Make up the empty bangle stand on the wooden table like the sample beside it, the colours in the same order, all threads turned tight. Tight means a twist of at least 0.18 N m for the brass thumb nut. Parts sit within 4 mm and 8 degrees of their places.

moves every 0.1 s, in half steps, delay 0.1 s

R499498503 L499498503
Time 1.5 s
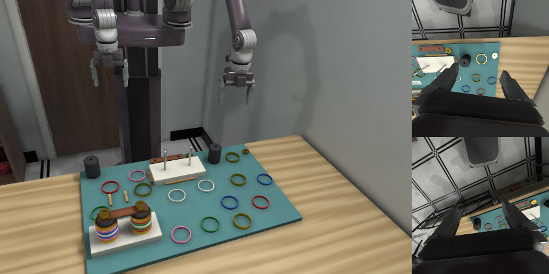C534 R422621507500600499599500515094e409499528 L534626496500600500599500514094e511514532

R498498501 B503501502
B512503506
L497498499 B523506512
B535508518
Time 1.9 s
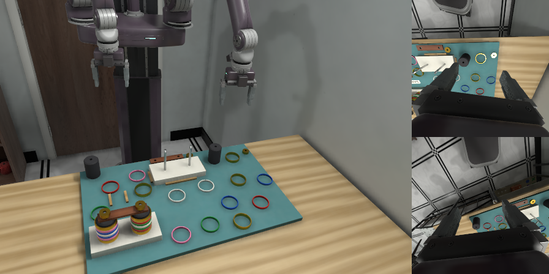C534 R423621505500600499599500516094e410499526 L536625495500600500599500515094e513514531

B544511523
B552513527
B557515530
B559516531
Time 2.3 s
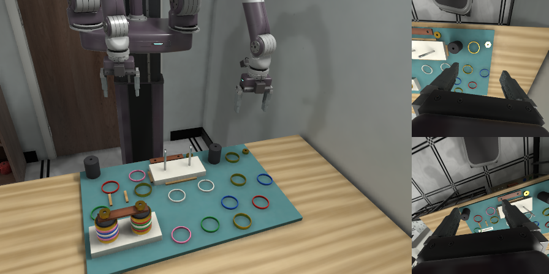C534 R438621486500600499597500523094e421499509 L550626484500600500598500522094e523514520

B558516530
B555514529
B550513527
B542511522
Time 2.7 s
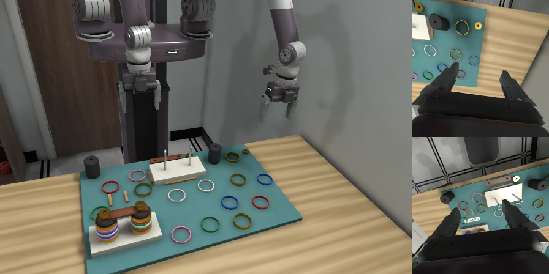C534 R458621464500600500595500531094e439499487 L570626472500600501595500530094e540514506

B533508517
B522505511
B510502505
hold
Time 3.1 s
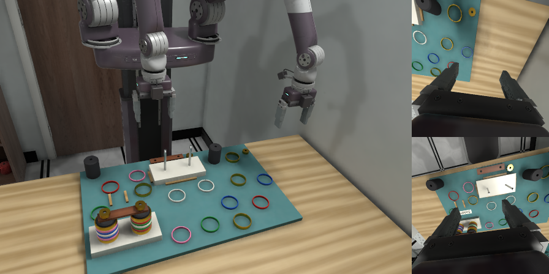C534 R469621454500600500594500535094e451498474 L581626467499600501594500534094e550514499

hold
hold
hold
hold
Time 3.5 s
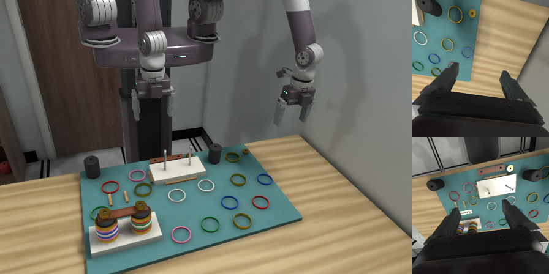C534 R467621455500600499594500535094e451499473 L580625468500600500594500534094e550514498

hold
hold
hold
hold
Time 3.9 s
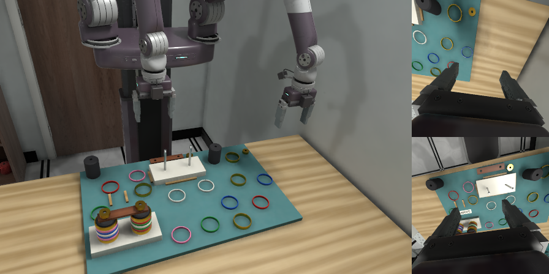C534 R468621454500600500594500535094e451499473 L580626467500600501594500534094e550514498

hold
R498502501 L498502501
R498512501e499514498 L498512501e500514500
R498528501e500530500 L498526501e500530500
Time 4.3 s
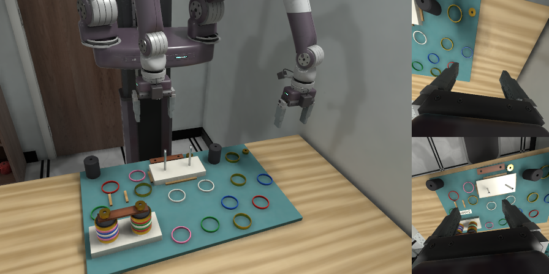C534 R468621454500600499594500535094e451499473 L580626467500600501594500534094e550514498

R496542501e499544498 L498540501e500544500
R496552501e504552494 L496550501e503552497
R498552501e504552494 L496550501e503550497
R498546501e503548497 L498546501e501548497
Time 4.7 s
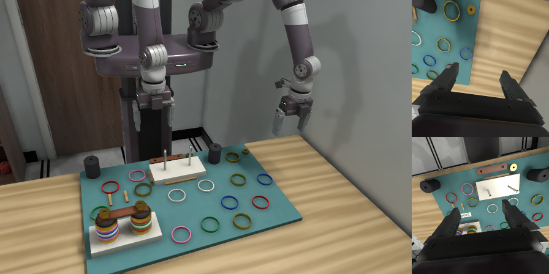C534 R468631454500600500594500535094e452507472 L580636467499600501594500534094e551523498

R497540503e500542500 L498540501e500544500
R497540503e500542500 L499540503e500544500
R498538501e498542501 L497538503e500542500
R498542501e500544500 L496540501e500544500
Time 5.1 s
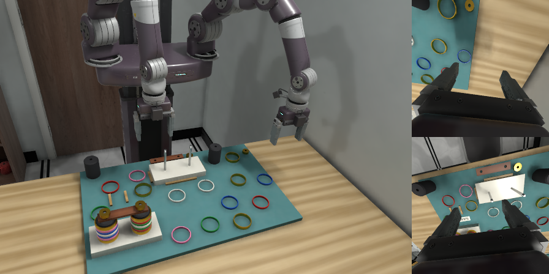C534 R468640454500600499594500535094e452516472 L580645467500600501594500534094e551532498

R498538501e498542501 L498536501e498542501
R496528501e494534506 L498528501e497534503
R496512501
hold
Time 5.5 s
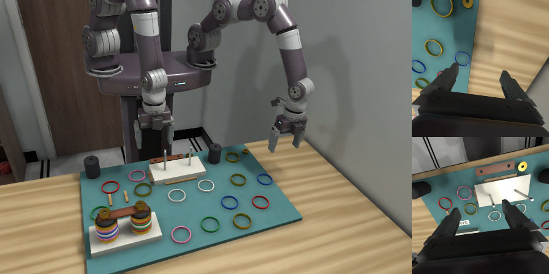C534 R468647454500600499594500535094e451525473 L580652467500600500594500534094e550540498

hold
hold
hold
R488500483 L475502507500500500472
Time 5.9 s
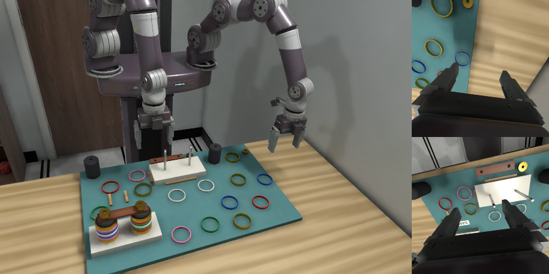C534 R468647454500600499594500535094e451525473 L580652467500600500594500534094e550541498

R475498464 L449504511
R459496442 L419506517
R450496426 L401506521
R446494417500500500500 L390508525
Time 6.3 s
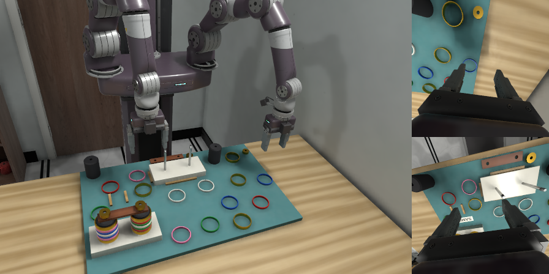C534 R462647445501600500594500535094e447525469 L569653470500600500594500534066e546538498

R446494415 L389510523
R445494413 L390510525500498500500
R446496415 L388510525
R453496430 L390510525
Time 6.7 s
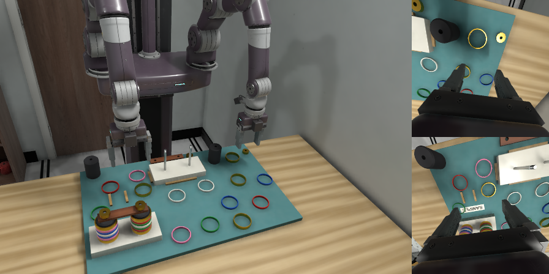C534 R451646427501600500594499535094e439528460 L546656475501600500594499535066e535534496

R464496445 L392510524
R478496465 L404508522
R487496479 L420506521
L448504514
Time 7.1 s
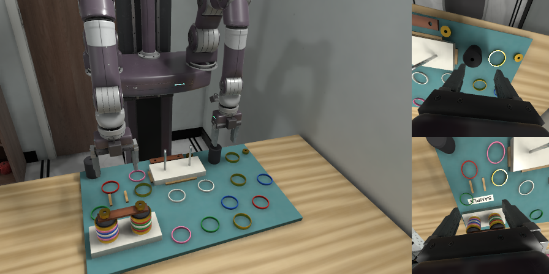C534 R445645417500600500594500535094e433531455 L526658479501600500594499535066e522533493

R499498498500500500500 L469504508
hold
L495500504
hold
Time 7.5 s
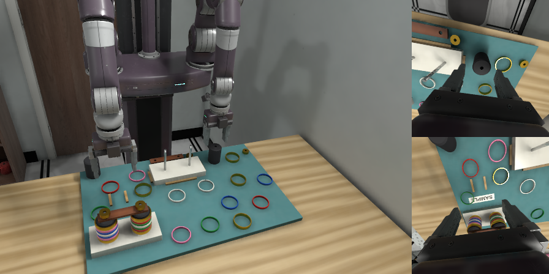C534 R444645416500600500594500535094e433531454 L520658480500600500594499535066e517533492

hold
hold
hold
R499498504
hold
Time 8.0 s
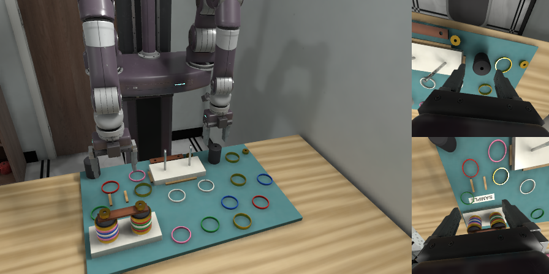C534 R444645416500600500594500535094e433531454 L520658480500600501594500535066e517533492

L499498503
hold
hold
hold
R485504518500500500472 L503522501
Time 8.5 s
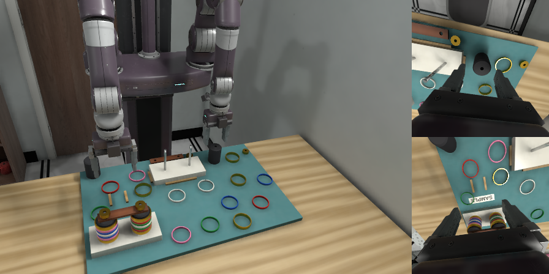C534 R444645416500600500594500535094e433531454 L520658480500600501594500535066e517533492

R470510536 L503548501498500501500
R453518554e491496505 L503560503e516556454
R440522567e472492510 L503556503e513552458
R434526578e465494510 L503540503e507540472
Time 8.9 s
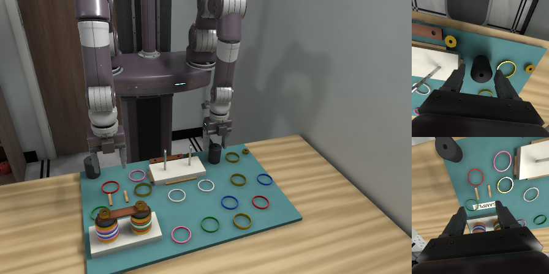C534 R437648424500600500594500535066e430530455 L520668480500600500594500535066e519540487

R432526580e462498507 L501524502500500500478e502524489
R434524578e462502500 Le501508496
R435526575 L499498503
R444522566
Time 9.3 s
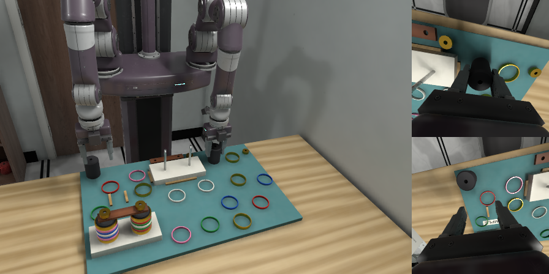C534 R423654440501600500594499535066e422529457 L521672480500600500594500535047e520546483

R455516553
R470510536 L501496502
R484506522 L500490500
R495502510 L496472495
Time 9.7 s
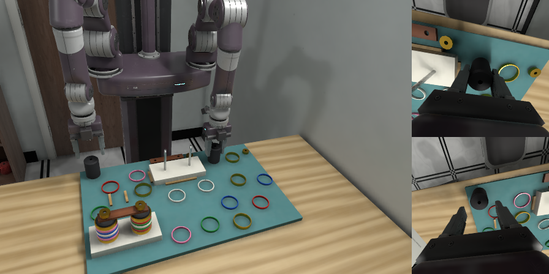C534 R415658449500600500594500535066e415531456 L520672480500600500594500535047e520545483

R499500504 L488450489
L474426479
L461410467500500500500
L454404459
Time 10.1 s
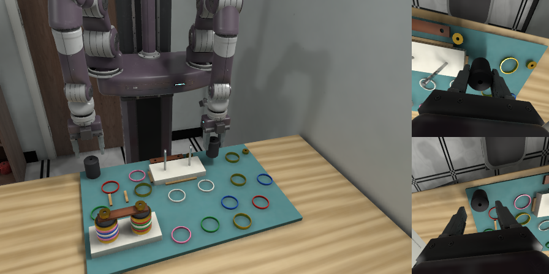C534 R414658450500600500594500535066e415531456 L517660477500600500594500535047e516536487

L451408455
Re499500492 L450424454e477468527
L455444456
L468466467
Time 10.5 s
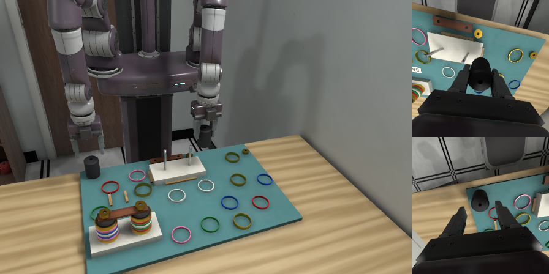C534 R414658450500600500594500535066e415531456 L507643467500600500594500535047e507523496

L478482480
hold
L498496501
hold
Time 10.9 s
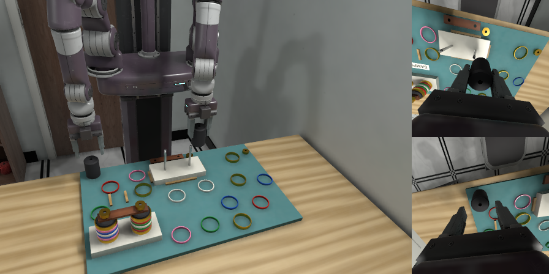C534 R414658450500600500594500535066e415531455 L503640463500600500594500535047e504522497

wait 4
L501498502
hold
hold
L485502505
L471506508
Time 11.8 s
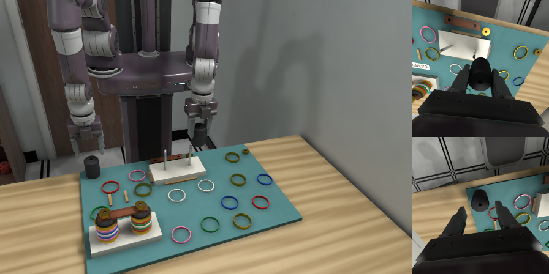C534 R414658450500600500594500535066e415531455 L503640463500600500594500535047e504522497

L467506509
L475506508
L487506506
R501498502 L495510504
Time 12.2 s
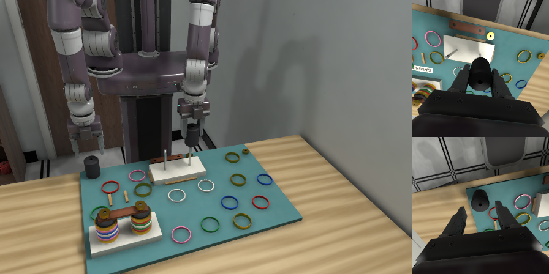C534 R414658450500600500594500535066e415531455 L497641465500600500594500535047e501522496

L499510503
L501512502
L501516504
L501520504
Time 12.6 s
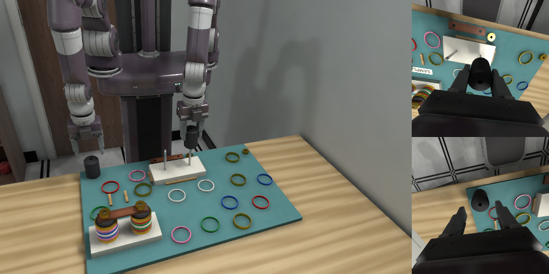C534 R414658450500600500594500535066e415531455 L497644465500600500594500535047e500524495

L501514502
L501510502
hold
hold
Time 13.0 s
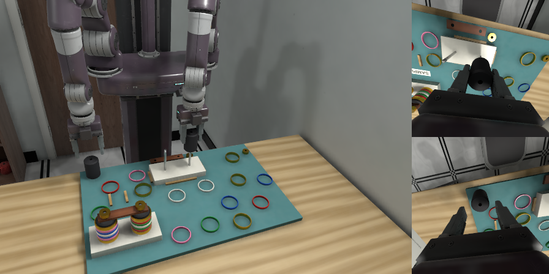C534 R414658450500600500594500535066e415531455 L497647465500600500594500535047e500526493

hold
hold
R501514502 L501520502
R501532502 L501544502
R499548503 L501562502
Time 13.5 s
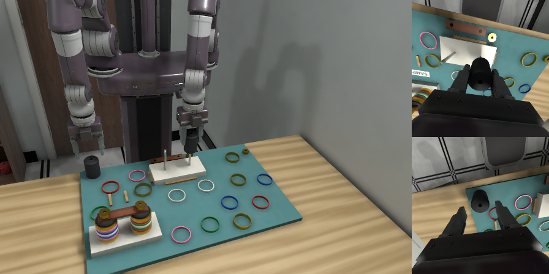C534 R414660450500600500594500535066e414532454 L497650465500600500594500535047e500528491

R498552501e498530482 L501568502e496552453
R499544503e499546473 L501558502e499530471
R501530502498500501500 L499544503e497538473
R501518504 L499526503
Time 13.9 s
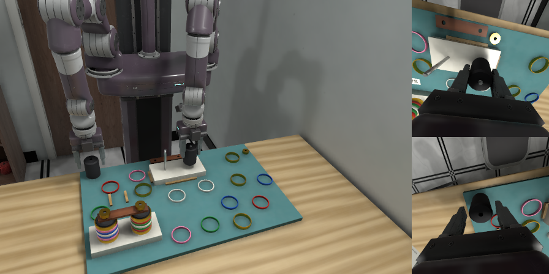C534 R414670449500600501594500535066e414542449 L497663465500600500594500535047e499538483

R501510502498500501478 L499516503
L499506503
L499500503500500500518
hold
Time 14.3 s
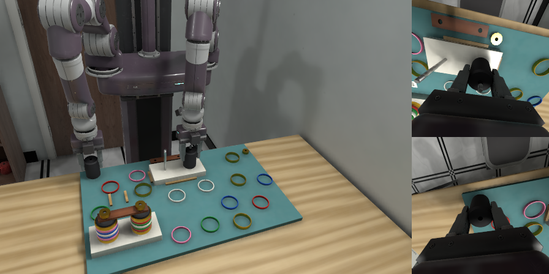C534 R414672449500600500594500535047e414545446 L497666465500600500594500535047e499541481

L499496503
R501496502 L501494502
R503490501 L503490501
R511476502 L503474503
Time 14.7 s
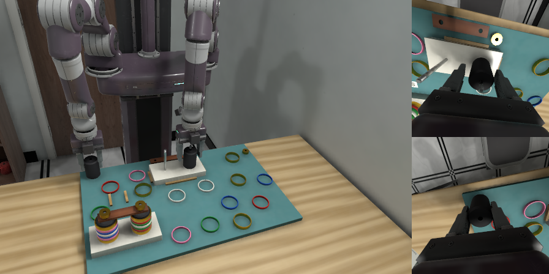C534 R414672449500600500594500535047e414545446 L497666465500600500594500535065e499541481

R524460502 L501454504
R547448503 L506430506
R570444501 L518418511
R585448503 L546436524
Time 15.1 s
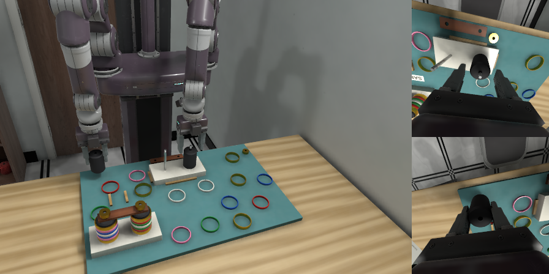C534 R421663449500600499594501535047e420538450 L498655465500600500594500535065e500533486

R592452503 L574466536
R593452500e562464557 L588500542
R594450497e553466562 L589522544
R594450497e546470560 L588538546e568524489
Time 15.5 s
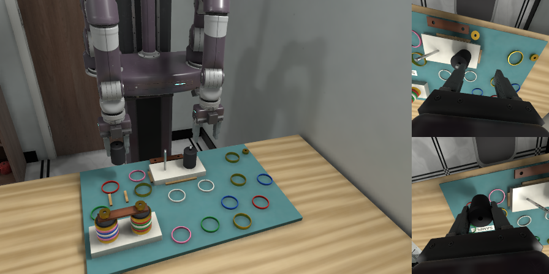C534 R440654450500600500594500535047e434529460 L512650472499600500594501535065e509526493

R594452502 L585546545
R594454502 L583552546
R593458500e519488523 L580550542e582542487
R582466499e530494526 L570542537e573536492
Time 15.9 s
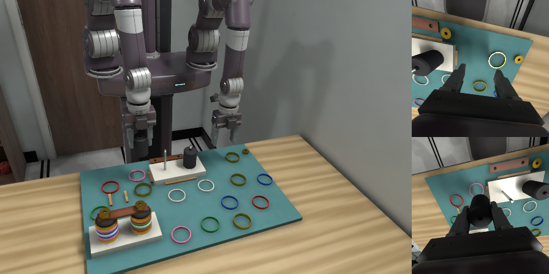C534 R459644450500600499594501535047e443523471 L529659480500600500594500535065e524532491

R566476501e525500517 L555534530e559532501
R543486502e518502509 L536520517e539522508
R522492501e511502502 L518510511e519512506
R509496501 L506502504e508504504
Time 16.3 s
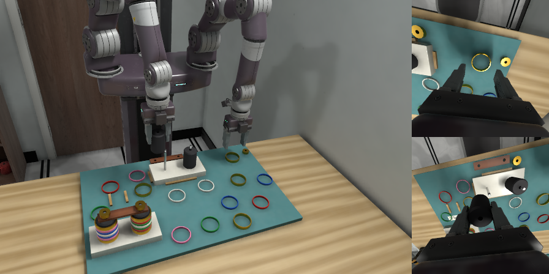C534 R472640450500600500594500535047e448522476 L539666486499600500594501535065e536539491

Le501502502
L500498500
hold
hold
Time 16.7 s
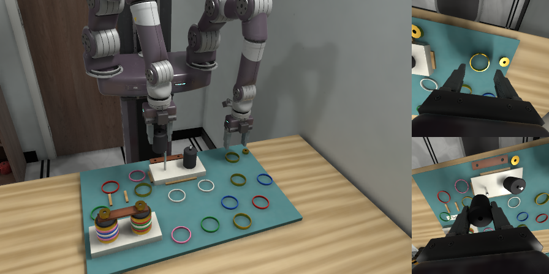C534 R473639450500600500594500535047e449522476 L540666486500600500594500535065e537539491

hold
hold
R496498501
R496498499 L496498501
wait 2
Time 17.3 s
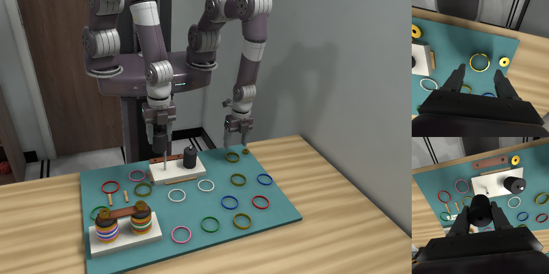C534 R472639450500600500594500535047e449522476 L540666486500600500594500535065e537539491

L498498501
hold
R499500504
R509502514
R517504526
R520504527
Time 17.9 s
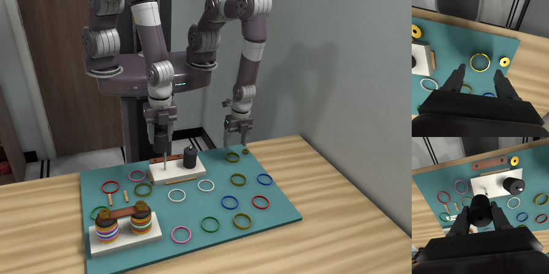C534 R474640451500600500594500535047e449522476 L540666486500600500594500535065e537539491

R515504520
R508506512
R502510506
R499512503
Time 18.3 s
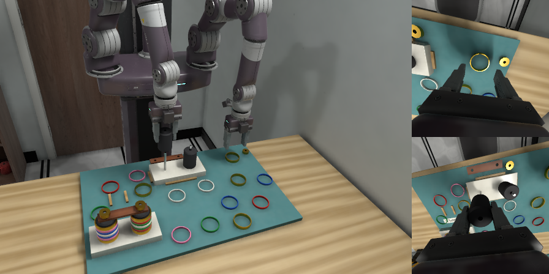C534 R477641455500600500594500535047e452523478 L540666486500600500594500535065e537539491

R498512501
R498514501
R499516503
R499514503
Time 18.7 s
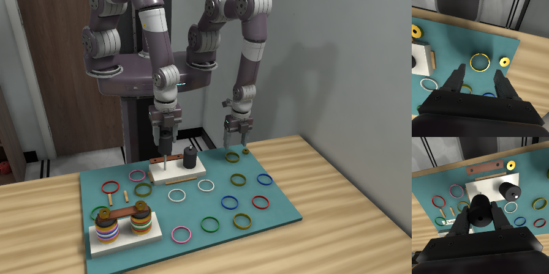C534 R477645455500600500594500535047e453525476 L540666486500600500594500535065e537539491

R498510501
hold
hold
hold
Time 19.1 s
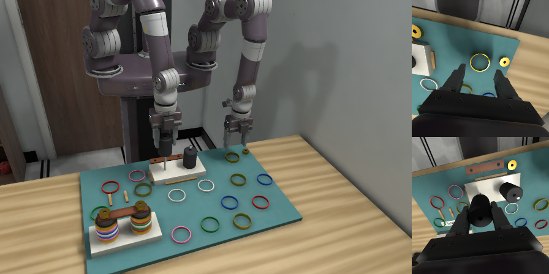C534 R477647455500600500594500535047e455527475 L540666486500600500594500535065e537539491

R497522503 L498514501
R497544503 L498532501
R498562501 L497548499
R498566501501500502500 L497552499
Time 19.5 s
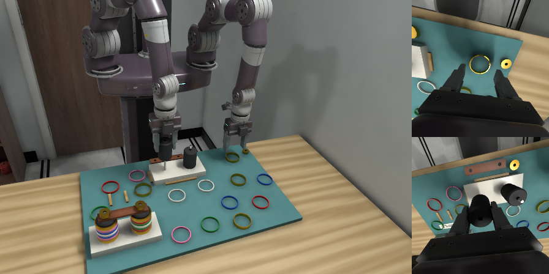C534 R477653455501600500594500535047e457530473 L540670486500600500594500535065e538543490

R496560501 L498544501
R496544501 L496532501
R496526501 L496518501
R497514503 L498510501499500498489
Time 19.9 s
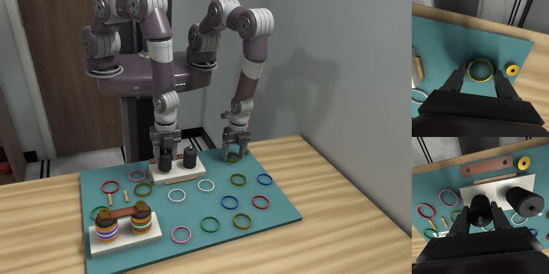C534 R477664455500600500594500535047e462540469 L540679485499600500594500535065e540552486

L498502501
R498502501500500500519 L498496501
R498498501
R498496501
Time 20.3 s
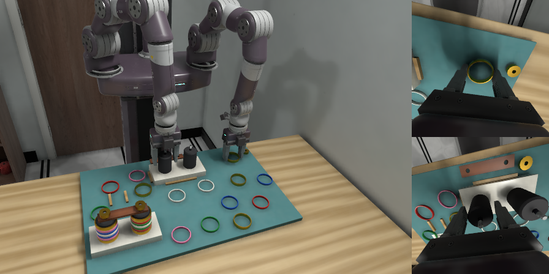C534 R477666455500600500594500535066e463542468 L540680485500600500594500535056e540553485

R498494501 L498496501
R498490501 L496492501
R498472501 L489474498
R496452499500502500500 L478456493
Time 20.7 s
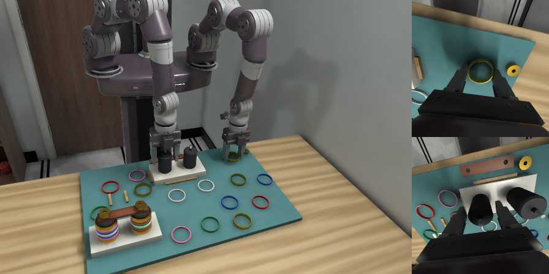C534 R477664455500600500594500535066e462541468 L539679485500600500594500535056e539553486

R488432489500510500500 L460440482
R476426474500520500500 L440432472
R460452450500534500500 L425430466
R445492432500548500500e477494482 L419432462e417442518
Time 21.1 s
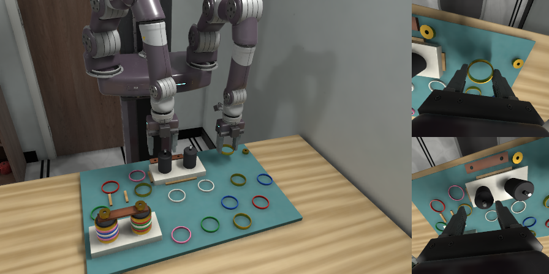C534 R474651451500600500597500526066e456531471 L530667481501600500594500535056e530542486

R444532428500550500500e473530439 L420432458e419446528
R449556437500544500500 L423434459500500500500
R460562452500534500500 L415440461
R472558467498524501500 L413450462
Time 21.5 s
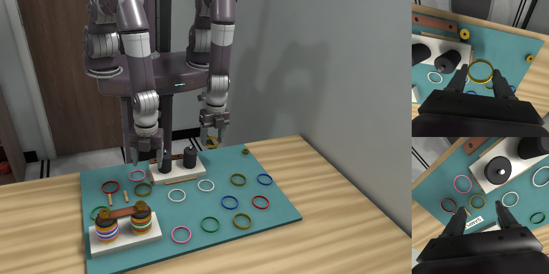C534 R463658437500600501600500494066e449535461 L514653473501600500594499535056e513530491

R483538481498516501500 L421468466
R490522491498508501500 L433484470
R497510497498504501500 L455496479
L475500488
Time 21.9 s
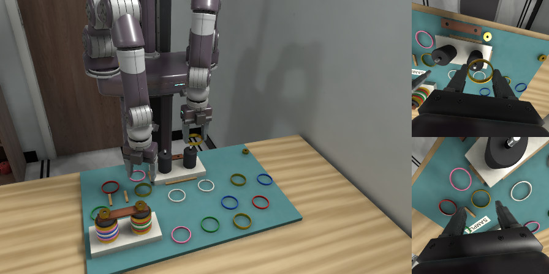C534 R460665433500600500599500484066e448543454 L499647466501600500594499535056e502526493

L488500496
hold
hold
hold
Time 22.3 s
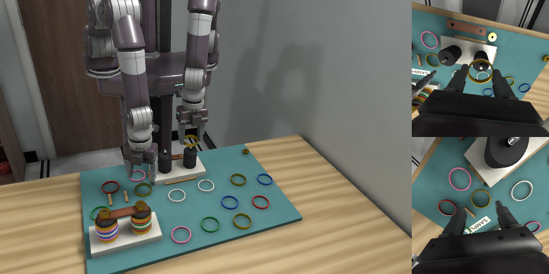C534 R460666433500600500599500483066e448543454 L497648464500600500594500535056e500527492

hold
hold
R501498502 L503500501
hold
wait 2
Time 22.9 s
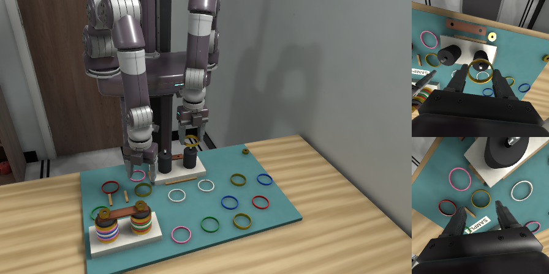C534 R460666433500600500599500484066e448543454 L497648464500600500594500535056e500527492

R501514502 L501520502
R501532502 L501542502
R501548502 L501560502
R501552502 L500566500
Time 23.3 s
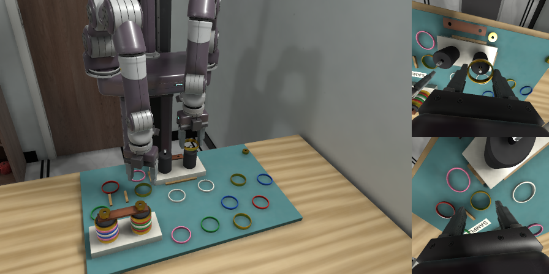C534 R460670433500600500599500483066e449546453 L497654464500600500594500535056e500530489

R499544503 L501568502
R499532503 L501566502
R501518502 L499556504
R501510502500500500489 L499542503
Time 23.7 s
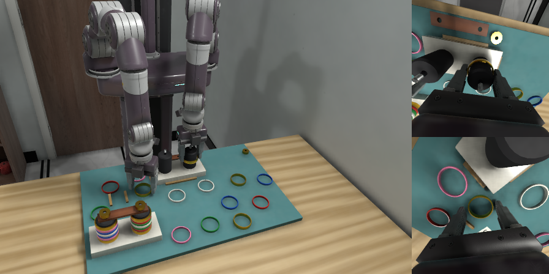C534 R460679433500600500599500483066e451554450 L498668464500600500594500535056e499542481

L499528503
R499498503 L501514502
L501506502
R499496503500500500497 L500500500498500501511
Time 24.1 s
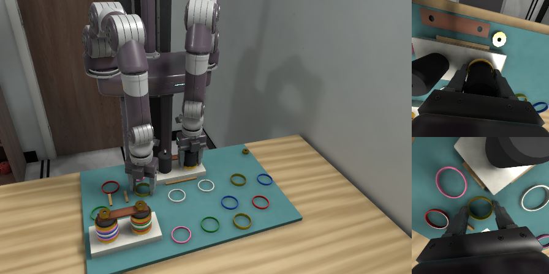C534 R460680433500600500599500484058e451555450 L498673464500600500594500535056e499548478

L501498502
R501490502 L501496502500500500500
R503474503 L498494501
R504452507 L498490501
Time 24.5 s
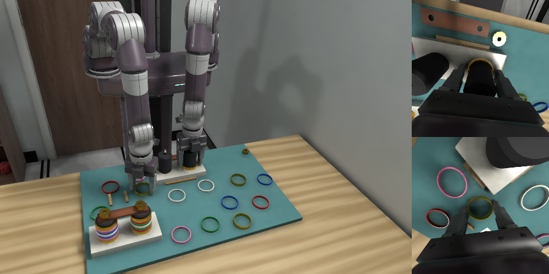C534 R460678433500600500599500484058e451555450 L498673464500600500594500535067e499548478

R510428516500496500500 L499474503
R517412524500494500500 L501452504
R524404534500492500500 L501426502
R531408542500490500500 L504410501
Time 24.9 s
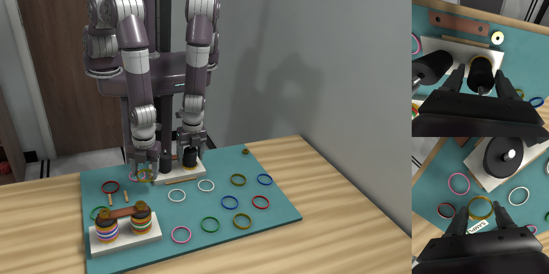C534 R463663436500600500599500486058e450543456 L498666464500600500594500535067e499543480

R540422554500488500500 L521410487
R547438564501486502500 L545426472
R547462562503486501500 L568460458
R544482555502486499500 L584492448
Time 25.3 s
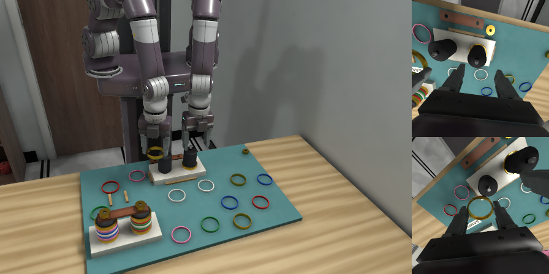C534 R471648448500600499600500495058e452529469 L504650460500600499594500535067e503530489

R528496539502490499500 L588518447
R517498524 L588526447
L586532448
L584532448
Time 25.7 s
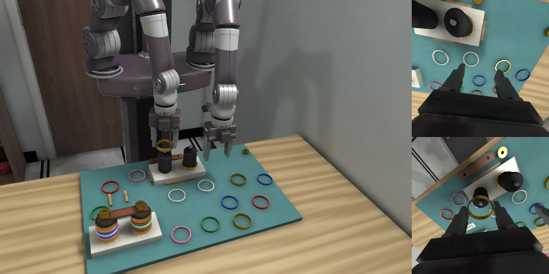C534 R477647454500600500600500501058e455527475 L521653449499600500594501535067e514535484

L584534448
L584534448
L584536448
L582534449
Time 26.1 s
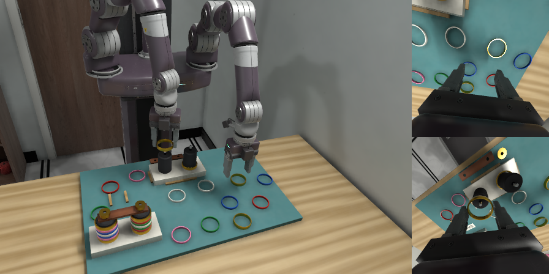C534 R477647455500600500600500501058e455527475 L539660438499600500594501535067e525546479

L572530456
L557522468
L537514479
L521508487
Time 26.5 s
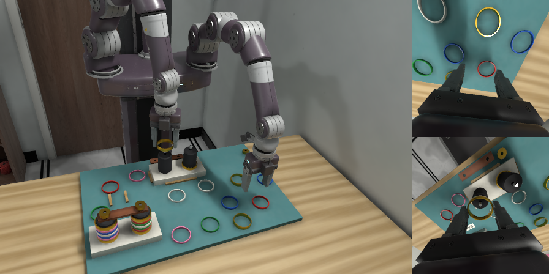C534 R477647455500600500600500501058e455527475 L552666430499600500594501535067e533559475

hold
L502500499
hold
hold
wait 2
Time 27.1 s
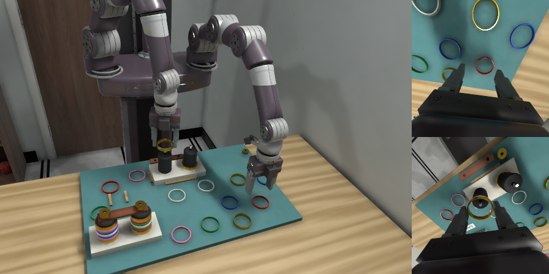C534 R477647455500600500600500501058e455527475 L554667428500600500594500535067e535562475

L496496501
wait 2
L498498501
hold
R499502503 L500500500
R500520500 L506514500
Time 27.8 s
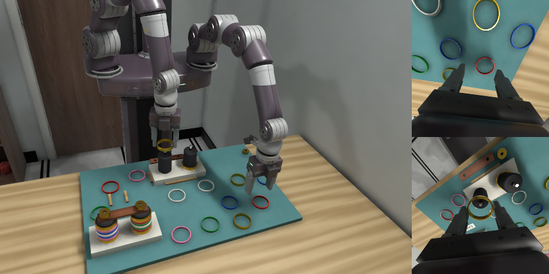C534 R477647455500600500600500501058e455527475 L554667428500600500594500535067e535562475

R500540500 L513530500
R499556498 L515546499
R498566501 L515550499
R498568501 L511544501
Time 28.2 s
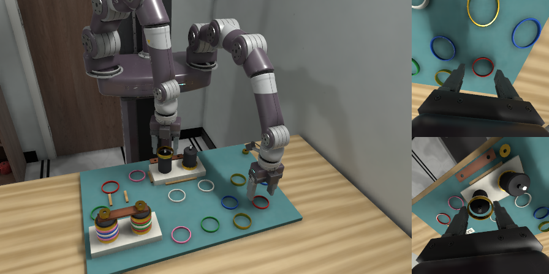C534 R477657454500600500600500501058e459533472 L557674428500600500594500535067e536568474

R499566503 L506532500
R497556503 L503520501
R497544503 L499512503499500498487
R498526501 L498502501
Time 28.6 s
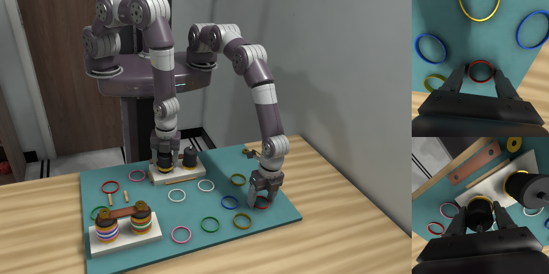C534 R477670454500600500600500501058e464544467 L558681428500600500594500535062e538575473

R498514501 L498496501
R498506501
R499500503500500500510
L498496501
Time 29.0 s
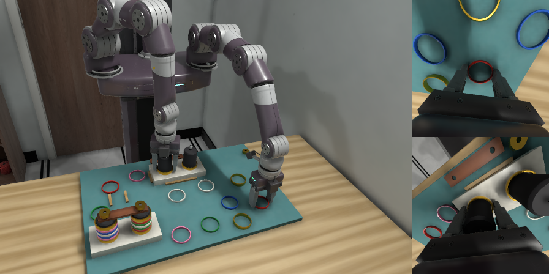C534 R477673454500600500600500501058e465548466 L558681427500600500594500535056e538575473

R498494501 L497490503
R498494501 L488476508
R498490501 L475460515
R499472503 L454450526
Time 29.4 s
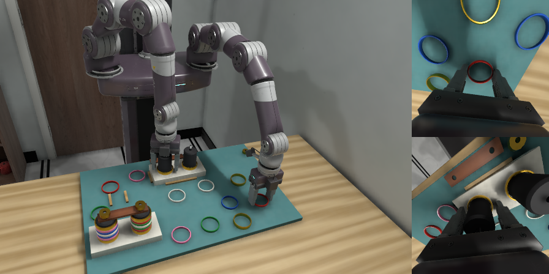C534 R477672454500600500600500501068e465548466 L557678428500600500594500535056e537573473

R499446503 L435446539
R498416501 L421448548
R494398500500496500500 L414450552
R483400499500476500500 L414454552
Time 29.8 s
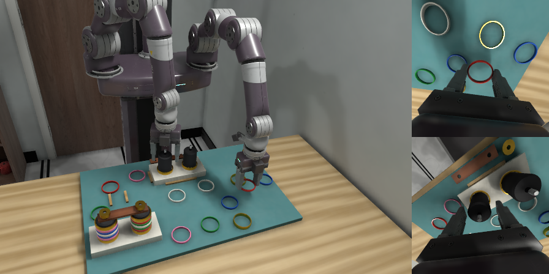C534 R477660454500600500600500501068e461539469 L544668436501600499594499535056e531557476

R469414496500454500500 L416456552
R456446494500430500500 L416456552
R444476492503416501500 L414454552
R438504492503410501500 L414454552
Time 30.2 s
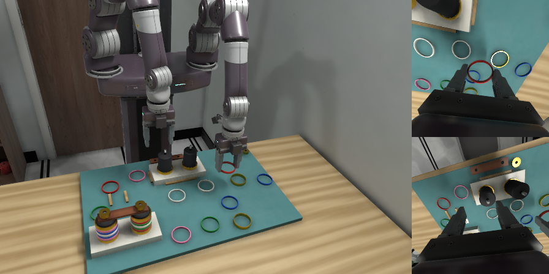C534 R470645453501600500593500538068e451525475 L527659447501600499594499535056e520543480

R440522491500410500500 L414456552
R443550494500412500500 L412462553
R447572495500418500500 L414468552
R458580495498436501500 L425480547
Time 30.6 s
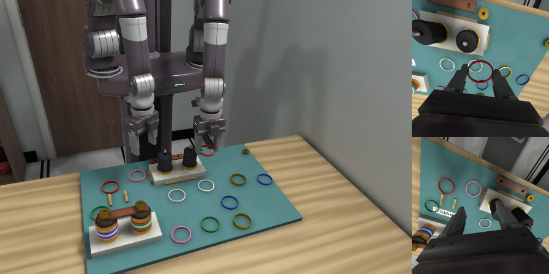C534 R458652451500600501552499585068e446527470 L509650457501600499594499535056e509532487

R470576498498456501500 L437490538
R483554499500476500500 L458498527
R492530501500488500500 L476500517
R498510501 L488500508
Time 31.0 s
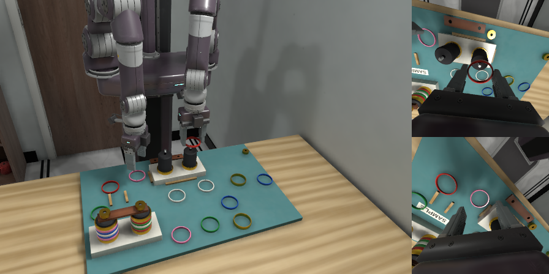C534 R453666450500600501526499596068e448539460 L498649464501600499594499535056e500528492

R499502503 L496498506501500502500
hold
hold
hold
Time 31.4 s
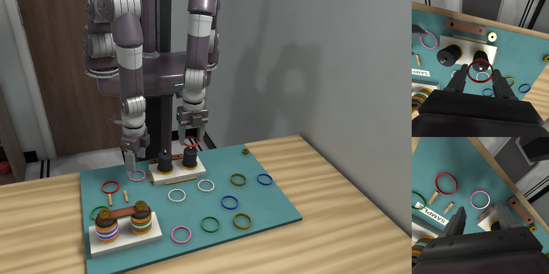C534 R452666450500600500525500597068e448540459 L497648465500600500594500535056e500528492

R501500502500498500500
hold
L501500502
hold
hold
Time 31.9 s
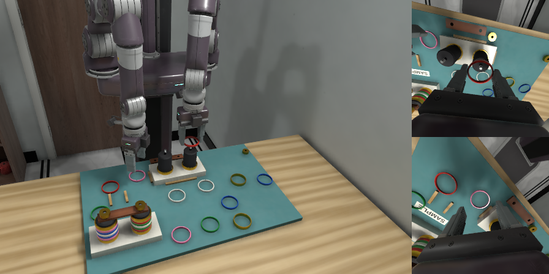C534 R453667450500600500525500597068e448540459 L497649464500600500594500535056e500528492

hold
L501518502
L501538502
R500498500 L501554502
R500500500 L501560502
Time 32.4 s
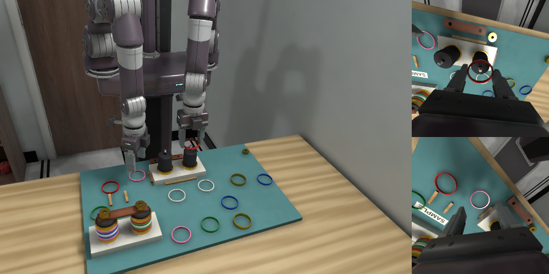C534 R453666451500600500525500597068e448540459 L498653464500600500594500535056e500531489

R498514501 L499564503
R499532503e513530477 L499562503
R499546503e518544473 L499552503
R501552502e516550473 L501536502
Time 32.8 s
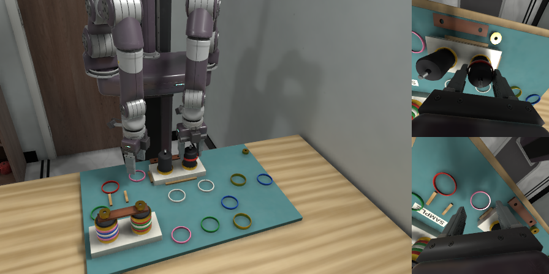C534 R452670450500600501525499597068e449543457 L497666465500600500594500535056e499541482

R501544502 L501522502
R501530502 L501512502
R499518503
R499512503497500499487 L499500503500500500511
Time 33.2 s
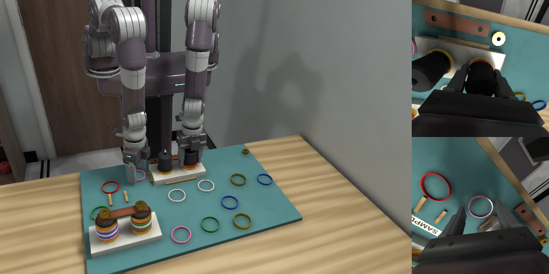C534 R453679450500600501525499597068e452552452 L498672464500600500594500535056e499547479

R501504502 L499498503
R500498500
R500496500500500500500 L501494502
L501490502
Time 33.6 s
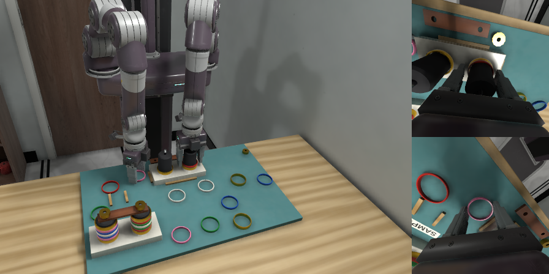C534 R453681450500600500525500597057e452554452 L497672464500600500594500535067e499547479

R501496502 L501470502
R501490502 L501446502
R501474504500502500500 L499420498
R503452503 L501404491
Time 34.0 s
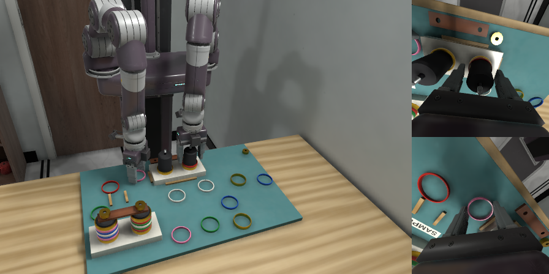C534 R453680450500600500525500597057e452553452 L498666464500600500594500535067e499541482

R510426503500506500500 L510418461500500500500
R516410505500512500500 L522446427497500499500
R527404505500520500500 L528482404497500499500
R540406505501530502500 L530510397497500499500
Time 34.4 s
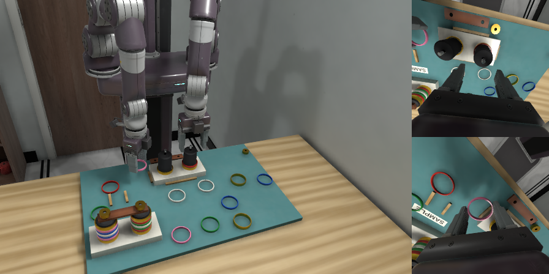C534 R454666451500600500529500596057e450540459 L500650457500600499594500535067e501531488

R561422511501544502500e502444569 L530528397497500499500e510532467
R577442516500556500500 L529534399495500498500e515562446
R578466518502556499500 L529538399495500498500
R568482513502548499500 L528538397
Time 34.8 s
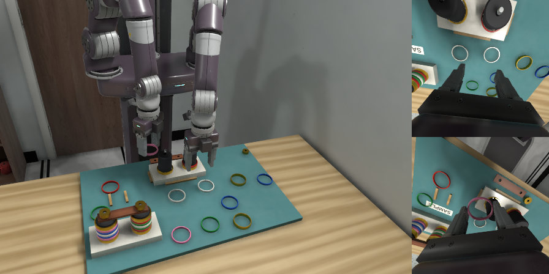C534 R466650453500600499556501583057e450528472 L506655435501600498594500535067e505542478

R546498510502534499500 L528542397496500499500
R527498505500520500500 L527538400493500498500
R512498504500510500500 L523532412
L518526428
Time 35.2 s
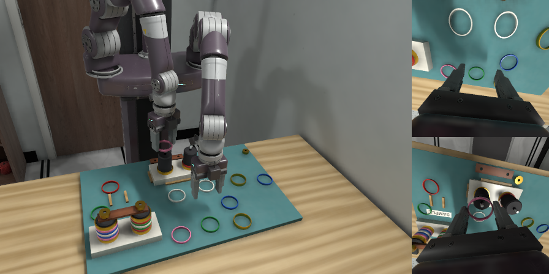C534 R476648454500600500575500566057e455527475 L512663414502600496594500535067e508560469

L513518451496500499500
L508510474
L503504490
hold
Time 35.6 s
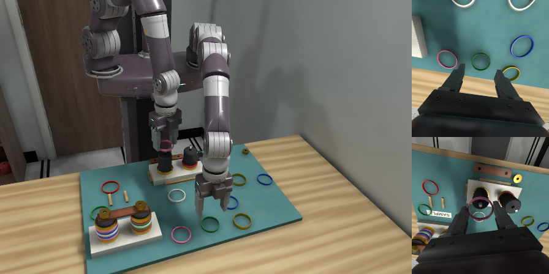C534 R477648455500600500576500565057e456527475 L515667403502600495594500535067e510574465

hold
hold
R501518502 L500498500
R501540502 L500502500
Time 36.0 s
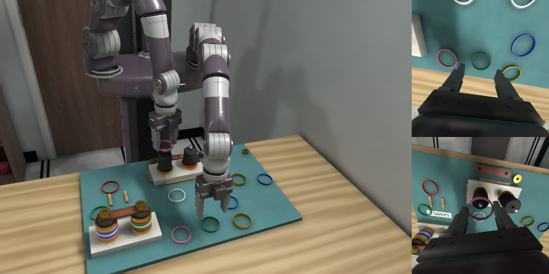C534 R477648455500600500576500565057e456527475 L515667402502600494594500535067e510574465

R501556502 L501522502
R498560501 L501546502
R498564501 L501558504
R499562503 L501556504
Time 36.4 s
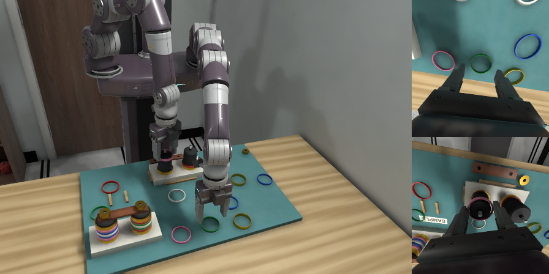C534 R477660455499600500576500565057e460536471 L515673402502600494594500535067e510579465

R499550503 L501540504
R499536503 L499522504498500501487
R499522503 L499506503
R499512503 L499500503
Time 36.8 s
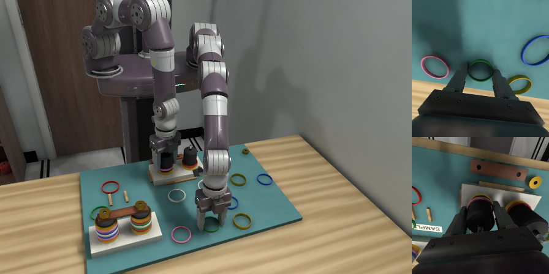C534 R477670455500600500576500565057e464545467 L516680402502600493594500535057e510587465

hold
R500500500499500498511
R500498500 L499498503
R499496503500500500500 L498494505
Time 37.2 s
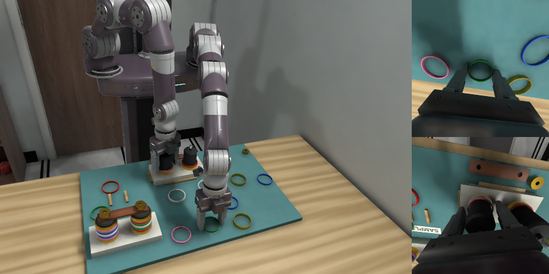C534 R477671455500600500576500565068e465547466 L516680402502600493594500535057e510587465

R499494503 L494476515
R499488503 L492454526
R499470503 L484440552
R499446503 L478438577
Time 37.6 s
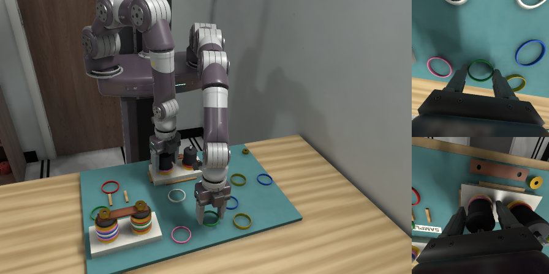C534 R477670455500600500576500565068e465546467 L515675405502600493594501535057e510579465

R496420499 L473440594
R486404496500504500500 L473442600502500499500
R458418483500510500500 L470444599
R426444468501518502500 L472446598
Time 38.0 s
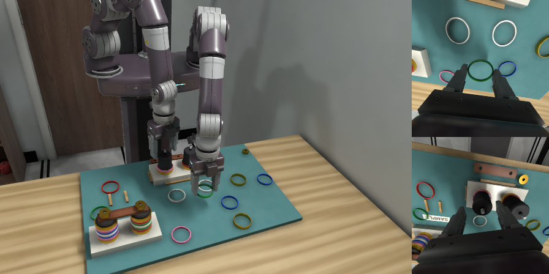C534 R475653454501600500577500564068e458533471 L509663424502600492594500535057e507555471

R405468458501522502500 L472446598
R398482456500524500500 L470448599
R397488457500526500500 L471452601
R397490457499526503500 L472462603
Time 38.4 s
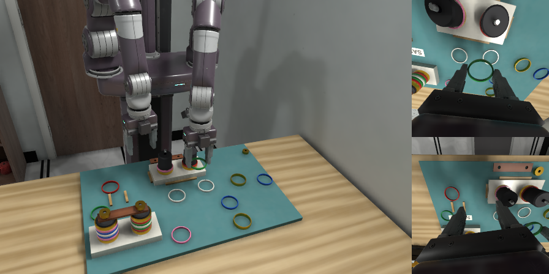C534 R456647445501600500586499551068e444526468 L503653444502600492594500535057e503537482

R407490462499522503500 L473476594
R424492469499518503500 L477490580
R448494478499514503500 L485498556
R470498487499508503500 L493500534
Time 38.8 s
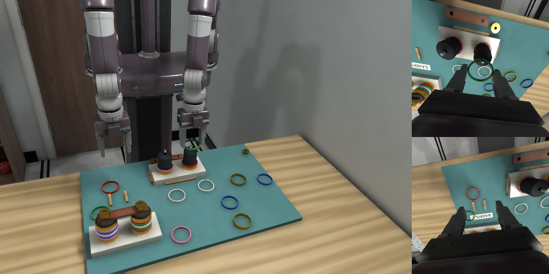C534 R438645438501600500593499538068e431524464 L498649462503600493594500535057e500528492

R487498494
R496498499 L500498506
R499498503
hold
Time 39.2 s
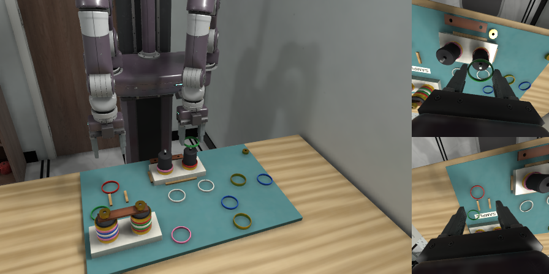C534 R435645436500600500594500535068e429524463 L498649464502600493594500535057e499527494

L499502503
L500524500
L502546499
L502564499
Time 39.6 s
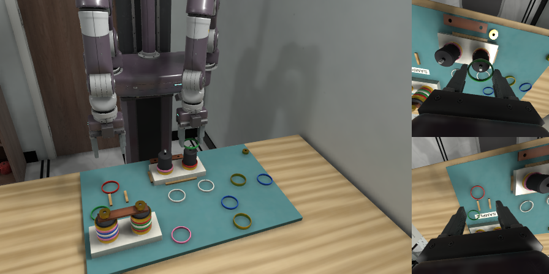C534 R435645436500600500594500535068e429524463 L497652464502600494594500535057e499528492

L501570502
L501564502
L501550502
L501534504
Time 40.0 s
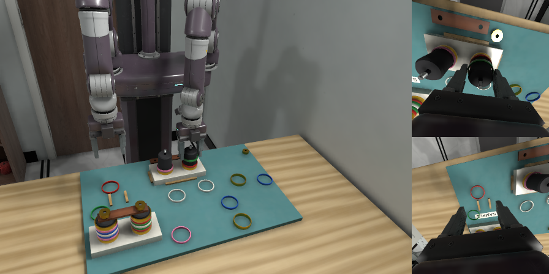C534 R435645436500600500594500535068e429524463 L498666464502600494594500535057e498540486

L499518504
L501506502
L500500500500500500510
hold
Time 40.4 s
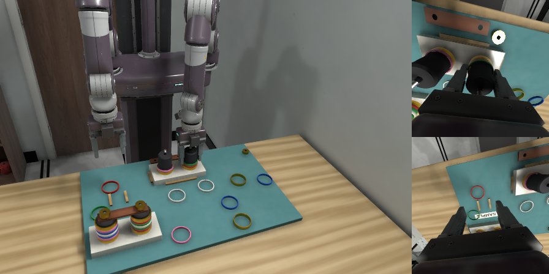C534 R435645436500600500594500535068e429524463 L498669464502600493594500535060e498545485

R504500501 L501496502
R521506499 L501494502
R541514497 L501490502
R567524492 L501474504
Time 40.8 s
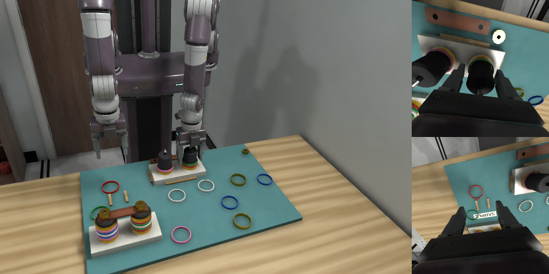C534 R438646436500600500594500535068e430525463 L498669464502600494594500535067e498545485

R587532487 L501450502
R595536489 L505424496
R597536488e535526492 L513412489e511424520
R597536488e564548491 L533430466e510456511
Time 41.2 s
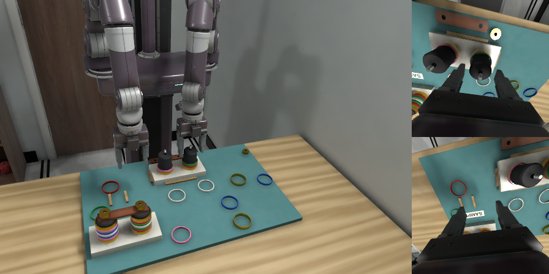C534 R456653433499600500594501535068e441532460 L498657463502600493594500535067e499536487

R597536488e537528492 L555462443504500501500e540486488
R601538487e564554491 L568494426e531502485
R599538485 L571520423505500502500e547542459
R585532488 L570536426e546560450
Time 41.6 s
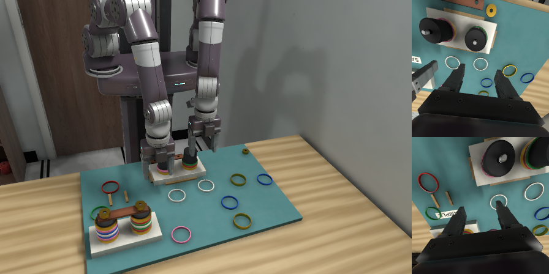C534 R476661431499600500594501535068e454542458 L509651451502600495594500535067e506531487

R567524492 L568544428503500501500e546566450
R543516496 L565548431502500499500e544574455
R525506498 L563546432502500499500e539576459
R511502501 L553540440502500499500
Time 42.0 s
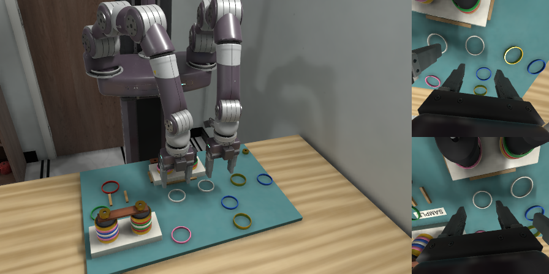C534 R488666429500600500594500535068e463550458 L523660436500600499594500535067e516544477

R503500501 L545532451
L529522467
L518512483
L506504494
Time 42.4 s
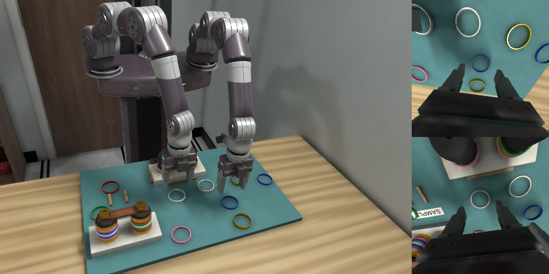C534 R489666429500600500594500535068e463551458 L532667426500600500594500535067e521557472

hold
L498498501500500500500
hold
hold
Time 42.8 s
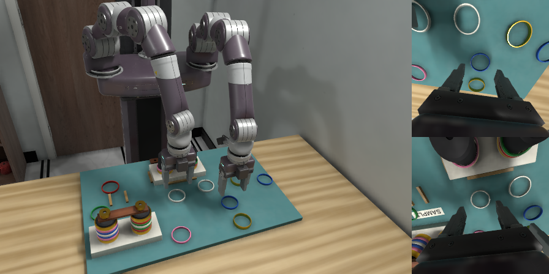C534 R489666429500600500594500535068e463551458 L532667426500600500594500535067e522558471

R498514501 L498522501
R498532501 L498548501
R499548503 L498560501
R501552502 L500556500
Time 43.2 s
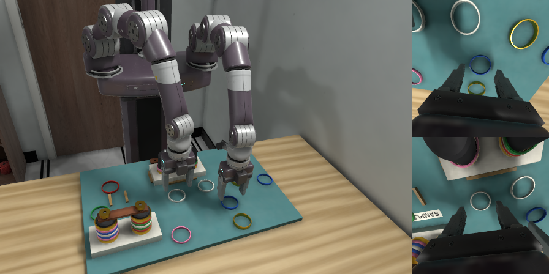C534 R489671429500600500594500535068e464554457 L532673426500600500594500535067e522562470

R499544503 L498540501
R498532501 L499522503499500498487
R498518501
R499510503500500500487
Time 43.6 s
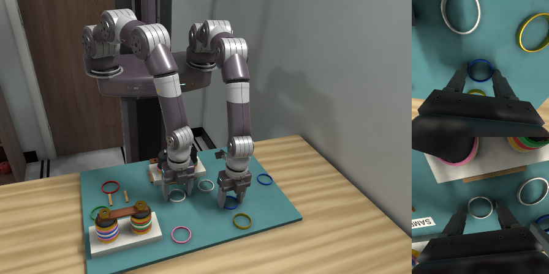C534 R489680429500600500594500535068e466562456 L532681425500600500594500535058e522570469

hold
L499498503
R498496501 L499496503
L497492503
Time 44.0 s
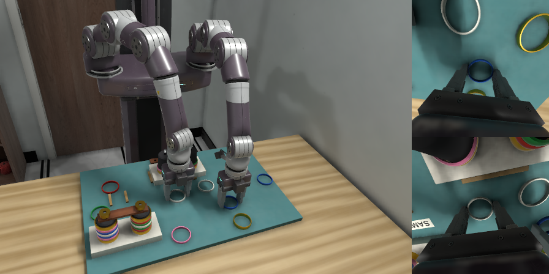C534 R489680429500600500594500535058e466563455 L532681425500600500594500535058e522570469

R498496501 L488474508
R499492503 L475456515
R489476504 L453442524
R476460504 L433440538
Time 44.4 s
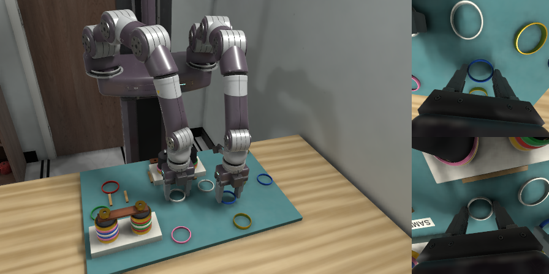C534 R489679429500600500594500535058e466563456 L529675427501600500594500535058e521564469

R451450506 L416440546501500502500
R430448511 L411442549
R416450514 L411444549
R409454512 L411446549
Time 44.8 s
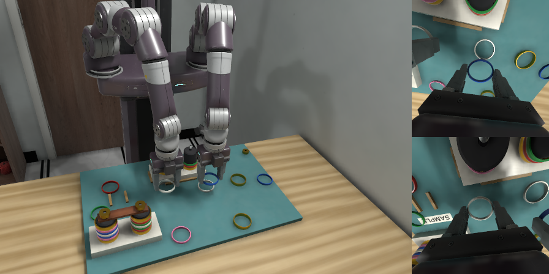C534 R478669430500600500594500535058e460552456 L513663436500600499594500535058e511549474

R407454513 L409448550
R405456513 L409450550
R408454515 L408454553
R408456515 L408462553
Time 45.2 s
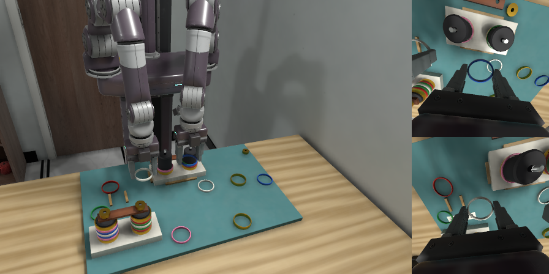C534 R459660432501600500594500535058e448540456 L494653446501600499594500535058e499537481

R407456513 L417476547
R411458511 L431488540
R424462511 L453496529
R443470511 L472498516
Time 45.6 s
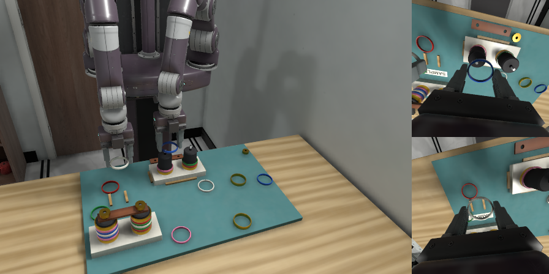C534 R440652434501600500594500535058e434531459 L479649455501600500594500535058e489531488

R463480508
R479490505 L497498503
R490494501500500500500
hold
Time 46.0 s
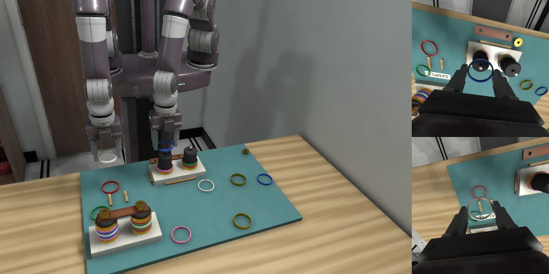C534 R433648435500600500594500535058e428527461 L476649456500600500594500535058e487531489

hold
hold
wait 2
R503498503 L503498503
hold
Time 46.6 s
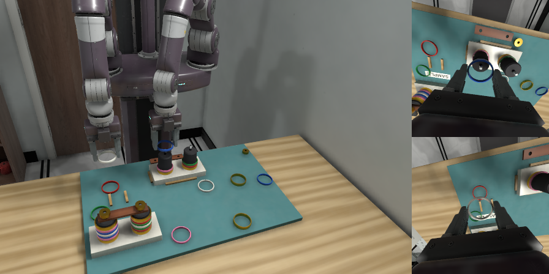C534 R433648435500600500594500535058e427526461 L476649456500600500594500535058e487531489

hold
hold
L501518502
L503536501
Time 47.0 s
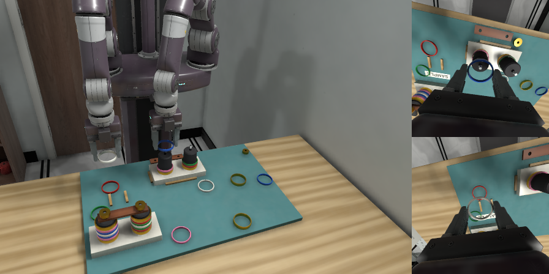C534 R433648435500600500594500535058e427526461 L476649456500600500594500535058e487531489

L502550499
L503556501
L501560502
L501558504
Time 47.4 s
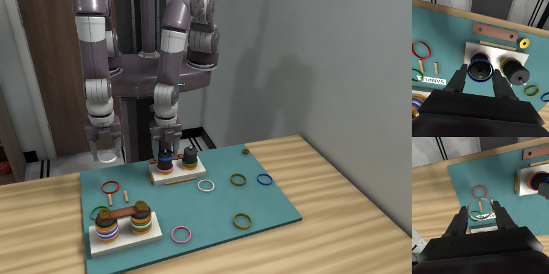C534 R433648435500600500594500535058e427526461 L476660456500600500594500535058e486538484

L501544504
L501532504
L501518502
L501510502
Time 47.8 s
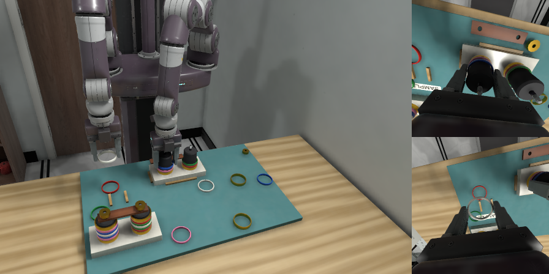C534 R433648435500600500594500535058e427526461 L476669456500600500594500535058e484546480

hold
L501500502500500500510
hold
L501498502
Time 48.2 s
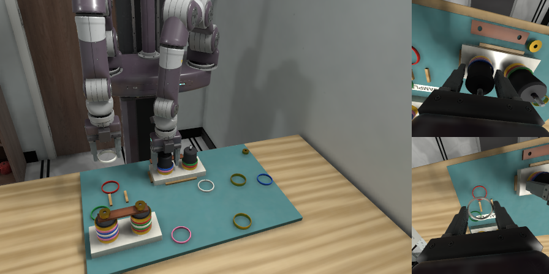C534 R433648435500600500594500535058e427526461 L476670456500600500594500535068e484547479

L501494502
L501488504
L501470504
R504498505 L503448501
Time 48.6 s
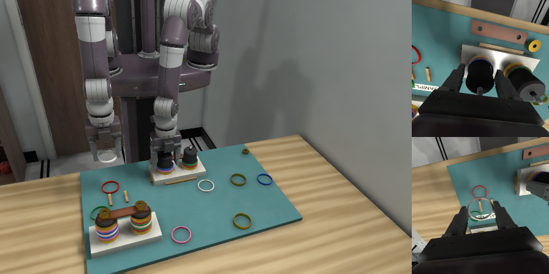C534 R433648435500600500594500535058e427526461 L476668456500600500594500535068e484547480

R521498512 L508420499
R543498521 L520408495
R568498532 L552426484
R588498540 L586460475
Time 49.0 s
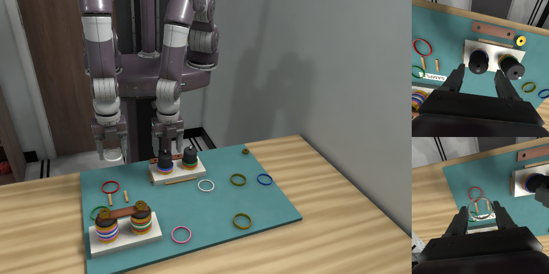C534 R439648438500600500594500535058e430526462 L479652455500600499594500535068e487535486

R597498543 L605490468
R600498544500500500500 L609510465
R597498543 L598536471
R595498544 L585556475
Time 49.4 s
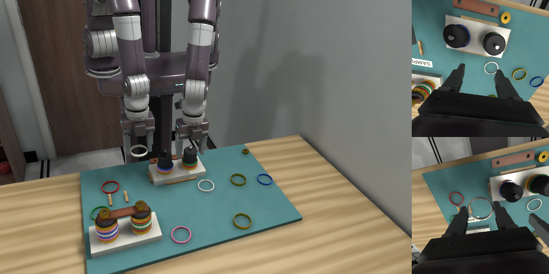C534 R459648447499600500594501535058e443526468 L500651448499600500594501535068e500534484

R583500539 L566566482
R568498532 L546566486
R545498521 L527548493
R525498512 L514528497
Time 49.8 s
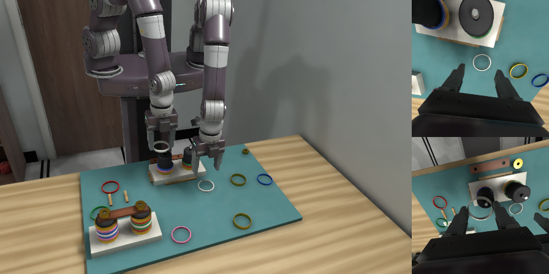C534 R475648454499600500594501535058e453528474 L512664444499600501594500535068e509544477

R511498507 L504510501
hold
hold
hold
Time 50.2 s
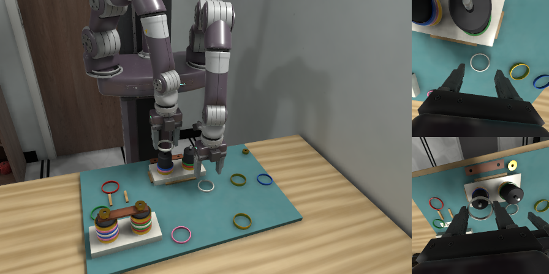C534 R477648455500600500594500535058e455528475 L513667444500600500594500535068e511548476

hold
hold
R496498501 L498498501
hold
R498498501
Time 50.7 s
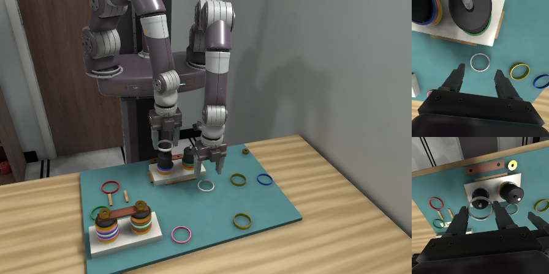C534 R477648455500600500594500535058e455528475 L513667444500600500594500535068e511548476

L498500501
hold
R498502501 L498502501
R498522501 L501522502
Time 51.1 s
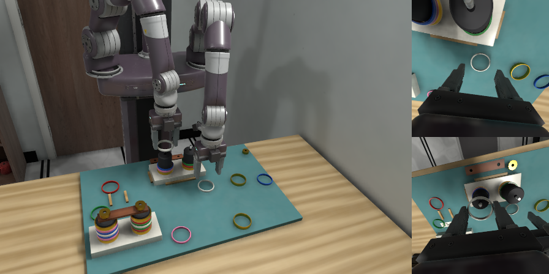C534 R477648455500600500594500535058e455528475 L513667444500600500594500535068e510548476

R500544500 L501544502
R501560502 L501558502
R501564502 L500556500
R499558503 L499540503
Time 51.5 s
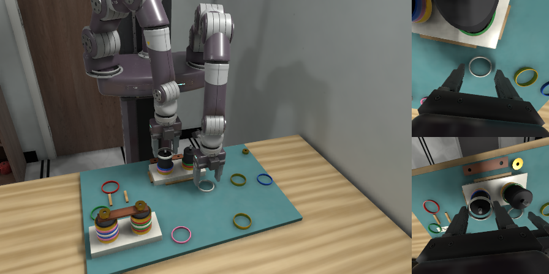C534 R477658454500600500594500535058e459534472 L513676444500600500594500535068e511555473

R497546503 L499522503497500499487
R499528503 L498506501
R499516503 L499500503500500500500
R500506500 L499498503
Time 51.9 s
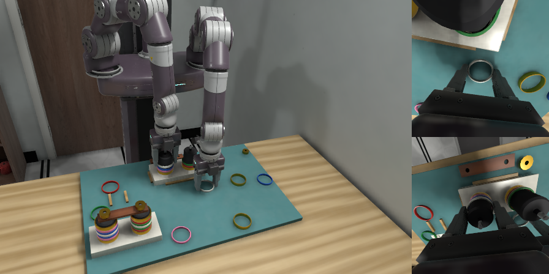C534 R477667454500600500594500535058e462542468 L513681444500600499594500535056e511560471

R498502501500500500510
R499498503 L499496503
R499496503 L499490503
R499494503 L499472503
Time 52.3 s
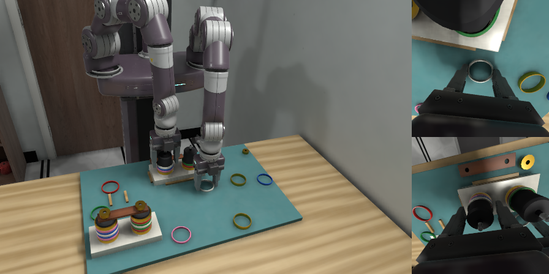C534 R477667454500600500594500535068e463543468 L513680444500600500594500535056e511559471

R498490501 L497452503
R499472503 L492426509
R498450501 L487408517
R491428492 L479400526
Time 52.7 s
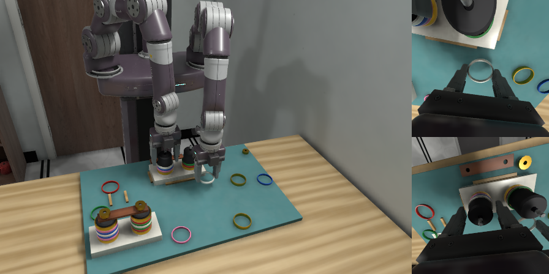C534 R477663454500600500594500535068e462541469 L512669445500600500594500535056e510551474

R480418479 L472402537
R458440457 L461420553
R438474437e468486488 L451442565e469436544
R428504425 L450468564
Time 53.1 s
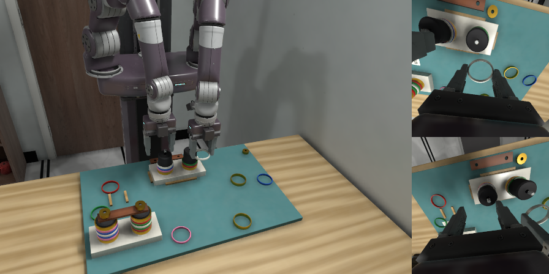C534 R471650448500600500594500535068e453530471 L506651454500600499594500535056e506534485

R427520423 L458486557
R428530425 L472498541
R428532425 L483500525
R429534427 L492500513
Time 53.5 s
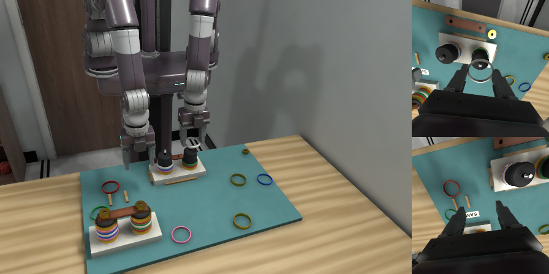C534 R456654432500600501594499535068e444534460 L498648463500600500594500535056e501527490

R429534427
R429534427 L499498503
R431534428
R438530437
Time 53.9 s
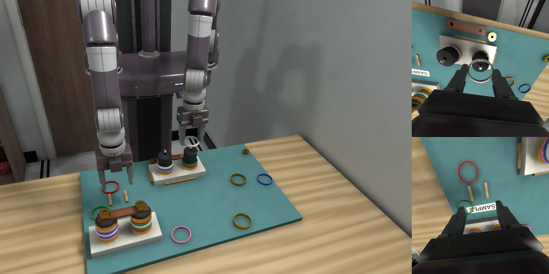C534 R442661417500600501594500535068e434542450 L497649464500600500594500535056e500527491

R449524450
R466514467
R482508483
R494502494
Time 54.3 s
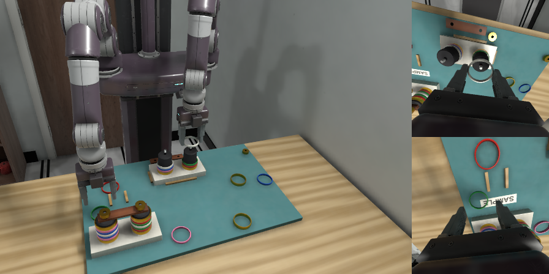C534 R433666407500600500594500535068e427549443 L497649464500600500594500535056e500527491

R497500499
hold
hold
R501514502 L501522502
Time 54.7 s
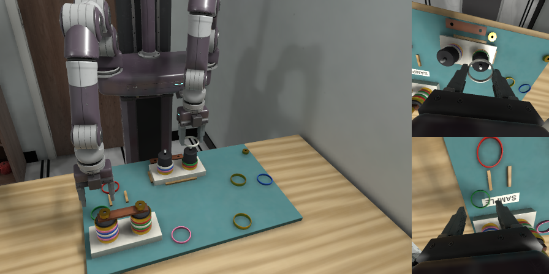C534 R432666406500600500594500535068e427550443 L497649464500600500594500535056e500527491

R501532502 L502544499
R501548502 L502562499
R500552500 L502566499
R501544502 L501560502
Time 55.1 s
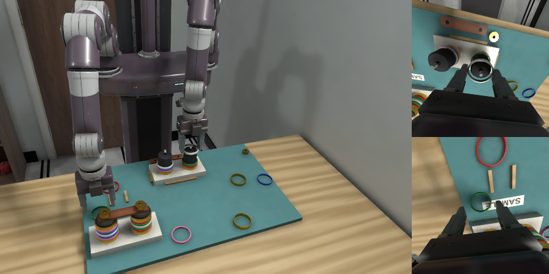C534 R432674406499600500594500535068e427555441 L498658464500600500594500535056e500533486

R499532503 L499546504
R499518504 L499528504
R501510502499500498487 L501516504
R501502502
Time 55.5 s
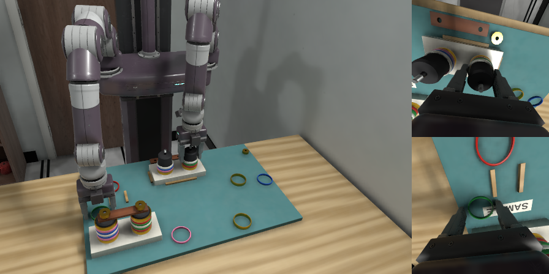C534 R432680406500600500594500535068e427561439 L497667464500600500594500535056e499542480

L501500502500500500511
R501496502
L501496502
R501494502 L501494502
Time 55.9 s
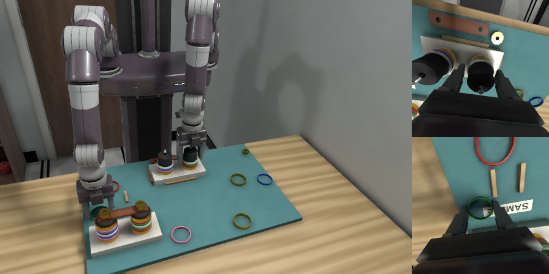C534 R432680406500600500594500535057e427562439 L497668464500600500594500535068e499543480

R501490504 L501490502
R510474511 L501470502
R522458520 L503446501
R542448536 L511420501
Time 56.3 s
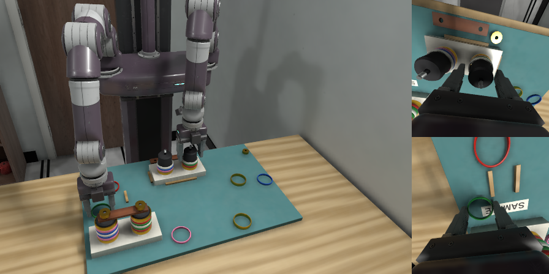C534 R433677407500600500594500535057e428559440 L497663464500600500594500535068e499540481

R560446553 L528408501
R573448564 L562432496
R577450565e555446538 L595472493500500500500e534484514
R580452566 L612506487
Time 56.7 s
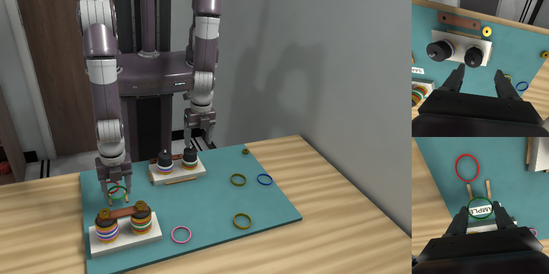C534 R445666418500600500594500535057e435548447 L506649463500600500594500535068e504528490

R580454566 L616524488
R578454566 L615534490
R576454567 L613536491
R576454569500500500500 L611536492
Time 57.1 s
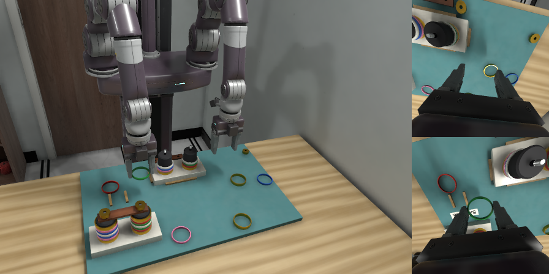C534 R462657431500600500594500535057e446538456 L529654460499600500594501535068e519532488

R578456568 L611536492
R581466570 L613538489
R581478570 L609538490
R583488571 L597534492
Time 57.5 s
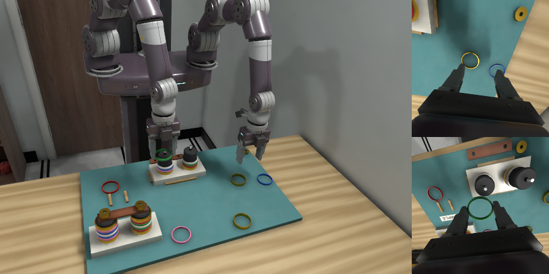C534 R478649446500600499594501535057e454531469 L552661458499600500594501535068e535541487

R583492571 L582528493
R572496562 L556518496
R558498552 L531510498
R538498536 L512502498
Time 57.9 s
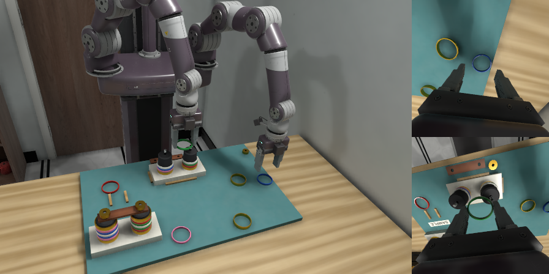C534 R494648459500600499594501535057e463531479 L567667456499600500594501535068e545550487

R520498521
R510498509 L498498501
hold
hold
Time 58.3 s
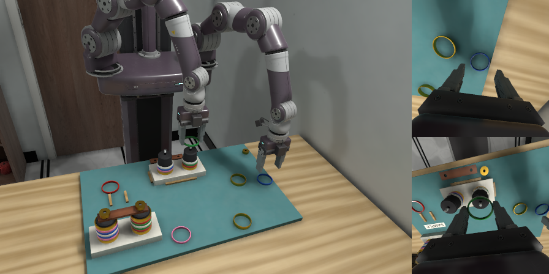C534 R499648463500600500594500535057e466532482 L567667456500600500594500535068e546551487

R496500501
hold
hold
hold
R496498501 L496496501
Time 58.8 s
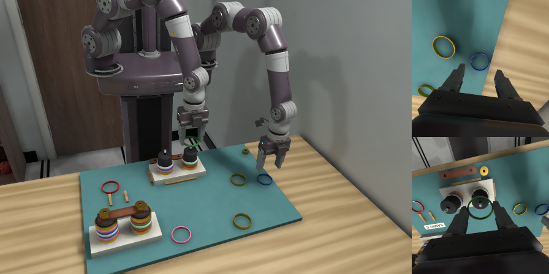C534 R498648463500600500594500535057e466532482 L567667456500600500594500535068e546551487

hold
hold
hold
R498520501 L498522501
R497540499 L496548499
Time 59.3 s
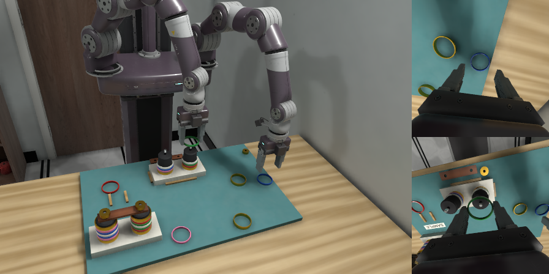C534 R498648463500600500594500535057e466532482 L567667456500600500594500535068e546551487

R497556499 L496560499
R500560500 L497556499
R499554503500500500500 L498538501
R497540503 L498520501499500498487
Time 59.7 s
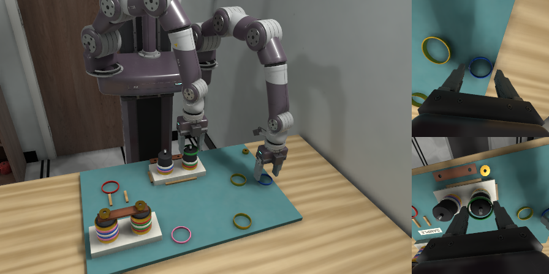C534 R498659462500600500594500535057e471540479 L567678456500600500594500535068e547560484

R494524502
R496512501
R498504501
R498500501500500500511
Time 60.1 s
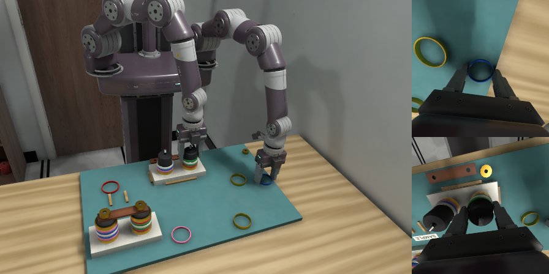C534 R498665463500600500594500535057e473545478 L567681456500600500594500535058e548563484

R498498501 L498494501
R498496501 L496490501
R498494501 L484474501
R498490501 L467456503
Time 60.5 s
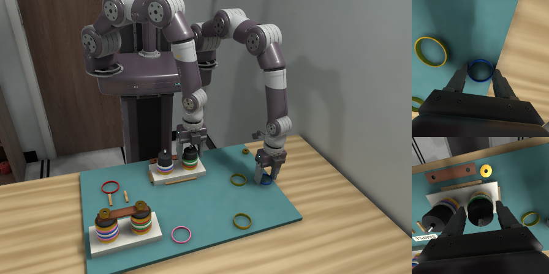C534 R498665463500600500594500535068e473545478 L567680456500600500594500535058e547562484

R496470501 L439446502
R494448500 L414444502
R477430493 L397446501
R452428483 L391450503501500502500
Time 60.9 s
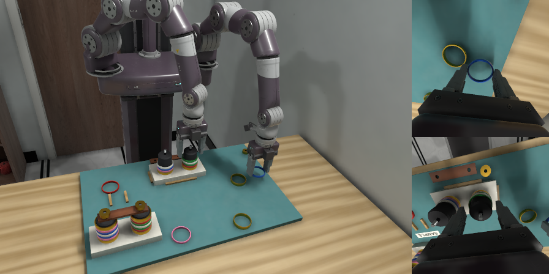C534 R498660462500600500594500535068e471540479 L556670456501600500594499535058e540551484

R425450471 L391450501
R405480463 L392452501
R395496458 L392454501
R392500456 L391452501
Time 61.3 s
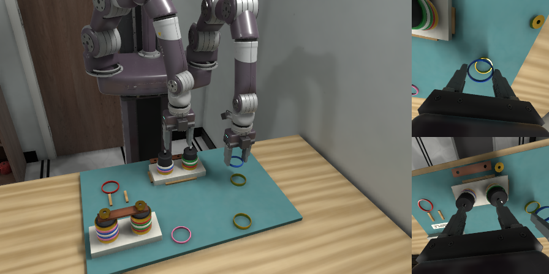C534 R485649457500600500594500535068e460530477 L535660456501600500594499535058e525540484

R393506458 L391454501
R393516460 L391456501
R396530462 L387466503
R402542461 L385478503
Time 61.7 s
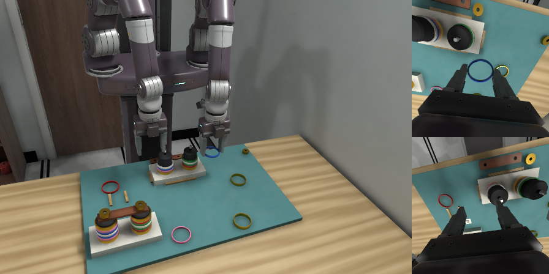C534 R463651448500600500594499535068e448529468 L513651456501600499594499535058e509532487

R403550463 L382488502
R407550462498500501500 L386496501
R418544469 L398500503
R430538475 L413500504
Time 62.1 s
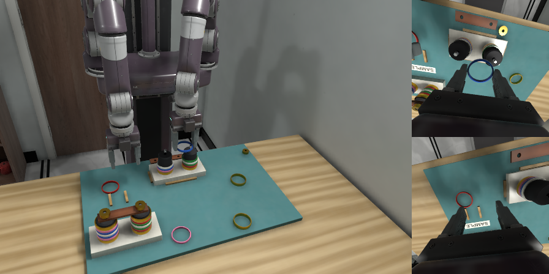C534 R443660439500600500594500535068e437536456 L489648456501600500594499535058e495530489

R452524483 L442498503
R473514490 L467498503
R490506497 L486500503
L497500503501500502500
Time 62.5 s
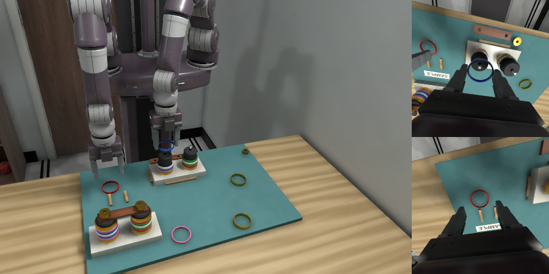C534 R432666435500600500594500535068e429541451 L476648456501600500594499535058e487531490

hold
R501498502500500500500
hold
hold
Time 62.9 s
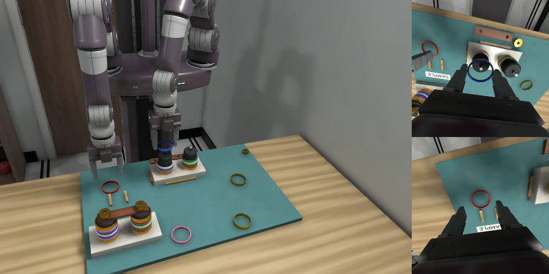C534 R432667435500600500594500535068e429541451 L476649456500600500594500535058e487531489

hold
R501498502
R503498501 L503498501
R503496503 L505500502
R503496503
hold
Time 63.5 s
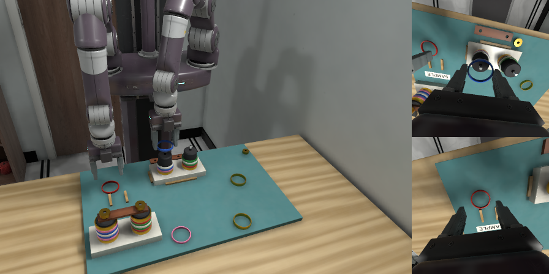C534 R433666435500600500594500535068e429541451 L476649456500600500594500535058e487531489

hold
R501516502 L503518501
R501532502 L502540499
R501546502 L502556499
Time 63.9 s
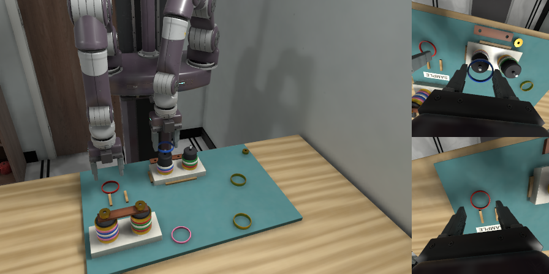C534 R433669435500600500594500535068e430542450 L476651457500600501594500535058e487532489

R501550502 L501560502
R501544502 L501552502
R501532502 L501540504
R501518502 L501524504
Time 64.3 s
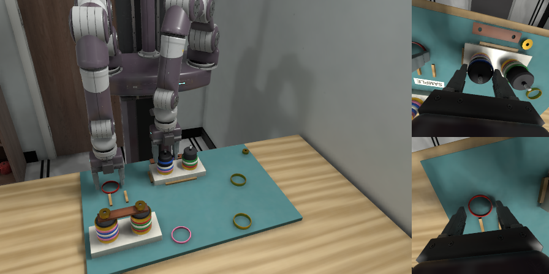C534 R433678435500600500594500535068e431552446 L476663456500600501594500535058e485541483

R501510504500500500487e498514505 L501512502e498508494
R501502502 L501504502
R501496502 L501502502500500500510
L501500502
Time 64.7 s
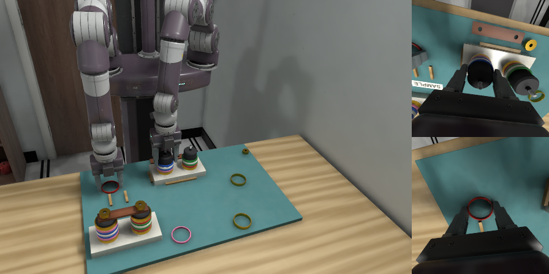C534 R433680435500600500594500535057e430555446 L476665456500600500594500535058e485544481

L501498502
R501496502 L501494502
R503490503 L501490504
R510474505 L501470504
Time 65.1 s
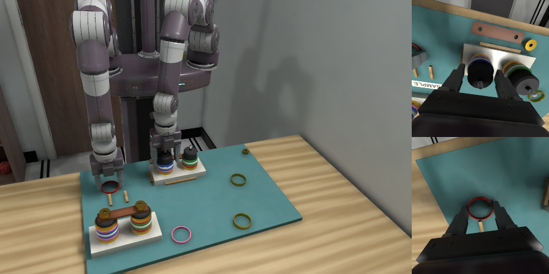C534 R433680435500600500594500535057e430554446 L476665456500600500594500535068e485544481

R520456510 L503446501
R541440522 L511420502
R563432529 L528412501
R577430533 L561434500500500500500
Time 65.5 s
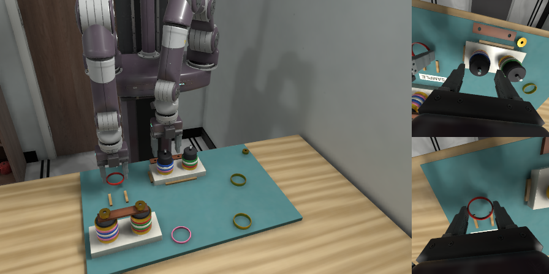C534 R439671437500600500594500535057e434547450 L478653456500600500594500535068e487536486

R582432535500500500500 L594464497
R582436535 L613488497
R584438535 L617498496
R587444538 L615508497
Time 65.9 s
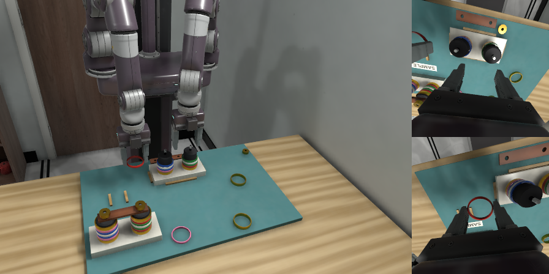C534 R455657444500600499594500535057e443535462 L496646455499600500594501535068e498529490

R590454541 L613520497
R595470542 L608536499
R599484542 L603550499
R602494544 L601558497
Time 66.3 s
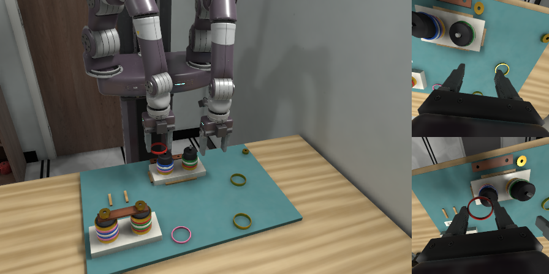C534 R474649453500600499594501535057e452529473 L519652454499600500594501535068e512532487

R599496542 L597558499
R587498538 L586552498
R570498531 L570542500
R546498522 L547528501
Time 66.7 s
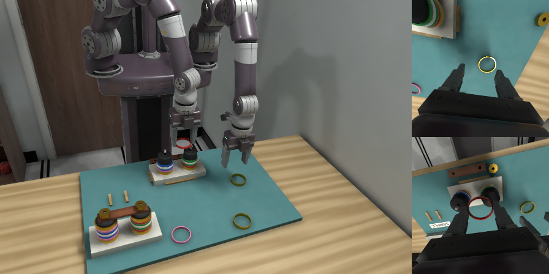C534 R493648461500600500594501535057e462531480 L538663453499600500594501535068e526542483

R526498514 L526516502
L511508501
R501500502500500500500
hold
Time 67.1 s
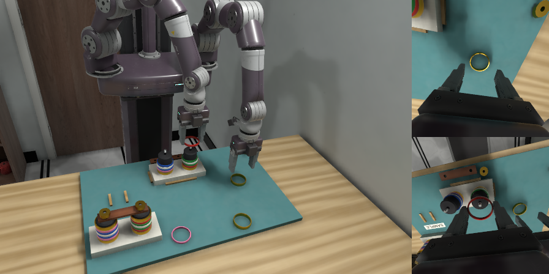C534 R499648463500600500594500535057e465533483 L543666453500600500594500535068e531547482

hold
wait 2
R496498501 L496498501
R494498502 L494496500
hold
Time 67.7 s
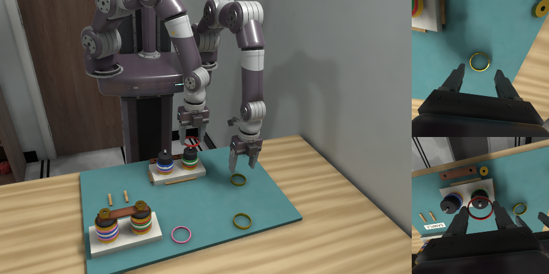C534 R499648463500600500594500535057e466533483 L543666453500600500594500535068e531547482

hold
hold
R498518501
R497536499
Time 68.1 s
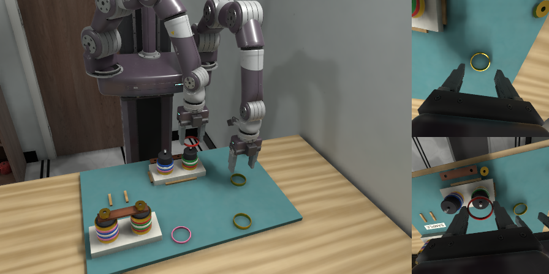C534 R498648463500600500594500535057e465533483 L542666453500600500594500535068e531547482

R497552499
R500554500 L498502501
R499546503 L498524501
R499532503 L498546501
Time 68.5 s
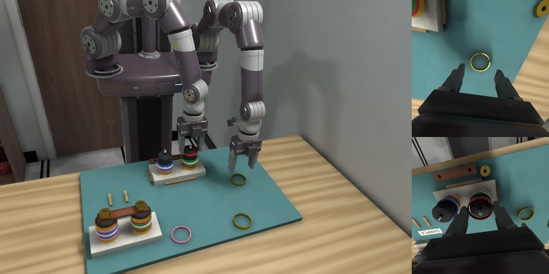C534 R498659462499600500594500535057e470540480 L542667453500600500594500535068e531547482

R498520501 L497558503
R498512501 L496554501
L496538501
R498498501500500500511 L498520501497500499487
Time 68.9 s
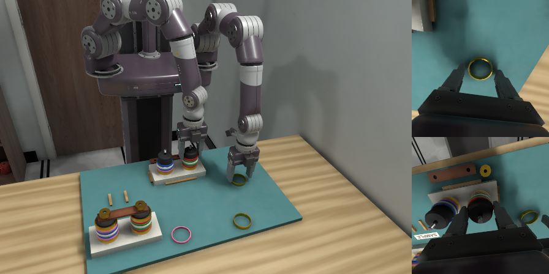C534 R498663463500600500594500535057e471544479 L542678453500600501594500535068e532556479

hold
R498496501
R499494503
R499490503
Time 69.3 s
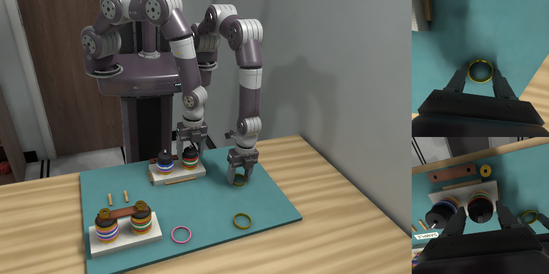C534 R498663463500600500594500535068e471544479 L542680453500600500594500535057e532558478

R498472501 L498496501
R498452494 L496492501
R497438472499500498500 L491474503
R493440443499498498500 L479456507
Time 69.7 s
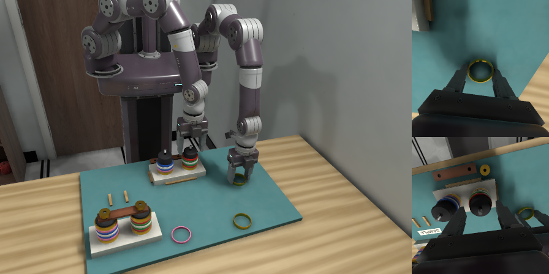C534 R499656462500600500594500535068e469540480 L542679453500600500594500535057e532558478

R492466416497496499500 L457438510
R491496400 L436432516
R491516393496496499500 L422430518
R491524393 L419432521
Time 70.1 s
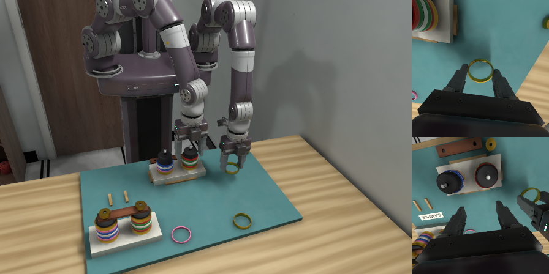C534 R497651443501600499593500537068e464538473 L532666456501600499594500535057e526547481

R492528395496496499500 L417432522
R492530395496496499500 L415434523
R493530393495496498500 L409442525
R493530393495496498500 L407452525
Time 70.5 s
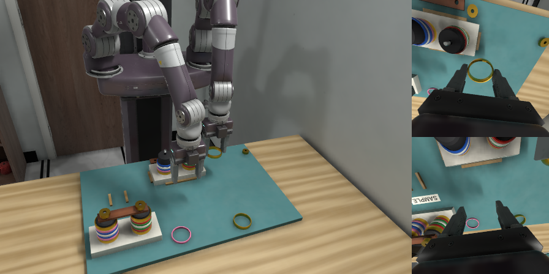C534 R496657421501600497592500540068e463548461 L516653460501600499594500535057e513534487

R494530394495496498500 L415470523
R494530396495496498500 L429486520
R494526409 L452496514
R496522425496498499500 L472498510
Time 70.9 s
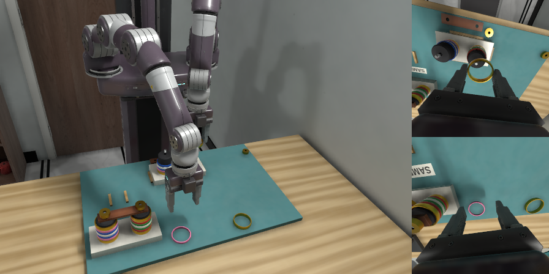C534 R495662400502600496591500542068e461563450 L500648464501600499594499535057e502527493

R498516450 L487498506
R499508473
R499502490497500499500 L499500503501500502500
R499500498
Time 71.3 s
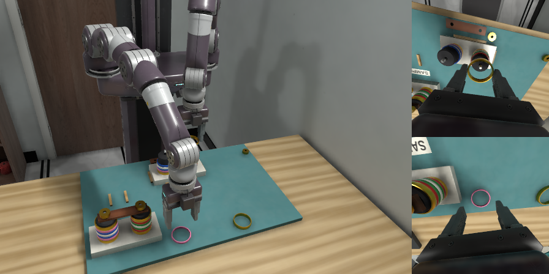C534 R494665390502600495590500543068e459576445 L497648465500600499594500535057e500527493

hold
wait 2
L499498503
R501498504
hold
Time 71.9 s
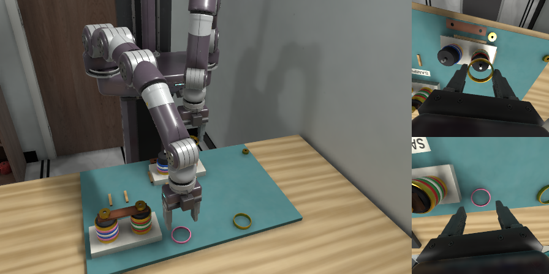C534 R494665390503600494590500543068e459576445 L497648465500600500594500535057e500527493

hold
hold
R501522502 L500522500
R501546502 L499546498
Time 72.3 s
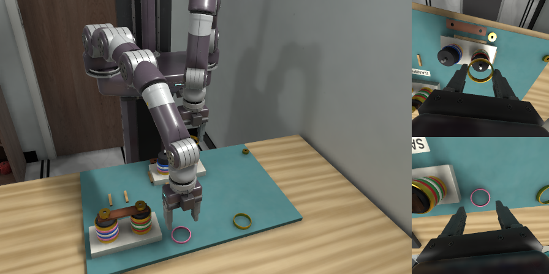C534 R495666390503600494590500543068e459576445 L497648464500600500594500535057e500527493

R501562502 L500556500
R501556502 L500548500
R499542504 L499534504
R499520503497500499487 L499518503
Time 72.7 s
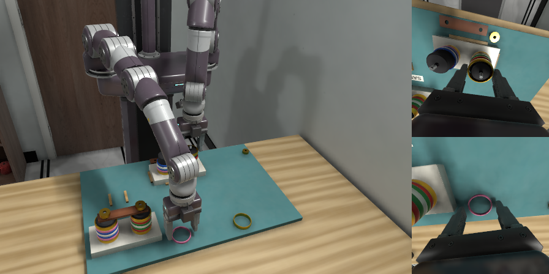C534 R495678390503600495590500543068e460587445 L497659464500600500594500535057e500535487

R499506503 L499506503
R499498503 L499500503500500500510
hold
L500496500
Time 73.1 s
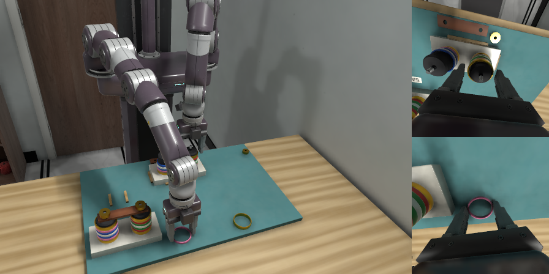C534 R495679390503600494590500543056e460590445 L497661464500600500594500535067e499537485

R499496503 L501494502
R499490504 L501490502
R496472514 L501472502
R491454530 L504454494
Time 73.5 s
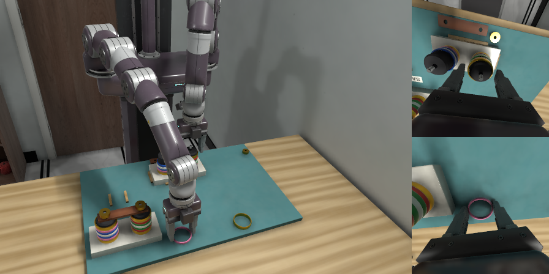C534 R495678390503600494590500543056e460589445 L497659464500600500594500535067e499536486

R484444558 L521448469497500499500
R476444584 L541456446
R472446598 L555478426497500499500
R470450603 L563502417
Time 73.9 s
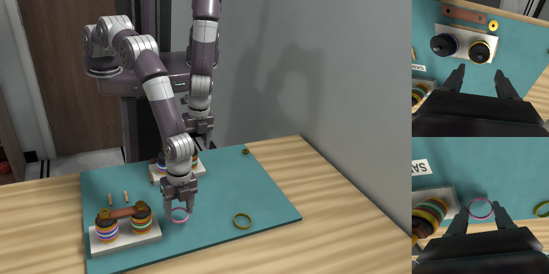C534 R491668403504600493590500543056e460567448 L503650456500600499594500535067e503531489

R470452605 L565520417497500499500
R470452605 L563526417495500498500
R470452605 L561528418
R470452605 L561530418495500498500
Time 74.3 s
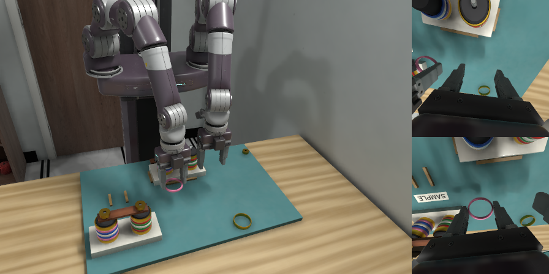C534 R485658424504600493590500543056e458547459 L516654439500600498594500535067e511539481

R470456605 L561530418
R470460603 L561530418495500498500
R473470594 L561530418495500498500
R477482582 L559530419495500498500
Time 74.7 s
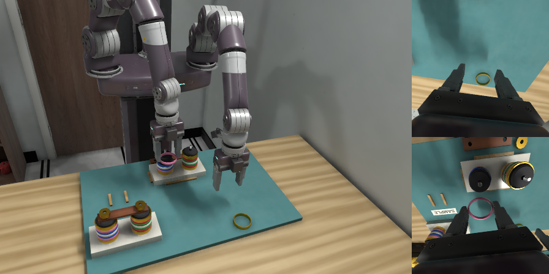C534 R479650445504600493590500543056e454533472 L529660421501600496594500535067e518553473

R485492556 L550526430495500498500
R490496533 L542522443
R495498516 L528514463
L516508480
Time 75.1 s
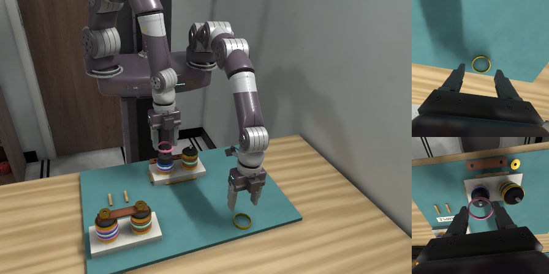C534 R477648455504600493590500543056e453528478 L539665408502600495594500535067e524570468

L506502492
L499500498497500499500
hold
hold
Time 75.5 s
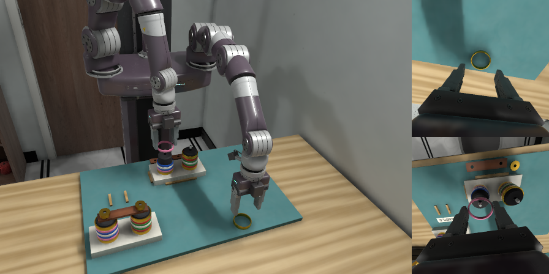C534 R477648455503600494590500543056e453528479 L541666406502600494594500535067e525575468

R499516503 L498522501
R499534504 L498546501
R499548503 L499560503
R499552503 L499556503
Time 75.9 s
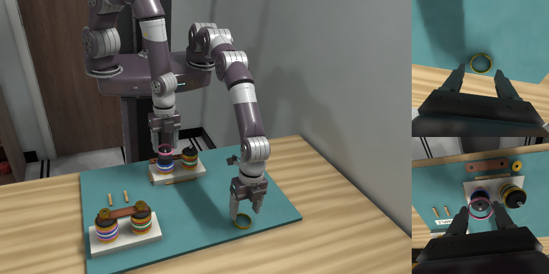C534 R477653455503600494590500543056e454531477 L540672405502600494594500535067e524579467

R499544503 L499540503
R497532503 L499522503497500499488
R499518503
R499510503 L497498503500500500500
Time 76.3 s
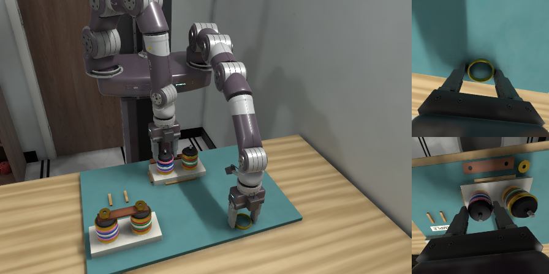C534 R477662455503600494590500543056e458538474 L541680406503600493594500535057e524587468

hold
R498500501500500500511 L498496501
L501494502
R499496503 L497490503
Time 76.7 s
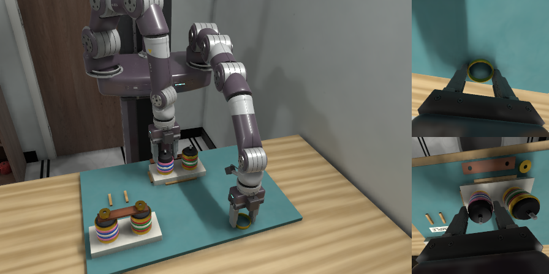C534 R477663455503600494590500543068e459539473 L540680405502600493594500535057e524588468

R499494503 L491476510
R499490503 L479462518
R499474503 L458452533
R494456500 L438450549
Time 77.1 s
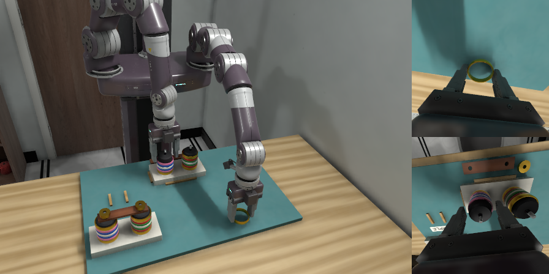C534 R477661455503600494590500543067e458538474 L538675408503600493594500535057e524581467

R476442491e472452505 L425454559e479440507
R456438481501502502500 L420458563
R433454472503506503500 L421460565
R416476465505506502500 L420462563
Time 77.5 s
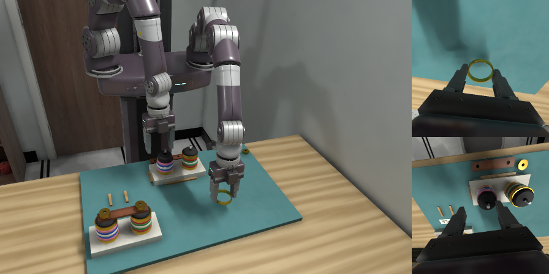C534 R471650452503600494591500542067e452529475 L523666419503600493594500535057e516562472

R408488460505506502500 L421464561
R405490458503506503500 L419462561
R406488460503506503500 L420462563
R409490463503506503500 L421462565
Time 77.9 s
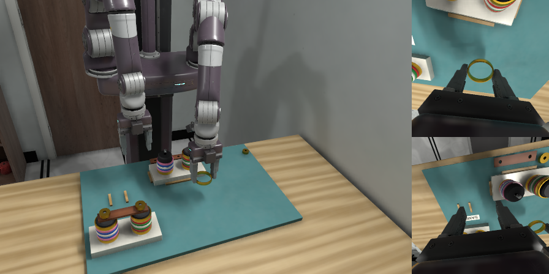C534 R452647444502600498592499538067e440526470 L507658432503600493594500535057e506548478

R421492468503504503500 L421462565
R439494476 L423464564
R459496484501502502500 L421466565
R478496491 L423472564
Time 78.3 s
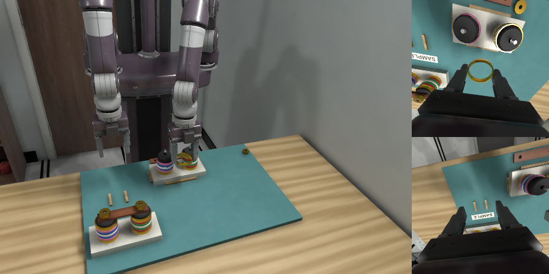C534 R437645438501600500593499536067e430525466 L491651445503600493594500535057e497538487

R490498497501502502500 L432482555
L446492546
L462496530
L477498519
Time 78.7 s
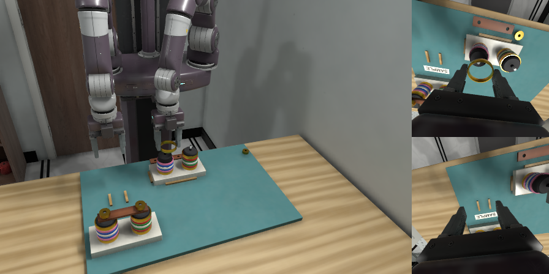C534 R435645437500600500594500535067e428525465 L478648455503600493594500535057e489533494

hold
hold
hold
hold
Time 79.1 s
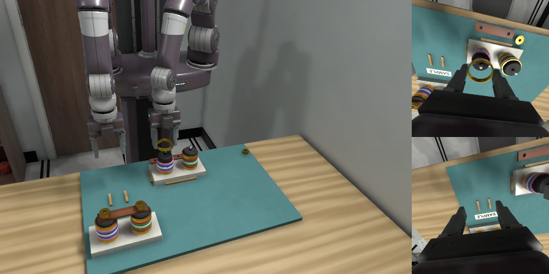C534 R435645436500600500594500535067e428525465 L476648456503600493594500535057e487532495

hold
L503498503
hold
hold
hold
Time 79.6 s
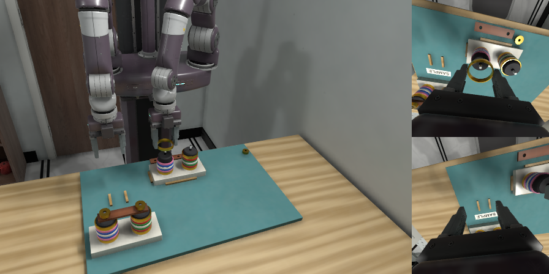C534 R435645436500600500594500535067e428525465 L476648456503600493594500535057e487532495

L500516500
L502534499
L502546499
L503548501
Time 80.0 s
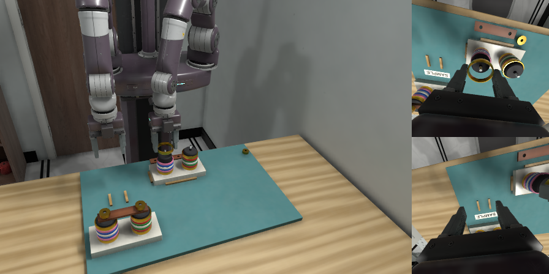C534 R435645437500600500594500535067e428525465 L476653456503600494594500535057e487535493

L501540502
L501528504
L501516504
L501508502
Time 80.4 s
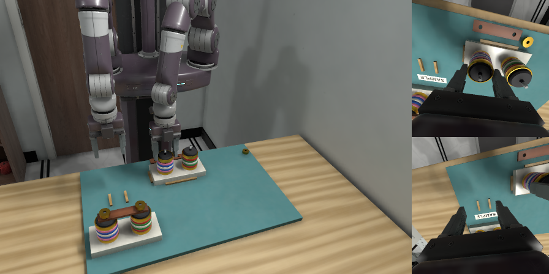C534 R435645436500600500594500535067e428525465 L476660456503600494594500535057e485541489

L501502502
L501500502500500500511
hold
L501496502
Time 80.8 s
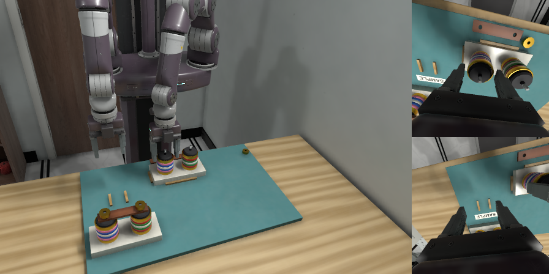C534 R435645437500600500594500535067e428525465 L476661456503600494594500535068e485542489

hold
R504498505498498501470 L501490502
R519500519500484500500 L501470504
R537502534500466500500 L510450505
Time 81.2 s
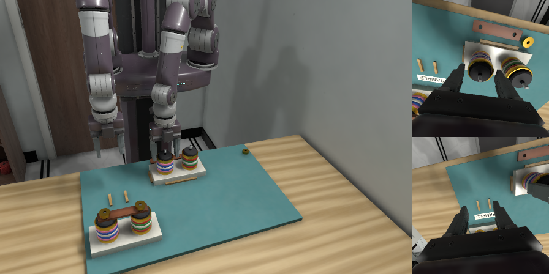C534 R436645437500600500593500537041e428525465 L476660456503600494594500535068e485541489

R559504554500446500500 L539444514
R574506570500432500500 L570448527503500501500
R585506575500426500500 L594464535
R585506575500424500500 L605482536504500501500
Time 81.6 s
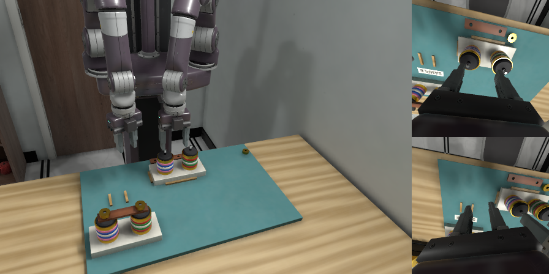C534 R448647448499600500571501570037e436524469 L486649459502600494594500535068e491532495

R583508575501422497500 L610492537
R582510573501424497500 L610494538504500499500
R582514573501424497500 L608494539504500499500
R580520574502426499500 L608494539
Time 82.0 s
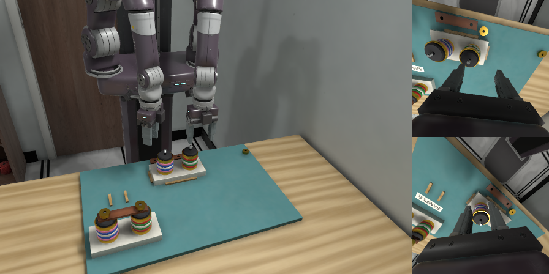C534 R466649463499600499524501597037e449525478 L508647467501600496594501535068e505528498

R574538570502430499500 L610494538504500499500
R567556560501438497500 L608494539
R552564546501452497500 L596494535504500499500
R537560534501466497500 L580494530504500499500
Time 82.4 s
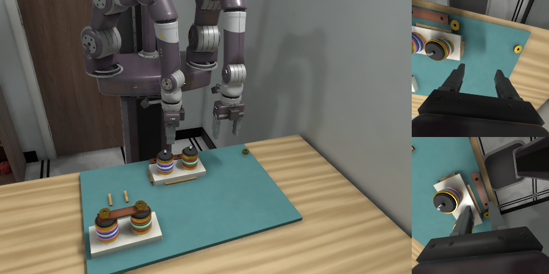C534 R481658477499600499477501597037e463532485 L530646474500600498594501535068e518526502

R520544521501480497500 L551496521
R508526512501490497500 L529498511
R502510506 L512498504
hold
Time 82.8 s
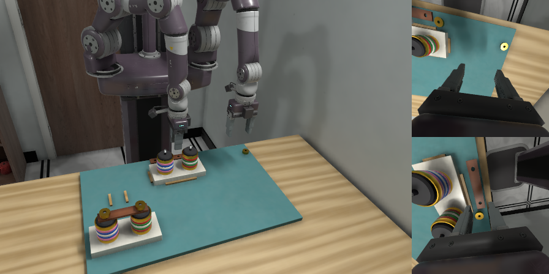C534 R485666480500600500465500594037e471541487 L540646478500600499594501535068e525526505

L499498503
hold
hold
hold
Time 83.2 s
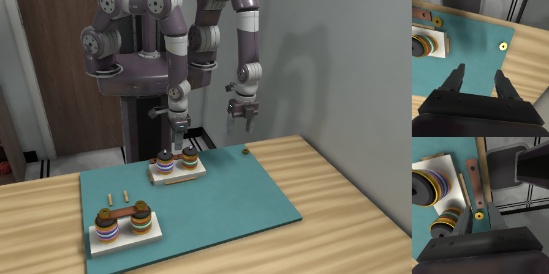C534 R485666480500600500465500594037e471541487 L540646478500600499594500535068e526526505

hold
hold
R496500499 L496498499
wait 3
R482510498
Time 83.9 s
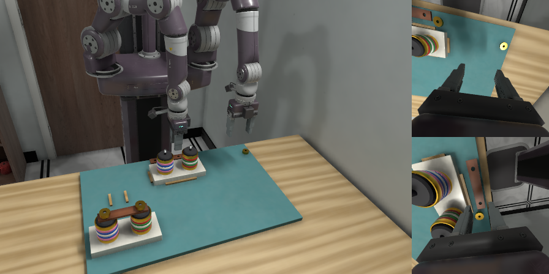C534 R485667480500600500465500594037e471541487 L540646478500600500594500535068e525526505

R468522492
R460538488 L496498501
R462548488e516542465 Le498500501
R471548491e517544469
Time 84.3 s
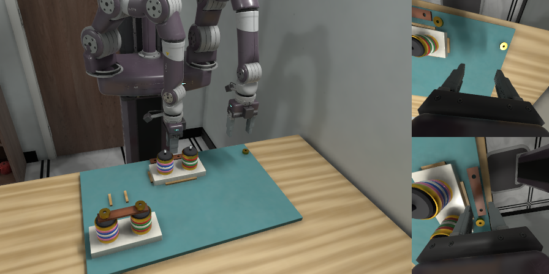C534 R480671478500600500465500594037e471545483 L540646478500600499594500535068e525526505

R484540495e514538480
R492528501
R496514501500500500482
hold
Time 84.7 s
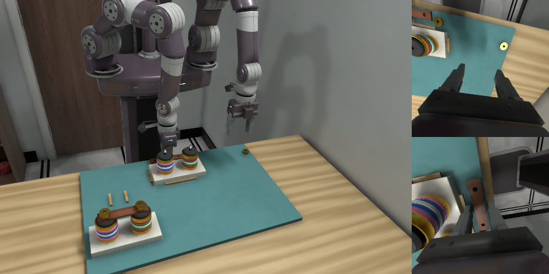C534 R476680477500600500465500594037e474553479 L540646478500600499594500535068e525526505

R498498501
hold
R498498501498502501494
R498496501
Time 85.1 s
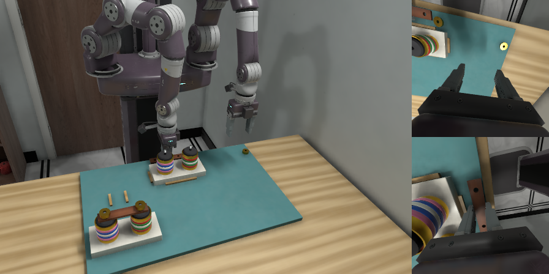C534 R476681477500600500465499594025e474554478 L540646478500600499594500535068e525526505

R499492503499500498500
R499476503
R498458501
R498434501e482436510 Le498500501
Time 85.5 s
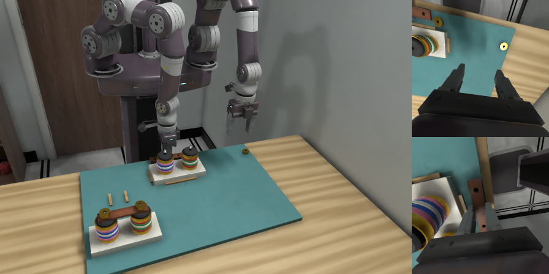C534 R476679477500600500465500594025e473552479 L540646478500600499594500535068e525526505

R498416501
R502406499
R504406494501500502500
R517416475
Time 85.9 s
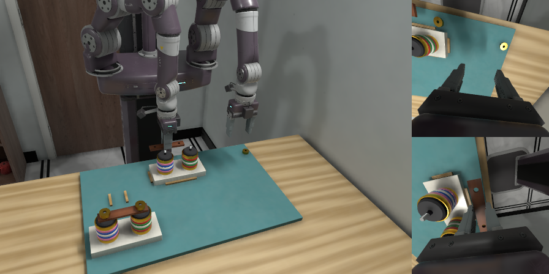C534 R476662477501600500465501594025e467536482 L540646478500600500594500535068e525526505

R530434458
R534460452
R532482457
R521496469
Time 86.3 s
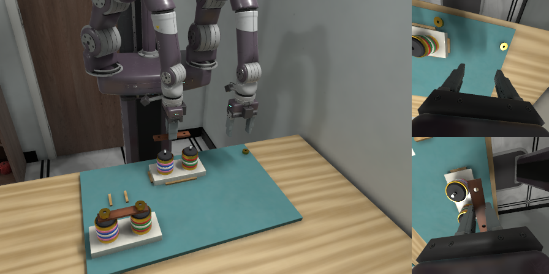C534 R482649470500600500465500594025e460527483 L540646478500600499594500535068e525526506

R511498483
R504498494
hold
hold
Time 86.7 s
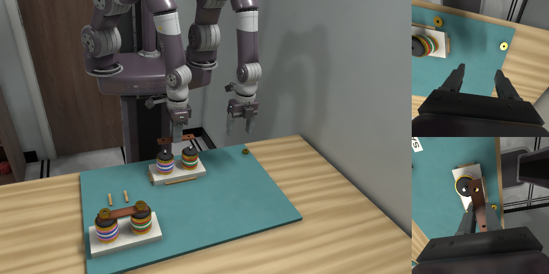C534 R485648465500600500465500594025e461528482 L540646478500600499594500535068e525526506

hold
hold
R503502484
R507504470500498500500
R509504470
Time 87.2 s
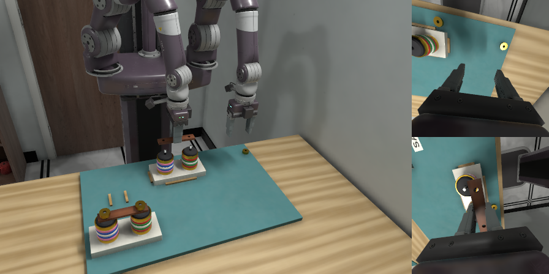C534 R486648464500600500465500594025e461528481 L540646478500600499594500535068e525526506

R507504477
R504506488
R501508496
R498510501
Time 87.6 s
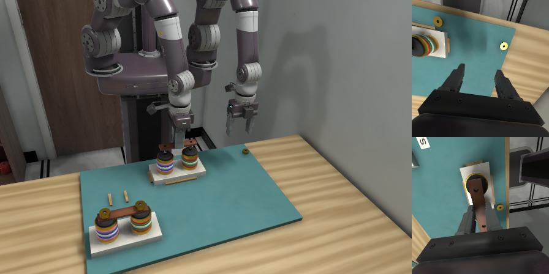C534 R487650459500600500464500593025e462530478 L540646478500600499594500535068e525526506

R498512501
R498516501
R498518501
R497516503
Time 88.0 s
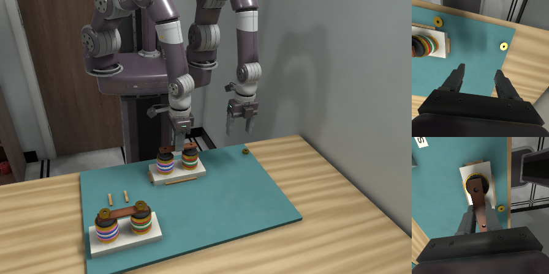C534 R487653458500600500464500593025e463533477 L540646478500600499594500535068e525526506

R497510503
hold
hold
hold
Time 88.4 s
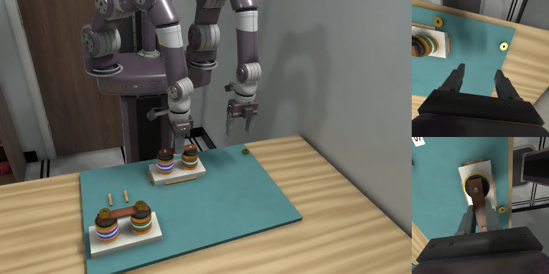C534 R487655459501600500465500594025e464534476 L540646478500600499594500535068e525526506

R496500501
R496498501
hold
R497498503
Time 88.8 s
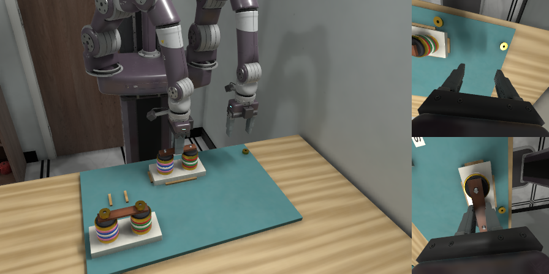C534 R487655458500600500464500593025e464534476 L540646478500600499594500535068e525526506

R497502503
hold
hold
R498500501
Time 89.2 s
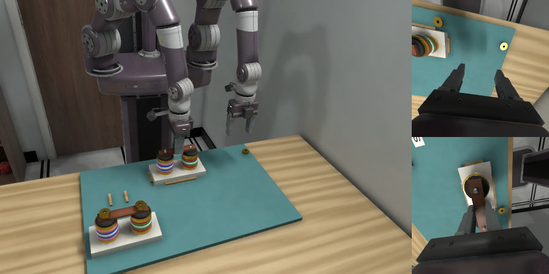C534 R487655459500600500464500593025e464535476 L540646478500600499594500535068e525526506

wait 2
R498502501
R498504501500500500519
hold
R499504503
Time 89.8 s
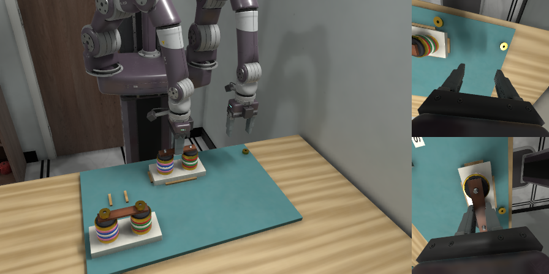C534 R487656459499600500464500593033e465535476 L540646478500600499594500535068e525526506

hold
hold
R498496501
R499492503499502498500
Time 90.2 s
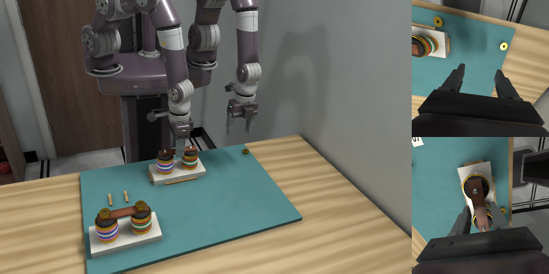C534 R487656459499600500464500593044e465535476 L540646478500600499594500535068e525526506

R503480508499514498500
R505468515500532500500
R508468525500554500500
R513476532500570500500
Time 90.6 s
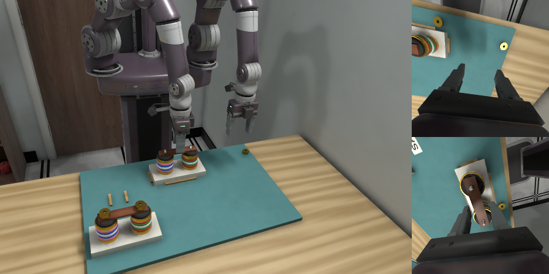C534 R488652461500600500479500598044e464533478 L540646478500600500594500535068e525526506

R516486535500580500500
R515492537500582500500
R515498537500582500500
R515502537500582500500
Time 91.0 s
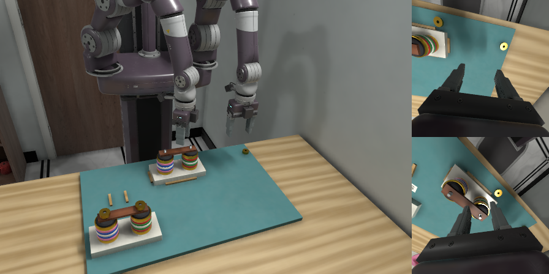C534 R492649468500600499535501594044e465530483 L540646478500600500594500535068e525526506

R517506537500582500500
R517508537500582500500
R514512535500582500500
R514514535499580498500
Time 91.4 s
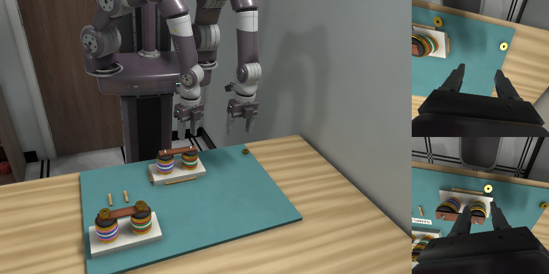C534 R495651475499600499581501559044e468531488 L540646478500600499594500535068e525526506

R513516532499570498500
R510514524502556499500
R506510517502536499500
R501506510500520500500
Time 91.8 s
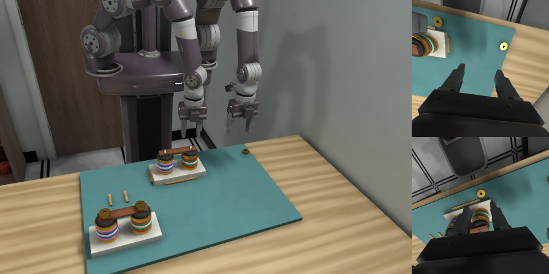C534 R498654481499600500599501516044e471534491 L540646478500600499594500535068e525526506

R498502505499510498500
hold
hold
R499498503
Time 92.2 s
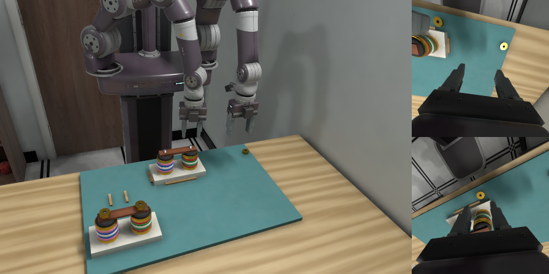C534 R498655482500600500600500509044e472534491 L540646478500600499594500535068e525526506

R499502503500500500493
R499516503
R496534501
R497556503
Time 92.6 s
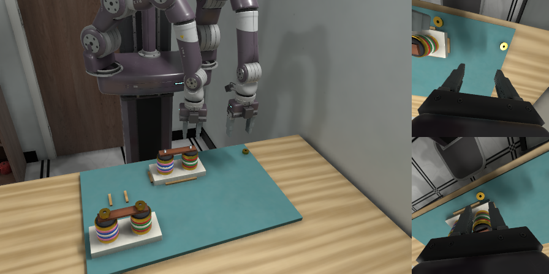C534 R499658482500600500600500509037e473535491 L540646478500600499594500535068e525526506

R497572503
R497574503
R497564503
R497548503
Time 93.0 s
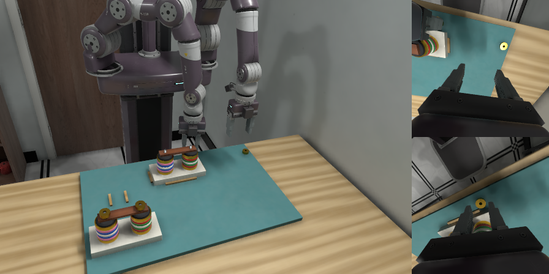C534 R499672482500600500600500509037e479547489 L540646478500600499594500535068e525526506

R497538503
R497524503
R498512501500500500486
R498502501
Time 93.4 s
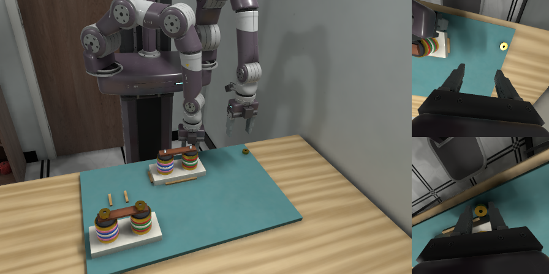C534 R498679483500600500600500509037e482555489 L540646478500600499594500535068e525526506

hold
hold
R498498501499500498497
R498496501
R498490501500498500500
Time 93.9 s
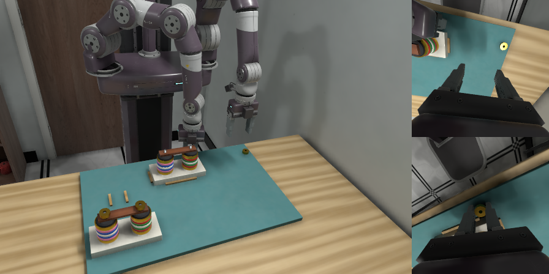C534 R498680483500600500600500509025e482555489 L540646478500600499594500535068e525526506

R496472501500496500500
R496450499500490500500
R492424494500472500500
R488410489500452500500
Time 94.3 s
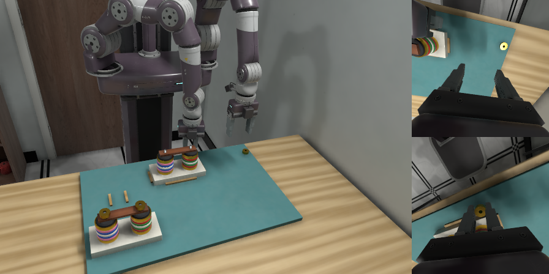C534 R498672482500600500599500515025e480550489 L540646478500600499594500535068e525526506

R484418484500432500500
R481438481501420502500
R480456479501414502500
R480468479500414500500
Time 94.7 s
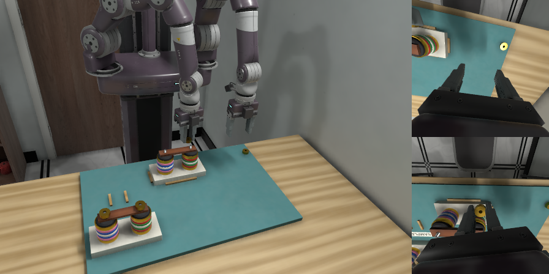C534 R495657479500600500580500560025e472536489 L540646478500600499594500535068e525526506

R478478480500412500500
R479484482500412500500
R479486482501414502500
R479488482500414500500
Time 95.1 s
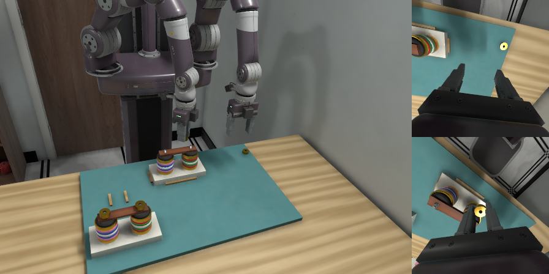C534 R491653474500600500529500596025e467532487 L540646478500600499594500535068e525526506

R478490480500414500500
R478490480500414500500
R481490481500414500500
R481492481500412500500
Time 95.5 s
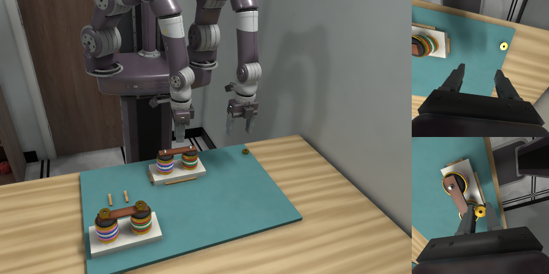C534 R487651470500600500468500595025e464530484 L540646478500600499594500535068e525526506

R479492482500414500500
R478492480500414500500
R480492479500412500500
R480494479500412500500
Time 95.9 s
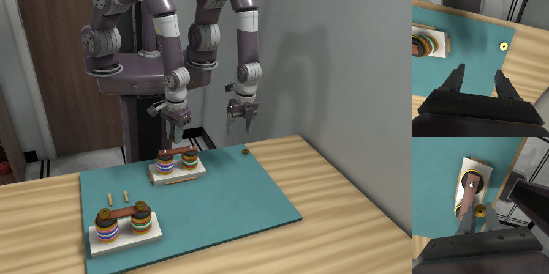C534 R483650466500600500419500558025e461529482 L540646478500600499594500535068e525526506

R481494481500414500500
R479494482499414498500
R479494482499412498500
R479494482500414500500
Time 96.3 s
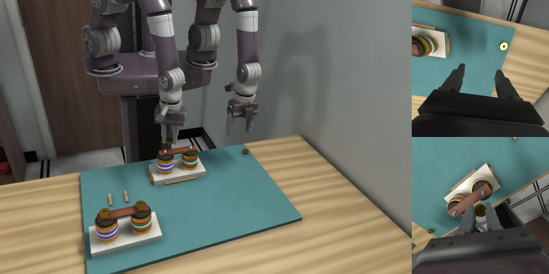C534 R479649461500600500400500500025e458528479 L540646478500600499594500535068e525526506

R483496482500426500500
R487496486500438500500
R489496491500458500500
R492496496500476500500
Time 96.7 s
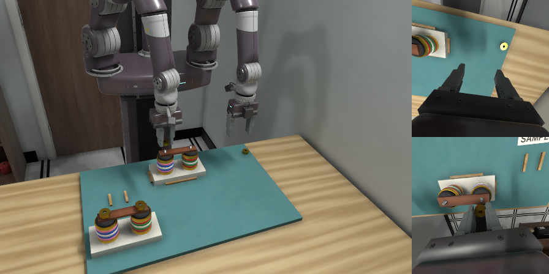C534 R476648458500600500412500452025e456527477 L540646478500600499594500535068e525526506

R496498499500490500500
hold
hold
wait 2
R503500490 L508510512500492500476
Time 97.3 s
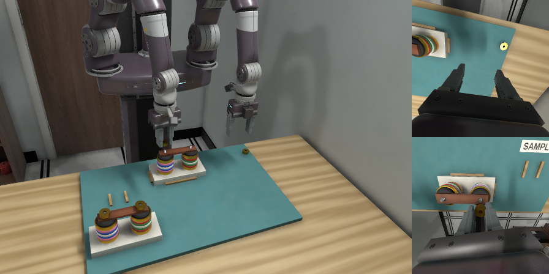C534 R476648457500600500416500446025e455527476 L540646478500600499594500535068e525526506

R508502480 L519526525500482500500
R507506483 L530544538500472500500
R503508490 L538554548500468500500
R499510498499498498500 L542560555500464500500
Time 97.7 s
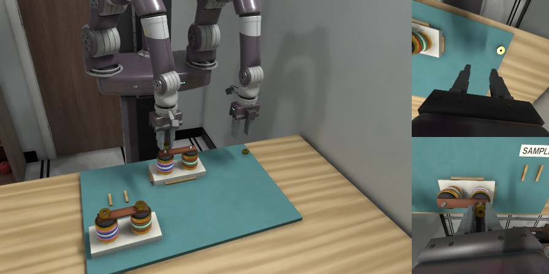C534 R477649454500600500416500446025e456529474 L543651482500600500589500545044e529530505

R498510501 L543560557502464499500
R497512503 L535550547501468497500
R498510501 L525536536499476498500
R498506501 L516522522499484498500
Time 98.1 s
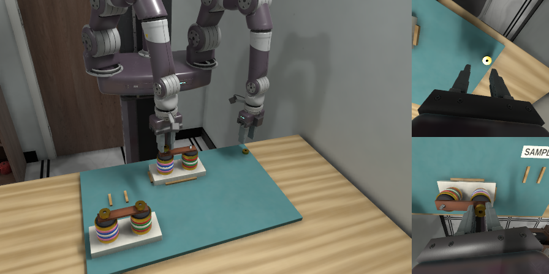C534 R477651454500600500416500445025e456531473 L552663492499600500575500566044e540539506

L509512514
L503504508499496498500
L499500503500498500500
L498498501
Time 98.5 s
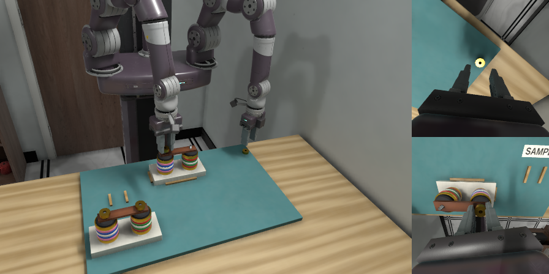C534 R477652454500600500416500445025e457531473 L554667495500600500570500571044e543542507

hold
R498500501498500501511
hold
hold
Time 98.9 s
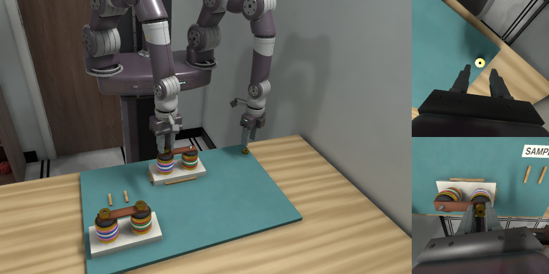C534 R477652454500600500416500445034e457531473 L554667495500600500570500572044e544542507

hold
hold
hold
R497498503
hold
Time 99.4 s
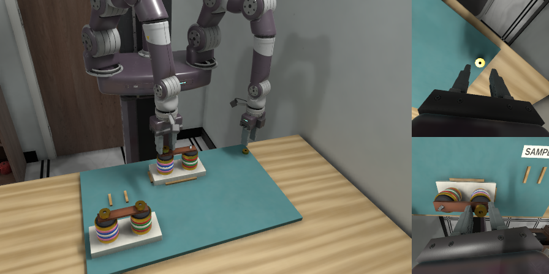C534 R477652454500600500416500445036e457531473 L554667495500600500570500572044e544542507

R495498504
hold
R497498503
R497498503
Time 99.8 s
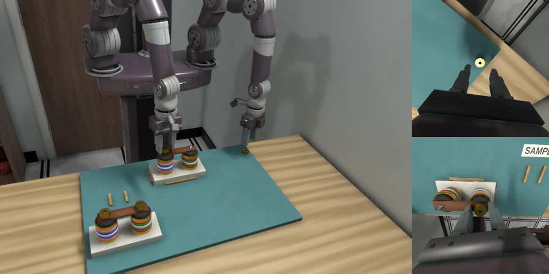C534 R477652454500600500416500445036e457531473 L554667495500600500570500572044e544542507

hold
hold
hold
R498498501500546500483
R498498501500592500500
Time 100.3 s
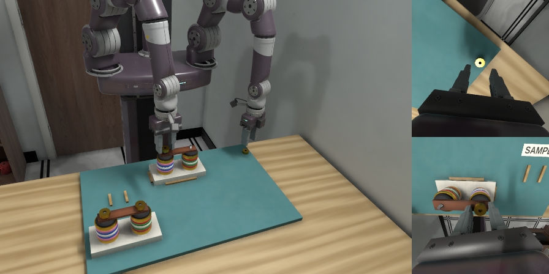C534 R477652455500600500416500445036e457531473 L554667495500600500570500572044e544542507

R498500501500616500500
R498500501500616500500
R498500501498616501500
R498500501498616501493
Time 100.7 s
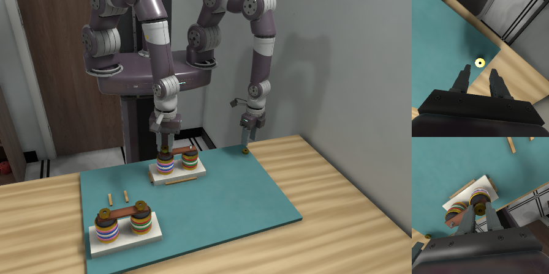C534 R477652455500600500401500515026e457531473 L554667495500600500570500572044e544542507

R498500501500616500504
R498500501500616500500
R498500501498616501500
R498500501498616501500
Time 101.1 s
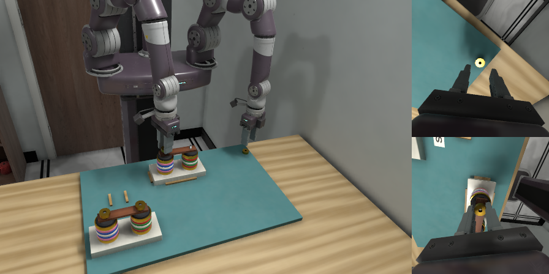C534 R477652455500600500444500583026e457531473 L554667495500600500570500572044e544542507

R498500501500616500500
R498498501500616500500
R498498501500616500500
R498498501500616500500
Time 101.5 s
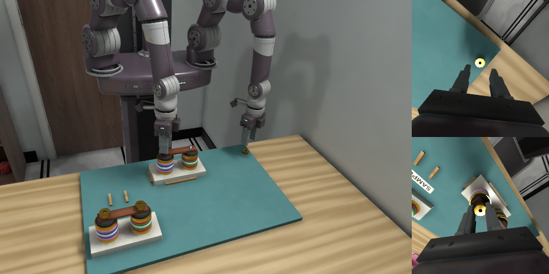C534 R477652455500600500524500597025e457531473 L554667495500600500570500572044e544542507

R498500501498616501500
R498500501498616501504
R498500501498616501500
R498498501500616500500
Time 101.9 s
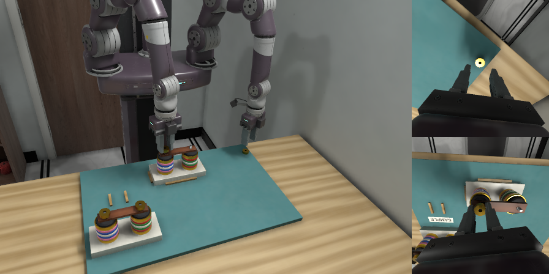C534 R477652455500600500588500548025e457531473 L554667495500600500570500572044e544542507

R498498501500616500500
R498498501499616503500
R498498501499616503500
R498498501498614501500
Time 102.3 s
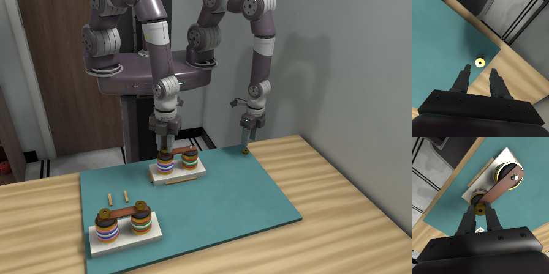C534 R477652455500600500594500466025e457531473 L554667495500600500570500572044e544542507

R498498501500616500500
R498498501500616500500
R498498501498616501500
R498498501498614501500
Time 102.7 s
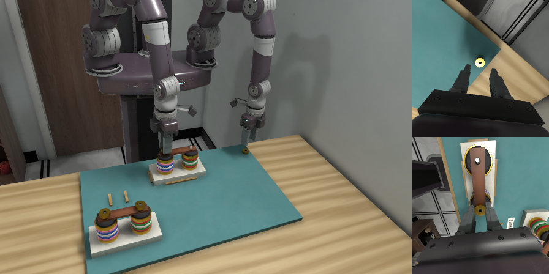C534 R477652455500600500539500408025e457531473 L554667495500600500570500572044e544542507

R498500501498616501500
R498500501498608501500
R498498501498570501500
R498498501498528501500
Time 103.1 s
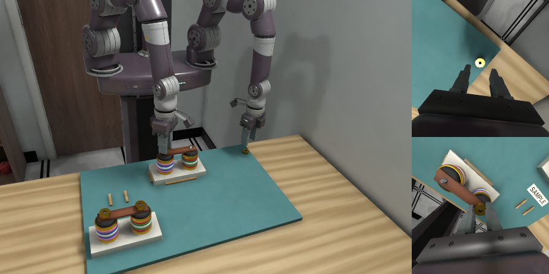C534 R477652455500600500460500408025e457531473 L554667495500600500570500572044e544542507

hold
hold
R498498501500454500511
R498498501500408500500
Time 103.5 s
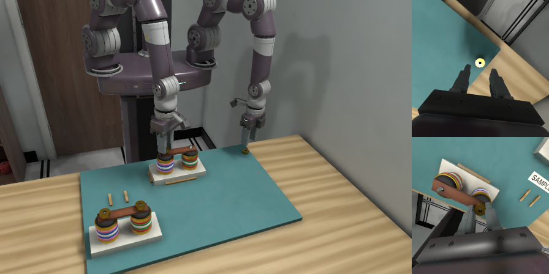C534 R477652455500600500449500414025e457531474 L554667495500600500570500572044e544542507

R498500501500386500500
R498500501500384500500
R498498501500384500500
R498498501502384499500
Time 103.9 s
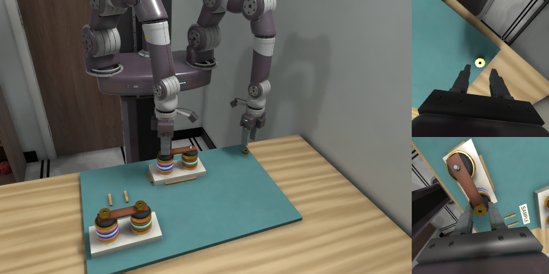C534 R477652454500600500519500402036e457531474 L554667495500600500570500572044e544542507

R498498501502384499500
R498500501501384497500e504498494 Le498500501
R498498501501384497500
R497498503500384500500
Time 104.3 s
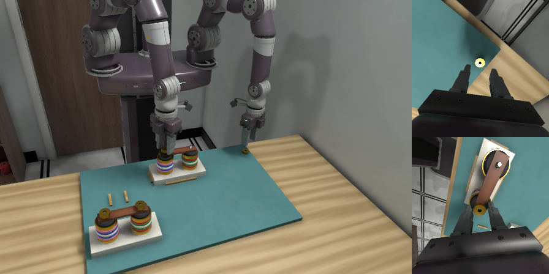C534 R477652454500600500586500448036e457531473 L554667495500600500570500572044e543542507

R497500503500384500500
R499498503500384500500
R498498501502386499500
R498498501502384499500
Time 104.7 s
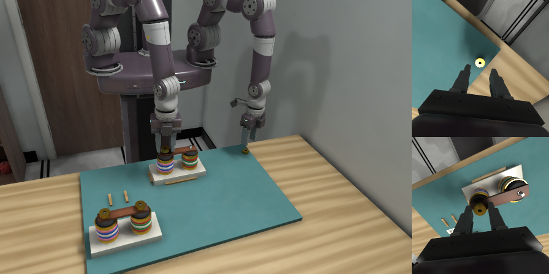C534 R477652455500600500596500528036e457531473 L554667495500600500570500572044e543542507

R496500501502384499500
R496500501499384498500
R498498501499382498500
R498498501500382500500
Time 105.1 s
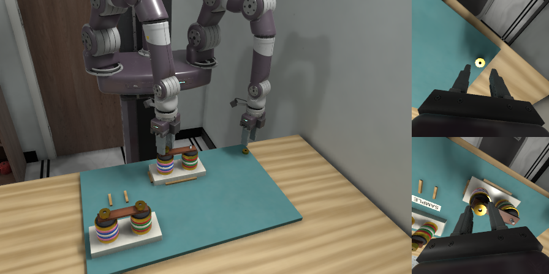C534 R477652455500600500544500590036e457531473 L554667495500600500570500572044e543542507

R498498501500384500500
R498498501500386500500
R498498501502384499500
R498498501502384499500
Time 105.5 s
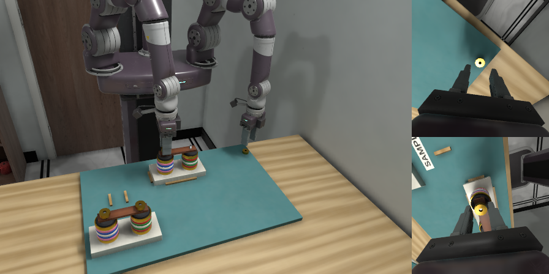C534 R477652454500600500463500593036e457531473 L554667495500600500570500572044e543542507

R496500501499384498500
R496498501499384498500
R499498503500384500500
R499498503500384500500
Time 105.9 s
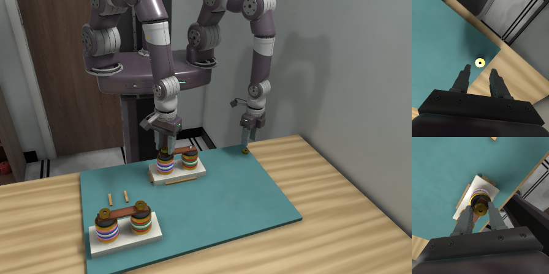C534 R477652454500600500406500535036e457531473 L554667495500600500570500572044e543542507

R498500501502384499500
R498498501501392497500
R498498501499430498500
R496498501500472500500
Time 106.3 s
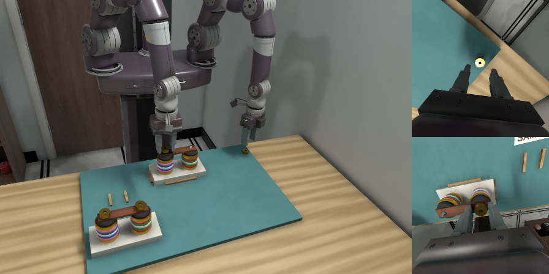C534 R477652454500600500410500456036e457531473 L554667495500600500570500572044e543542507

hold
hold
R498500501500546500483
R498500501500592500500
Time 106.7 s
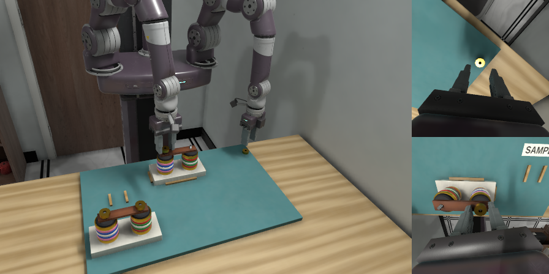C534 R477652454500600500416500445036e457531473 L554667495500600500570500572044e543542507

R498498501498614501500
R499498503498616501500
R499498503498616501500
R501498502498616501500
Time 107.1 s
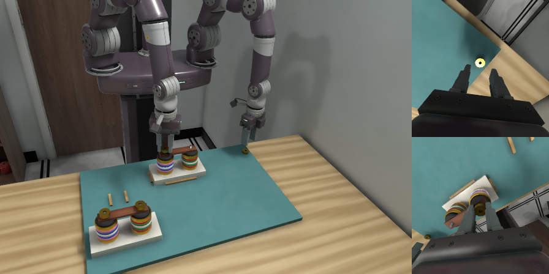C534 R477652454500600500401500515025e457531473 L554667495500600500570500572044e543542507

R501498502498616501500
R501498502500618500500
R501498502500616500500
R501498502500616500500
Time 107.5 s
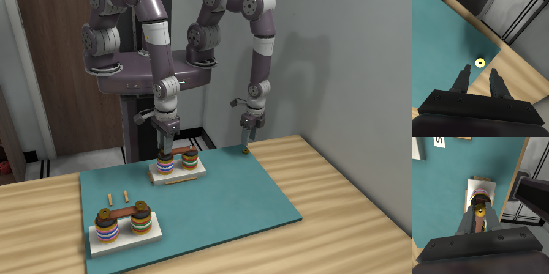C534 R477653454500600500444500583025e457531473 L554667495500600500570500572044e543542507

R502498499498616501500
R502498499498616501500
R502498499498616501500
R502498499497616499500
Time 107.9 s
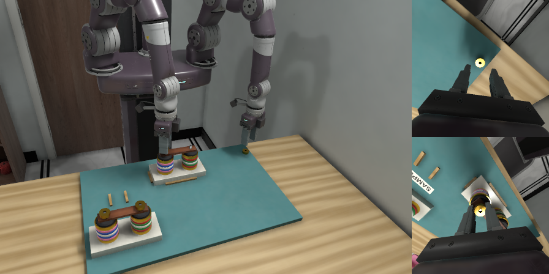C534 R477653455499600500524500597025e457531473 L554667495500600500570500572044e543542507

R502498499497618499500
R502498499497616499500
R501498497498616501500
R501498497498616501500
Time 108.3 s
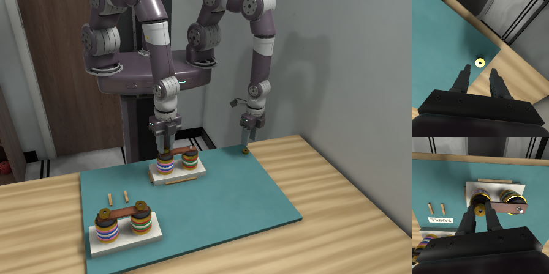C534 R477653455500600500588500548025e457531473 L554667495500600500570500572044e543542507

R499498498498618501500
R499498498498616501500
R499498498498616501500
R499498498498616501500
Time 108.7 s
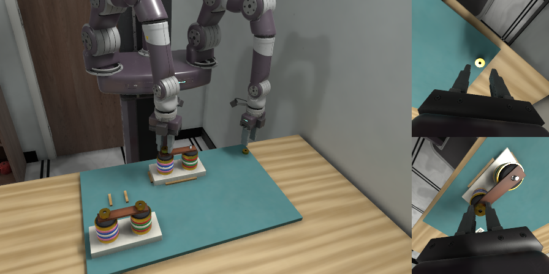C534 R477653455500600501594500467025e457531473 L554667495500600500570500572044e543542507

R499498498498616501500
R497498499498616501500
R497498499498616501500
R497498499499616503500
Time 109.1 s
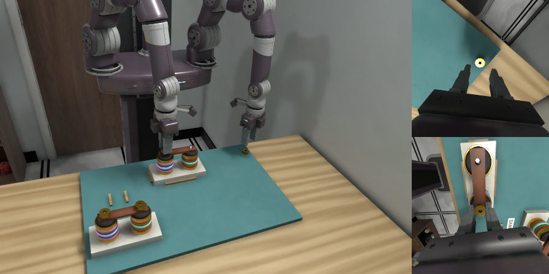C534 R477653455500600500539500408025e457531473 L554667495500600500570500572044e543542507

R497498499499616503500
R498498501498608501500
R498498501498568501500
R498498501498528501500
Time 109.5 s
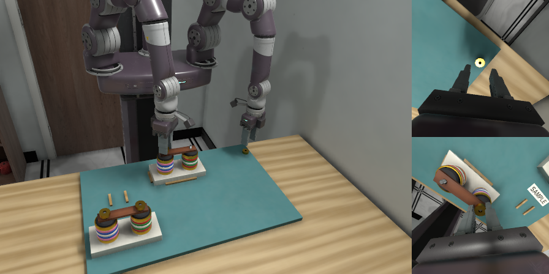C534 R477653455500600500459500409025e457532473 L554667495500600500570500572044e543542507

hold
hold
R498498501500452500511
R498498501500406500500
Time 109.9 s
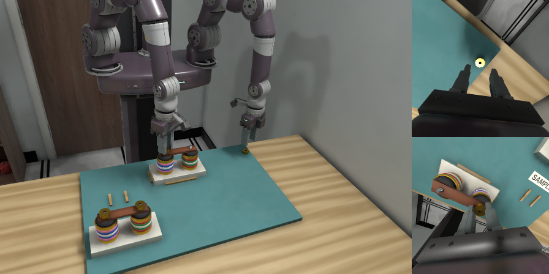C534 R477653455500600500448500414025e457532473 L554667495500600500570500572044e543542507

R498498501499386498500
R496498501499384498500
R496498501500384500500
R496500501500384500500
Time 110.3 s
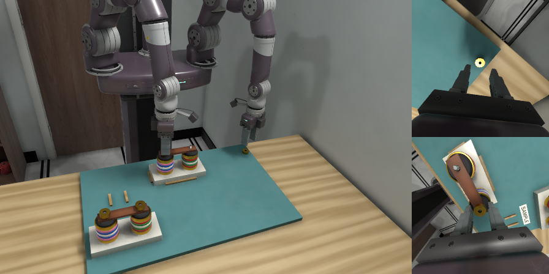C534 R477653454500600500519500402036e457531473 L554667495500600500570500572044e543542507

R499500503502384499500
R499498503502384499500
R498498501502384499500
R498498501500384500500
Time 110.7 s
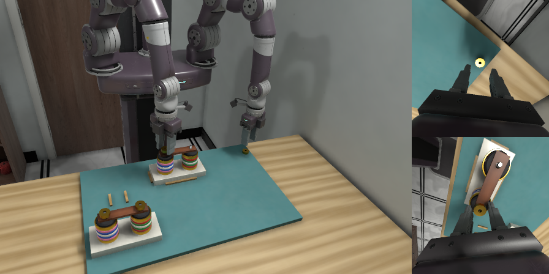C534 R477653455500600500585500448036e457532473 L554667495500600500570500572044e543542507

R496500501500384500500
R498498501501384497500
R498498501502384499500
R498498501500384500500
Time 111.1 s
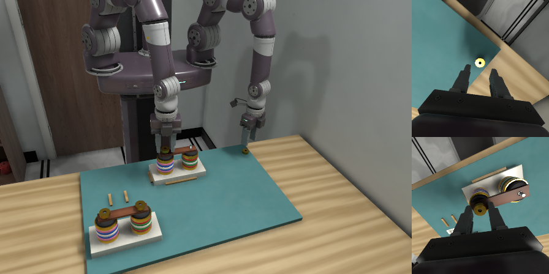C534 R477653455500600500596500529036e457532473 L554667495500600500570500572044e543542507

R498500501500382500500
R498498501501384497500
R496498501502384499500
R496498501500384500500
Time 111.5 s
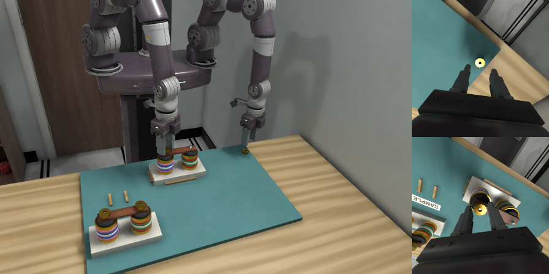C534 R477653454500600500543500590036e457532473 L554667495500600500570500572044e543542507

R499500503499384498500
R499498503499384498500
R498498501500384500500
R498498501500384500500
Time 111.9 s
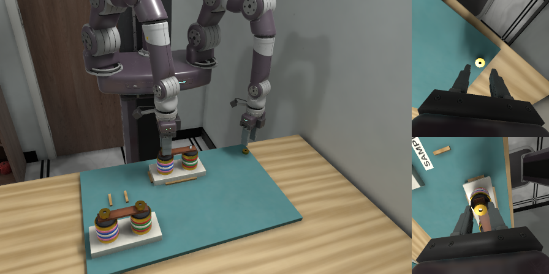C534 R477653455500600500463500593036e457532473 L554667495500600500570500572044e543542507

R498500501502384499500
R496498501502384499500
R498498501499384498500
R498498501499384498500
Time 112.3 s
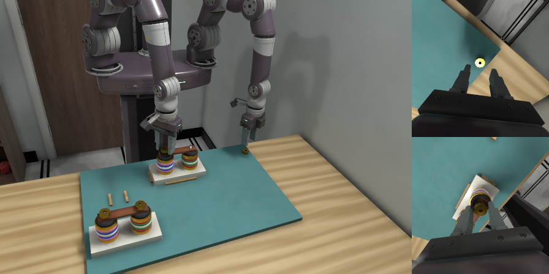C534 R477653454500600500406499534036e457532473 L554667495500600500570500572044e543542507

R498498501500384500500
R498498501500392500500
R498500501501430497500
hold
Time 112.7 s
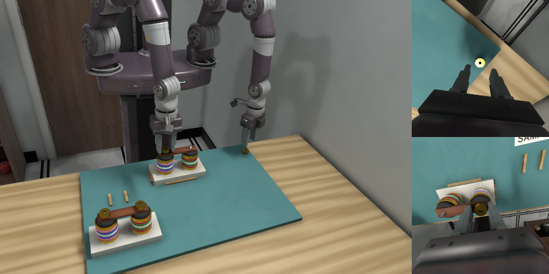C534 R477653454500600500411499455036e457532474 L554667495500600500570500572044e543542507

R496498501500496500500
hold
R499498503
R499500503500508500483
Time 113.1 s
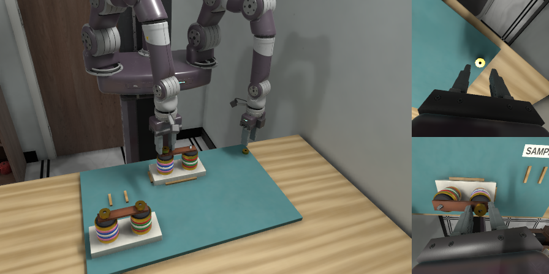C534 R477653454500600500417500444036e457532473 L554667495500600500570500572044e543542507

R498500501500548500500
R498498501500590500500
R498498501498612501500
R499498503498614501500
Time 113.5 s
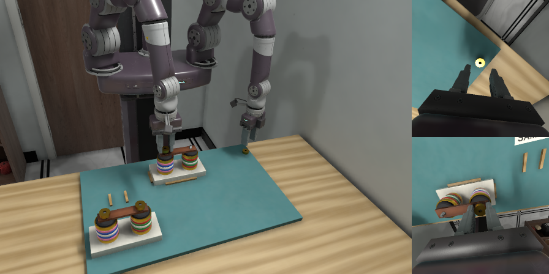C534 R477653454500600500403500474026e457532473 L554667495500600500570500572044e543542507

R499498503498616501500
R501498502500618500500
R501498502500618500500
R501498502500616500500
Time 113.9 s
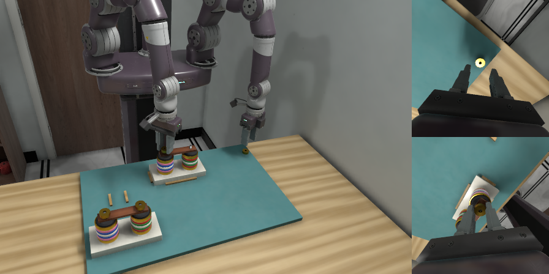C534 R477653454500600500415500553026e457532474 L554667495500600500570500572044e543542507

R501498502500616500500
R501498502500616500500
R500498500500616500500
R502498499500616500500
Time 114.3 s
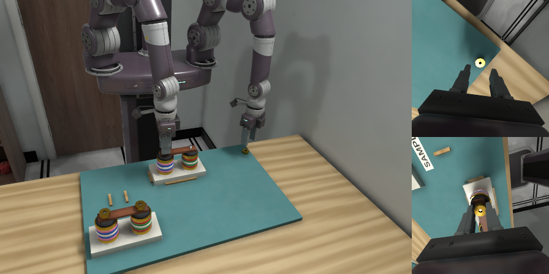C534 R477653455500600500483500598026e457532474 L554667495500600500570500572044e543542507

R502498499498616501500
R502498499498616501500
R500498500500616500500
R498498501500616500500
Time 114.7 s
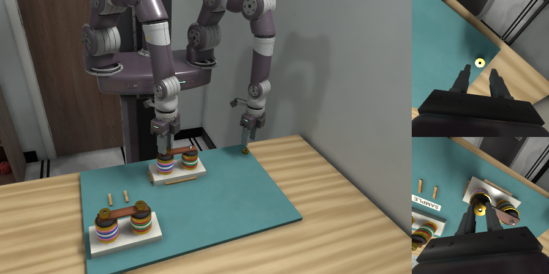C534 R477653455499600500561501579025e457532474 L554667495500600500570500572044e543542507

R498498501498616501500
R498498501498618501500
R500498500498616501500
R500498500498614501500
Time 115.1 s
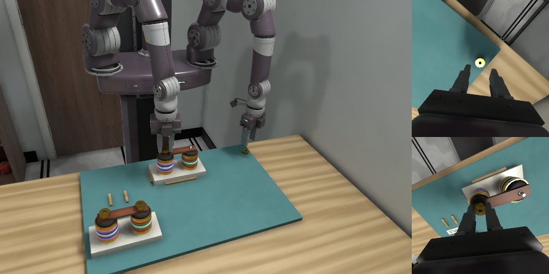C534 R477653455500600500600500508025e457532473 L554667495500600500570500572044e543542507

R500498500498614501500
R500498500498616501500
R500498500498616501500
R500498500498616501500
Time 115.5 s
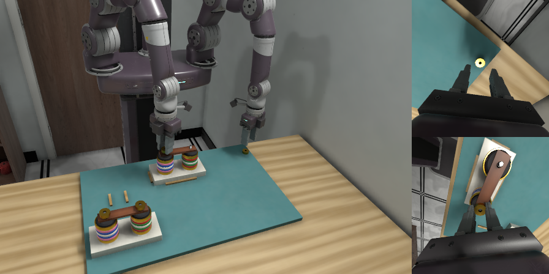C534 R477653455500600500573500432025e457532473 L554667495500600500570500572044e543542507

R500498500498614501500
R500498500498616501500
R500498500498616501500
R500498500498610501500
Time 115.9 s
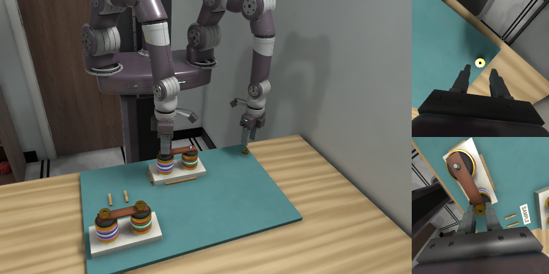C534 R477653455500600500499500400025e457532473 L554667495500600500570500572044e543542507

R500498500498570501500
hold
hold
hold
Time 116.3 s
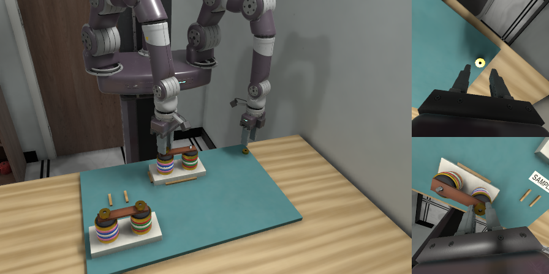C534 R477653455500600501449500414025e457532473 L554667495500600500570500572044e543542507

R500498500499452498511
R500498500499406498500
R498500501499384498500
R498498501499384498500
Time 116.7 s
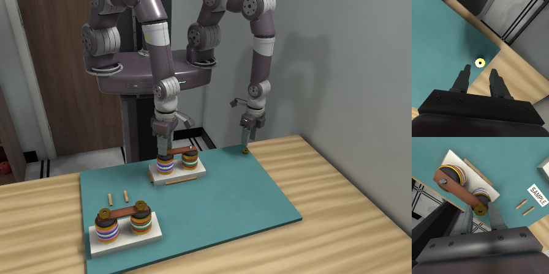C534 R477653455500600500478500402036e457532473 L554667495500600500570500572044e543542507

R498498501500386500500
R496498501500384500500
R496500501502382499500
R498498501502384499500
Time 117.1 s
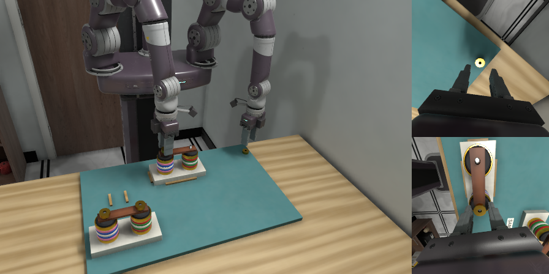C534 R477653454500600500558500418036e457532474 L554667495500600500570500572044e543542507

R498498501500384500500
R499498503499386498500
R497500503502384499500
R498500501502384499500
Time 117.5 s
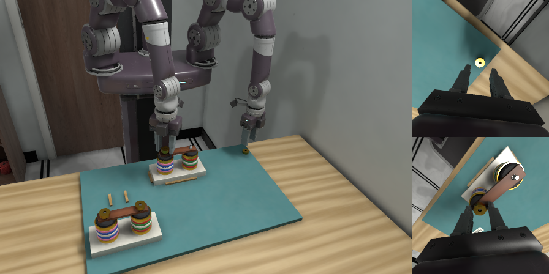C534 R477653454500600500599500487036e457532474 L554667495500600500570500572044e543542507

R498498501500384500500
R498498501499384498500
R496498501502384499500
R496498501502384499500
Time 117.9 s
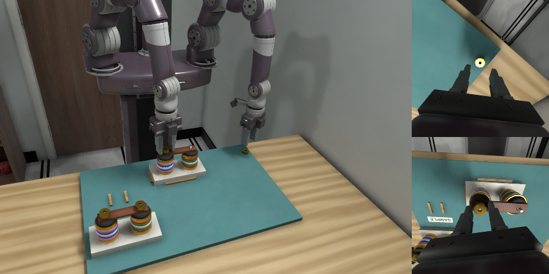C534 R477653454500600500576500565036e457532474 L554667495500600500570500572044e543542507

R498498501500384500500
R498500501499384498500
R499500503500384500500
R499498503500384500500
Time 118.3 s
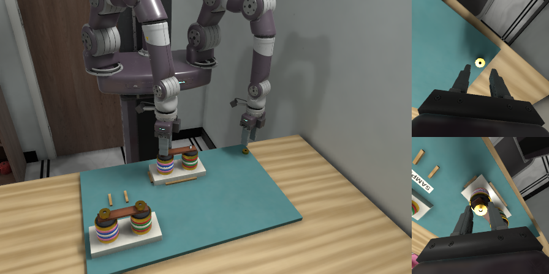C534 R477653454500600500503500600036e457532474 L554667495500600500570500572044e543542507

R498498501500384500500
R498498501501386497500
R496498501502386499500
R496498501500386500500
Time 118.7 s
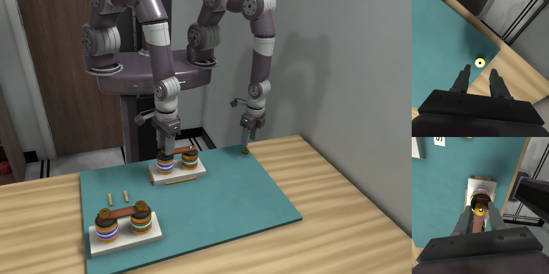C534 R477653455500600500428500569036e457532474 L554667495500600500570500572044e543542507

R498498501499382498500
R498500501501384497500
R498500501500384500500
R498498501500392500500
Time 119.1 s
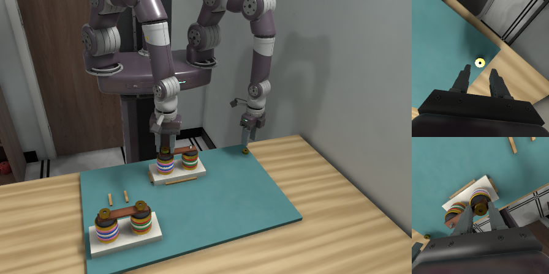C534 R477653454500600500400500493036e457532474 L554667495500600500570500572044e543542507

R499498503499430498500
R496498501499474498500
R496498501500496500500
hold
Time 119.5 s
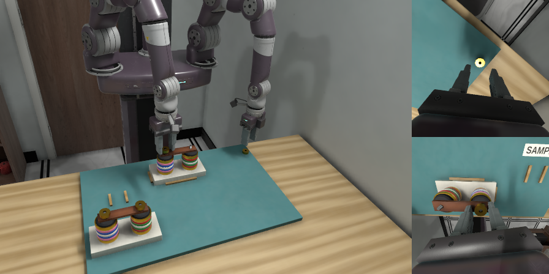C534 R477653455500600499417500445036e457532474 L554667495500600500570500572044e543542507

hold
R498500501500546500483
R498500501500592500500
R499500503500614500500
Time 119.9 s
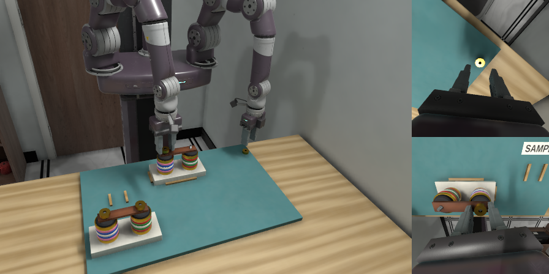C534 R477653454500600500411500455027e457532474 L554667495500600500570500572044e543542507

R499500503498618501500
R499500503498616501500
R499500503500616500500
R501500502500614500500
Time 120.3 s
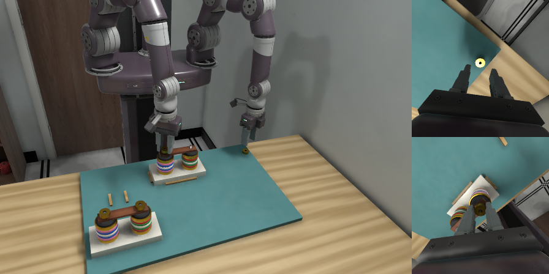C534 R477653454500600500406500535026e457532474 L554667495500600500570500572044e543542507

R501500502500616500500
R501500502500616500500
R500500500500616500500
R500500500500616500500
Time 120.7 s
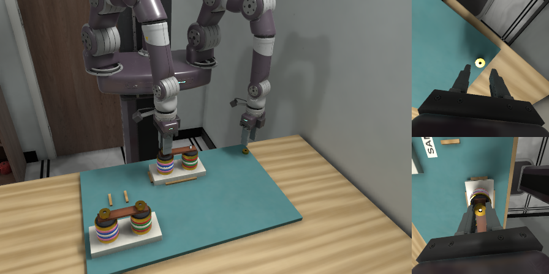C534 R477653455500600500462500593025e456532474 L554667495500600500570500572044e543542507

R500500500498616501500
R500500500499616503500
R500498500500616500500
R500498500500614500500
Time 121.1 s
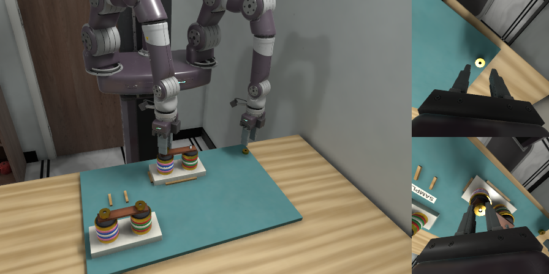C534 R477653455500600500544500590025e457532474 L554667495500600500570500572044e543542507

R500498500498616501500
R500498500498616501500
R500498500498616501500
R500500500498616501500
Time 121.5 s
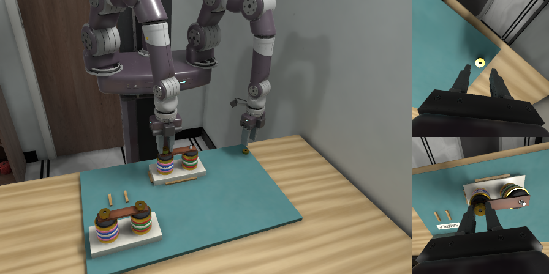C534 R477653455500600500596500529025e457532474 L554667495500600500570500572044e543542507

R500500500498616501500
R500500500498616501500
R500498500498616501500
R500498500498616501500
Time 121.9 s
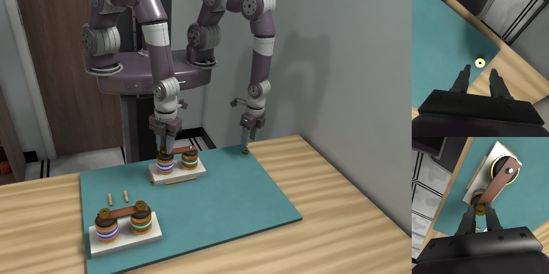C534 R477653455500600500586500449025e457532473 L554667495500600500570500572044e543542507

R500498500498616501500
R500498500498616501500
R500498500498616501500
R500498500498616501500
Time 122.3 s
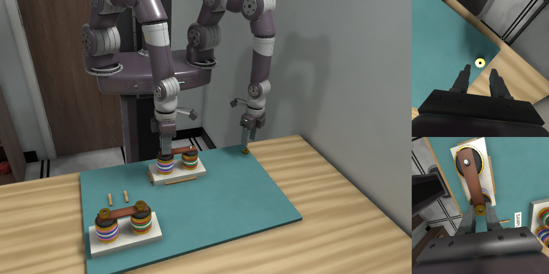C534 R477653455500600500519500402025e457532474 L554667495500600500570500572044e543542507

R500498500498606501500
R500498500498568501500
R500498500498526501500
hold
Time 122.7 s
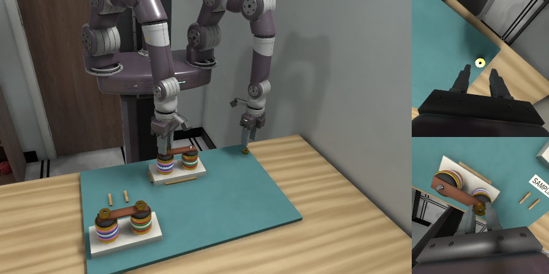C534 R477653455500600501451500413025e457532473 L554667495500600500570500572044e543542507

hold
R500498500499454498511
R500498500499408498500
R498500501499384498500
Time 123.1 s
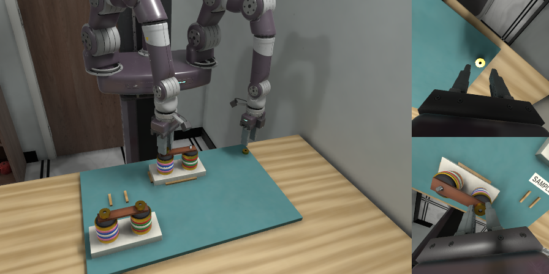C534 R477653455500600500459500409033e457532474 L554667495500600500570500572044e543542507

R496500501500382500500
R496498501500384500500
R499498503500384500500
R499498503502386499500
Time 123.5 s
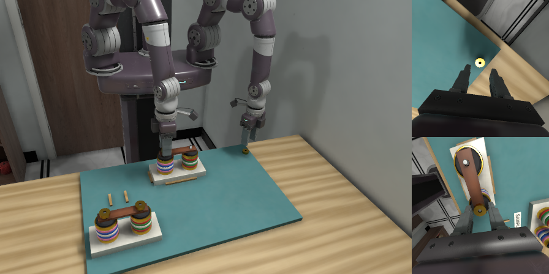C534 R477653454500600500539500408036e457532474 L554667495500600500570500572044e543542507

R496500501502386499500
R496498499501384497500
R498498501499384498500
R499498503500384500500
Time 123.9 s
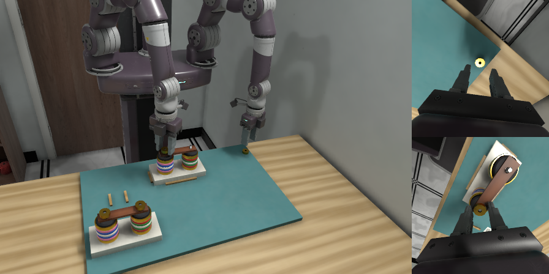C534 R477653454500600500594500466036e457532474 L554667495500600500570500572044e543542507

R497500503500386500500
R498500501502386499500
R498498501502386499500
R498498501500384500500
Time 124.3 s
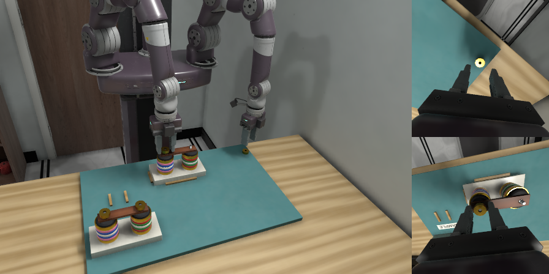C534 R477653455500600500589500547036e457532474 L554667495500600500570500572044e543542507

R498498501500384500500
R496498501500384500500
R498498501501384497500
R498500501501384497500
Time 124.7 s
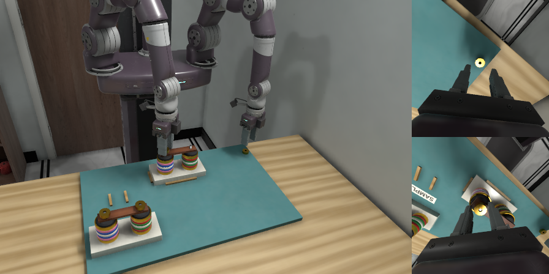C534 R477653455500600500525500597036e457532474 L554667495500600500570500572044e543542507

R498500501500384500500
R496498501500384500500
R499498503500386500500
R498498501499386498500
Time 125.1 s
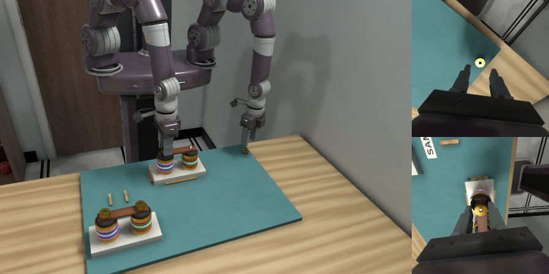C534 R477653454500600500445500584036e457532474 L554667495500600500570500572044e543542507

R498498501499386498500
R496498501502384499500
R497500503502392499500
R498500501500430500500
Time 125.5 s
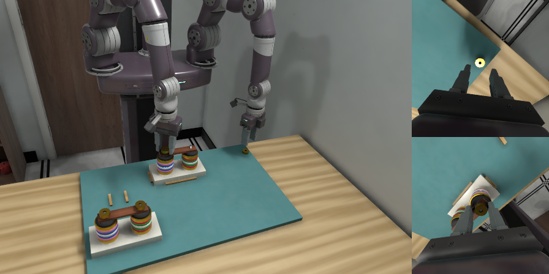C534 R477653455500600500401500517036e457532474 L554667495500600500570500572044e543542507

hold
R498498501499496498500
hold
R498498501500500500500
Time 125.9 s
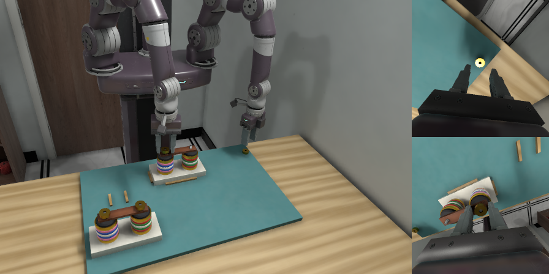C534 R477653454500600500401500486036e457532474 L554667495500600500570500572044e543542507

hold
hold
R499498503500546500483
R497498503500592500500
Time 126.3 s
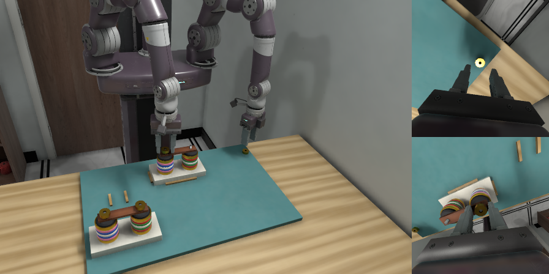C534 R477653454500600500401500486036e457532474 L554667495500600500570500572044e543542507

R498498501498616501500
R498498501498618501500
R500498500498616501500
R500498500500618500500
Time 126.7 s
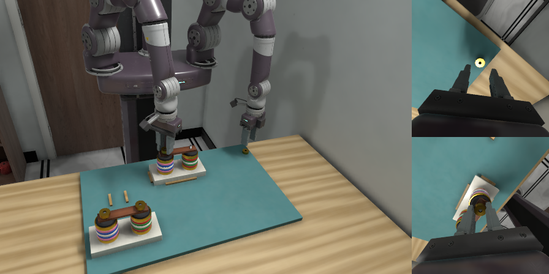C534 R477653455500600500417500555026e457532474 L554667495500600500570500572044e543542507

R500498500500616500500
R500498500498616501500
R500498500498616501500
R500498500498618501500
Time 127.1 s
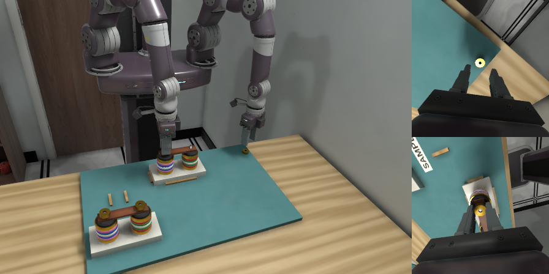C534 R477653455499600500485500599026e457532474 L554667495500600500570500572044e543542507

R500498500499616498500
R500498500497616499500
R500498500498616501500
R498498501500618500504
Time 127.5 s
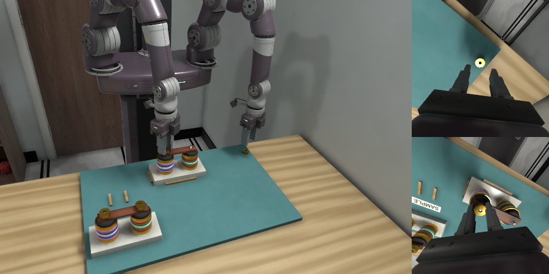C534 R477653455500600500563500578026e457532474 L554667495500600500570500572044e543542507

R498498501500616500500
R499498503500616500500
R499498503498620501500
R499498503498620501490
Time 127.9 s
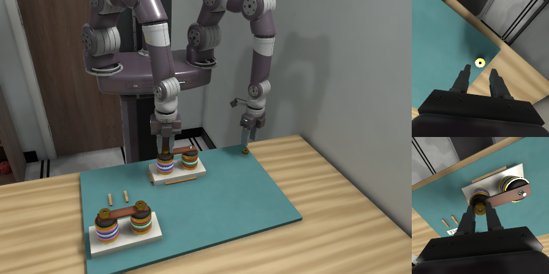C534 R477653454500600500600500507027e457532474 L554667495500600500570500572044e543542507

R499498503498618501490
R500500500499616498500
R500500500499618498500
R500498500498612501500
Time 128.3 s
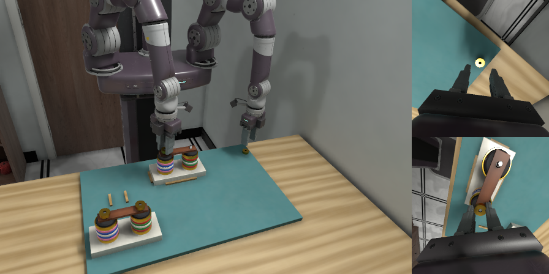C534 R477653455500600500572500431027e457532474 L554667495500600500570500572044e543542507

R498498501498572501500
hold
hold
hold
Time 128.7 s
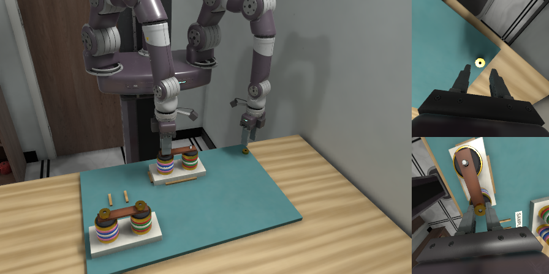C534 R477653455500600500527500404025e457532474 L554667495500600500570500572044e543542507

R498498501500530500500
R498498501500554500504
R498498501500546500500
hold
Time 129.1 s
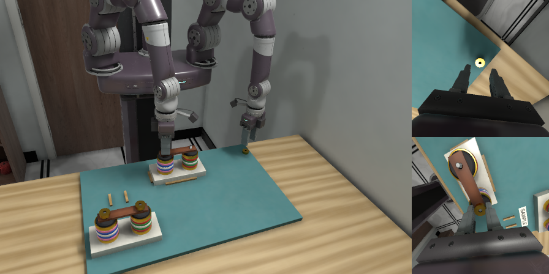C534 R477653455500600500509500400026e457532474 L554667495500600500570500572044e543542507

hold
hold
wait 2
R498498501500502500517 L496522501
L496546501
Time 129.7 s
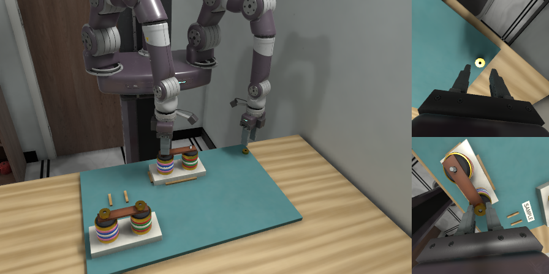C534 R477653455500600500501500400026e457532474 L554667495500600500570500572044e543542507

L494558502
R496496499499498498500e502500499 L496554501e506554492
R484482497499484498500e499496496 L496540501e498542501
R470470491500466500500e475474502 L496520501499500498478e497524503
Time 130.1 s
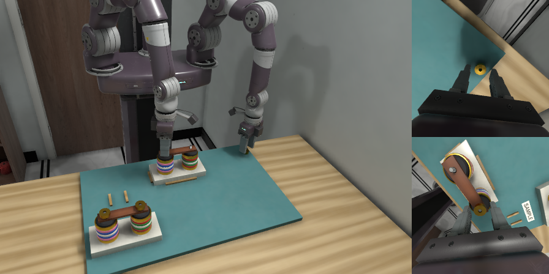C534 R477653454500600500501500400043e456532474 L554678495499600500570500572044e546552504

R454470484500444500500e463474498 Le497508503
R442480478500426500500e459482491
R436486473500418500500e460488482 L496498501
R436492473500416500500e459492480
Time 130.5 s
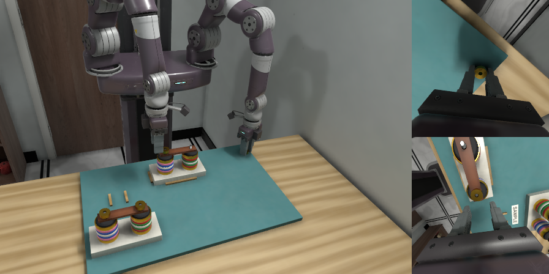C534 R469648451500600500538499407043e450527473 L554680495500600500570500572027e545555504

R436494473500416500500e459496480 L498496501e496500506
R435496476500414500540e460496482 L498490501500498500500e491496510
R432494475500414500540e460498482 L488474496500488500500e481478506
R432494475500414500539e460498482 L473456488500474500500e470462500
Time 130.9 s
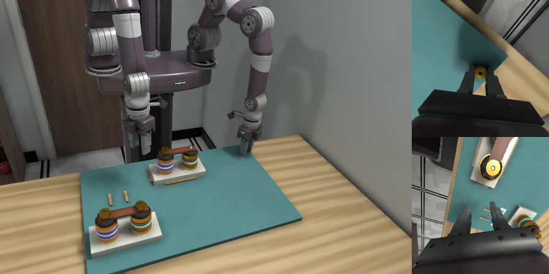C534 R456647445501600500584499446055e441526469 L554680495500600500569500572027e544554505

R434496474500416500500e459498486 L449446475500448500500e451452491
R435496476498416501500 L426444464500426500500
R442496478498426501500 L414448458498412501500
R454496482499442503500 L411452456499410503500
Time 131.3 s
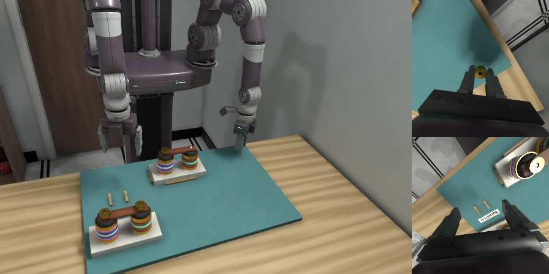C534 R443646440501600500600499503094e432525466 L545670491501600500542499591027e534545504

R470496487501462502500 L413454456499408503500
R483498493501478502500 L413456456499408503500
R491498499500490500500 L413456456499408503500
L411454456499408503500
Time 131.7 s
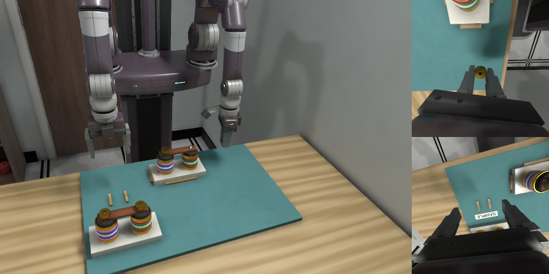C534 R435645436500600500594500534094e428525464 L527661481501600500478500597027e520537501

L411454456499410503500
L414456458499412503500
L422462463499418503500
L437472471499432503500
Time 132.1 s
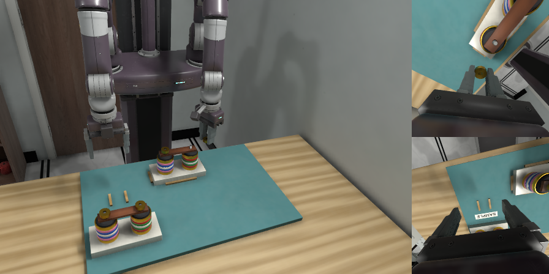C534 R435645436500600500594499535094e428525464 L509652472501600500423501564027e507531501

L455480479499454503500
L475488488499474503500
L490494495501488502500
hold
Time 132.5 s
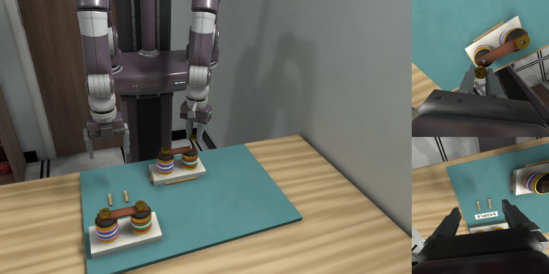C534 R435645436500600500594499535094e428525464 L500647467501600500406501533027e502530501

hold
hold
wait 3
R503498503 L501500504
hold
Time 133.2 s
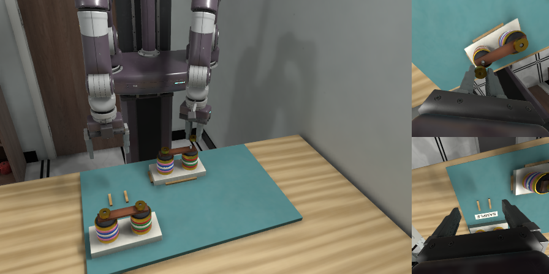C534 R435645436500600500594499535094e428525464 L499647467500600500405500532027e502530501

hold
L501498502
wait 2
L495504498
L491510492
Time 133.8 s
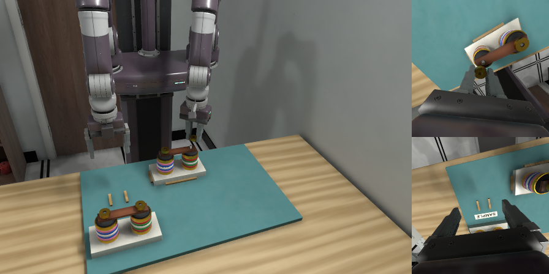C534 R435645436500600500594499535094e428525465 L500647467500600500405500532027e502530501

L489512491
L492510494498500501500
L497510499
L501510502
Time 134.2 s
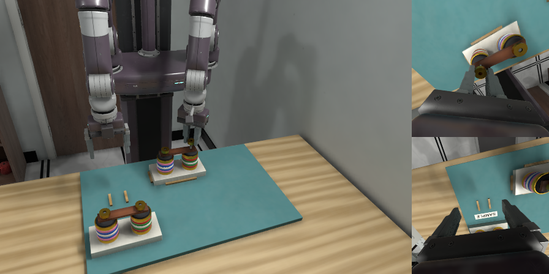C534 R435645436500600500594499535094e428525465 L498650465500600500405500532027e501532499

L501510502
L499510503
R501500502 L499512503
L499514503
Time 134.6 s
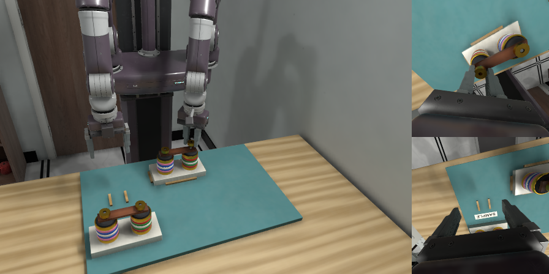C534 R435645437500600500594499535094e428525465 L498652465500600500405500532027e501533498

L500512500
hold
hold
hold
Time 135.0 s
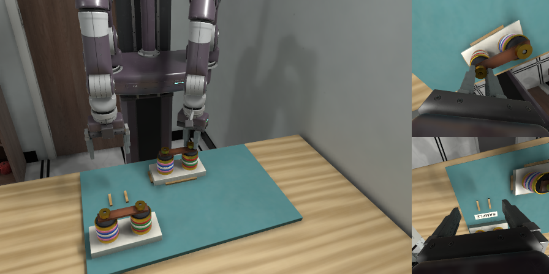C534 R435645436501600500594499535094e428525464 L498654465500600500405500532025e501534497

L501498502500500500511
hold
hold
hold
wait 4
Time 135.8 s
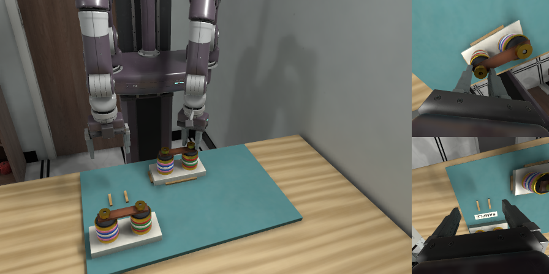C534 R435645436500600500594499535094e428525464 L498653465500600500405500532036e501534497

hold
L499498503
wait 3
L501500502500546500483
L501500502499592498500
L500498500499614498500
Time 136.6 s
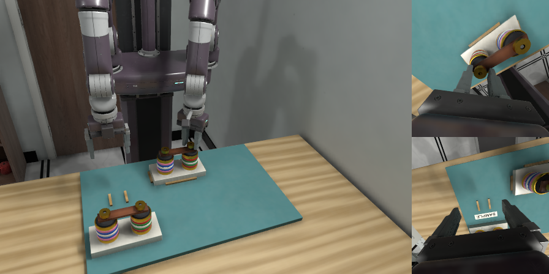C534 R435645436500600500594499535094e428525464 L498654465500600500414500551026e501534497

L499498503500616500500
L497498503500618500500
Re499500498 L498498505500616500494e500504506
L498498505500616500500
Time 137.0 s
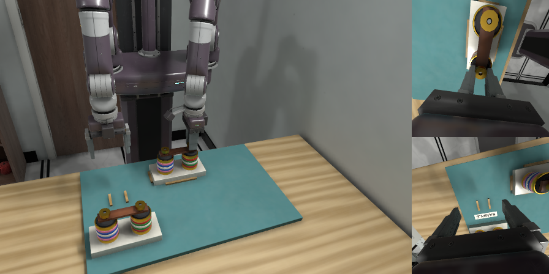C534 R436645436500600500594500535094e428525465 L498654465500600500480500598025e500534496

L496498506502616499500
L496498506502618499500
L498500505500616500500
L498500507502616499500
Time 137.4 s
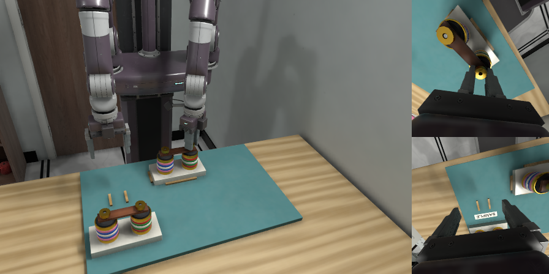C534 R436645436500600500594500535094e428525464 L498654465500600499558500581025e500535497

L498500507502616499500
L499500509502616499500
L499500509502616499500
L501500508502616499500
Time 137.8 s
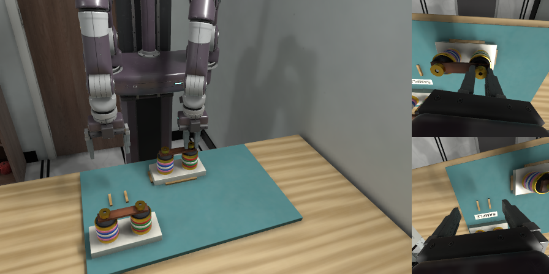C534 R435645436501600500594499535094e428525464 L498654464500600499599500511025e500535497

L501500508501616497500
L501500508499616498500
L503498509499618498500
L503498508501616497500
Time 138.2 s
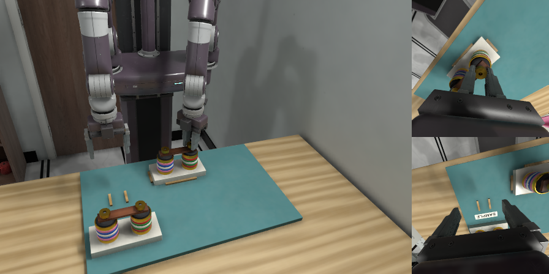C534 R435645436501600500594499535094e428525464 L497654464500600499575500434025e500535497

L504498507501616497500
L504498507499616498500
L504498507499616498500
L506498506499616498500
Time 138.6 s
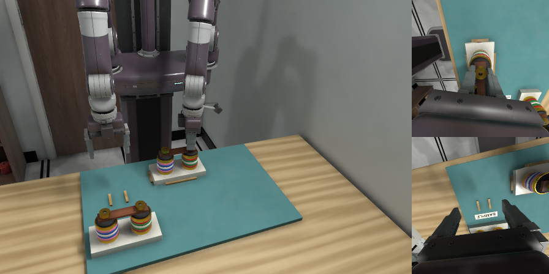C534 R435645436501600500594499535094e428525464 L497654465500600500502500400025e500535496

Re499500498 L506498504499616498500e502504506
L506498504499616498500
L505498502499616498500
L505498502499616498500
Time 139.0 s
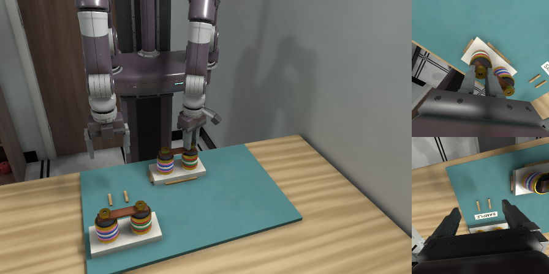C534 R435645436501600500594499535094e428525464 L497654465499600500427500431025e500535497

L503498501499610498500
L503498501497570499500
hold
hold
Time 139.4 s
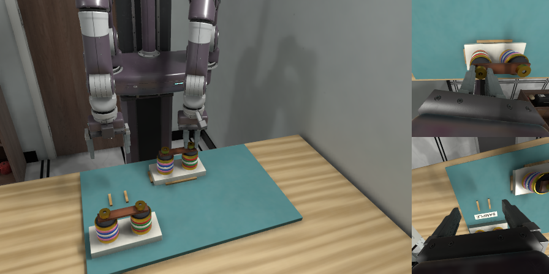C534 R436645436500600500594499535094e428525464 L497654465500600500401500487025e500535497

hold
hold
L503498501500454500511
L500498500500408500500
L501500502500386500500
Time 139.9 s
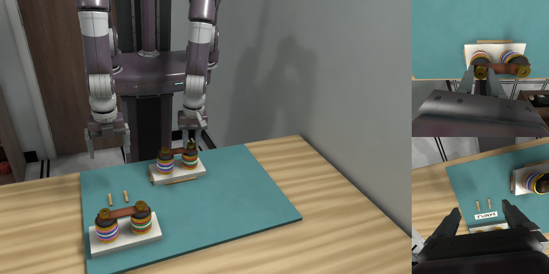C534 R435645436501600500594499535094e428525464 L498654465500600500403500476036e501535497

L499500503500384500500
L499498503500384500500
L499498503500384500500
L501498502500384500500
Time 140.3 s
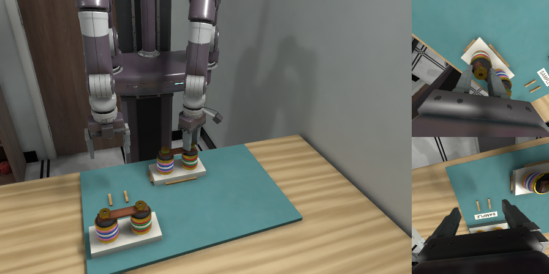C534 R435645436500600500594499535094e428525464 L497654465500600500452500413036e500535496

L501500502500384500500
L501500502500384500500
L501498502500384500500
L501498502500384500500
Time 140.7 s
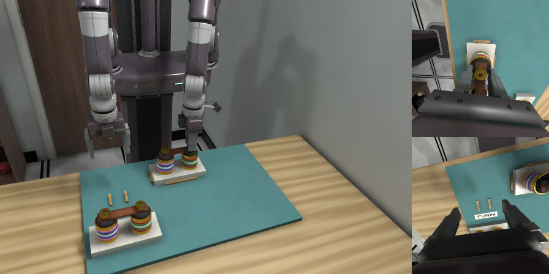C534 R435645436500600500594499535094e428525464 L497654465500600500532500405036e500535496

L501498504500384500500
L501498504501384502500
L501498502499384503500
L499500503500384500500
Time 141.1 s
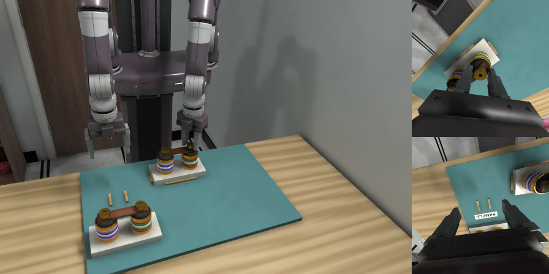C534 R435645436501600500594499535094e428525464 L498654465500600500592500460036e500534496

L499500503500386500500
L501498502500386500500
L501498502498384501500
L501498502498384501500
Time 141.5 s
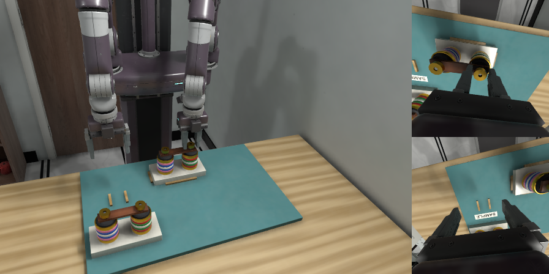C534 R435645436500600500594499535094e428525464 L497654465500600500591500541036e500534496

L501498502500384500500
L500498500501384502500
L498498501499384503500
L499498503498384501500
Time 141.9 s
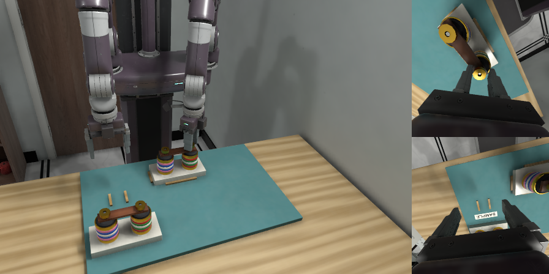C534 R435645436500600500594499535094e428525464 L498654465500600500531500595036e500534496

L501498502500384500500
L501498502500384500500
L501500502500384500500
L499500504500384500500
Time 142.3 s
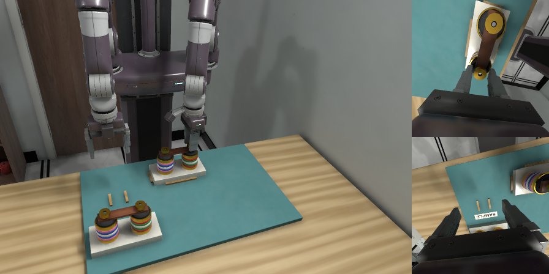C534 R435645436500600500594499535094e428525464 L497654465500600500451500587036e500534496

L501498502500392500500
L501498502498430501500
L501498502498472501500
hold
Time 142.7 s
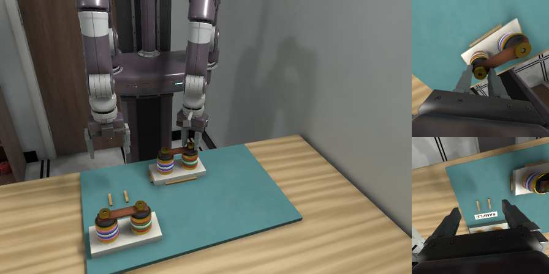C534 R435645436500600500594499535094e428525464 L497654465500600500406500534036e500534495

hold
L501500502500546500483
L501500502500594500500
L499500503500614500500
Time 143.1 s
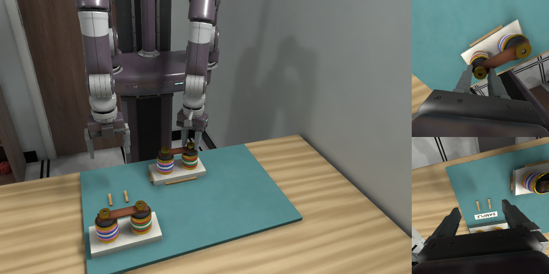C534 R435645436500600500594499535094e428525464 L498654465500600500409500542027e500534496

L499500503499616498500
L499500503499616498500
L499498503500616500500
L497500503500618500500
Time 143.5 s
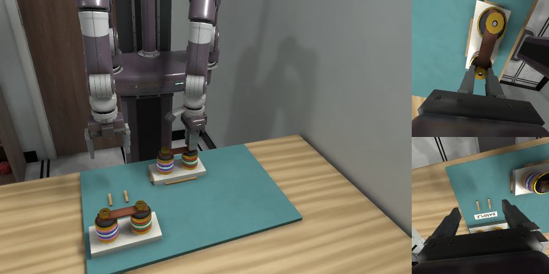C534 R436645436500600500594499535094e428525464 L498654465500600500469501595026e500534495

L498500505500618500500
L499500504499616498500
L501498504501616497500
L501498504501616497500
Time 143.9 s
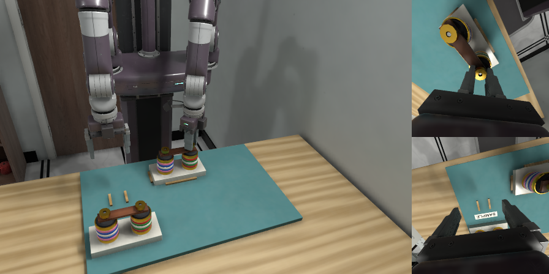C534 R435645436500600500594499535094e428525464 L497654465500600499550501586025e500534495

L499498504500616500500
L499500504500616500500
L499500504501616497500
L499498504499616498500
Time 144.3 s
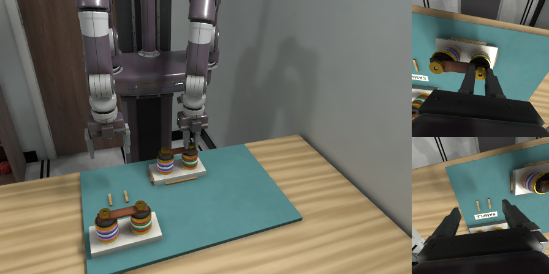C534 R436645436500600500594499535094e428525464 L497654465500600500598500521025e500534495

L499498504499616498500
L499498503499616498500
L499498504499616498500
L499498504499616498500
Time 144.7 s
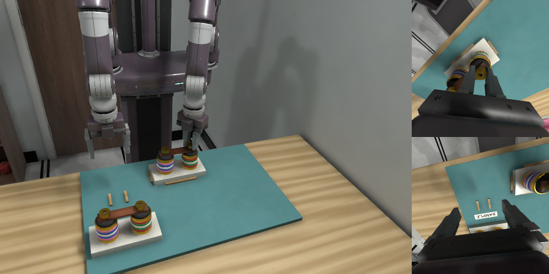C534 R436645436500600500594499535094e428525464 L498654465500600500581500442025e500534495

L499498504499616498500
L499500503499616498500
L499500504499616498500
L499498504499618498500
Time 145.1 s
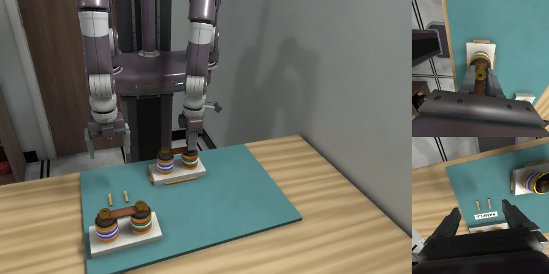C534 R436645436500600500594499535094e428525464 L498654465500600500512500401025e500534494

L499498504499616498500
L499498504500616500500
L499498504500618500500
L499498504500616500500
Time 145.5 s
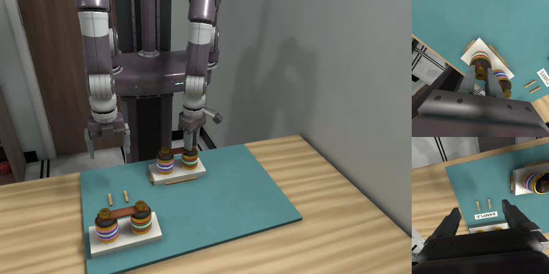C534 R436645436500600500594499535094e428525464 L498654465500600500434500425025e500534494

L499498504500608500500
L499498504499570498500
hold
L499498504500504500500
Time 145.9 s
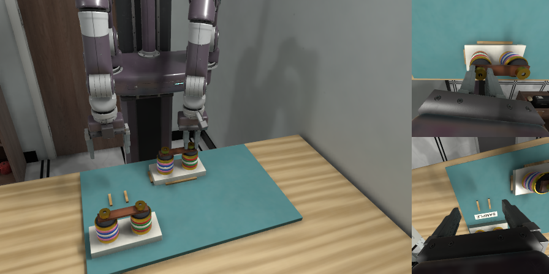C534 R435645436500600500594499535094e428525464 L498654465500600500401500485025e500534494

hold
hold
L499498504500454500511
L499498504500406500500
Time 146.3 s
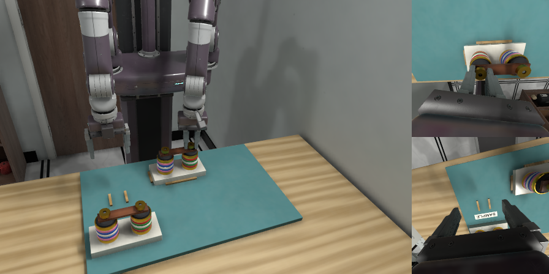C534 R435645436500600500594499535094e428525464 L498654465500600500401500485025e500534494

L499498504500384500500
L501498502501384502500
L501500502501384502500
L500500500500382500500
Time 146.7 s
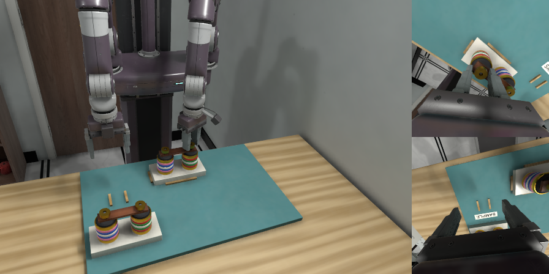C534 R435645437501600500594499535094e428525464 L497654465500600500442500418036e500534494

L501498502500384500500
L501498502500386500500
L501498502500384500500
L499498503500384500500
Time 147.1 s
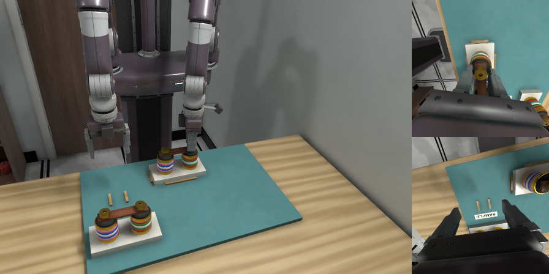C534 R435645436500600500594499535094e428525464 L498654465500600500522500402036e500534494

L501498502500384500500
L501500502500384500500
L501500502498384501500
L499498503498384501500
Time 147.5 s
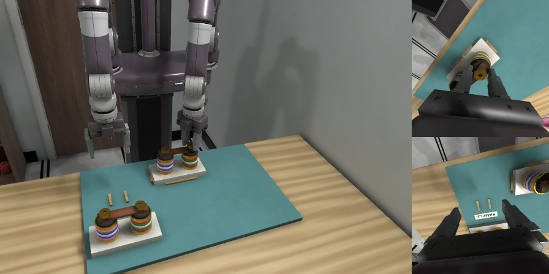C534 R435645436500600500594499535094e428525464 L497654465501600500587500451036e500534494

L499498503501384502500
L501498502501384502500
L501498502500384500500
L501498502500384500500
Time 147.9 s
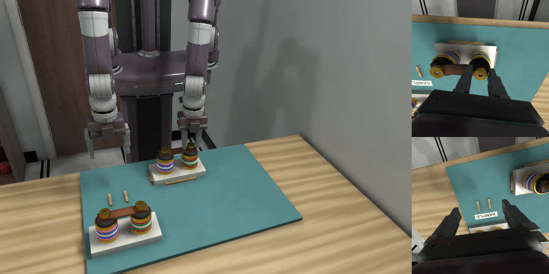C534 R435645436500600500594499535094e428525464 L497654465500600500595500532036e500534494

L501498502498384501500
L501498502498384501500
L499500503500384500500
L501500502501384502500
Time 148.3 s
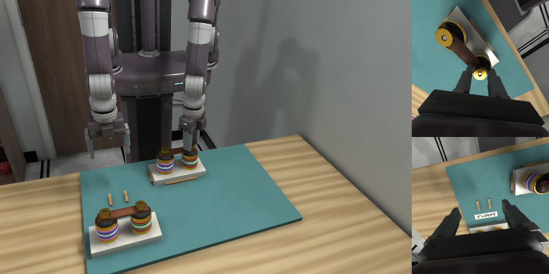C534 R435645436500600500594499535094e428525464 L497654465500600500541500591036e500534494

L501498502498384501500
L501498502498384501500
L499498503500384500500
L501498502500384500500
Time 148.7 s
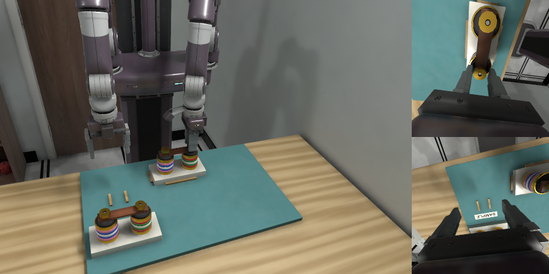C534 R435645436500600500594499535094e428525464 L497654465500600500460500592036e500534494

L501498502500384500500
L501498502498392501500
L501498502498430501500
hold
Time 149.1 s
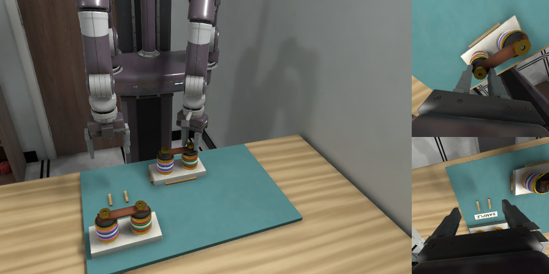C534 R435645436500600500594499535094e428525464 L498654465500600500407500537036e500534494

L499500503500496500500
hold
hold
L501498502500546500483
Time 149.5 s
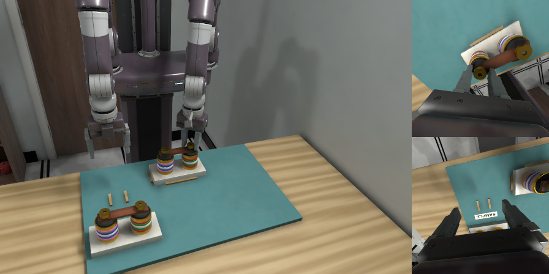C534 R435645436500600500594499535094e428525464 L497654465500600500405500532036e500534494

L501498502500592500500
L501498502500614500500
L499498503500616500500
L499498503500616500500
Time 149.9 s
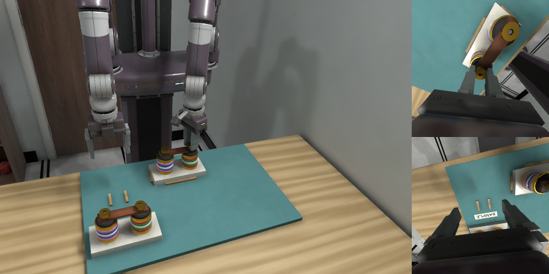C534 R436645436500600500594499535094e428525464 L498654465500600500442500581025e500534494

L499498503500616500500
L499498503499616498500
L499498504499618498500
L499498504500618500500
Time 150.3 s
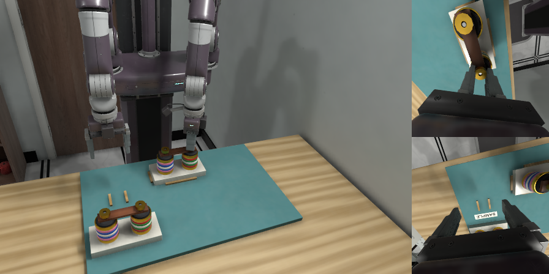C534 R436645436500600500594499535094e428525464 L498654465500600500521500598025e500534494

L499498504500616500500
L499498504500614500500
L499498504500616500500
L499498504499616498500
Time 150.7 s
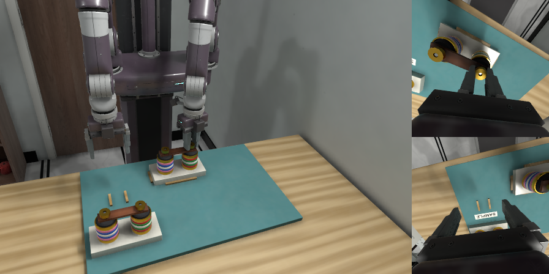C534 R435645436500600500594499535094e428525464 L498654465500600500587500550025e500534493

Re499500498 L499498504499616498500e500504506
L499498504499618498500
L499498504501616497500
L499498504501616497500
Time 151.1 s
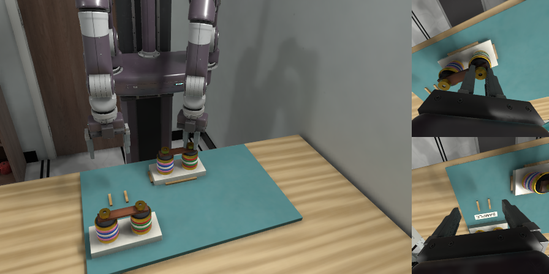C534 R435645437500600500594499535094e428525464 L497654465500600500595500470025e500534494

L499498504499616498500
L499498504500616500500
L501498504499616498500
L501498504499616498500
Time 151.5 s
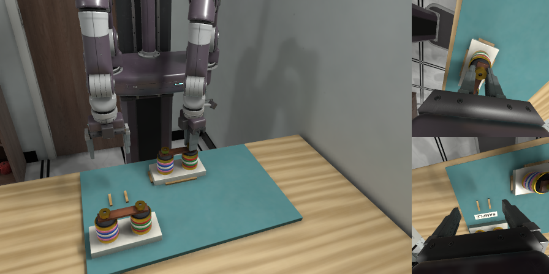C534 R435645436500600500594499535094e428525464 L497654465500600500542500409025e500534494

L501498504499618498500
L501498504499616498500
L501498504499616498500
L501498504500616500500
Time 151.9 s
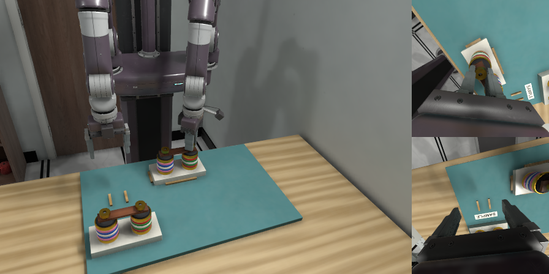C534 R435645436501600500594499535094e428525464 L497654465500600500461500408025e500534494

L501498504500616500500
L501498504499616498500
L501498502499608498500
L501498502500570500500
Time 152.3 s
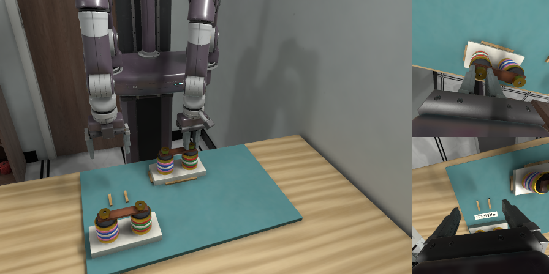C534 R435645436500600500594499535094e428525464 L497654465500600500406500467025e500534494

hold
hold
L501498502500500500500
L501498502500492500511
L501498502500454500500
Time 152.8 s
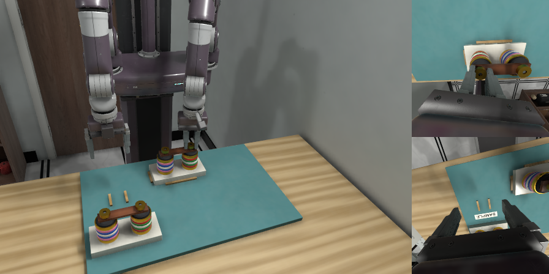C534 R435645436501600500594499535094e428525464 L497654465500600500401500487025e500534493

L501498502500412500500
L499500504500388500500
L499500503500384500500
L501498502500384500500
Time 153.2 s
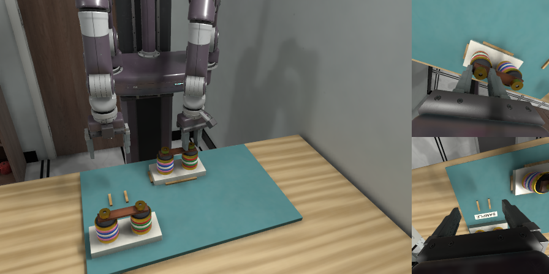C534 R435645436500600500594499535094e428525464 L498654465500600500421500439036e500534493

L501498502500384500500
L501498502500386500500
L501498502500384500500
L501498502498384501500
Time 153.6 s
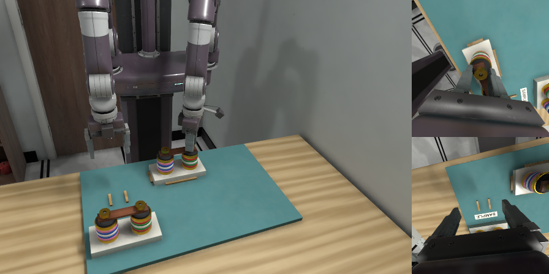C534 R435645436500600500594499535094e428525464 L497654465500600500491500400036e500534493

L499500503498384501500
L499500503501384502500
L501498502501384502500
L501498502500384500500
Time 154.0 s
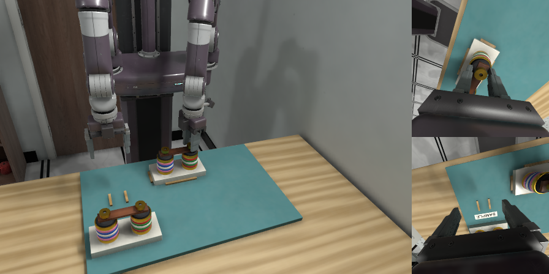C534 R435645436500600500594499535094e428525464 L497654465500600500568500426036e500534493

L501498502500384500500
L501498502500384500500
L501498502500386500500
L499500503498384501500
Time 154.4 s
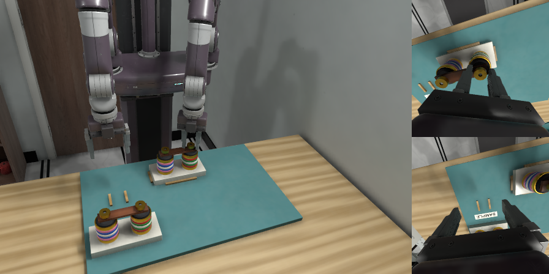C534 R435645436500600500594499535094e428525464 L498654465501600500600499501036e500534493

L499500503499384503500
Re499500498 L501498502499384503500e503504508
L501498502500384500500
L501498502500384500500
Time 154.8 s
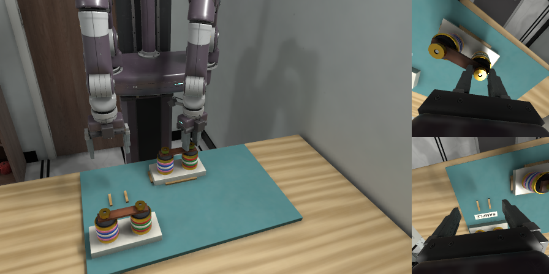C534 R435645436501600500594499535094e428525464 L497654465500600500567500575036e500534494

L501498502500384500500
L501498502501384502500
L499498503500384500500
L501500502498386501500
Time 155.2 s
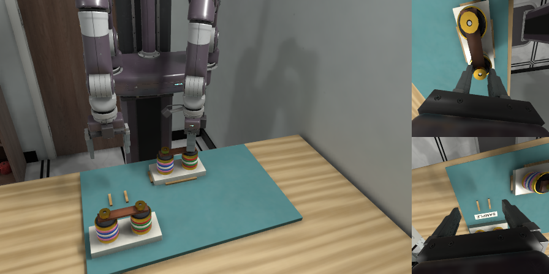C534 R435645436501600500594499535094e428525464 L497654465500600500490500599036e500534494

L501500502498386501500
L501498502500384500500
L499498503500392500500
L499498503500430500500
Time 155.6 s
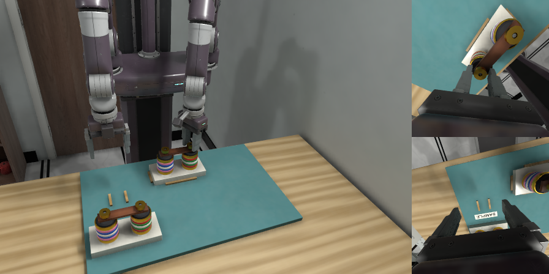C534 R435645436500600500594499535094e428525464 L498654465500600500420500560036e500534494

L501498502500472500500
hold
hold
L501498502498548501483
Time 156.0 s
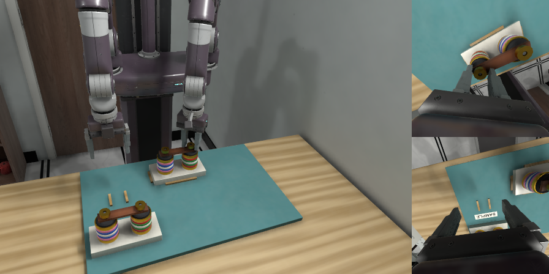C534 R435645436500600500594499535094e428525464 L497654465500600500405500531036e500534494

L501498502500594500500
L499498504500616500500
L499498504500616500500
L499498504500616500500
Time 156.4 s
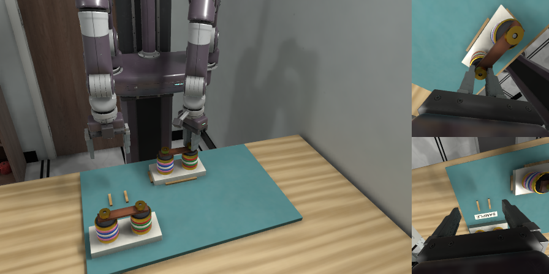C534 R435645436500600500594499535094e428525464 L498654465500600500434500575027e500534494

L499498504499616498500
L499498504499616498500
L499500504500616500500
L499500504500616500500
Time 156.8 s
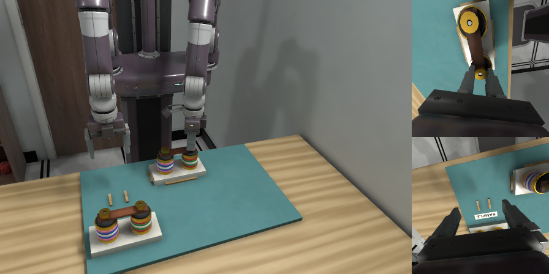C534 R436645436500600500594499535094e428525464 L498654465500600500511500599027e500534494

L499500504500616500500
L499500504500616500500
L499500504500616500500
L499500504499616498500
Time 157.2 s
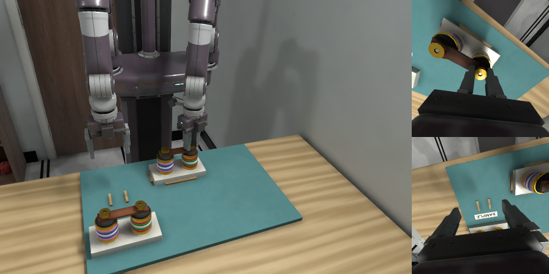C534 R435645436500600500594499535094e428525464 L498654465500600500581500559027e500534494

L499498504499616498500
L499498504502618499500
L499498504502616499500
L499498504499616498500
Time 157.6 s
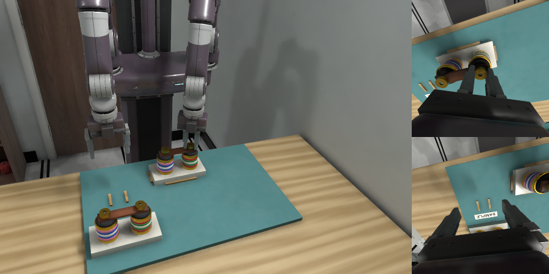C534 R436645436500600500594499535094e428525464 L498654465500600500598500480026e500534494

L499498504499616498500
L499498504499616498500
L499498504500616500500
L499498504500616500500
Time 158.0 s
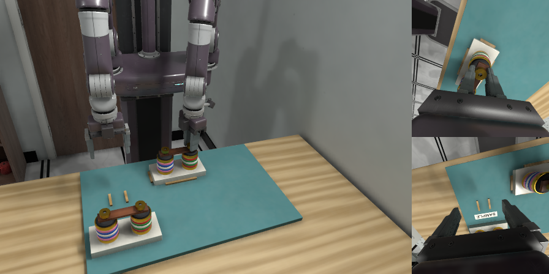C534 R436645436500600500594499535094e428525464 L498655465500600500551500414026e500534494

L499498504499616498500
L499498504499616498500
L499498504499616498500
L499498504500614500500
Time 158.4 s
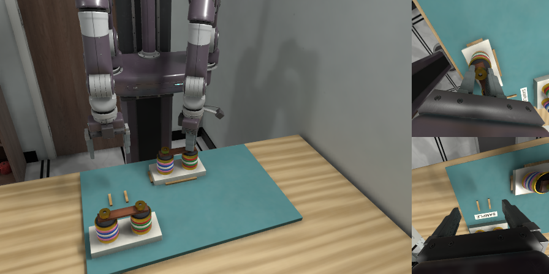C534 R435645436500600500594499535094e428525464 L498655465500600500470500405026e500534493

L499498504500616500500
L499498504500616500500
L499498504500608500500
L501498502500570500500
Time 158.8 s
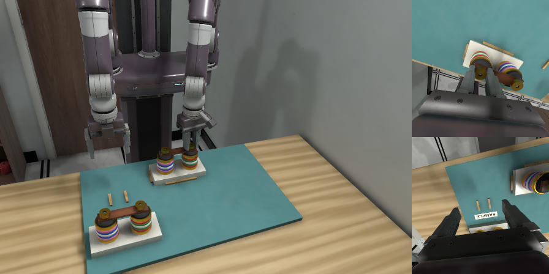C534 R435645436500600500594499535094e428525464 L497655465500600500410500457026e500534493

L500498500500528500500
hold
hold
L500498500500454500511
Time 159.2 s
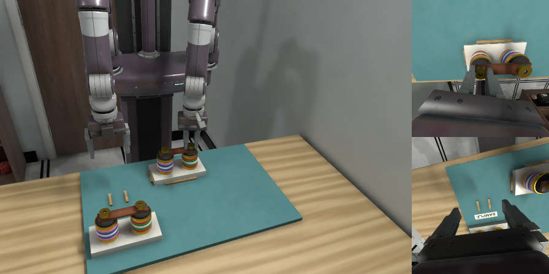C534 R436645437500600500594499535094e428525464 L497655465500600500401500488025e500534493

L500498500500408500500
L500498500500386500500
L501500502500384500500
L501500504500384500500
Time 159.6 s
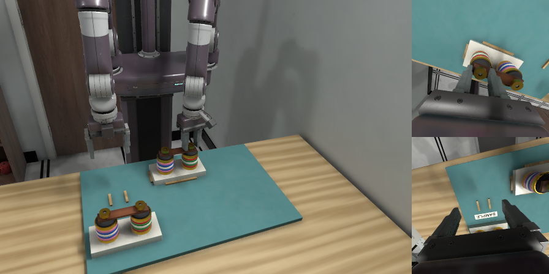C534 R435645436501600500594499535094e428525464 L497655465500600500420500440036e500534493

L501498504500384500500
L501498502500386500500
L499498503500384500500
L499500503500384500500
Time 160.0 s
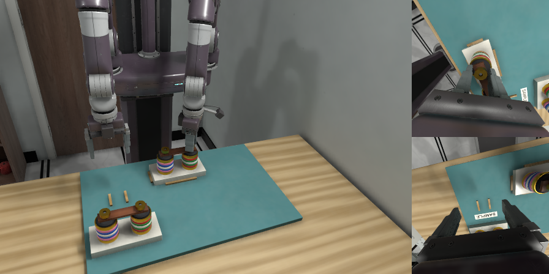C534 R435645436500600500594499535094e428525464 L498655465500600500490500400036e500534493

L501498502498384501500
L501498502498384501500
L501498502501386502500
L501500502501386502500
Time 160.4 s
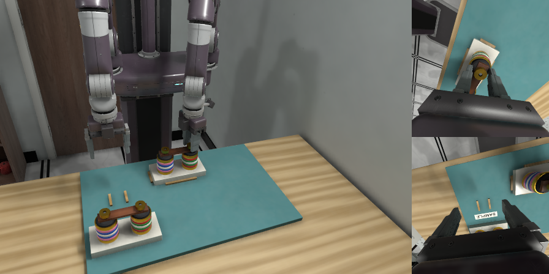C534 R435645436500600500594499535094e428525464 L497655465501600499567499426036e500534493

L501500502500384500500
L499498503500384500500
L499498503500384500500
L501498502498386501500
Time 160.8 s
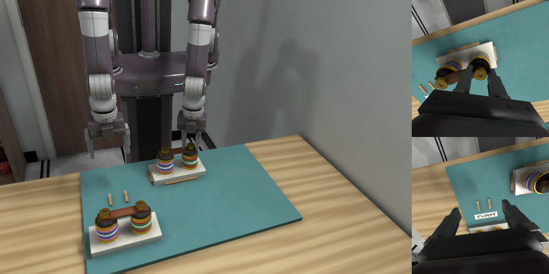C534 R435645436500600500594499535094e428525464 L497655465500600500600500500036e500534493

L501498502498386501500
L501498502499384503500
Re499500498 L501498502501384502500e502504506
L501498502501384502500
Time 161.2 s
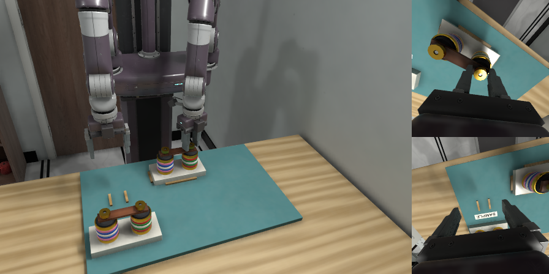C534 R435645436500600500594499535094e428525464 L497655465500600500568500573036e500534493

L501498502500384500500
L499498504500386500500
L499500503500384500500
L501500502500384500500
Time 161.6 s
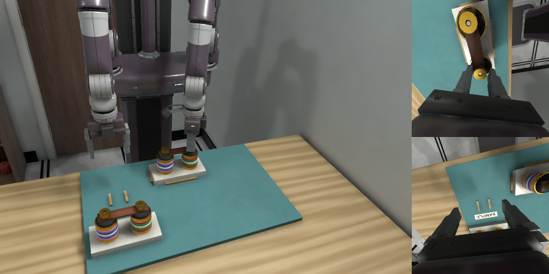C534 R435645437500600500594499535094e428525464 L497655465500600500492500600036e500534494

L501498502500392500500
L501498502498432501500
L501498502498472501500
hold
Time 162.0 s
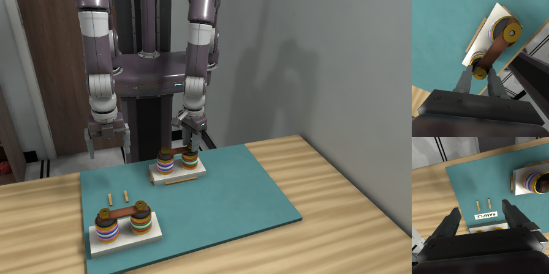C534 R435645436500600500594499535094e428525464 L497655465500600500429500571036e500534494

hold
L499498503500548500483
L499500503500594500500
L501500502499616498500
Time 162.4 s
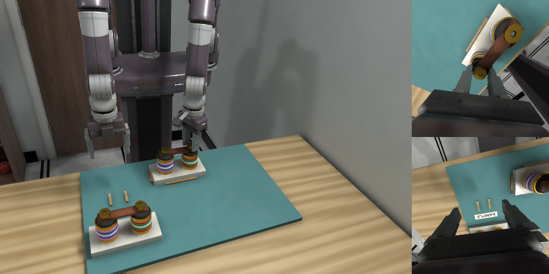C534 R435645436500600500594499535094e428525464 L497655465500600500435500576031e500534494

L499500504499616498500
L499500504500618500500
L499500504500618500500
L499500504500618500500
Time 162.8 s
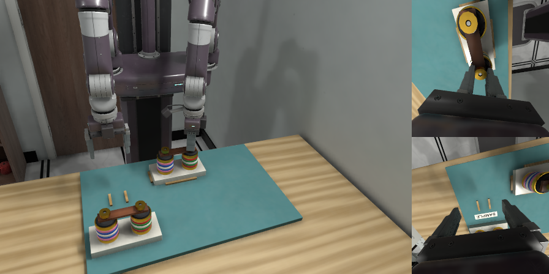C534 R436645436500600500594499535094e428525464 L498655465500600500513500599027e500534494

L499500504499616498500
L499500504499616498500
L499500504502616499500
L499500504502616499500
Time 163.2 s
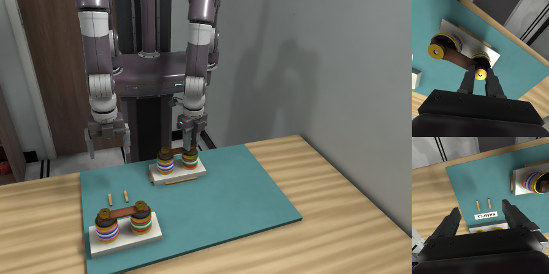C534 R435645436500600500594499535094e428525464 L498655465500600499582500557027e500534494

L499500504501616497500
L499500504499616498500
L499498504500616500500
L499498504500616500500
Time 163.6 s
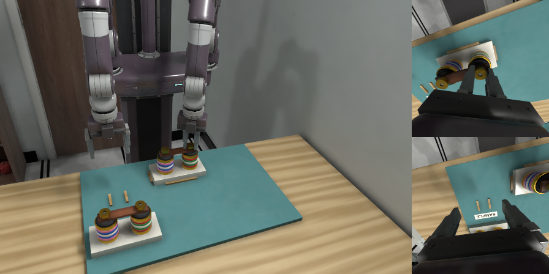C534 R436645436500600500594499535094e428525464 L498655465500600500597500477027e500534494

L499498504499616498500
L499498504499616498500
L499498503499618498500
L499498503502616499500
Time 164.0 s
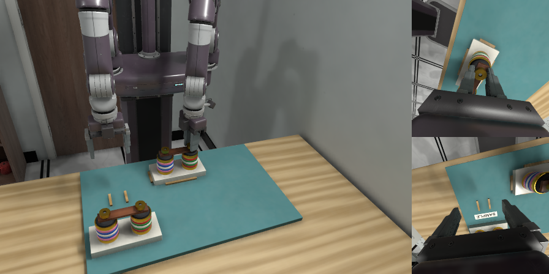C534 R436645436500600500594499535094e428525464 L498655465500600499549499413027e500534494

L499500503502618499500
L499500504500618500500
L499498504500612500500
L501498504500572500500
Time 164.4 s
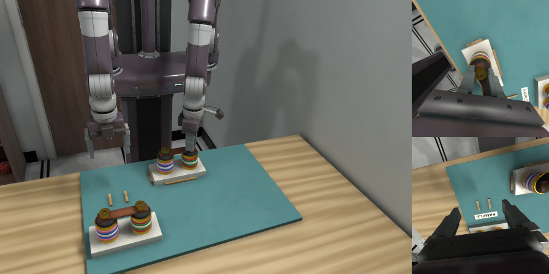C534 R435645436501600500594499535094e428525464 L497655465500600500469500405028e500534493

L501498504500530500500
hold
hold
L501498502500530500500
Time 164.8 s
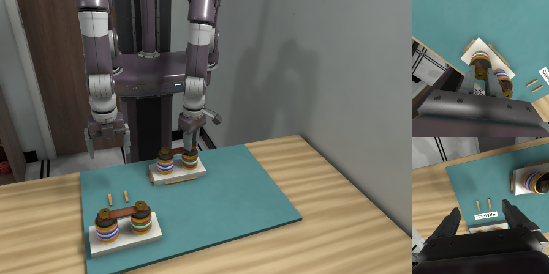C534 R435645436501600500594499535094e428525464 L497655465500600500441500420025e500534493

L501498502500554500500
L501498502500544500504
L501500502498520501500
hold
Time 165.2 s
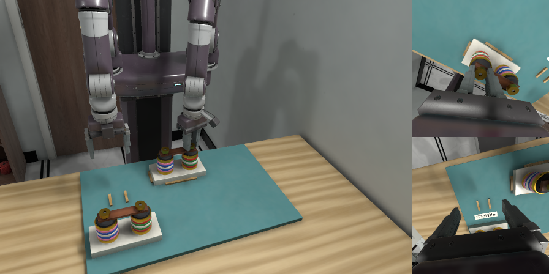C534 R435645436501600500594499535094e428525464 L497655465500600500423500436027e500534493

hold
hold
hold
L501498502500500500517
hold
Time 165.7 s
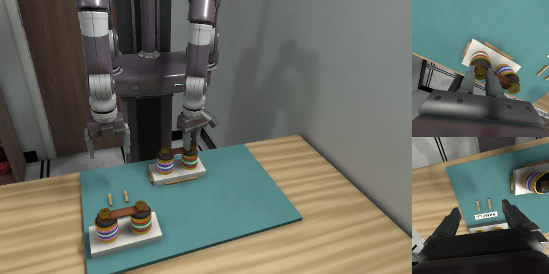C534 R435645436501600500594499535094e428525464 L497655465500600500422500438027e500534493

hold
L499500503
hold
L501498502
L501484502
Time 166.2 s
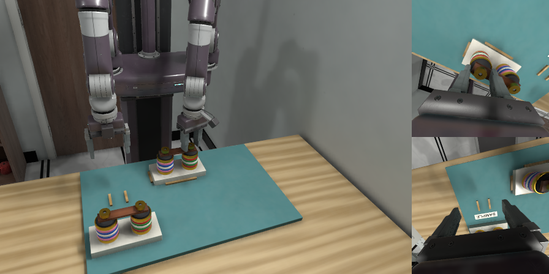C534 R435645436500600500594499535094e428525464 L497655465500600500422500438044e500534493

L503462503500496500500
L513448506500478500500
L529446511500446500500
L541458514500422500500
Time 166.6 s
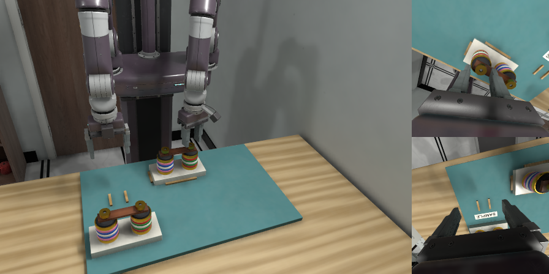C534 R435645436501600500594499535094e428525464 L498649465500600500426500433044e501529497

L546478516500414500500
L548492515502412499500
L548498515502412499500
L548502515500412500500
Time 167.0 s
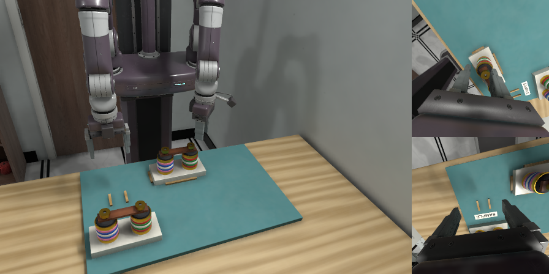C534 R436645436501600500594499535094e428525464 L507643468500600499475499403044e506525502

L546502516500412500500
L546502516500412500540
L546502516502414499540
L546504516502412499536
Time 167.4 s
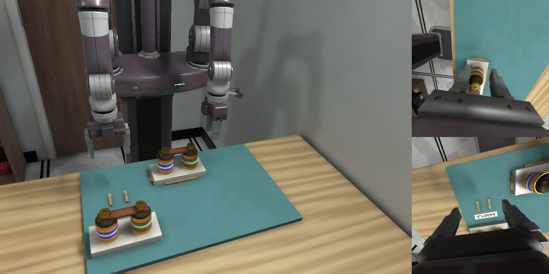C534 R436645437501600500594499535094e428525464 L517644471499600499538500407058e512525503

L546504516500412500500
L546504516499412498500
L548502515499412498500
L546502516500412500500
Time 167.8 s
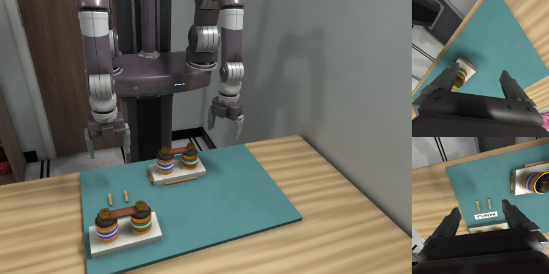C534 R436645436501600500594499535094e428525464 L526645474500600500586500448094e517525504

L545502514500412500500
L542502513502420499500
L538502512502430499500
L527502510500448500500
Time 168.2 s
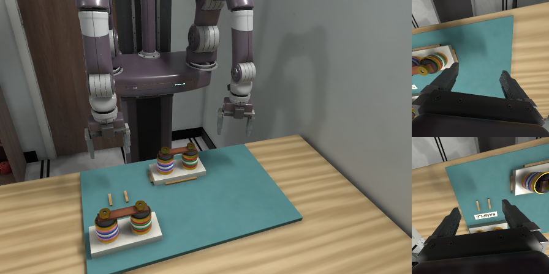C534 R436645437500600500594499535094e428525464 L536645476500600500600500508094e523526505

L515500507499466498500
L508498506499484498500
hold
hold
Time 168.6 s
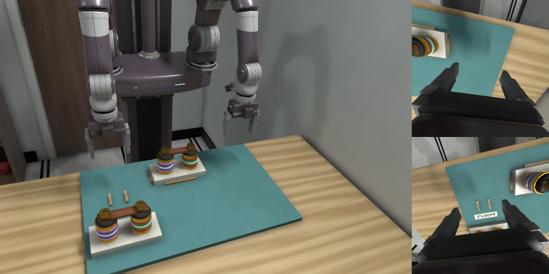C534 R436645437500600500594499535094e428525464 L540646478500600500594500535094e525526505

L498500501500500500500
hold
hold
hold
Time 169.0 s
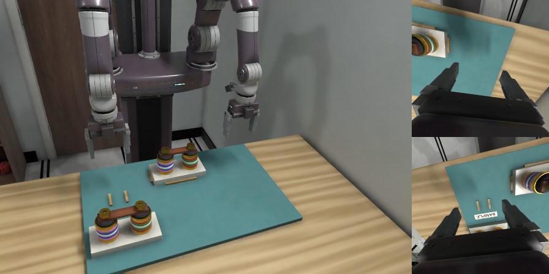C534 R436645436500600500594499535094e428525464 L540646478500600500594500535094e525527505

hold
hold
hold
hold
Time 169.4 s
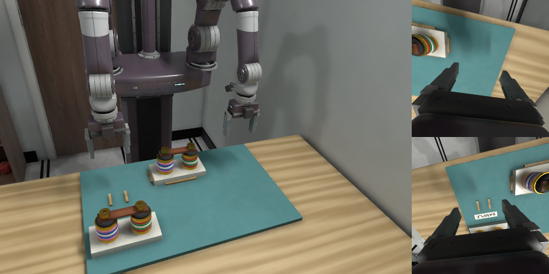C534 R436645437500600500594499535094e428525464 L540646478500600500594500535094e525527505

hold
hold
hold
hold
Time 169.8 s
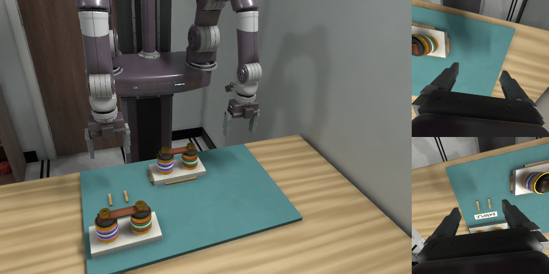C534 R436645437500600500594499535094e428525464 L540646478500600500594500535094e525527505

done
